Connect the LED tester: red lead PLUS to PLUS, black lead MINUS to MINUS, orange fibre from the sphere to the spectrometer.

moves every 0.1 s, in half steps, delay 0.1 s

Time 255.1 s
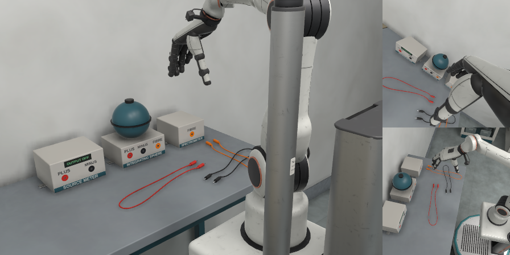C521 R495584576500600499434501575136t521485675i530648677m506649678r482650673l460647646e549524455

hold
B495502500
B482505500
B467510500
R505496491 B457513500
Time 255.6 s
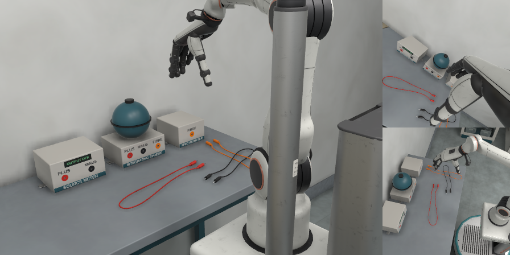C521 R497585572500600499434501575136t521485675i530649677m506649678r482650673l460647646e550524453

B455514500
B462512500
B475508500
hold
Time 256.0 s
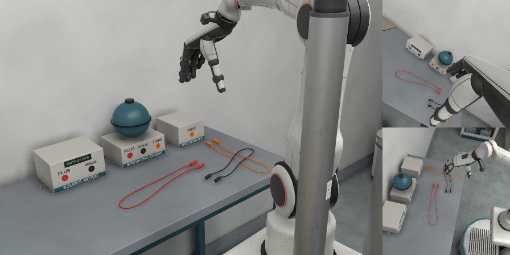C521 R505584553500600500434500575136t521484675i530649677m506649678r482650673l460647646e558524435

hold
hold
hold
hold
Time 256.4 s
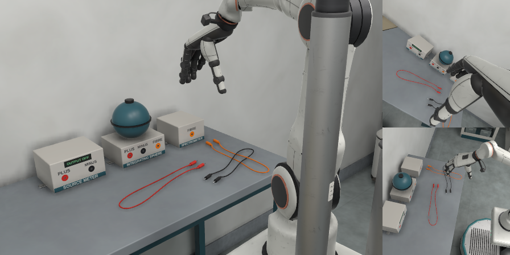C521 R505584554500600499434501575136t521484675i530649677m506649678r482650673l460647646e559524433

hold
hold
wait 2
Ri498500500m500486500r500495501
Ri495500500m500451489r500467498l502482507
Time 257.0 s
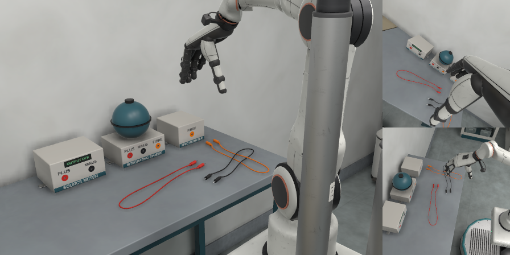C521 R505584553500600499434501575136t521484675i530649677m506649678r482650673l460647646e559524433

Ri493500499m502422458r502419471l506440504
Ri494500499m503431436r503416436l510412472
Rm504463446r503446427l508430436
Rr501485450l503468439
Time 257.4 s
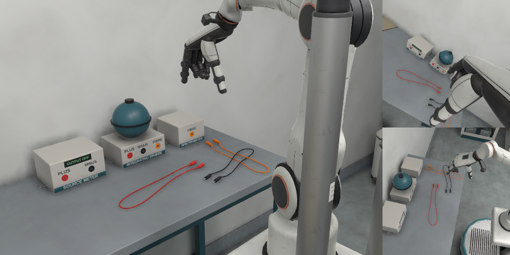C521 R505584553500600499434501575101t521484675i523648676m508566626r484561628l468569637e559524433

Rm500497490r501499481l501497468
Rm500500493r500501495l500503491
Rr501501498l501501496
hold
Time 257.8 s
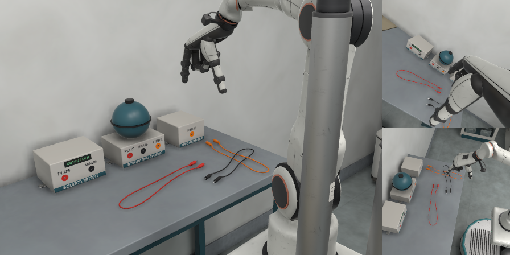C521 R505584553500600499434501575099t521484675i522648676m509561608r486557595l469555589e559524433

Rr500500499l501500498
hold
R500500500500502500500t500503501i499490502l500500499
R499508504499512502500t500508501i499484502
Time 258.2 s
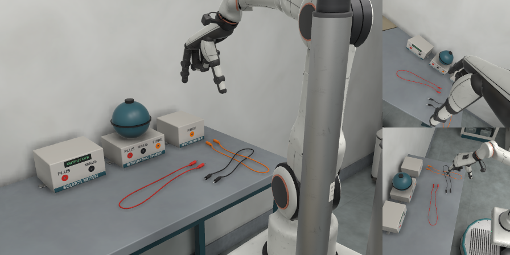C521 R505584553500600499435501576098t521485675i522646676m509562606r486557594l470556585e559524433

R499516508497522503500t500511501i500482501
R498524512495532507500t500512500i500487500
R497532516497542508500t500512500i500488500
R495536513497544508500t500512500i500486500
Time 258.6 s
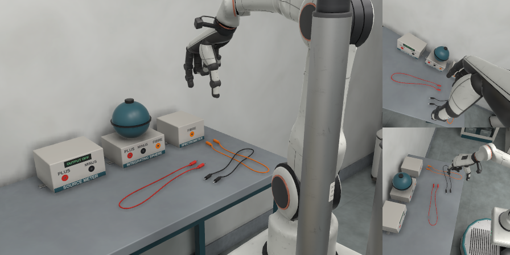C521 R504589556496600497454501589073t522499676i521626678m509562606r486557594l469555585e560524433

R493534513497542508500t500514500i500487499
R495532513499542508500t500513500i500487492
R495534513499540508500t500512500i501487483
R495532513500538506500t500510498i502488481
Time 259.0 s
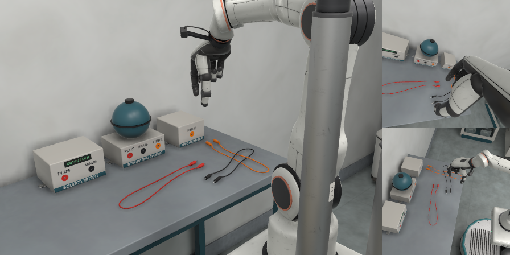C521 R503596558489599497481501598051t522513676i521609673m509562606r486557594l469555585e560524433

R495534513500538506500t500510492i502490487
R495534513502538507500t501511484i502490495
R494534511502538507500t500508484i501491499
R494534511502540507500t501507486i501494500
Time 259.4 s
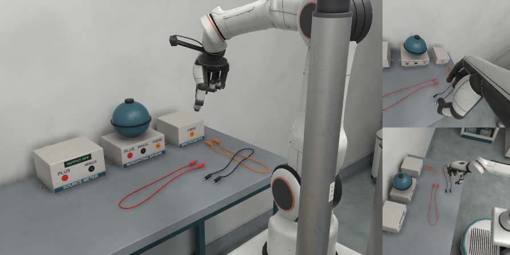C521 R501604562483598501513501599027t523529662i524593657m509562606r486557594l469555585e560524437

R493536513502540507500t501510493i500495500
R495538513504540508500t502510496i501496500
R495538513504542508500t501508499
R493542514504546508500t501505499
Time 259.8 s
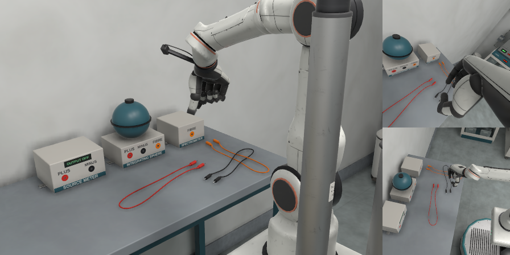C521 R500612565479597508538501592016t524539655i525589657m509562605r486557594l469555585e558524441

R492546516506550508500
R492550516506552508500t500502500
R490552516508554507500t500503500
R490556518508556507500t500499500
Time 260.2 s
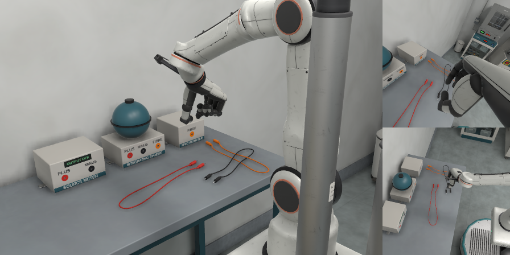C521 R498622569478596520570501572011t524543655i525588657m509562605r486557594l469555585e552524450

R489556519508556507500t500502499i500497499m500500499r500500499l501500499
R491558520509556505500t500502500i499500500m499500500r500500501l501500500
R491558520509554503500t500503499i500498499m500500499r500500499l501500499
R491560520509554503500t500501500i500501500m500500501r500500501l500500501
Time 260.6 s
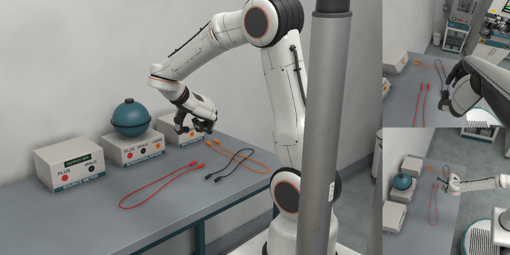C521 R496636574487593536595501532008t524545654i525587657m509562605r486557594l470555585e535529468

R491560520510554501500l500501500
R491562520511554500500l500500501
R490562522511554500500l500500499
R491568525511556500500
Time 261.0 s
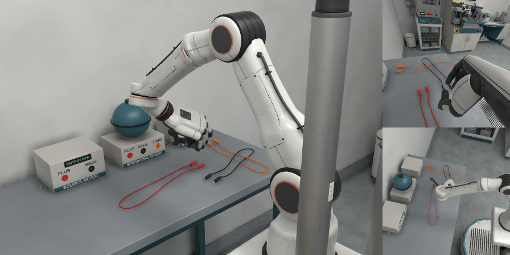C521 R495647579502590544600500496008t524545654i525588656m509562606r486557594l470556585e523538480

R494570528511552500500
R497566527509544499500l501500500
R500558523507536498500
R504542518504522499500
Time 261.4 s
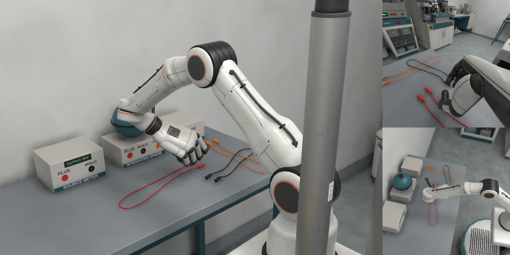C521 R494662585521586546591500459008t524545654i525588656m509562606r486557594l470555584e509556496

R505528515502508501500
R506512508502502501500
hold
hold
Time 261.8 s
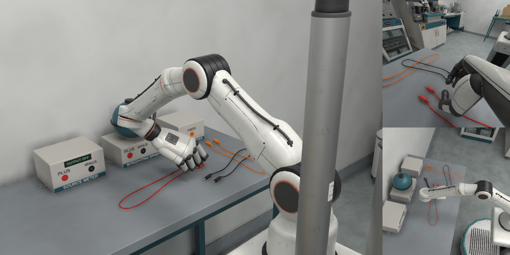C521 R495667587526585546587500452008t524545654i525588656m509562606r486557594l470555584e506565501

hold
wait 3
R501496498
hold
hold
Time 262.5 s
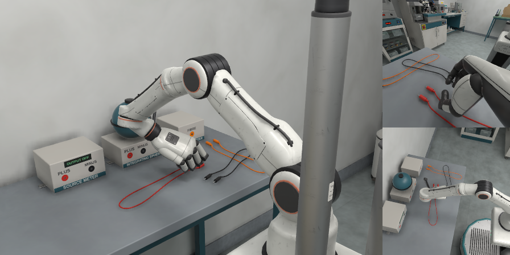C521 R495667587525585546588500452008t524545654i525588656m509562606r486557594l470555584e507565501

hold
R513510517
R524522534
R531536545
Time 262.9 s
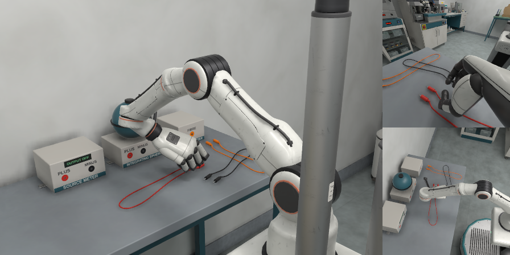C521 R497669591526585546588500452008t524545654i525588656m509562606r486557594l470555584e507567504

R529538544
R520540528
R509534512
R501522503
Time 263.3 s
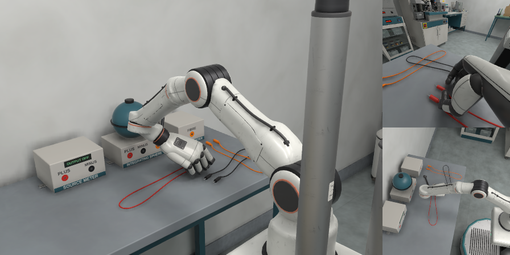C521 R501677598526585546588499452008t524545654i525588656m509562606r486557594l470555584e508573508

R500512500
R501506498
R501500498500500500500
hold
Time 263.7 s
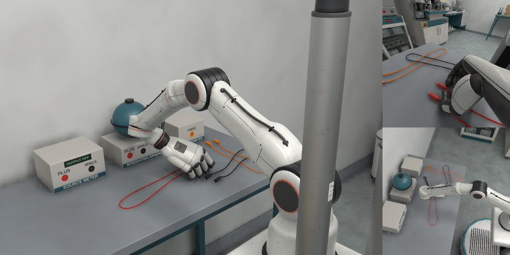C521 R501680598525585546588500452008t525545654i525588656m509562606r486557594l470555584e507575509

R503500499t500500501i499500500
Rt500502501i500498501
R501500496t500505500i500495500
Rt500505500
Ri500495500
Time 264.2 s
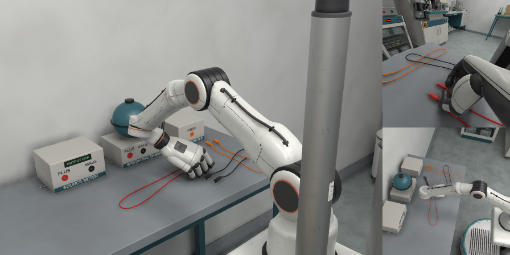C521 R501680598526585546588500452004t525548655i525585657m509562606r486557594l470555584e507575509

R501500498t499503500i500495500
hold
Rt499503500i500495500
Rt500503500i501495500
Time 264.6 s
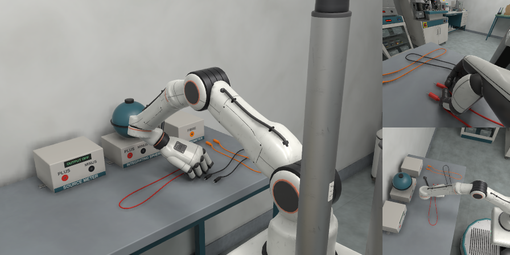C521 R501680598526585546588500452000t525551654i526580657m509562606r486557594l470555584e507575509

Rt500503500i501495500
Rt499499500i500499500
Rt500503499i501496498m500500499r500500499l500500499
Rt500506497i501493496m500500496r500500496l500500497
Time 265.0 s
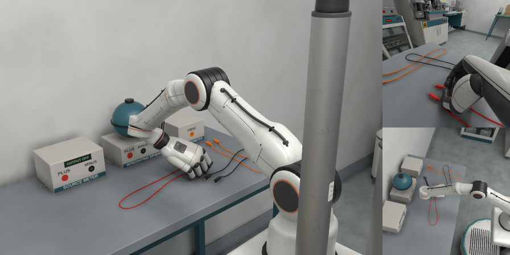C521 R501680598526585546588500452000t525552655i526577657m509562605r486557594l470555584e507575509

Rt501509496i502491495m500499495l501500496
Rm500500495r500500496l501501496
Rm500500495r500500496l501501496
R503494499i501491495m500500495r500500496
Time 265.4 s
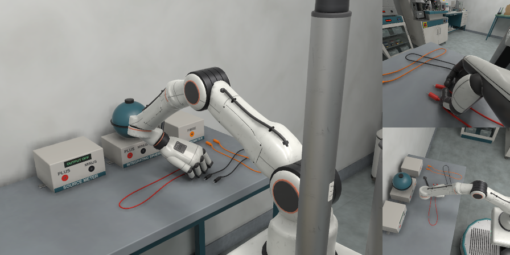C521 R501680598525585546588500452000t525552655i527577657m509561600r486557590l470556580e507575509

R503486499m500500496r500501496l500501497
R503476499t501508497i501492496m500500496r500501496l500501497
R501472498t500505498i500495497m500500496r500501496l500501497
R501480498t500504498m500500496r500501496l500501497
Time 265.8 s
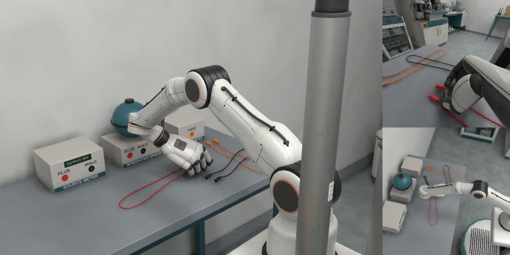C521 R501676597525585546588500452000t525553655i526577657m509562594r486558584l470558576e508573508

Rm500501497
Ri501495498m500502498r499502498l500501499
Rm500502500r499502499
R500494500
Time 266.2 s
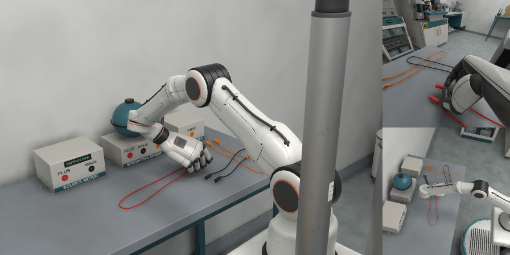C521 R501675597526585546588500452000t524552655i526577657m509563591r486559581l469559574e508573508

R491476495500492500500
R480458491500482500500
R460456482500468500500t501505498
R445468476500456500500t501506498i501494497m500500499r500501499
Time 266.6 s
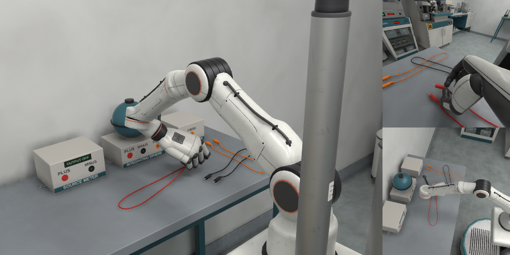C521 R496669596519585549593500464000t524552655i526577657m509564591r486560581l469559574e508565503

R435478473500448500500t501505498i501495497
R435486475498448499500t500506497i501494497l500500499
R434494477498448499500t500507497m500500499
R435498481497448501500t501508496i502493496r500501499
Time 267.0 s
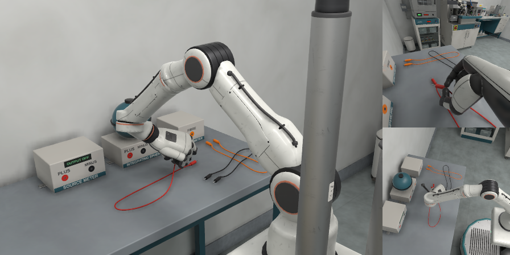C521 R480666591500585552600499503000t524553655i526577657m509564590r486560580l469559573e508555492

R431502484497448501500t501509496i502492495
R430504488499448502500i502491495
R421510495500448500500t501509496
R417512507498450499500
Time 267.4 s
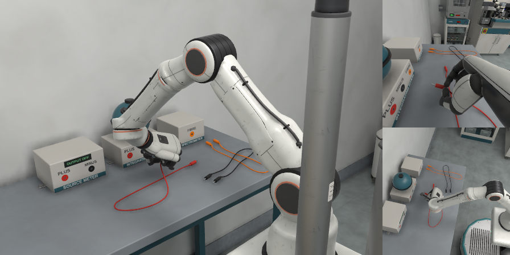C521 R465667588482586548593499537000t524553655i527577657m509564590r486561580l469559573e508551488

R429512521497464501500
R444508533499478502500
R463506533501490503500
R481502525501496503500
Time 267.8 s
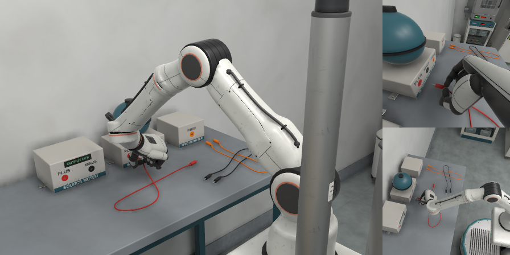C521 R449670593472587541582499558000t524553655i527577657m509564590r486561580l469559573e506554488

R493500513
Rt501508496i501492496m500501499r499500499l501501499
Rt500506497i500495497
Rt500505498i500495498m500500501l501500500
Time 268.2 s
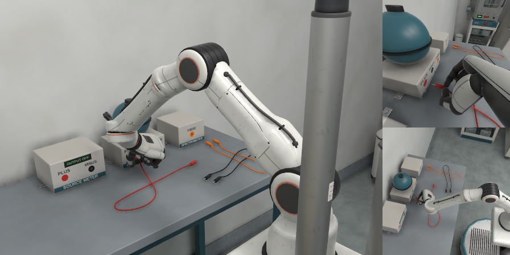C521 R448670595471587541581500558000t524553655i526577657m509564589r485561579l469560572e504556490

Rr500500501l501499501
hold
R504498501t501505498l501499501
hold
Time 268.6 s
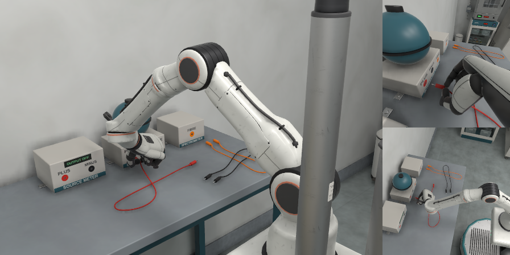C521 R448670595471586541581500558000t524553655i526576658m509564590r486561580l469559573e504556490

hold
hold
R494496506498498499500
R487496512496494499500
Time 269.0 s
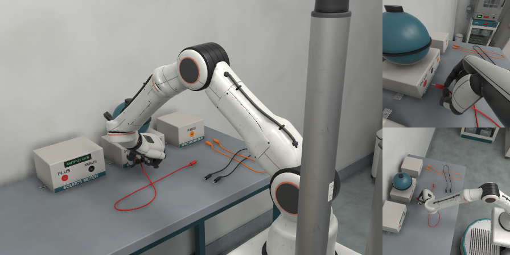C521 R448670596471587541581500558000t524553655i526576658m509564590r486561581l469558573e504556490

R488496515
R492496512m500500501r500500501
R492498510l500500501
R495498509
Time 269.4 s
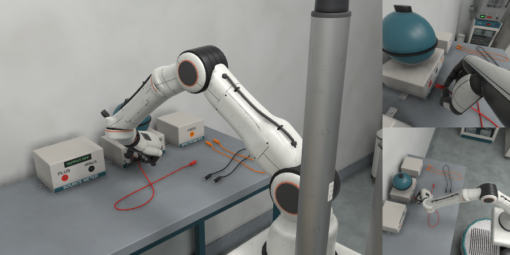C521 R445670598470587539580500560000t524553655i526576658m509564591r486561581l469558573e504558492

R495498509
R495496509
Ri501495497l501500500
R496496505t501506497i501494497m500500499r500500499l501501499
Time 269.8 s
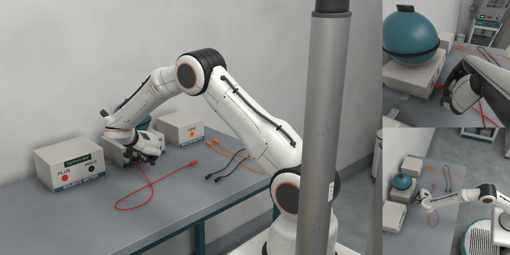C521 R444670600471587539580500560000t524553655i526577658m509564591r486561582l469558574e503560493

Rt502507496i502493496r500500498
Rt502508496i502492496
Rt502509496i502491495m500500499l500500499
Rt502510496i501490495
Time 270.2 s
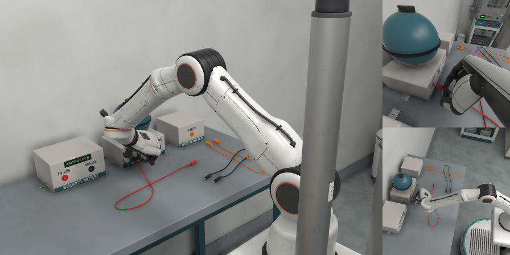C521 R443670600470587539580500560000t523553655i527577658m509564590r486561580l469559573e503560493

R504496495
R508498490
R514498486
R515498482t502507496i502493496r499501499
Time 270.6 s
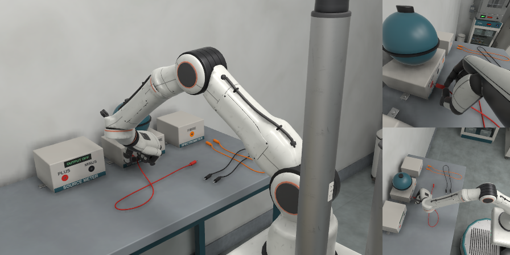C521 R445670599470587539580500560000t524553655i526575657m509564589r486561580l469559572e503559492

R512496485t501505498i501496498
R508498490m500500501r499500500l501500501
Rr500500501
R503498497t501506497m500500502r500499501
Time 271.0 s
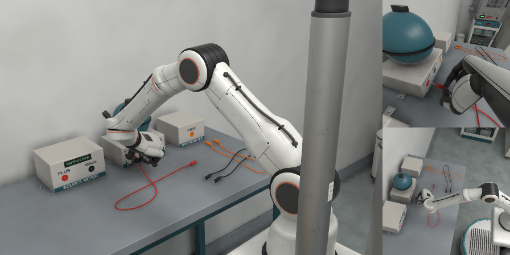C521 R446670596470587539580500560000t524553656i527575657m509564590r485561580l469559573e504557491

hold
hold
R514500484502498501500
R525506471504496501500
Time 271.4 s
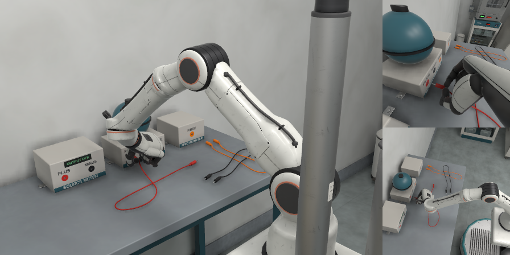C521 R447670595470587539579500561000t524553656i527575657m509564591r485560581l469559573e505555490

R528520468505496504500
R523534472505498504500i501495497
R515538482i501495498m500500499r500501499
R506530494i501495497
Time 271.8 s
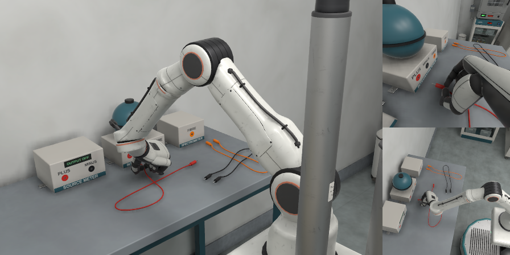C521 R452676590467585541578500562000t524553656i527576657m509564591r485560581l469559573e506553489

R503522499500500500500
R503514499
Rm500500501r500499500
hold
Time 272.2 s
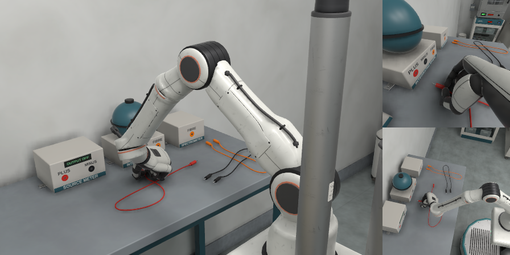C521 R452680590467585541578500562000t524553655i527576657m509564590r486561580l469559573e505555490

Rt501507497i501494497m499500500
Rt501508497i501493497m500500499r500501499
Rt501508496
Rt500504497i500498497m500499502r500499502l501499502
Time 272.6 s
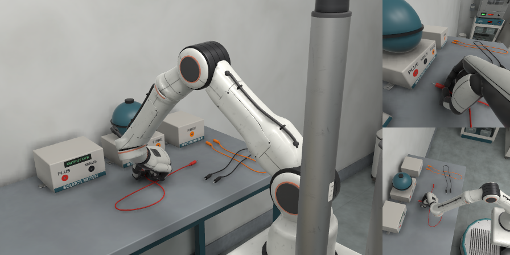C521 R452680590467585541578500562000t525553655i527576657m509563590r486561580l469559573e505555490

Rt500498499i499506499m500499507r500498506l502496504
Rt500493499i499511499m500500509r500497511l501498506
R502500501t500492501i499512501m500499507r500498506l501498509
Rt500492501m500500503r500500503
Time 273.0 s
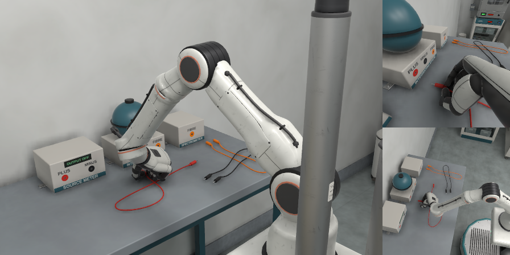C521 R452680590467585541578500562004t525548654i526585656m509563599r486558590l470556580e505555490

Rt499494501i499503501m500500503r500500503l500500505
Ri499500500m500500506l500500502
Rm500500503
Rm499500503r500499502
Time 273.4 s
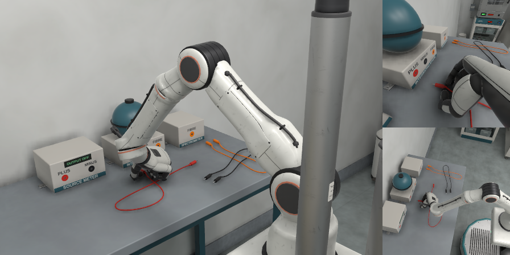C521 R452680590467585541578500562010t524543655i525588657m509562604r486557593l469555585e505555490

Rm499500502
Rt499500501
hold
Rt499501500
Rt499501500
hold
Rt499501500
Rt499501500
R502492501t499502500
R504484501i500499500
R502488505t500501500
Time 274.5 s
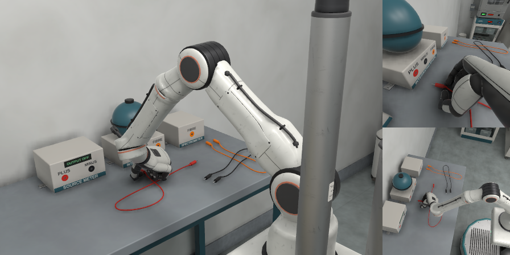C521 R452680590467585541578500562009t524545655i525588657m509562605r486557594l469555585e505555490

R504498508t501500500
R502508505
R502510501
hold
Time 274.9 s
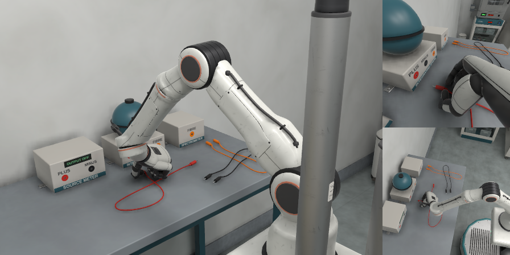C521 R452679591468585541578500562008t524546655i525588657m509562605r486557594l469555585e505555490

hold
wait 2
Rt500504500i501495500
hold
R502500501t500504500i501495500
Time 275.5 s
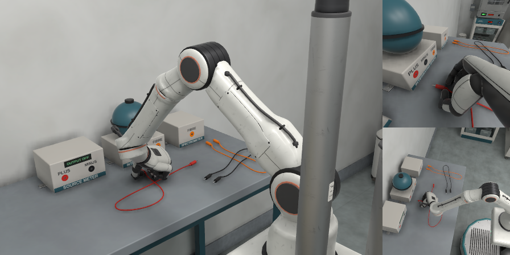C521 R452680591467585541578500562005t525547655i525586657m508562605r486557594l469555585e505556490

Rt499503500i500495500
Ri500495500
Rt499503500i500495500
R503500499t500503500i501494500
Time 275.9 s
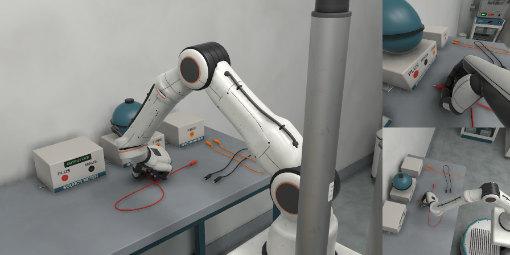C521 R452680591467585541578500562000t525551655i526580657m508562605r486557594l469555585e505556490

Rt500504500i501494499
Rt500504500
Rt500502499i500497498m500500499r500500499l501500499
Rt500506497i501493496m500500496r500501496l501501497
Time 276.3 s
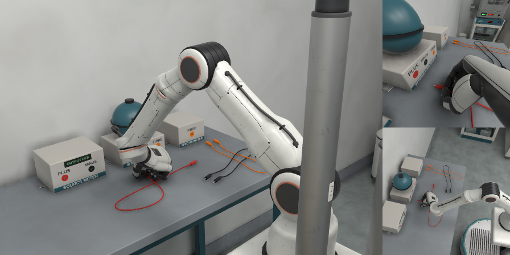C521 R452680591467585541578500562000t525553655i527577658m508562605r486557594l470555585e505556490

Rt501509495i502490494m500500495r500500496l501501496
R501498498m500500495r500500496
R501492498m500500495r500500496l501501496
R502482501t500508496i501491495m500500496r500500496
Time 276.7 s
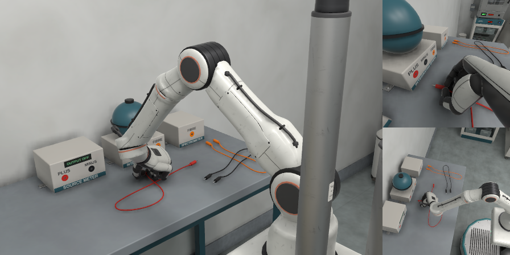C521 R452680591467585541578500562000t525553655i527577658m509562599r486557588l470557580e505556490

R502470501t500505498i500494497m500500496r500501496l501501497
R503472499t500504498m500500496r500501496l500501497
Rm500500496r499501496l500500497
Ri501495497m500501496r499501497l500501497
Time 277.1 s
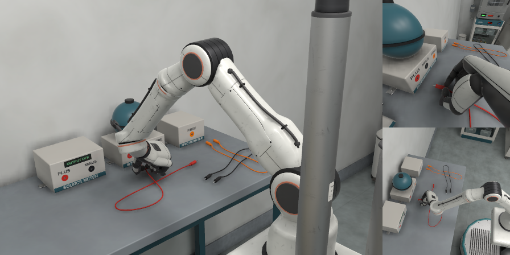C521 R452675591467585541578500562000t525552655i526577657m509562594r486558584l470558576e507553489

Rr499502498l500501498
hold
R500488500
R498470499500504500500
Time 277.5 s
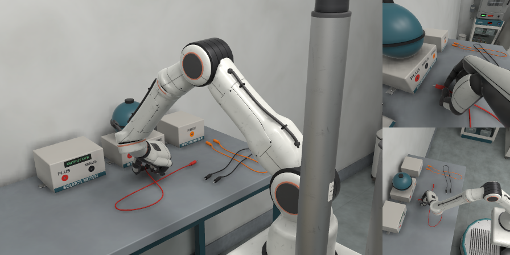C521 R452675591468585541578500562000t524552655i526577657m509563591r486559582l469559574e506553489

R492464504502506501500
R483476513501510503500
R478490520501510503500t500506498i501494497r500501499
R483500519t500505498i501495497m500501499
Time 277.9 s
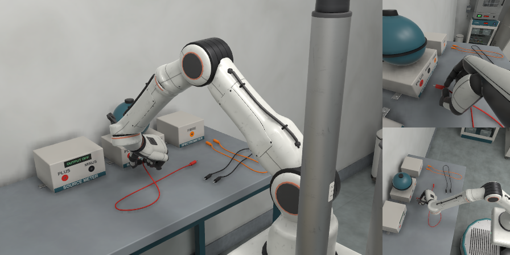C521 R449669594469584544582500557000t524552655i526577657m509563591r486560581l469559574e505554489

R492502512t500506498i501494497l500500499
Rt501507497i502493496m500501499r500501499
Rt501505498i501495498
Ri501495497
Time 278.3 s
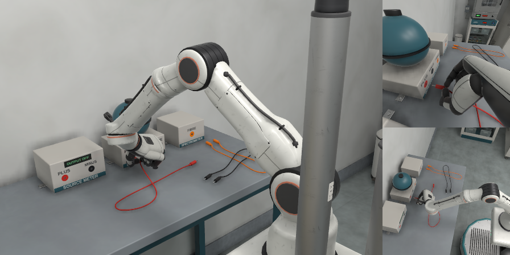C521 R447670595469584544582500557000t524552655i527577658m509564590r486561581l469559573e504556490

Rm500500501
Rl501500501
R501500504
R494500511502498501500
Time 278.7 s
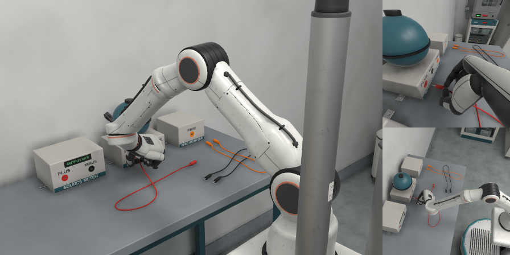C521 R447670595469584544582500557000t525552655i526577657m509564591r486561580l469559573e504556490

R491500514r500500501
R491498514
R493496513
R495498509
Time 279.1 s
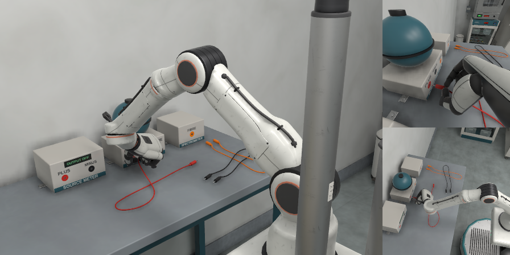C521 R445670599469584545582500558000t525552655i526577657m509564591r486561582l469559574e503558491

R493498508
R493498508
R495496507
hold
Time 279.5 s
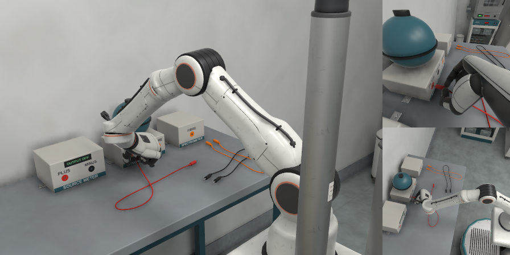C521 R443670600469584544582500558000t524552655i526577657m509564591r486561582l469559574e502560492

Rt501506497i501494497r499500499
Rt501507497i501493497m500500499l500500499
Ri501492496r500500498
R499498502t501510495i502490494
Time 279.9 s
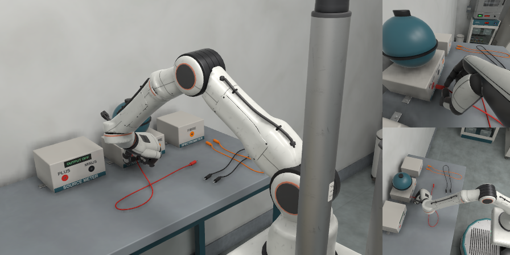C521 R443670601469584545582500558000t524552655i526577658m509564591r485561581l469559574e502560492

R496498505t502512494i503488493m500500499l501500499
R493496508
R490496509i502488493
R491496507r499501499
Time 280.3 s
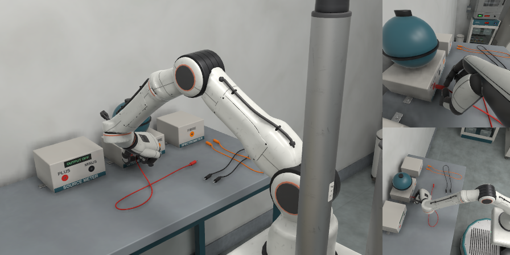C521 R443670602469584545582500557000t524552655i527577658m509564589r486561580l469559573e502561493

R488496511501498503500
R488496511
R487496512
R491496507
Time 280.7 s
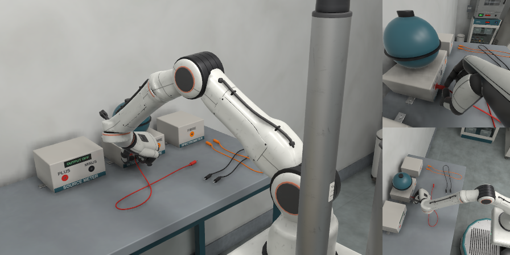C521 R441670603468584545582500558000t523553655i526577657m509564589r485561579l469559572e501562494

R491496507
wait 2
R494496504t502510495i502490494m500500501r500500501l500500501
R498496499t502503498i501498497m500497505r501497504l501498503
R499494497t501496500i499507499m500498511r500499507l501497508
R501490496t501493501i499510500m500499513r500498508l501498506
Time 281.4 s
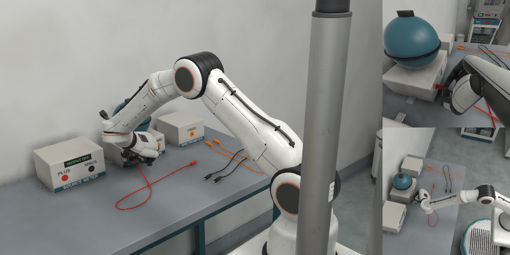C521 R441670603468583545582500558000t524553654i526578657m509562592r486559582l469558574e501562493

R504478495t500492500i498511500m500500510
R510468491500502500500t500495500i499506500m500501506l501500502
R521458482500508500500i500501500r500500503l501500502
R539458474498518499500r500500503l500500502
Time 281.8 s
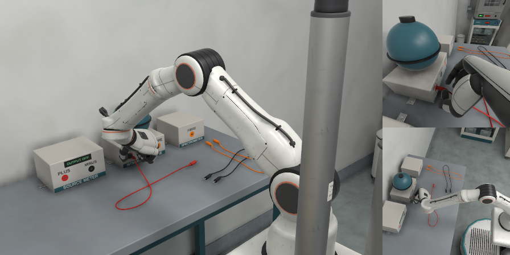C521 R442666602468583545582500558008t524546655i525589656m509561604r486558588l469556580e503559492

R557462469498534499500r500500503l500500502
R572472470498550499500t500501500r500500503l500500503
R577484474498560499500r500499502
R575492480499562497500
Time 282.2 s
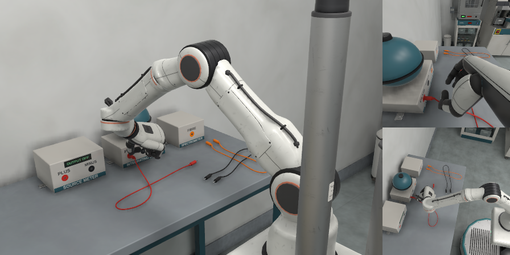C521 R456658595482584552595501532008t524545655i525588657m509562605r486558593l469556583e504555489

R573500486499560497500r500499501l501499501
R572506487496560499500
R574512490498562499500
R572518494498560499500
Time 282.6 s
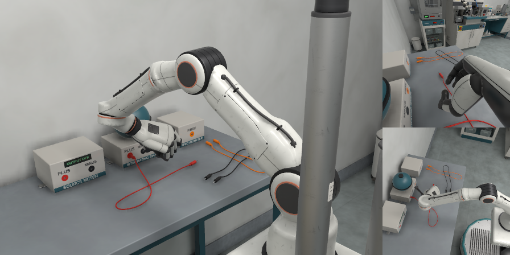C521 R470658593503584554600500493008t524546655i525588657m509562605r486557594l470555585e503560493

R564526499498550499500
R555530507498540499500
R539530510500526500500
R523524512500512500500
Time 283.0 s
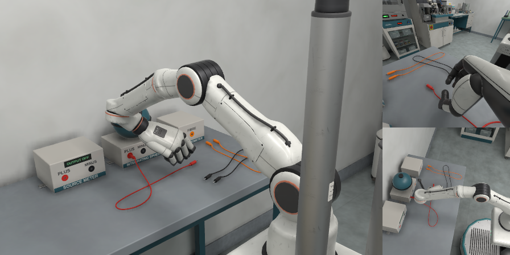C521 R486664592524585547589500455008t524546655i525588657m509562605r486557594l470555585e503572503

R511512506
hold
hold
hold
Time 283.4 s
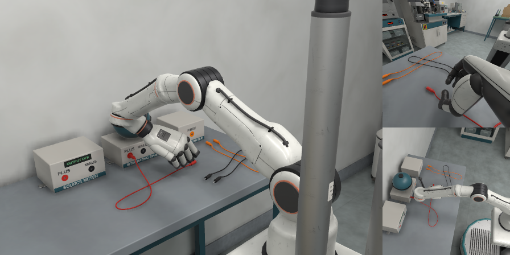C521 R487666594525585546588500452008t524546655i525588657m509562605r486557594l470555585e503574504

hold
R511510517500504500500
R520524535500508500500
R528540548500508500500
R526544545502506501500
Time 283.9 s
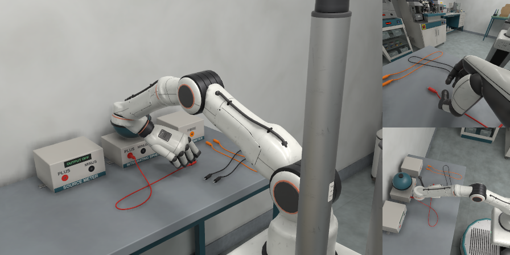C521 R489669597527585545586500450008t524546655i525588657m509562605r486557594l470555585e503578507

R519540530502504501500
R509534512
R503524503
R500514500
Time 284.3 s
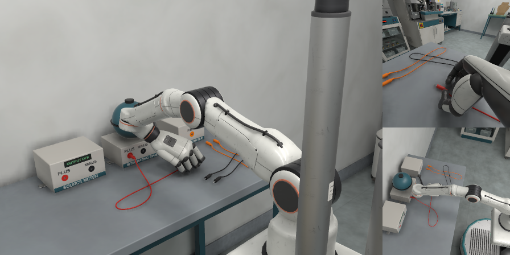C521 R493679604529585544584500446008t524546655i525588657m509562605r486557594l470555585e503590513

R501504498
hold
R501500498500500500500
hold
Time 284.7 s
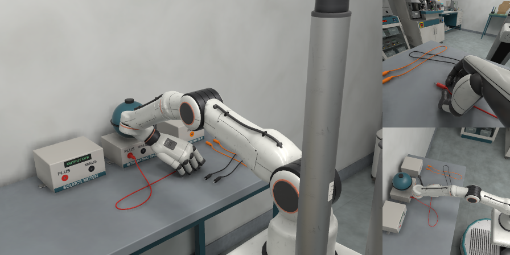C521 R493680604528585545585500447008t524546654i525588657m509562605r486557594l470555585e503591513

hold
Rt500502500i500497500
R503500499t500504500i500495500
hold
Rt500504500i501495500
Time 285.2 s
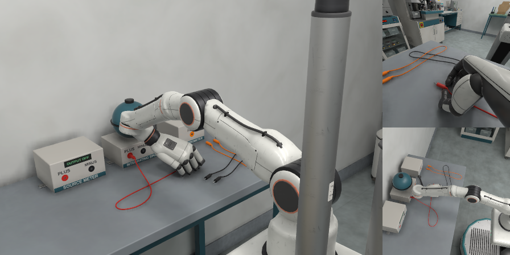C521 R493680604529585545585500447004t525548654i525585657m509562605r486557594l470555585e503591513

Ri501495500
Rt500503500i501495500
Rt499503500i500495500
Rt499503500i500495500
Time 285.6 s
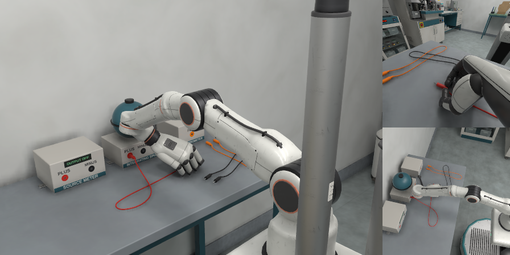C521 R493680604528585545585500447000t525551654i526580657m509562605r486557594l470555585e503591513

Rt499504500i500495500
Rt500502499i501497498r500500499l500500499
Rt500506497i501494496m500500497r500501496l500501497
Rt501509496i502491495m500500495r500500496l501501496
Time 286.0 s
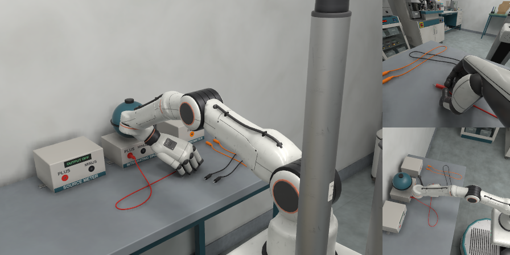C521 R493680604528585545584500447000t525552655i526577657m509562605r486557593l470555584e503591513

Rr500500496
R503494499m500500495r500500496l501501496
R503488499m500500496r500500496
R501476498t500508496m500500496r500501496l501501497
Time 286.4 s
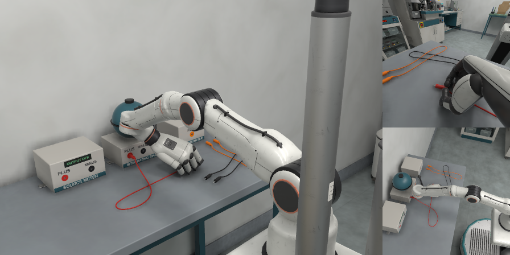C521 R493679604529585545584500447000t525553655i527577658m509562599r486557588l470557579e503590513

R501470498t500505498i500494497m500500496r500501496l500501497
R501476498i500495497m500500496r500501496l500501497
Rm500500496r499501496l500501497
Rm500501497
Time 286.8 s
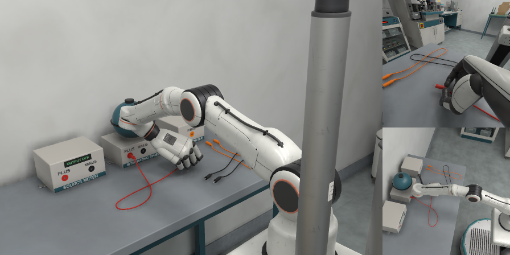C521 R493675604528585545585500447000t524552655i526577658m509562594r486558583l470558576e504588512

Rr499502498
R499496497
R488478487500494500500
R469460474500486500500
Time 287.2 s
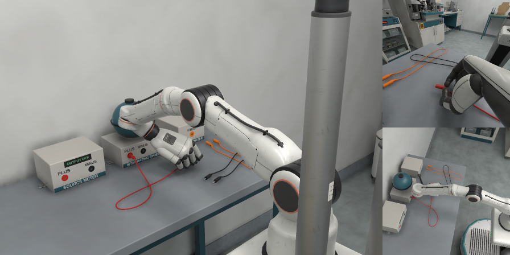C521 R492674603528585545585500448000t524552655i526577658m509563591r485560581l469558574e503586511

R438454453501474498500i501494497
R415462434501466498500t500506497m500500499r500501499l500500499
R403474425502462501500t501507496i502493496l500501499
R401482425500460500500t501508496i502492496m500501498
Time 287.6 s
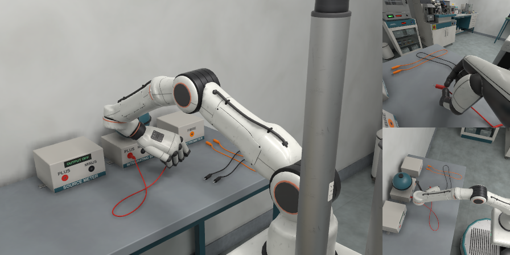C521 R474666591516584552595500470000t524552655i526577658m509563591r486560581l469559573e499571499

R401488427500460500500t501509496i502491495r500501499l500501499
R400492429500460500500t501510496
R402496429500460500500
R400498429500458500500
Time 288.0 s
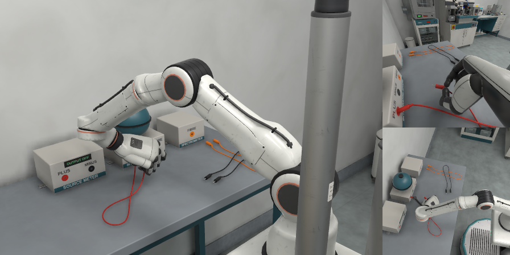C521 R451664576501584555600499500000t525553655i527577658m509564589r486561580l468560573e494564486

R399502430499458502500
R396504434499458502500
R397508438499460502500
R397510442499460502500
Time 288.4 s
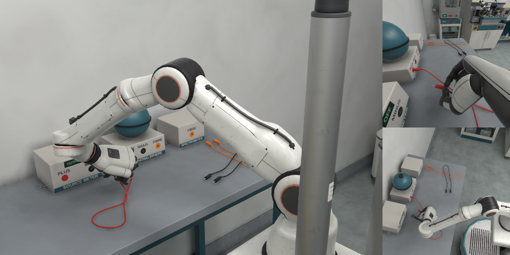C521 R431665563486584553596499527000t525553655i527577658m509564589r486561580l468560573e490562477

R393514449499460502500
R394516463501462503500
R406516484501470503500
R424514505499480502500
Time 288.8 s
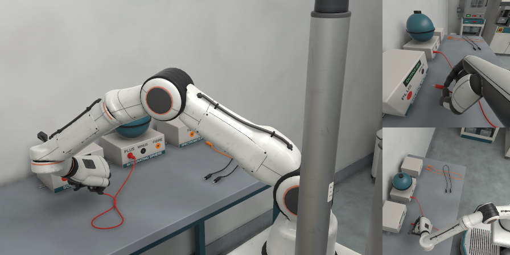C521 R404669552471583547584498554000t525553655i527577658m509564589r486561580l468560573e483568470

R448510520499488502500
R473504522
R492500516
Rt501508496i501491495r500500499
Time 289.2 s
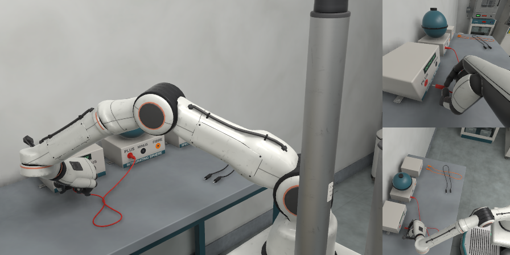C521 R396671555469584545581499558000t525553655i527577658m509564589r486561580l468560573e480575472

Rt500506497i500494497
Rt501505497i501494497
Rm500499501r500500501l501499501
hold
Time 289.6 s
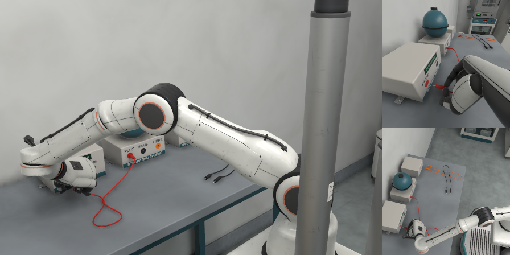C521 R396671555468583545581499559000t524553655i526577658m509564589r486561579l468560572e480575472

R498494506t500505498m500499502
R493492513497500501500
R490492516
R490494516
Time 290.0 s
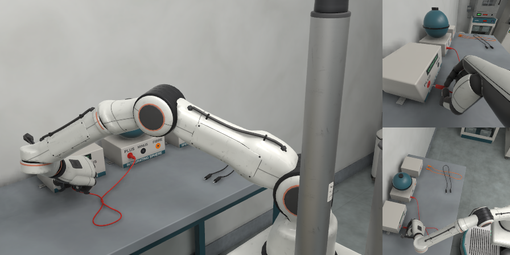C521 R395670557468584544581500559000t524552655i526577658m509563591r486561580l469559573e480576472

R494496511
R497498509
R497496508
R499498504
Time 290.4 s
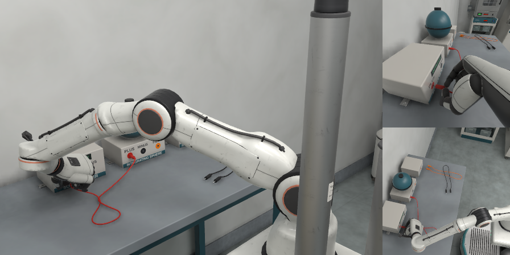C521 R393670560468584544581500559000t524553655i526577658m509563591r486561580l469559573e479580474

Rr500500501
Rt501506497i501493496m500501499r499500500
Rt501507497r499500499
R499496502t502510495i502490494l501500499
R498496506t502511495i502489494m500500499
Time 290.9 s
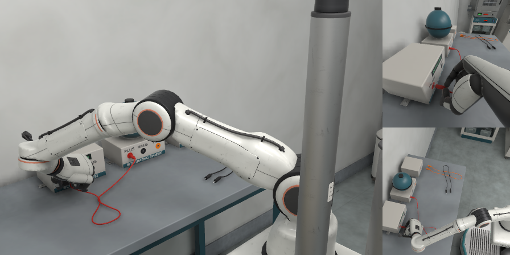C521 R393670560468584544581500559000t523553655i526577658m509564590r485561580l469559573e478580474

R495496509t502512494i502488493r500501499l500501499
R492498510
R492498510
R490494511
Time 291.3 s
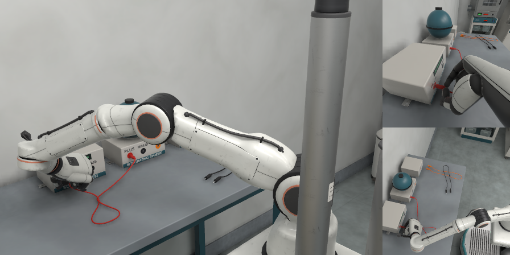C521 R392670561468584544581500558000t523553655i526577658m509564590r485561580l468560572e478582475

R489496513
R491496514
R492494510
hold
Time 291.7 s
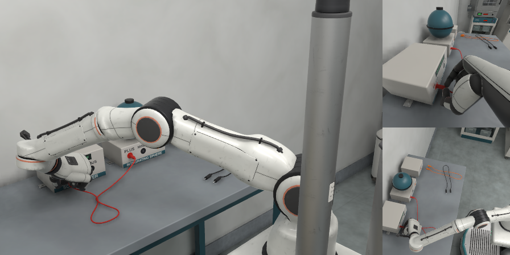C521 R391670562468584544581500558000t523553655i526577657m509564589r485561579l468560572e477584475

hold
R496494505t503510495i502490494m500500501r500500501l501499501
R500494500t503503497i501498497m500499506r500500504l502497504
R501492498t502495500i499507499m499498513r500497507l501498506
R501488498t502492500i499510500m499499509r500496511l501498507
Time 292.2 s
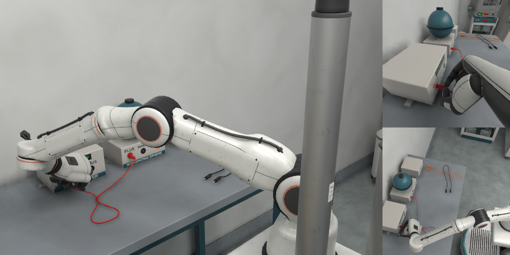C521 R391670562468584544581500558000t523553655i526578657m509563591r486561581l469558573e477584475

R505476498t501491501i499510500r500497509
R511468493498500499500t500495500i499505500m500500503r500499507
R526460492490494499500m500500503l500500502
R544458494480488497500m500500503l500500502
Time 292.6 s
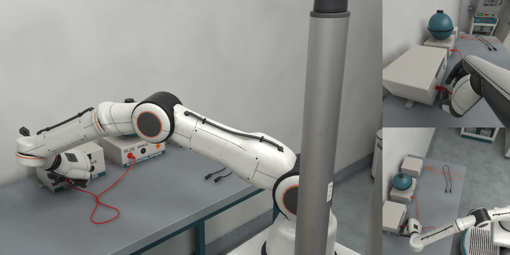C521 R391666561468584544581500559009t525545655i525588656m509562601r486557592l469556580e478580474

R568454507468476495500t500501500m500500503l500500502
R584454515460466492500m500500503l501500502
R590458521461462490500i500499500
R589466525464460487500
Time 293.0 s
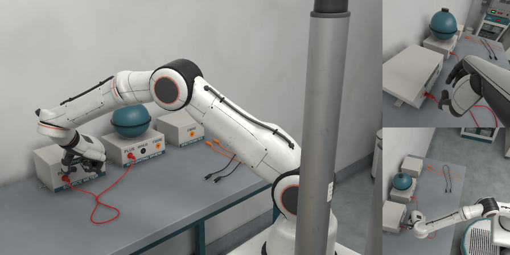C521 R406657561466593515568513572008t525546654i525589656m509561605r486557594l469556583e496556478

R588472527470458487500l501499501
R587476529475458487500
R590480528479456486500
R591484530481454487500
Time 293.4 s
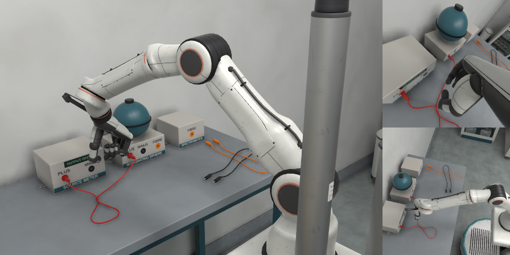C521 R423652565473596489548524585008t525546654i525588656m509561605r486557594l470556584e506549482

R597486532485454488500
R601488533491454490500
R607492534494450492500
R609494534496450492500
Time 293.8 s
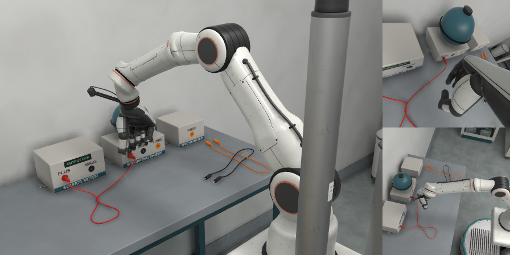C521 R447649572490595470514531594008t525546654i525588656m509561605r486557594l470555584e520543486

R606498535499452497500
R602500534502454501500
R599502531504458506500
R590506528506462508500
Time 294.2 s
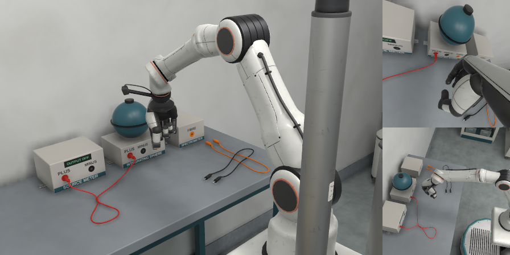C521 R470649579503595468480532593008t525546654i525588656m509561605r486557594l470555584e531539488

R582508525505468510500
R575508522502472511500
R569508520502474513500
R564510518501474515500
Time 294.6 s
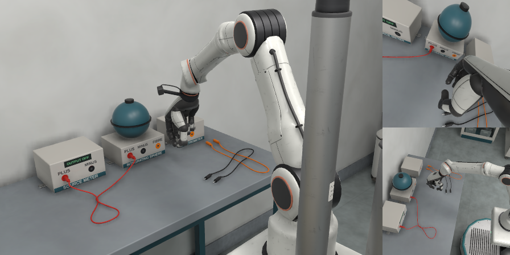C521 R487651585502596471456527586008t525546654i525588656m509561605r486557594l470555584e539538490

R562512518500476517500
R562514518500478519500
R564518516497476520500
R564522516496476524500
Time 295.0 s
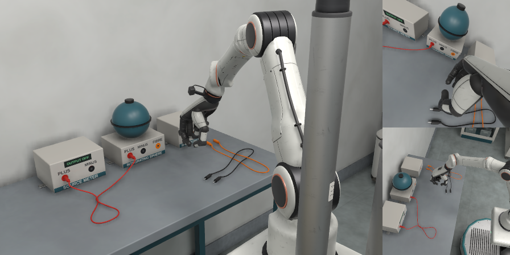C521 R500654589495595471438520576008t525546654i525588656m509561605r486557594l470555584e547541497

R568528518492474529500
R569532516490472535500
R559534512488474534500
R545534505487480530500
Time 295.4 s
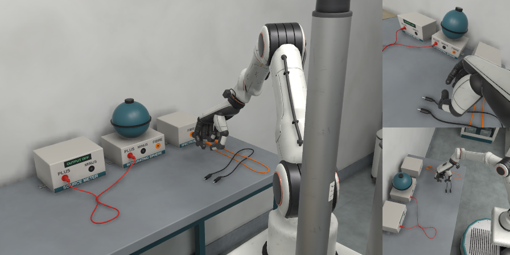C521 R513660593480591463421507561008t525546654i525588656m509561605r486557594l470555584e557554511

R526530499491486520500
R512524491493492513500
R503514492
hold
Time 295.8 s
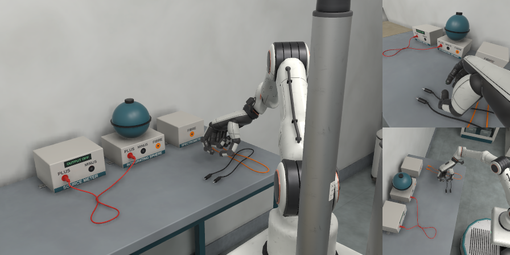C521 R517666593472585456415499553008t525546654i525588656m509561605r486557594l470555584e560563518

hold
R499498496
R498500493
R488510479498496499500
R477520464498492499500
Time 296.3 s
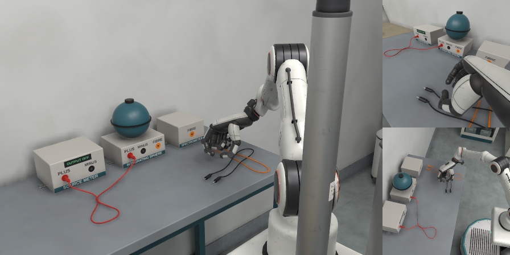C521 R517667592472585455415500553008t525546654i525588656m509561605r486557594l470555584e560563518

R470534453498490499500
R470540453500492500500
R480540465500494500500
R493534483
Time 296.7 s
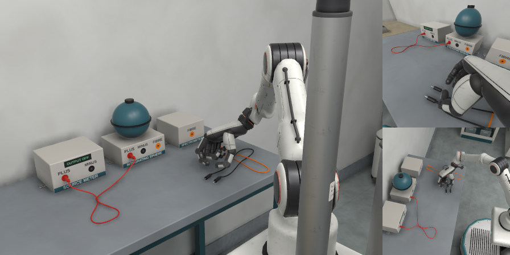C521 R511675583475584452412501547008t525546654i525588656m509561605r486557594l470555584e557563518

R498522493
R499514497
hold
hold
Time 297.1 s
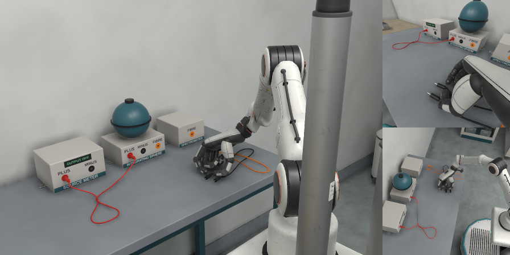C521 R511679582475584452412501547008t525546654i525588656m509561605r486557594l470555584e557564519

hold
hold
Rt499499501
R499500496
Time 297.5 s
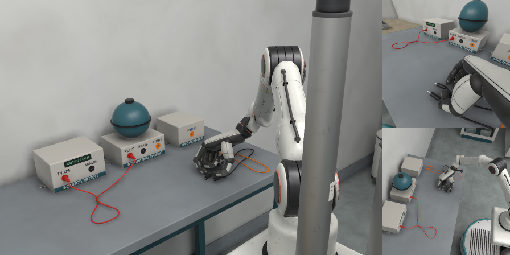C521 R511680582475584452412501547008t525546654i525588656m509561605r486557594l470555584e557564519

hold
R499498496
hold
R499500496
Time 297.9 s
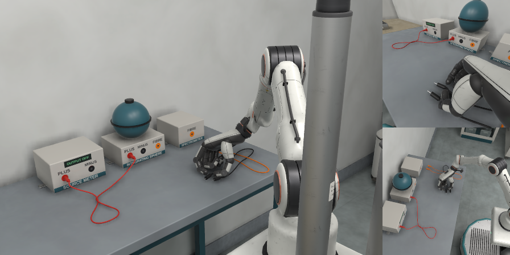C521 R511680582476584452412501547008t524546655i525588656m509561605r486557594l470555584e557564519

hold
hold
hold
hold
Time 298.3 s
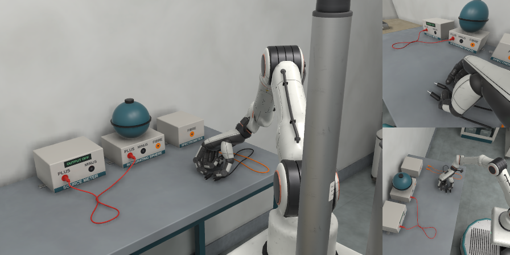C521 R511680582476584452412501547008t524546655i525588656m509561605r486557594l470555584e557564519

Rt500499500
Rt500504500i500495500
R501500498
R502498501t500504500
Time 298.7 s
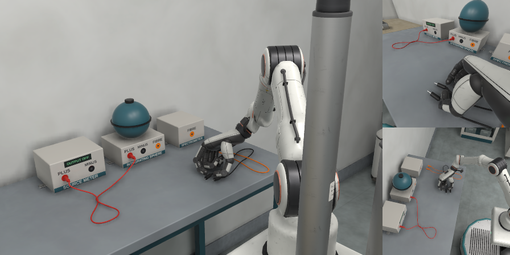C521 R511680582476584452412501547005t524547655i525586657m509561605r486557594l470555584e557564519

Rt500503500i501495500
Rt500503500i501495500
Ri501495500
Rt499503500i500495500
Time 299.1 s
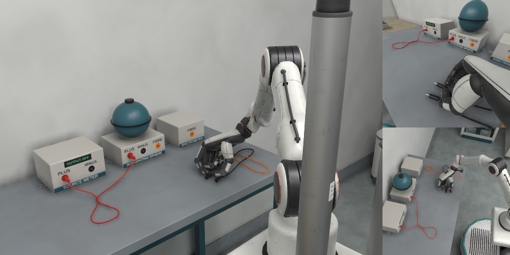C521 R511680582475584452412501547000t525551655i526581657m509561605r486557594l470555584e557564519

Rt499504500i500495500
Rt500504500i501495500
Rt500501499i500498499
Rt501505497i501494496m500500497r500500497l500500498
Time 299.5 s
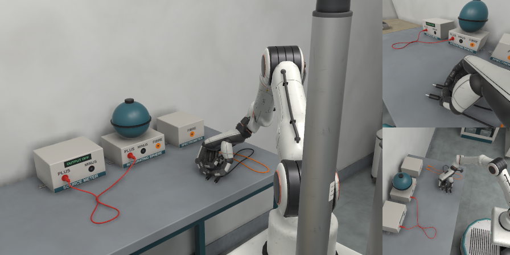C521 R511679582475584452412501547000t524553655i526578658m509561605r486557594l470555584e557564519

Rt501509496i501491495m500499495r500500496l501500496
Rt500507497i501493496r500500496
Rt500505498i501495498m500500495r500500496l501501496
R499496497i501494497m500500495r500500496l501501496
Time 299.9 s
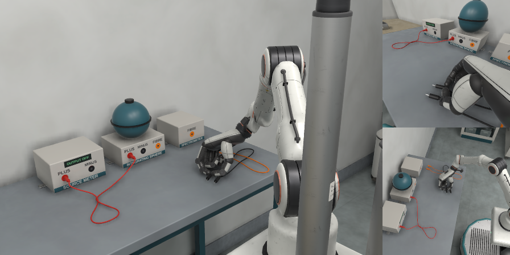C521 R511680582475584452412501547000t524553655i526577657m509561601r486557590l470556581e557564519

R499492497r500500496
R501482498i501495497m500500496r500501496l500501497
R501472498m500500496r500501496l500501497
R501472498
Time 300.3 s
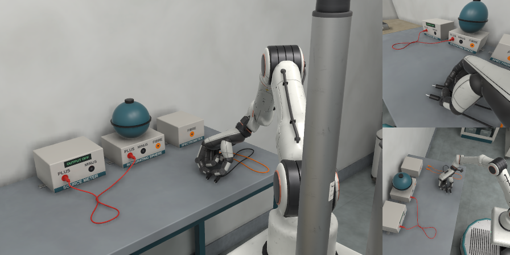C521 R511677582475584452412501547000t524553655i526577657m509561595r486557585l470557576e557563518

Rm500501497r499502498l500501498
hold
hold
Rm500501500r500502499
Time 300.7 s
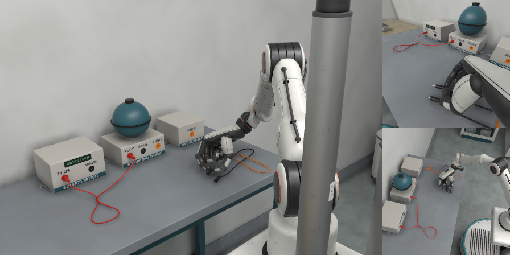C521 R511675582475584452412501547000t524553655i526577657m509562592r486559582l469558574e557562518

R497484497499504496500
R492464499500512487500
R485450501502522477500i501494497
R476454502501530468500t501506497m500501499r500500499
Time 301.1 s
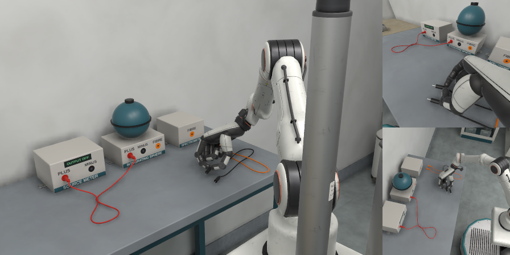C521 R510670583478586454415506552000t524553655i526577657m509563592r486560582l469558574e555555512

R471460505499534466500t501507497i502493497m500501498r500501498l500501499
R471468505498536470500t501508496i502492496
R471472505495538473500t501509496i502491495
R471478505493536476500m500500499
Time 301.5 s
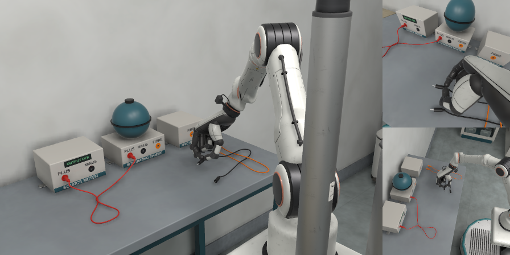C521 R505664584486589456432524570000t524553655i527577658m509564590r486561580l469559573e550547504

R468482506492538480500t501510496i501491495
R469484504491540484500
R469488504490542486500r499500499
R466488507491546488500
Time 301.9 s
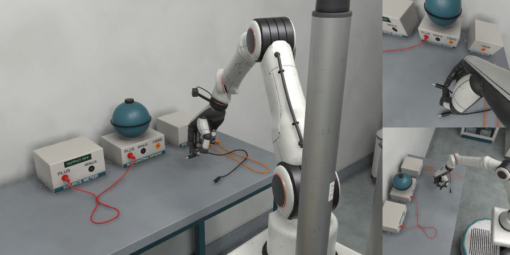C521 R499660585486588454459537583000t524553655i526577658m509564589r486561580l469559573e544543499

R464492506492548493500
R462496506491550495500
R464500506494550498500
R462500506496552501500
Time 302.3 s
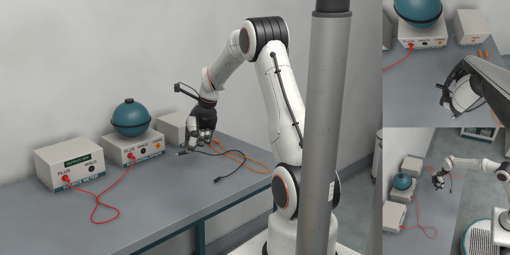C521 R489659587473585455498546589000t524553655i526577658m509564589r485561580l469559573e539543497

R462502506499552504500
R464506506502550505500
R466508507505548504500
R468508506507546505500
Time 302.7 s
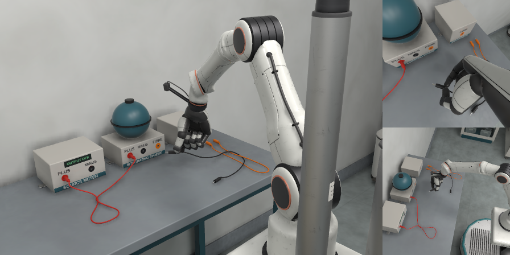C521 R481660589458584466526547584000t524553655i526577658m509564589r485561580l469559573e536542495

R468510506509540503500
R472510507510538501500
R474510508510534501500
R474510508512532502500
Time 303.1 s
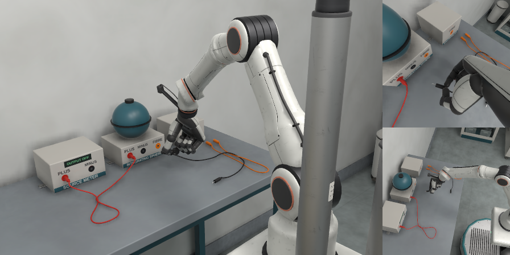C521 R474662592448584486550543575000t524553655i526577658m509564589r485561580l469559573e532542493

R474510508512530502500
R473510510513528500500
R474514512513528498500t502509496
R471514515515528499500t502509495
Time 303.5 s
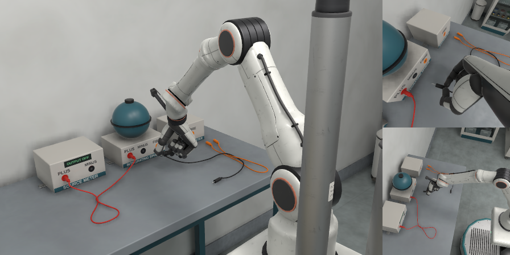C521 R468665595447584505566537565000t524553655i526577658m509564589r485561580l469559573e527543492

R467514520517526500500t502509496
R465516526515522499500
R468512529513518498500t501510495
R474508525i502490495
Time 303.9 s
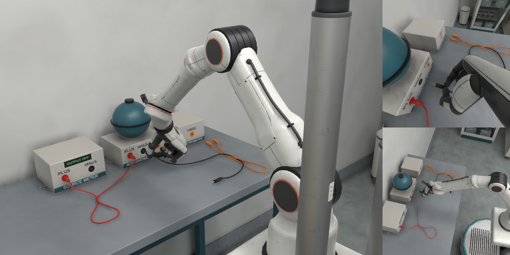C521 R461668601450583524577530556000t524553655i526577658m509564589r485561580l469559573e520548494

R483504517504504499500
hold
Rt501507497i501493496l500500499
Rt501505498i501495497l501500500
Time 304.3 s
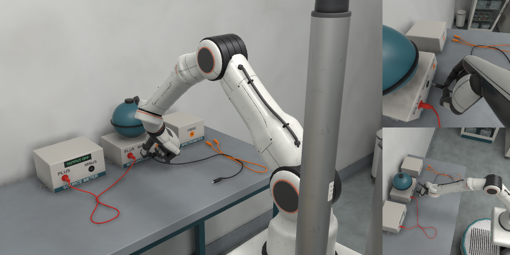C521 R457670605452583529580527554000t524553655i526577658m509564589r485561580l469559573e516552496

Rm500500501
Rr500500501l501499501
Rm500500502
R502498501
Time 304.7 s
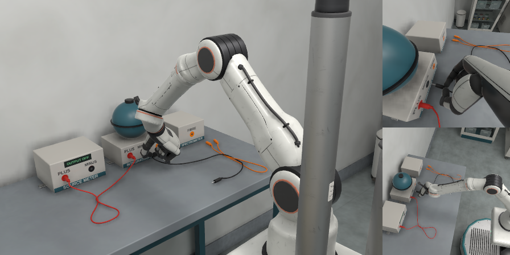C521 R457670605452583530580527554000t524553656i526577658m509564590r485561580l469559573e516552496

hold
R503498499
hold
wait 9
R502498501491496495500
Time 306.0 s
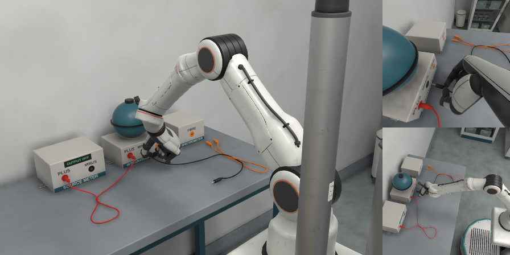C521 R457670605452583530580527554000t524553656i526577658m509564591r485561581l469558573e516552496

R501498503485494488500
R501496504485492488500t501506497i501494497l501500501
R501498503487492489500
R502498501490494492500
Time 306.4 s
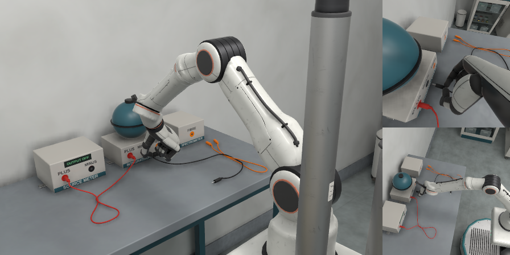C521 R458670606457588519579527555000t524553656i526576658m509564591r485561581l469558573e515555499

R501498498493498495500
hold
hold
hold
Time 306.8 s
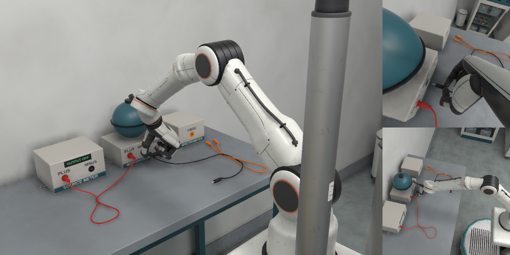C521 R458670605460590515579526555000t524553656i526576658m509564591r485561581l469558574e514557500

R495496509500498500500
R490496516500496500500
R490498516
R492498512
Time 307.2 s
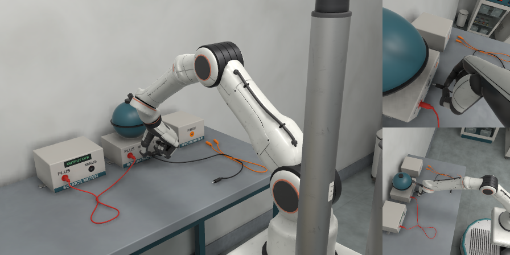C521 R456670607460590514579526556000t524553656i526576658m509564591r485561581l469558574e514558501

R493498508
R494496506
R496496505
hold
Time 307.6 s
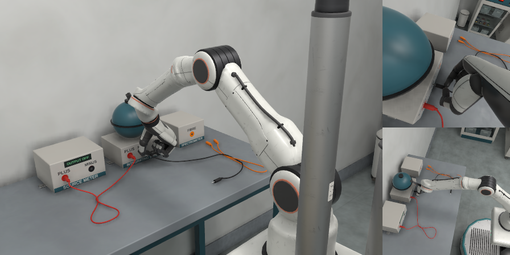C521 R455670609460591514579526556000t523553655i526576658m509564591r485561581l469558574e513560502

R499498502t502507497i502493496m500500499r500500499l500501499
Rt502508496
Rt502510495i502490494
R497496503t502512494i502488493m500500499
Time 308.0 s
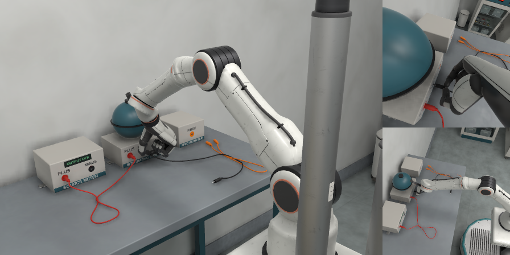C521 R455670610460590514578526556000t524553655i527576658m509564590r485561580l468559573e513561502

R494498504
R492498506r500501499
R490496509
R488494511
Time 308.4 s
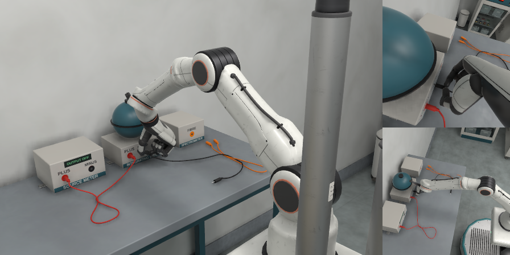C521 R454670610460591514579526556000t524553655i527576658m509564589r486561580l468559573e512562503

R488496511
R488498509
R488494511
hold
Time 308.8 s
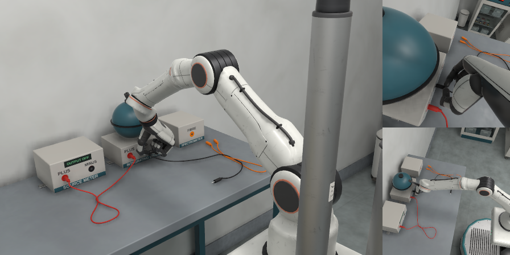C521 R453670611460591514579527555000t523553655i527576657m509564589r486562580l468559572e511563504

hold
hold
R494494504t503511494i501490494m500500501r500499500l501499501
R498494499t502503497i500498497m500499507r500499502l500500503
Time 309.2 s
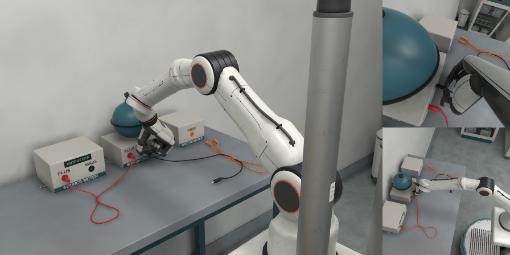C521 R453670611460590514579527555000t523553655i527577657m509564589r486562580l468559572e511563504

R499494497t502495500i499508499m499498512r500498507l502496507
R501490496t502492501i499511500m500499508r500497508l501498506
R508478496t501491500i499511500r500498506
R515470495t500495499i499505500m500500503l500500502
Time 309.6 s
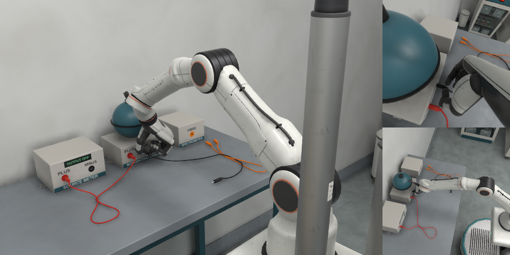C521 R453668611459590514578526556007t524547656i525587657m509562599r486558588l469556579e512561503

R524462492495494502500t500499499r500500503l500500502
R537460485489488502500i500499500m499499505l500500502
R548458483484478503500m500500503r500500503l501500502
R553460481480470503500m500500503r500500503l501500502
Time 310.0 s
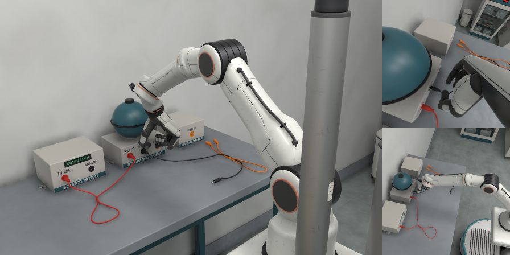C521 R460660608457590504573532561008t524545654i525588656m509561604r486558591l469556582e519554500

R559466483480466503500m500501502l501500502
R559470483480464502500r500499502l500500502
R562474482483460500500l501499502
R564476482485458499500
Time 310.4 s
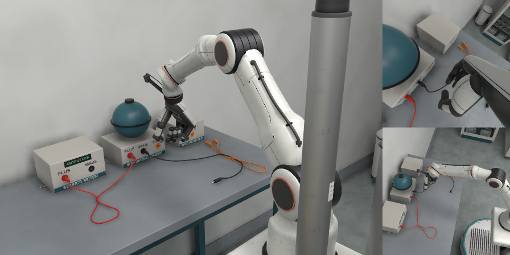C521 R471654604458589483557541571008t524546655i525588656m509562605r486558593l469556584e526550500

R571480480490454499500
R575482480492452497500
R578488477496452499500
R579492475502450501500
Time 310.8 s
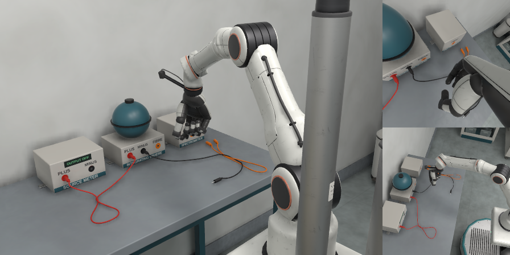C521 R487651599468588464530546584008t524546655i525588656m509562605r486557594l470555585e534546500

R580496473506450502500
R579498475509452503500
R574504477512456508500
R567508479513462511500
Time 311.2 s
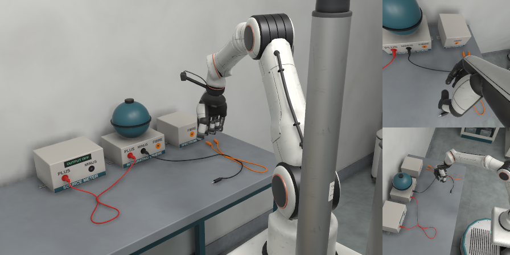C521 R504650593480589459497541591008t524546655i525588656m509562605r486557594l470555585e543541496

R559512478512466513500
R554512479512470515500
R549514481511474517500
R544514484513476517500
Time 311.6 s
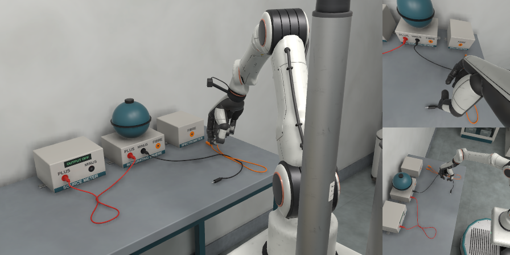C521 R517654589479591463468529590008t524546655i525588656m509562605r486557594l470555585e552538493

R540518482510476519500
R538520482509476522500
R538526484510476525500
R536530481510478527500
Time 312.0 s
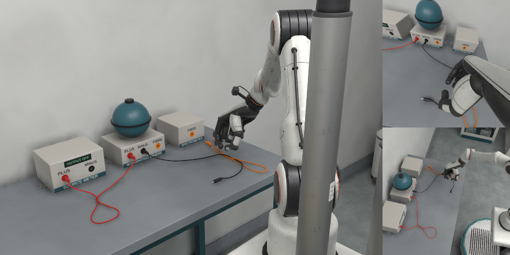C521 R525658586471590467448515584008t524546655i525588656m509562605r486557594l470555585e559540496

R528530482506480525500
R519530483505484523500
R509528486502490518500
R500522487500494511500
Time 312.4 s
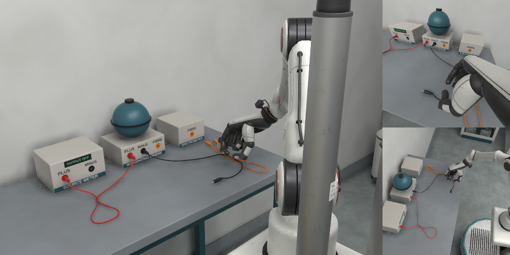C521 R529664583461586466437502578008t524546655i525588656m509562605r486557594l470555585e565546503

R497512490
hold
R501498498500500500500
hold
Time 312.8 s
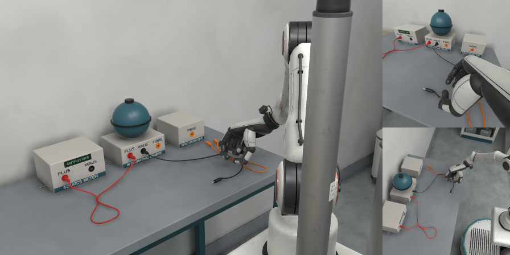C521 R529666582459585466436500577008t524546655i525588656m509562605r486557594l470555585e566547504

R498500495
R484510484
R469522474
R461536467500500500500
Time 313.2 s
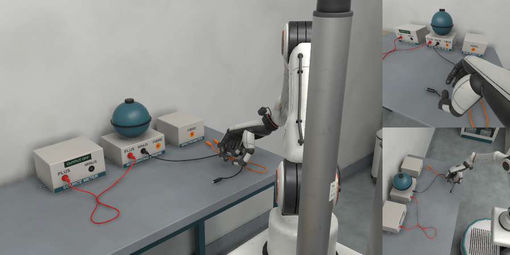C521 R527668580459585466436500577008t524546655i525588656m509562605r486557594l470555585e566547504

R461542467
R473540475
R488534487
R498524495
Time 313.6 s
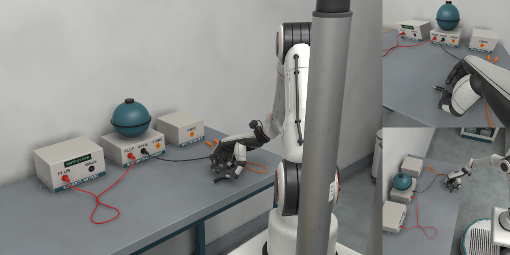C521 R520677575459585465436501577008t524546655i525588656m509562605r486557594l470555585e563548506

R501514498
R500504500
hold
hold
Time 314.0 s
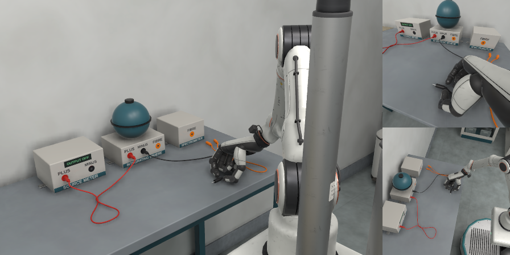C521 R519680575459585466436501577008t524546655i525588656m509562605r486557594l470555585e563550507

hold
hold
hold
R499498497
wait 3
Rt500505500i500495500
hold
hold
Rt500503500i501495500
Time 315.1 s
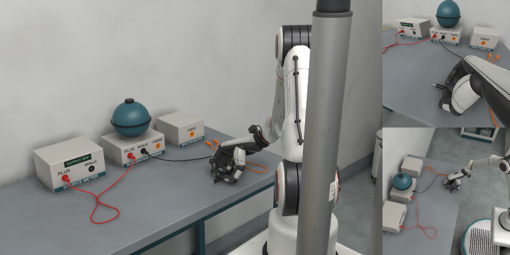C521 R519680575459585466436501577002t525550654i525585657m509562605r486557594l470555585e563549507

Ri501495500
Rt500502500i501495500
Rt500503500i500495500
Rt500504500i500495500
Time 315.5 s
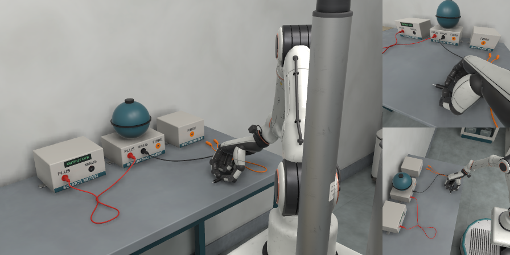C521 R519680575459585466436501577000t525552655i526580657m509562605r486557594l470555585e563549507

Rt500504500i500495500
Rt500501499i500498498l500500499
R499500497t500504497i501495496m500500496r500501497l500501497
Rt501507495i502492494m500499495r500500496l501500496
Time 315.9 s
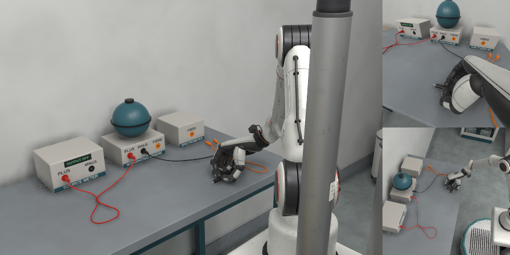C521 R519679575459585466436500577000t524553655i526578657m509562605r486557594l470555584e563549507

R499496497r500500496l501501496
R501490498t501509496m500500495r500500496l501501496
R501480498t501506497i501494497m500500495r500500496l501501496
R501472498t500504498i500496498r500501496
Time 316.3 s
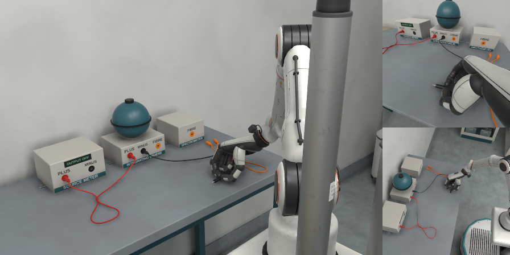C521 R519679575459585466436501577000t525553655i526578657m509561600r486557589l470556580e563549506

R499474497m500500496r500501496l500501497
Rm500500496r500501496l500501497
R501496498m500501496r499501497
R501498498
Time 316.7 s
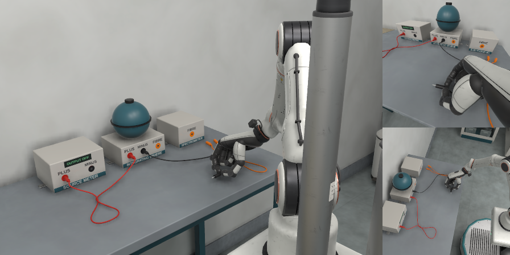C521 R519675575459585466436500577000t524553655i526578657m509561594r486558584l470558576e562547504

Ri501496498m500502498r499502498l500501499
hold
R494488498501502496500
R485468495503508486500
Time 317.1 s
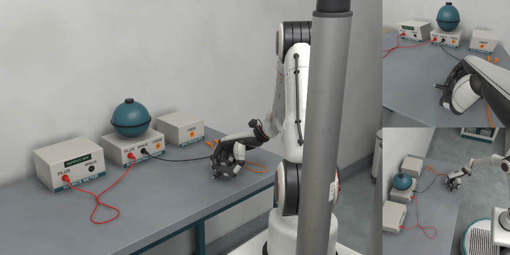C521 R519675575459585466436501577000t524553655i526578657m509563591r486560582l469559574e562546503

R471454492502512475500
R459454490501516466500
R455462488501518466500t501505498i501495498m500500499r500501499l500500499
R459470490502516471500t501506497i501494497r500501498
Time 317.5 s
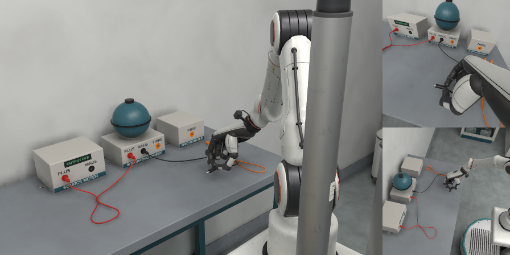C521 R513667573473591470446511583000t524553655i526578657m509564591r486560581l469559574e554536489

R462476493502514477500t501507497i501493496
R464480494500514481500t501508497i501492496m500500499
R465484492500514483500t501508496
R465486492499514485500r500501499l501500499
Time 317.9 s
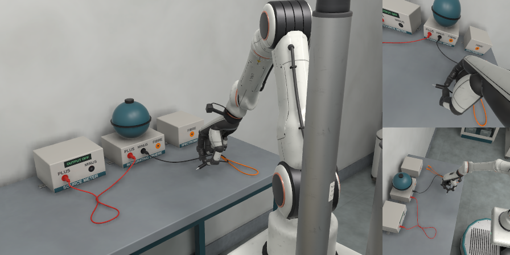C521 R507663572484595472457519588000t524553655i526578657m509563590r486560580l469559573e549533483

R467486492497514484500i502492495
R466486494496514486500
R462486493496514486500
R458488492496516486500
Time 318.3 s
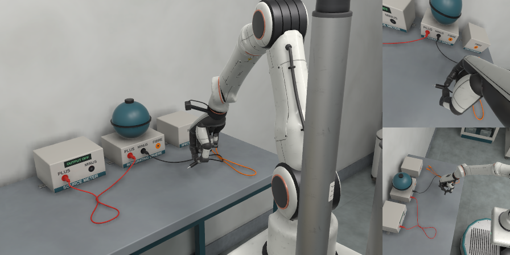C521 R500660571492596472469525592000t525553655i526578657m509563589r486561579l469559572e545531479

R453488490496520488500
R445488489496524488500
R433488487496530488500
R421492485495536490500
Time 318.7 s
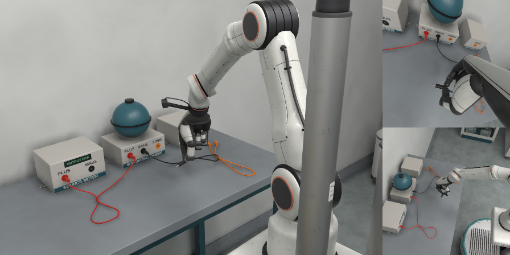C521 R490658569497595470485530594000t525553655i527578657m509563589r486561579l469559572e539532479

R410494483496542494500
R405498481496548499500
R405502481501548503500
R409506483506546506500
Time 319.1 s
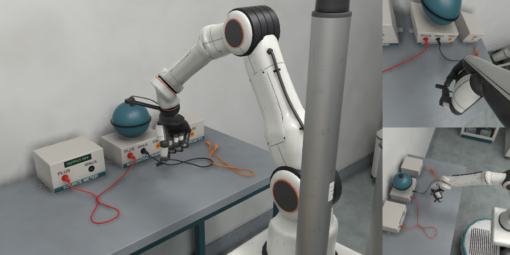C521 R468657565491595469521533592000t525553655i527578657m509563589r486561579l469559572e526537481

R414506485512546508500
R420510487516544510500
R427512489518540510500
R431514491519536511500
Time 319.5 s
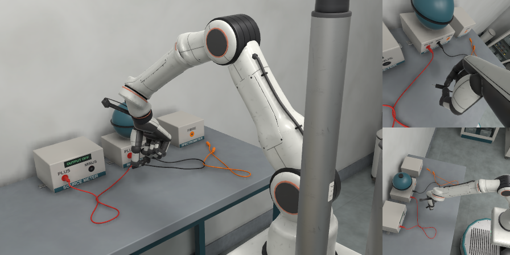C521 R448659563477596484549526583000t525553655i527578657m509563589r486561579l469559572e517541480

R432516493523536512500
R434518496528534512500
R433522498531532509500
R428524504535532508500
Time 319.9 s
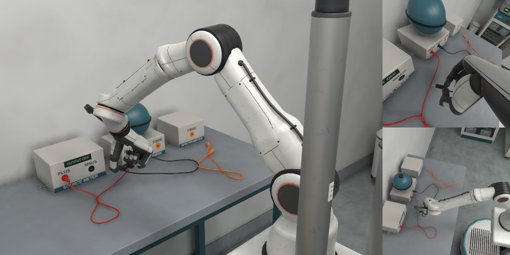C521 R435662563469595505566517573000t525553655i527578657m509563589r486561579l469559572e509545479

R428526511537530509500
R436524520533524508500
R451518525524514504500
R468512525514506503500
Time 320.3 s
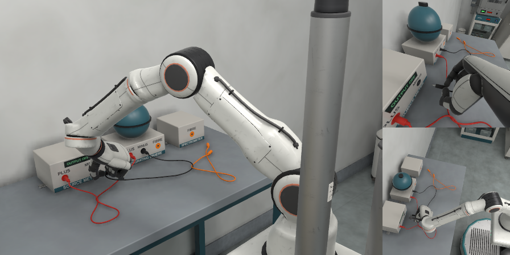C521 R418668568469587538581503559000t525553655i527578657m509563589r486561579l469559572e491562478

R485504518508502503500
hold
Rt501507497i501492496
R503498499t500504498i500495497m500501499l500501500
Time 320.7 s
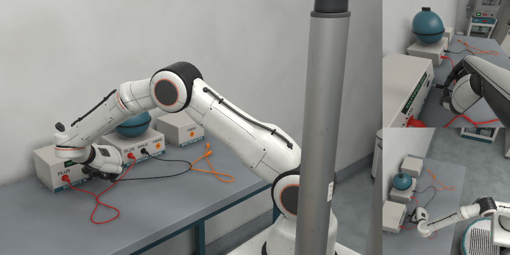C521 R415669571469585542582501558000t525553655i527578657m509563589r486561579l469559572e489565479

Rm500501500l500500501
R501500503499502497500m500500501r500500501
R502504507498502495500i501496498m500499502
R499504510495502496500r500499501l501500501
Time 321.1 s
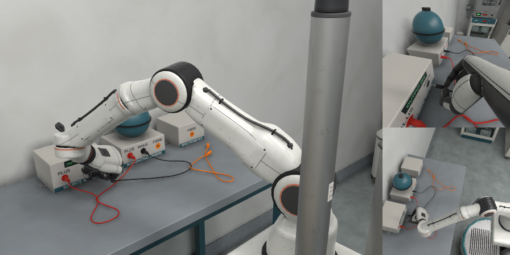C521 R415669571470585542582500557000t524553655i526577657m509564589r486561580l469559573e489565479

R496500511
R494498511500500500500
R496498511
R496496511
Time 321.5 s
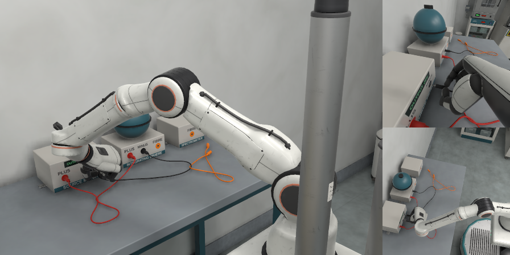C521 R413670573472587541582500557000t524553655i526577657m509563591r486560581l469559573e487569481

R497498509
R498498506
R499498504
Ri501495497m500500501
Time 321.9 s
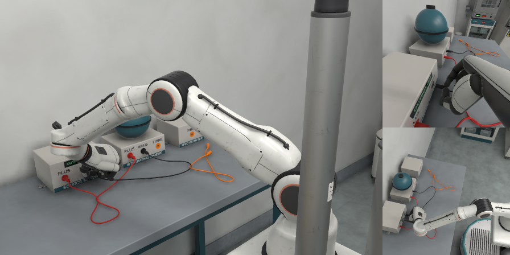C521 R412671575472587541582500557000t524553655i526577657m509563591r486560581l469559573e487571482

Rt501505498m500501500
Ri501494497m500501499r499501499
Rt501506497i501493496l500500499
R499496502t502509496i502490495
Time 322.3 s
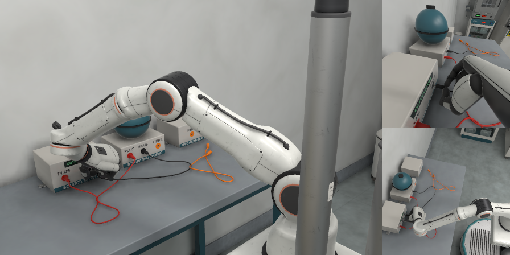C521 R412671575472587541582500557000t524553655i526577657m509564590r486561580l469559573e487571482

R496496505t502510495i502489494m500500499
R495496509
R492496510
R492498510r500500499
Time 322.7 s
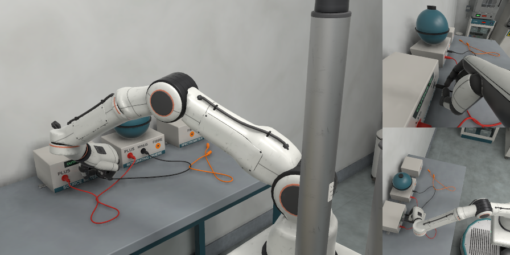C521 R411670576472587541583500556000t524553654i526577657m509564589r485561580l468559572e486573483

R490496511
R490496511
R489496513
hold
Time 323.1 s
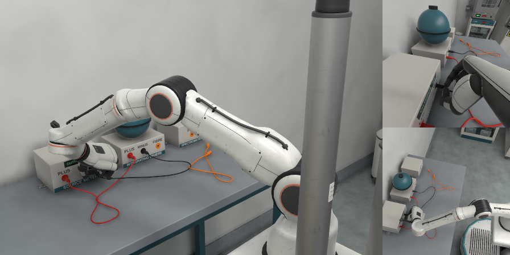C521 R410670577472587541583500556000t524553654i526577657m509564589r486561579l468559572e485574483

hold
R495496502t502508497i502492496
R498494499t501503499i501497499
R501494498t500499500i500501500
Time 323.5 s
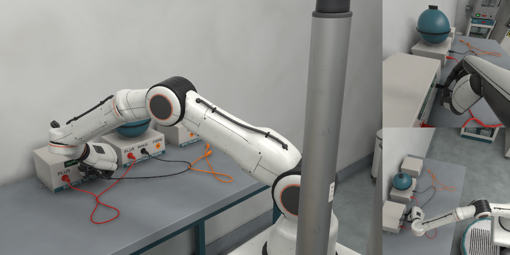C521 R410671577472587541583500556000t524553654i526578657m509564589r486561579l468559572e486574483

R501490498t500498500
R502478494t500497500i500502500
R509466493t500496500i500502500
R528460493500502500500t500494500i499507499m500499502r500499502l500499502
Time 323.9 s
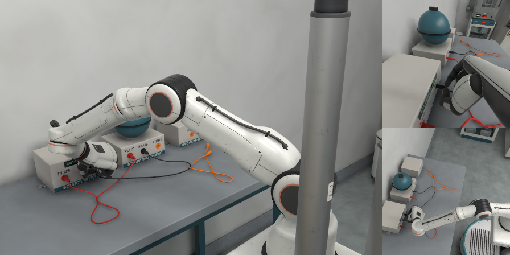C521 R410668577472587541582500557000t524551654i526580657m509564589r486561579l468559572e487571482

R549460498t500495500i498508500m500499508
R577462517500506500500i499506500m500497511r500497509l501497507
R601466533500510500500t501499500m500498511r500498506l501499504
R609474545500510500500m500500503l502498508
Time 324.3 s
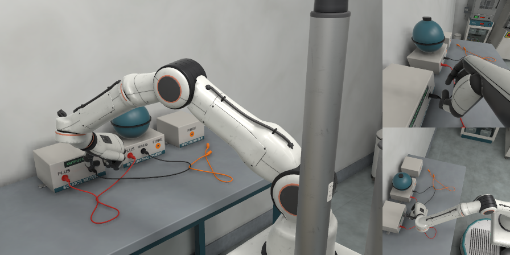C521 R422660579473586542584500554007t524546654i525588657m509562598r486558585l469557577e495559482

R612478550500510500500m500500503r500500503
R611486552500512500500m499500503l501499506
R610490554501512498500m499500503r500500503l500500503
R608492553501512498500m500501503r500500503
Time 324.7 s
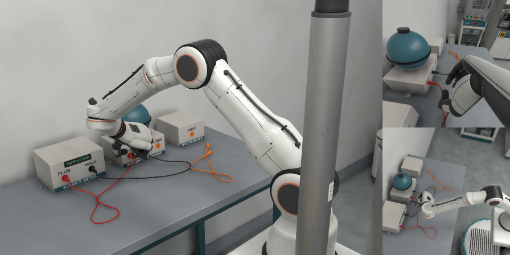C521 R443656588475586544587501549007t524546654i525588657m509561602r486558589l470555583e504552485

R610494554503512499500m500501502r500500503l501500501
R608496555503510499500r500500503
R605500556503510499500r500499502
R605502556502512501500
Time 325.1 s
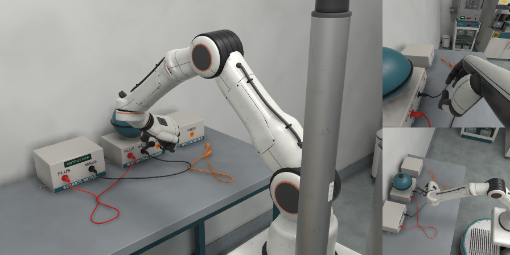C521 R470655602479586547591500541008t524546654i525588657m509562605r486558593l470555585e515548490

R607506557502512501500
R605508556501512498500
R603512558501512498500
R602516559503510499500
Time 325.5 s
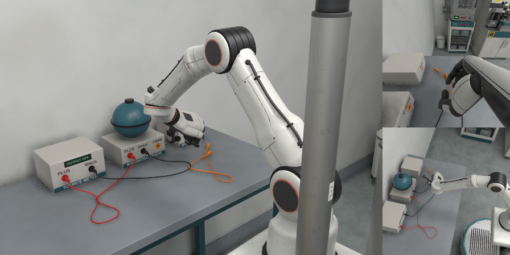C521 R492657615483586548594500533008t524546654i525588657m509562605r486557594l470555585e523549497

R598522560503510499500
R581524554503510499500
R557526543
R532524530503504499500
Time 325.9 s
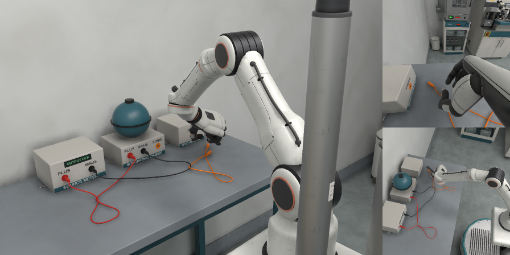C521 R510662627486586550596500528008t524546654i525588657m509562605r486557594l470555585e527552503

R514520520
R503510510
hold
hold
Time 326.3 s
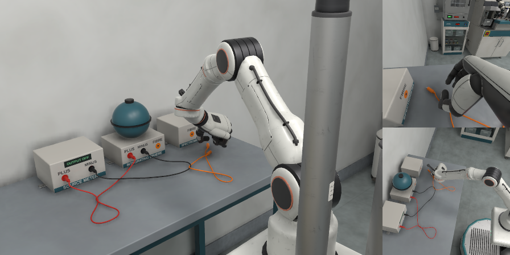C521 R515666632487585550597499526008t524546654i525588657m509562605r486557594l470555585e528557508

hold
R494512517
R487526536501502503500
R484540545
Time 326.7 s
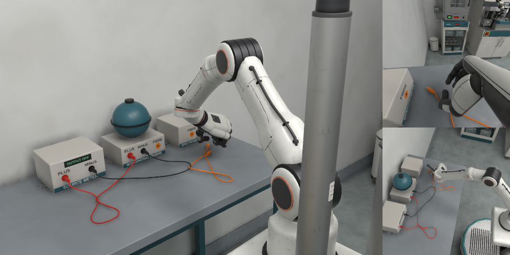C521 R514667633487585551597499526008t524546654i525588657m509562605r486557594l470555585e527558509

R487542544502502501500
R492542529
R495536513
R499522502
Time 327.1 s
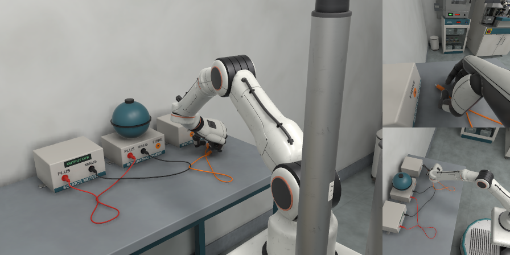C521 R511677642487585551597500524008t524546654i525588657m509562605r486557594l470555585e524572517

R501512498
hold
hold
hold
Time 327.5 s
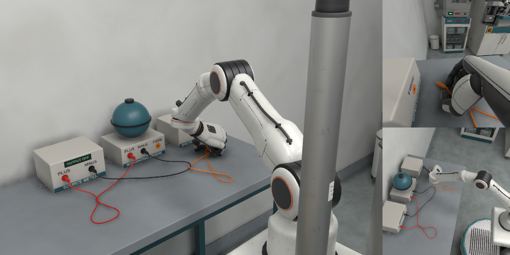C521 R511680643487585551597500524008t524546654i525588657m509562605r486557594l470555585e524572517

Rt500505500i500495500
hold
Ri501495500
Rt500503500i501495500
Ri501495500
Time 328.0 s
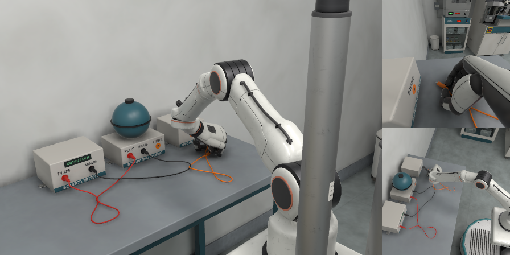C521 R511680643487585551597500525001t525551654i526583657m509562605r486557594l470555585e524572517

Rt500502500i500495500
Rt499503500i500495500
Rt499504500i500494500
Rt500504500i500498499
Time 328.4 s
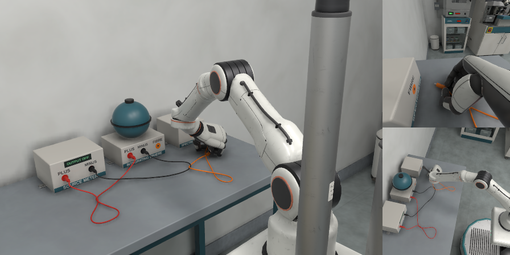C521 R511680643487585551597500525000t525553655i526578658m509562605r486557594l470555585e524572517

Rt501503499i501496498r500500499l500500499
Rt501507497i502492496m500500496r500500496l500500496
Rt501509495i502489494l501500496
R500496500m500500495r500500496l501501496
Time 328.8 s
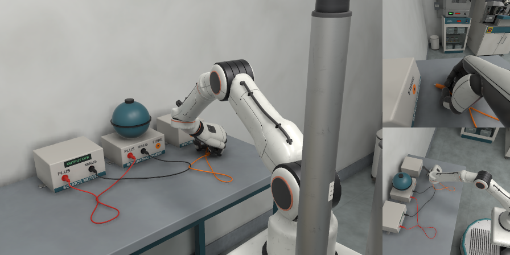C521 R511680643487585551597500525000t525553655i527578658m509562603r486557591l470555583e524572517

R500492500m500500495r500500496l501501496
R501482498t501506497i502492496r500500496
R501470498t500504498i501494497m500500496r500501496l501501497
R501472498m500500496r500501496l500501497
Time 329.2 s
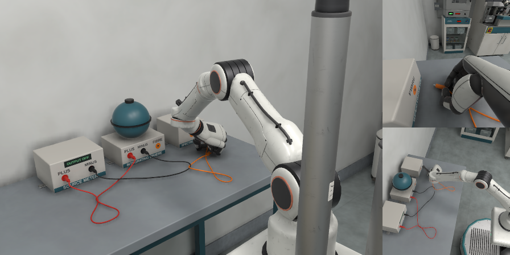C521 R511678643487585551597500525000t524553655i526577658m509562597r486557586l470556578e524571516

Rm500500496l500501497
R501496498i501495497m500501496r499501497l500501497
hold
Rr499502499l500501499
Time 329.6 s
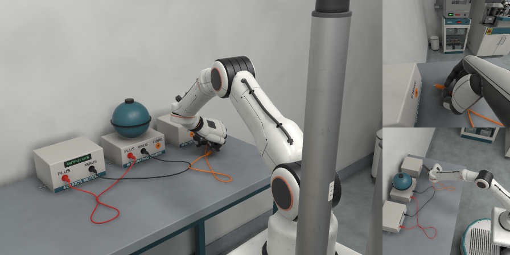C521 R511675643487585551597500525000t524552655i526577658m509562593r486558583l470558575e524570516

hold
R496484492499498502500
R488462481499494502500
R470452460498488506500t501506497r500501499
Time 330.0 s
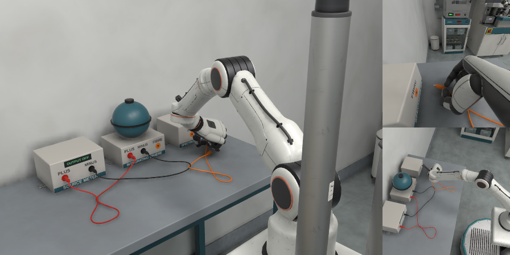C521 R511673642486585551597501526000t524552655i526577658m509563592r485559582l469559574e525566514

R447458433495480509500
R431472414492474510500i501494497m500501499r500501498l500500499
R422486409492472512500t501507496i501493496m500501498r500501498
R417500416492472512500t501508496i501492496l500501499
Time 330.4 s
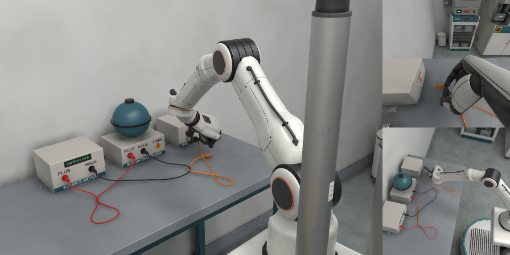C521 R498666627473585545591507540000t524553655i526577658m509564591r486560581l469559573e525552502

R410510426490472511500t502509496i502491495r500501499
R409516453490474509500t501510496m500500499
R422516492493482508500
R442512515496490505500
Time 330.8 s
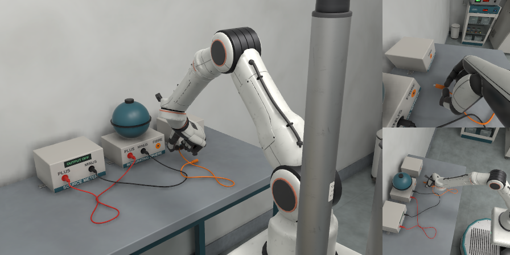C521 R480668614461585535583515554000t524553655i526577658m509564590r486561580l468560573e523549498

R462508523
R481502517499498502500
hold
Rt501507496i501493496l501500499
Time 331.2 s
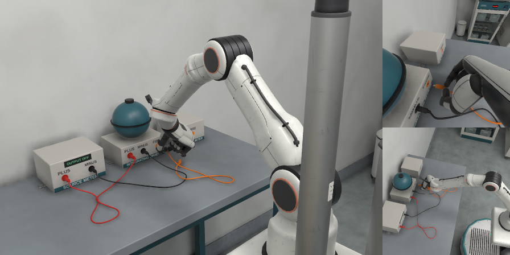C521 R471670617458585532580518558000t524553655i526577658m509564589r486561580l468560573e520554501

Rt501505497i501495497
Rm500500501l501499500
Rr500500501l501499501
Rm500499502
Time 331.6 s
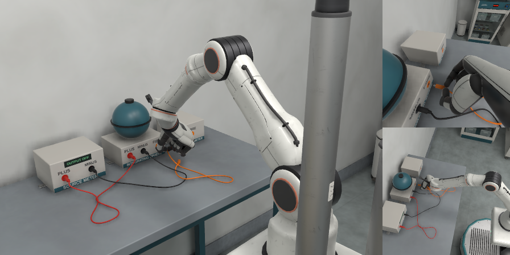C521 R471670617457585532580518558000t524553655i526577658m509564589r486561580l469559572e520554501

R502500501
hold
hold
R501496498
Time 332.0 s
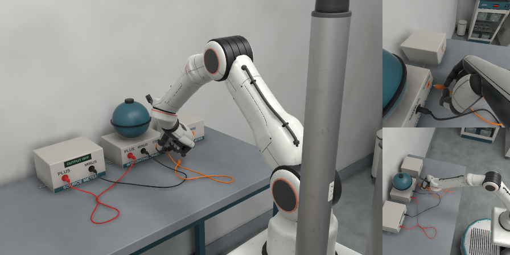C521 R471670618457585532580518558000t524553655i526577658m509563591r486561581l469559573e520554501

hold
hold
hold
R494500504498502499500
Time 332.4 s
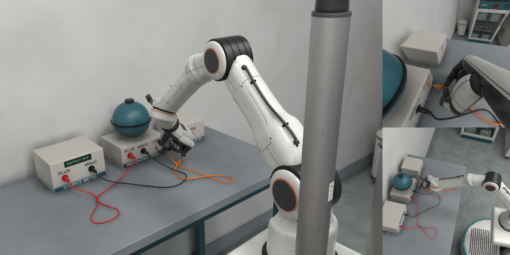C521 R471670618457585532580518558000t524553655i526577658m509563591r486561581l469559573e520554501

R488500511496504499500
R487500512498504499500
R492498510l501500501
R495498509t502506497i501494496m500501499
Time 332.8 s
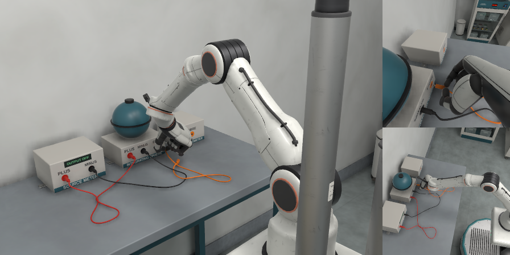C521 R469670619459586531581519556000t524553655i526577658m509563591r486561581l469559573e518557503

R495496507t501505498i500495497
R497498503m500501500
Rm500500501
Rt501506497i501494497m500499500l500500499
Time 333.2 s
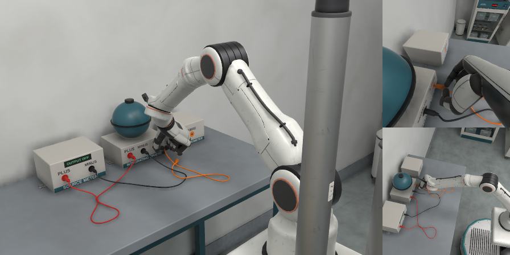C521 R468670621459586531581519556000t524553655i526577657m509564590r486561581l469559574e517558504

Rt502507497i501493497m500500499r499500499
Rt502509496i502491496
R497498503t502511494i502489494
R496498505t502512494r500501499
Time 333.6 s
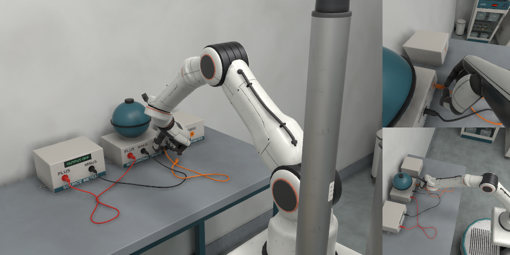C521 R468670621459586531581519556000t524553655i526577658m509564590r485560580l469559573e517558504

R494496506
R491496507i502488493l500501499
R488496509
R488494511
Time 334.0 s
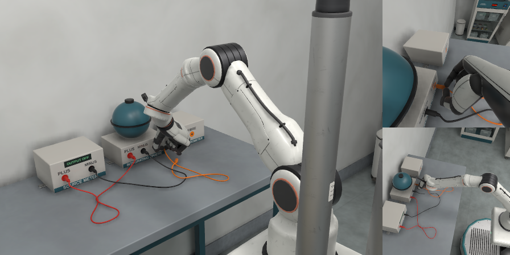C521 R467671622459586531581519555000t523553655i526577658m509564590r486561580l469559573e517559504

R486494510
R489496507
hold
hold
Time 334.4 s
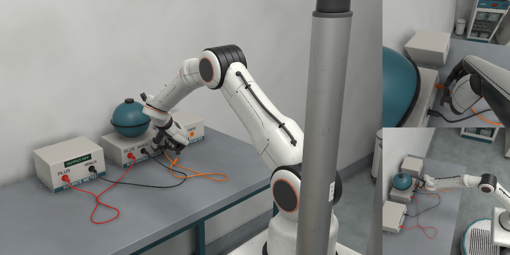C521 R466671623459586531581519555000t523553655i526577657m509564590r486561580l468560572e516560505

R495496502t503510495i502490494m500500501r500500501l501499501
R499496497t502503498i501498497m500498506r500500504l502497504
R499494496t501495500i499507499m500496509r500497507l501498507
R501490496t501492500i499510499m500499508r500496511l501498507
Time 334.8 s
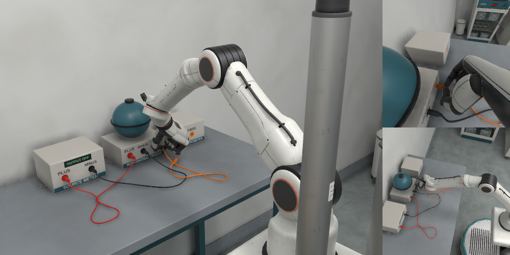C521 R466671622459585531581519555000t524554654i526579656m509562595r486560583l469557576e517560504

R506478496t501491501i499510500m500500505r500497509
R513470494t500495500i499506500m500500503r500499507
R519462483501504498500i500501500m500500503l500500502
R524462468501510496500m500500503l500500502
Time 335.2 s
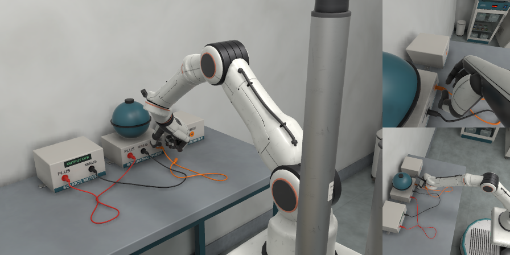C521 R467666622459585532581519555008t525545655i525589656m509561600r486557593l469556580e518557503

R523464447504526495500m500500503l500500502
R522470431505540491500m499500503l501500502
R515482427507548487500m499501503
R509494431507548487500
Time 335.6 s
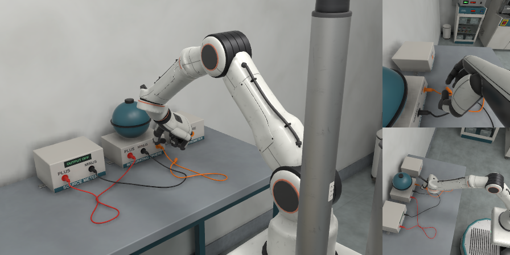C521 R473659610471586542592513537008t524545654i525588656m509561604r486557594l469556583e518551496

R506506436505548487500l501499501
R505514443503548486500m500500501
R506526460502542488500
R506532477501532492500l500500501
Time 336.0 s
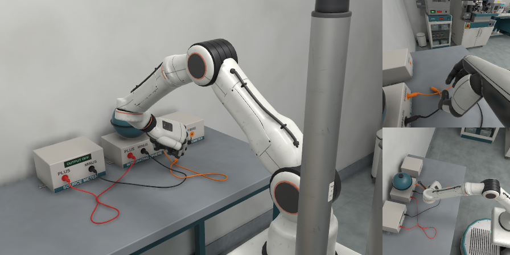C521 R476661598498585552600502500008t524545654i525588656m509562605r486557594l470556584e507557495

R507532492500520494500
R503526503
R502516505500502500500
hold
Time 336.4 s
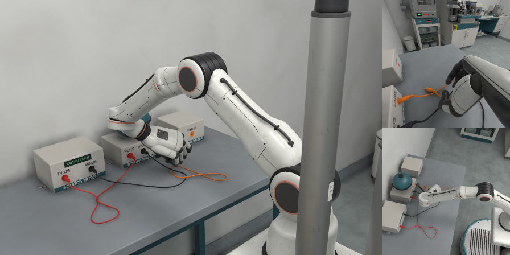C521 R477666597505585552600499491008t524545654i525588656m509561605r486557594l470556585e504563497

hold
hold
R510508527500492500500
R520518558500482500500
R525530579500478500500
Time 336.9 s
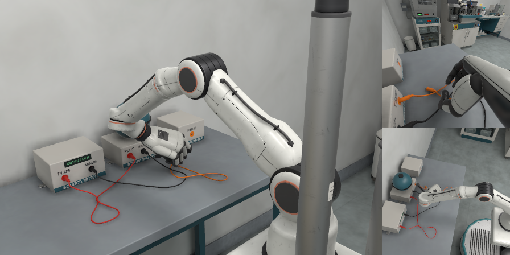C521 R478668601503585552600500495008t524545654i525588656m509561605r486557594l470556585e505565500

R520536581500480500500
R510538561502486501500
R500538536502492501500
R495528515
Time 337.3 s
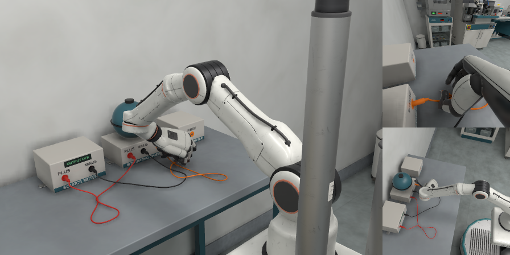C521 R481675615497586552600499507008t524545654i525588656m509561605r486557594l470556585e506571506

R498518506t500501500
R499508497
R500504489
R499502478t500500501
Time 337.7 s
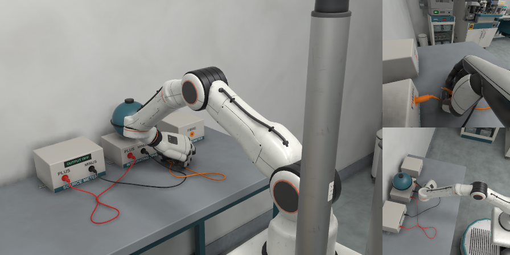C521 R480679617496585552600500508008t525546654i525588656m509561605r486557594l470556585e505574507

R501500473t499500501
R500500470
R499500472
R500500477
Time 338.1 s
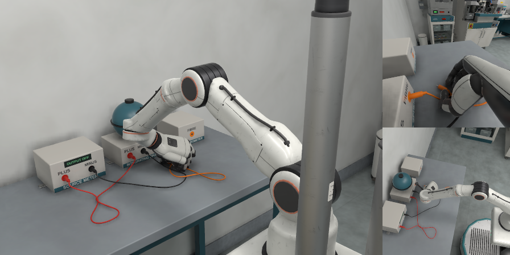C521 R480680612496585552600500508008t525546655i525588656m509561605r486557594l470556585e505571505

R502500484t498500500
hold
hold
Rt497500499
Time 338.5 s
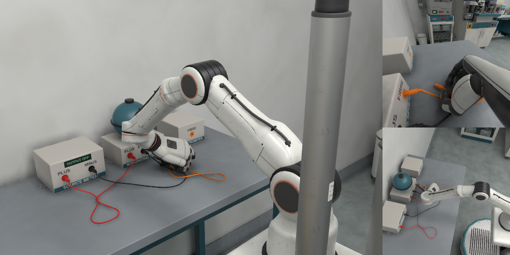C521 R479680609496585552600500508008t525546655i525588656m509561605r486557594l470556585e505570503

hold
hold
Rt497499500
R501500498t499503500i500496500
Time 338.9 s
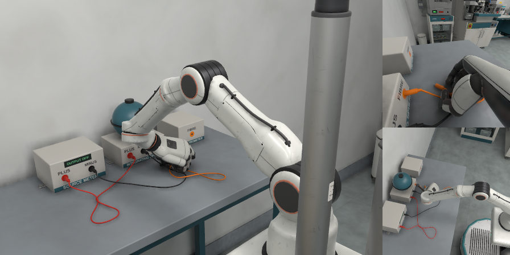C521 R479680609496585552600500508007t525546654i525588656m509561605r486557594l470556585e505570504

R496500501t499504500i500495500
R493500502t500504500
Rt499503501i500495500
Rt499502501i500495500
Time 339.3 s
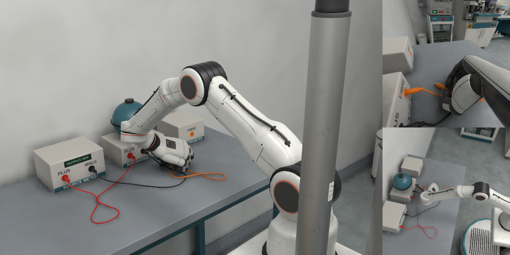C521 R478680610496585552600500508002t525549654i525584657m509561605r486557594l470556585e504570504

Rt499502501i500495500
Rt500503500i501495500
Rt499504500i501494500
Rt499504500i501494500
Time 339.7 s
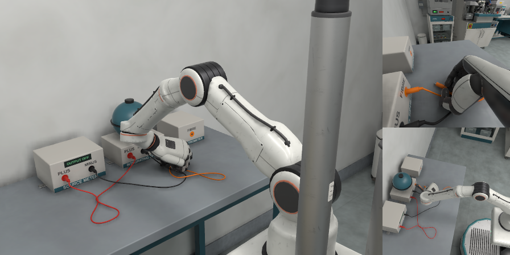C521 R478680609496585552600500508000t525552655i526579657m509561605r486557594l470556585e504570504

Rt499504500i501494499
Rt499501499i500497498
Rt500505497i501494496m500500498r500500497l501500498
Rt500509496i501491495m500499495r500500496l501500496
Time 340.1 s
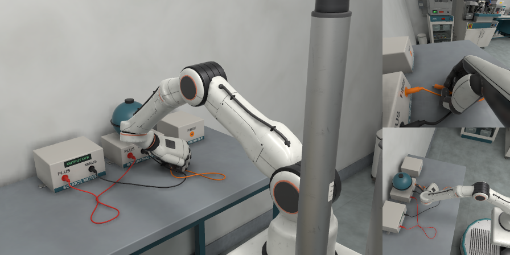C521 R478680609496585552600500508000t525552656i527577658m509561605r486557594l470556585e504570504

Rt500510495i502490494r500500496
R502498501m500500495r500500496l501501496
R502492501m500500495r500500496l501501496
R503484499r500500496
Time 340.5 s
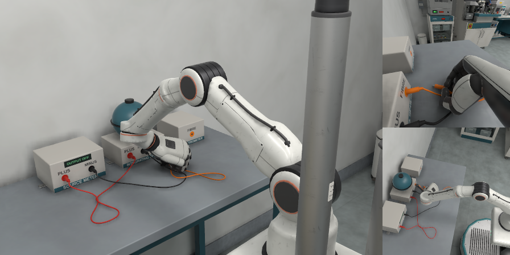C521 R478680610496585552600500508000t525552655i526576658m509561600r486557590l470556581e504570504

R503474499m500500496r500501496l500501497
R500472500t500508496i501491495m500500496r500501496l500501497
R500480500t500506498i501494497m500500496r500501496l500501497
Rt500505498m500501496r500501497l500501497
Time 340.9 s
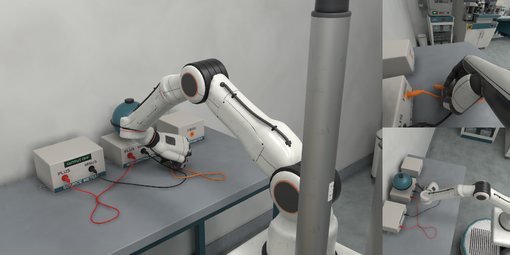C521 R478676610496585552600500508000t525552655i526576658m509561595r486558585l470558576e505568503

Rm500502498r499502498
hold
R506492502r499502499
R514472507500496500500
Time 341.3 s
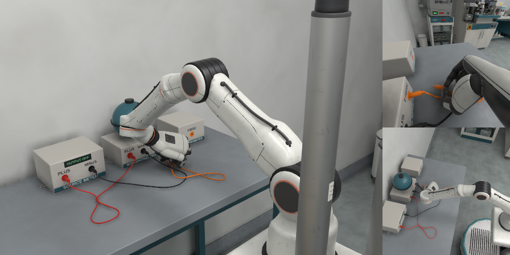C521 R478675610496585552600500508000t524552655i526576658m509563591r486559581l469559573e506568503

R534456518500488500500
R566456536500478500500t501506497
R592468552500470500500m500501499r500501499
R601484561500466500500
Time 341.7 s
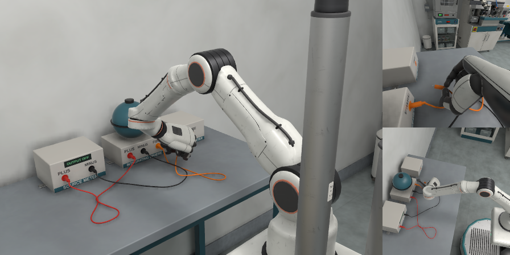C521 R488667616490585551598499520000t524552655i526576658m509563591r486560581l469559573e516557502

R597496566502466501500t500507497i501493496
R589506578502466501500t500508497i501492496m500500499l500501499
R568512583502468501500t501509496i502491495r500501499
R530514576500478500500
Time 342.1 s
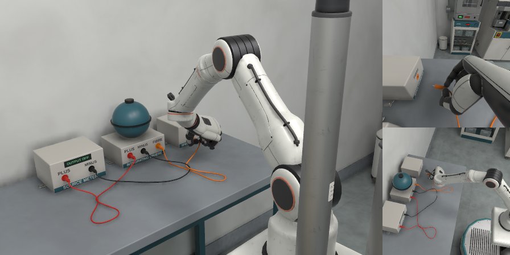C521 R505667629478585548591500542000t524552655i526576658m509564590r486561581l469559573e527554505

R499510563503488499500t501510495i502490494
R485506543503496499500
R485504524
hold
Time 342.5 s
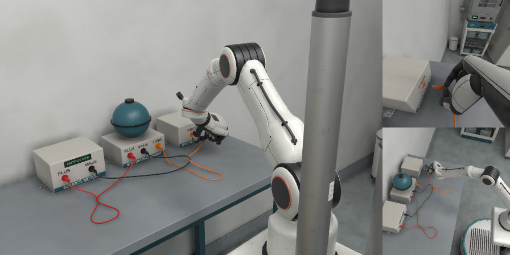C521 R507670643473586544585500552000t524552656i526576658m509564590r486561580l469560572e529561512

R497498501t501507497i501493496m500501499r500500499
Rt501506497i501494497
Rm500500501r500499500l501499501
Rr500499501
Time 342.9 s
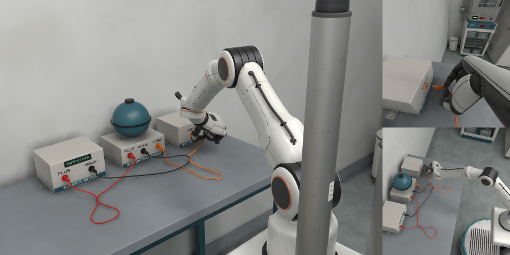C521 R506670645473585545586500552000t524552656i526576658m509564589r486561579l469560572e529563513

Rm500499502
R494498504500498500500
R487498512500496500500
R486498514500496500500
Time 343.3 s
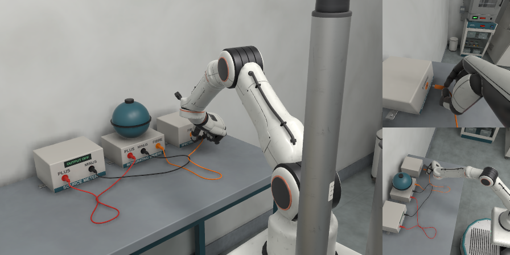C521 R505670646473585545585500552000t524552656i526576658m509563591r486560581l469559573e528564514

R490496511
R493498508
R494498506
hold
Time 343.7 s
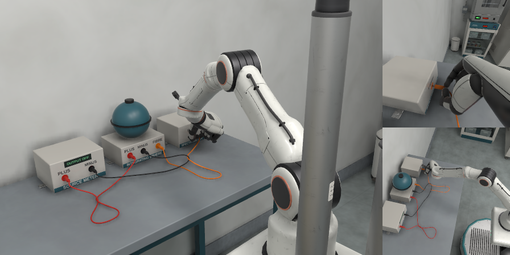C521 R503671648472586544584500553000t524552655i526576658m509563591r486560581l469559573e528566515

R497494501
Rt501507497i501493496
Rt502508497i502492496m500500499r499501499
Rt502509496i502491495
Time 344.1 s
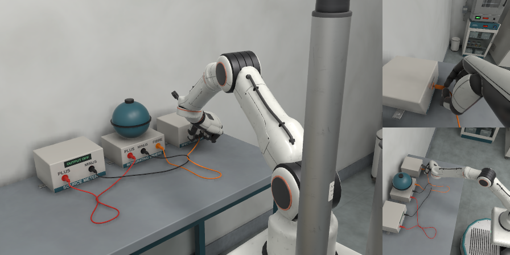C521 R502670648472585544584500554000t524553655i526576658m509563591r486560581l469559573e527566515

R497496501t502511494i502489493l500501499
R496496505t502512494i502488493m500501499
R493496508
R490496509
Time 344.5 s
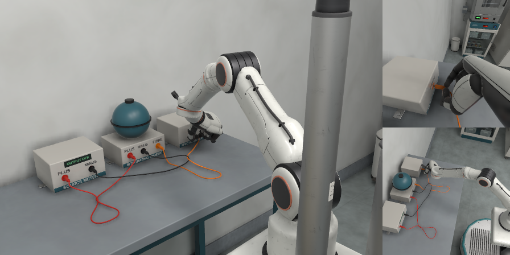C521 R502670649472585544584500554000t523553655i526576658m509564589r485561580l469560572e527567516

R487496508
R487496508
R486496510
R486496510
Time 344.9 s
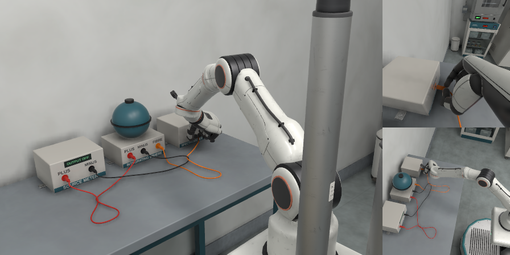C521 R501670650473585544585500553000t522553655i526577658m509564589r485561580l469560572e527568516

R489498507500498500500t503508497
R500502500
Rt502506498i501493497m500500501
Rt502505499i501495498l501499501
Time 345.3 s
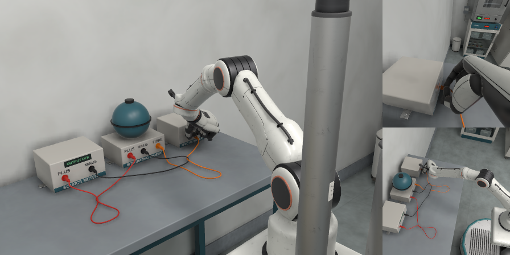C521 R499670652472585544584500554000t523557653i527572655m509564589r485561580l469560572e526570517

Rt502502500i501497499m500499502r500499501l501499502
Rt501501500i500499499m500500503r500499502l501498503
Rt501496500i499506500m500496506r500500505l502497504
Rt501492501i498512501m500496510r501495507l500499506
Rt501491501i498513501m499499511r500497510l500499505
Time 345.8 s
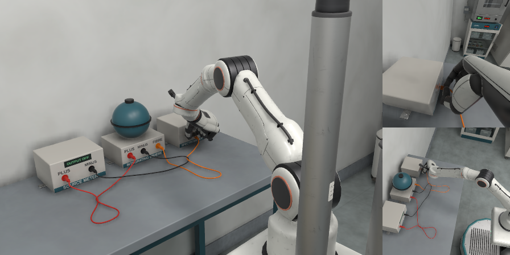C521 R499670652472585544584500554000t523556653i527573655m509563592r486560583l469557575e526570517

Rt500494501i498513502m499501508r500498507l500499503
Ri499507501m500502505r500501505l501500502
Ri500501500m500501503l501500502
Rr500500502l501500502
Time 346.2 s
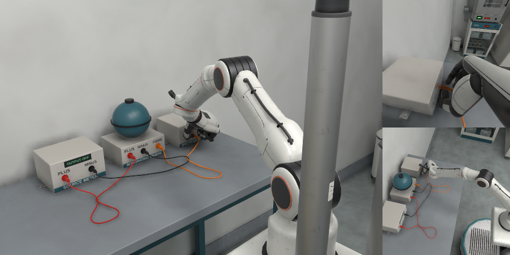C521 R499670652472585544584500554007t524547654i525589657m509562605r486557593l469556581e526570517

R504500495i500498500l500500502
R505502491l500500502
R510506489i500499500l500500502
R513508488
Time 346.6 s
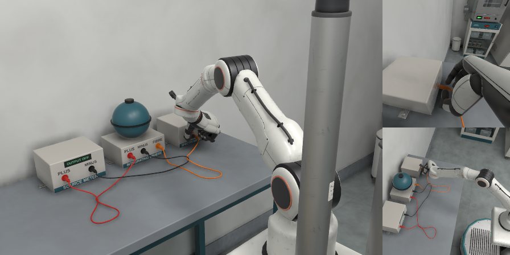C521 R500671651472585544584500554006t524547654i525587657m509562605r486557594l469556583e526569516

R510506491l501499501
hold
R501498496
hold
R501498498i500499500
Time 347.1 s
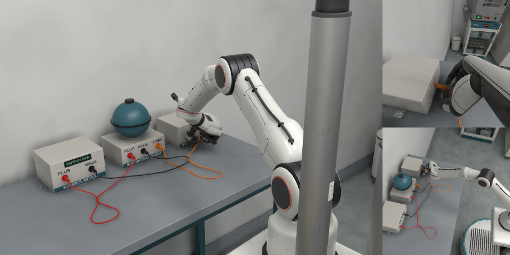C521 R501672649472585544584500554006t524547654i525587657m509562605r486557594l470555584e527568516

Rt500504500i500495500
hold
Rt500504500i500494500
Rt500503500i501494500
Rt500498500i501494500
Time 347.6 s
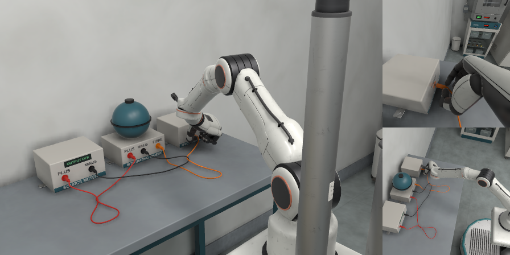C521 R501672649472585544584500554000t524551655i525582657m509562605r486557594l470555584e527568516

Ri501494499
Rt500500499i500498499
Rt501506498i501496497m500500497r500501497l500501498
Rt501508497i501495496m500499495r500500496l501500496
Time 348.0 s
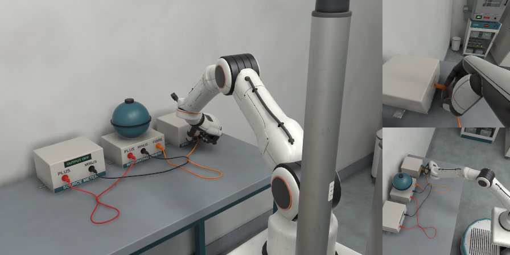C521 R501672649472585544584500554000t524549654i526578657m509562605r486557594l470555584e527568516

Rt501508498i501494497r500500496l501501496
R497494501m500500495r500500496l501501496
R495492507t501506498i501494497m500500495r500500496l501501496
R493492508t501507497i501492496r500500496
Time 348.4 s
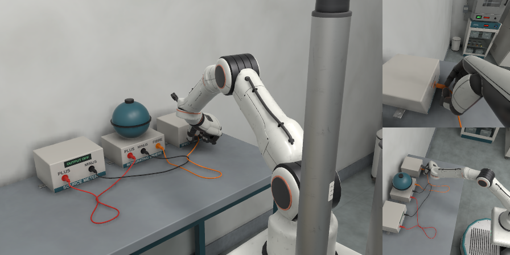C521 R501672650472585544584500554000t523553654i526577656m509562599r486557589l470557579e527569516

R491494507t503509496i502491495m500500496r500501496l500501497
R487496506t503510496i502489495m500500496r500501496l500501497
R487496508t503512495i502488494m500500496r499501496l500501497
R487494508t504513494i503487493m500501496r499501496l500501497
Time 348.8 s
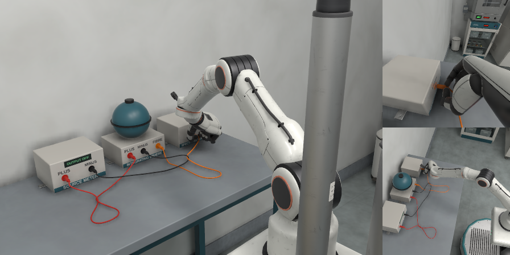C521 R501672651472585544584500554000t523553654i526577656m509562594r486558584l470558575e527570517

R489496507t504514494i503486493
Rm500502498r500502498l500501498
Rm500502498l500501499
hold
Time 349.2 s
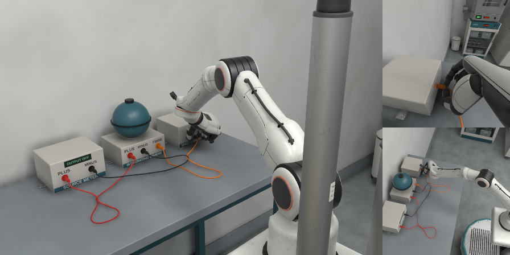C521 R500672651472585544585500553000t523553654i529577656m509564589r486559580l469559572e526570517

Rr499502499
hold
R490494503t503509498i500490496m500499502r500501501l501499501
R494494498t500495508i497506507m500499508r500499502l501499502
R497494497t498477515i496526514m500498514r500497508l502495508
R497494497t500470515i495532514m500500511r500498507l501498507
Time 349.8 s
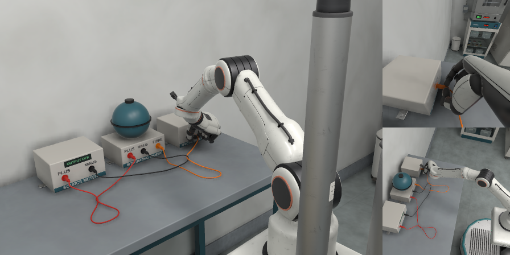C521 R500671651472585544584500554000t522552658i527580660m509563594r486560581l469559574e526569516

R502488494t498474509i495527508m500500508l500499505
R507472492t499489503i497511502m500500504r500500503l500500503
R514460486i499502500r500500503
R519458475498500499500i500499500l500500502
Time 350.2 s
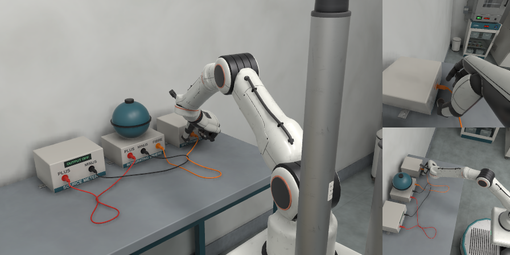C521 R500667650472585544584500554042t521524671i521611672m509562605r486558589l469556581e527565514

R528448463496500499500r500500503l501500503
R536434451492500497500t501499500r500500503
R543430443491500495500l501500502
R546432442489500494500r500499502l500500501
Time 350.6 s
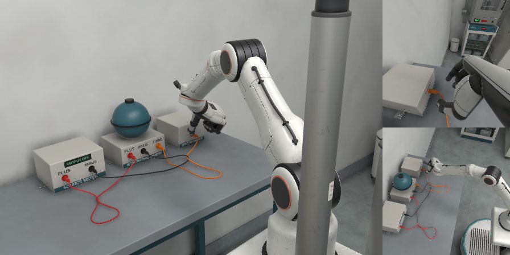C521 R507655641473587542584500554041t521524671i521610672m509562605r486558593l470556584e533552505

R542446447487500493500
R536456453487500493500
R528472463491500495500
R519482475493500495500
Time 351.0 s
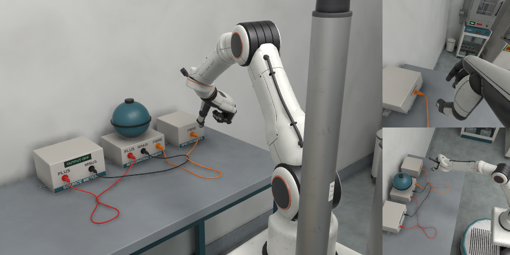C521 R516645631477591535584500554041t522523671i521610672m509562605r486557594l470556585e537543497

R512492485
hold
hold
hold
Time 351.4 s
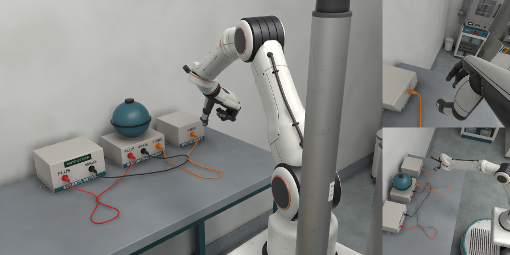C521 R518643628479592533584500554041t522523671i521610672m509562605r486557594l470556585e538542496

hold
hold
hold
hold
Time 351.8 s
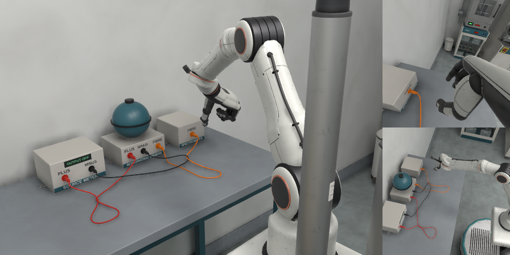C521 R518643628479592533584500554041t522523671i521610672m509562605r486557594l470556585e537543496

hold
hold
hold
hold
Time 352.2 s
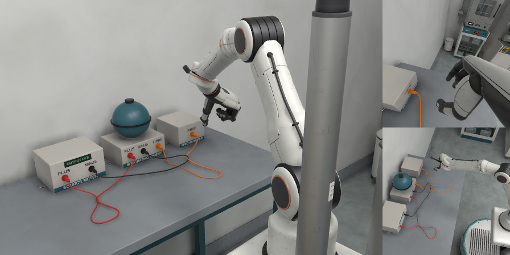C521 R518643628479592533584500554041t522523671i521610672m509562605r486557594l470556585e537543496

done
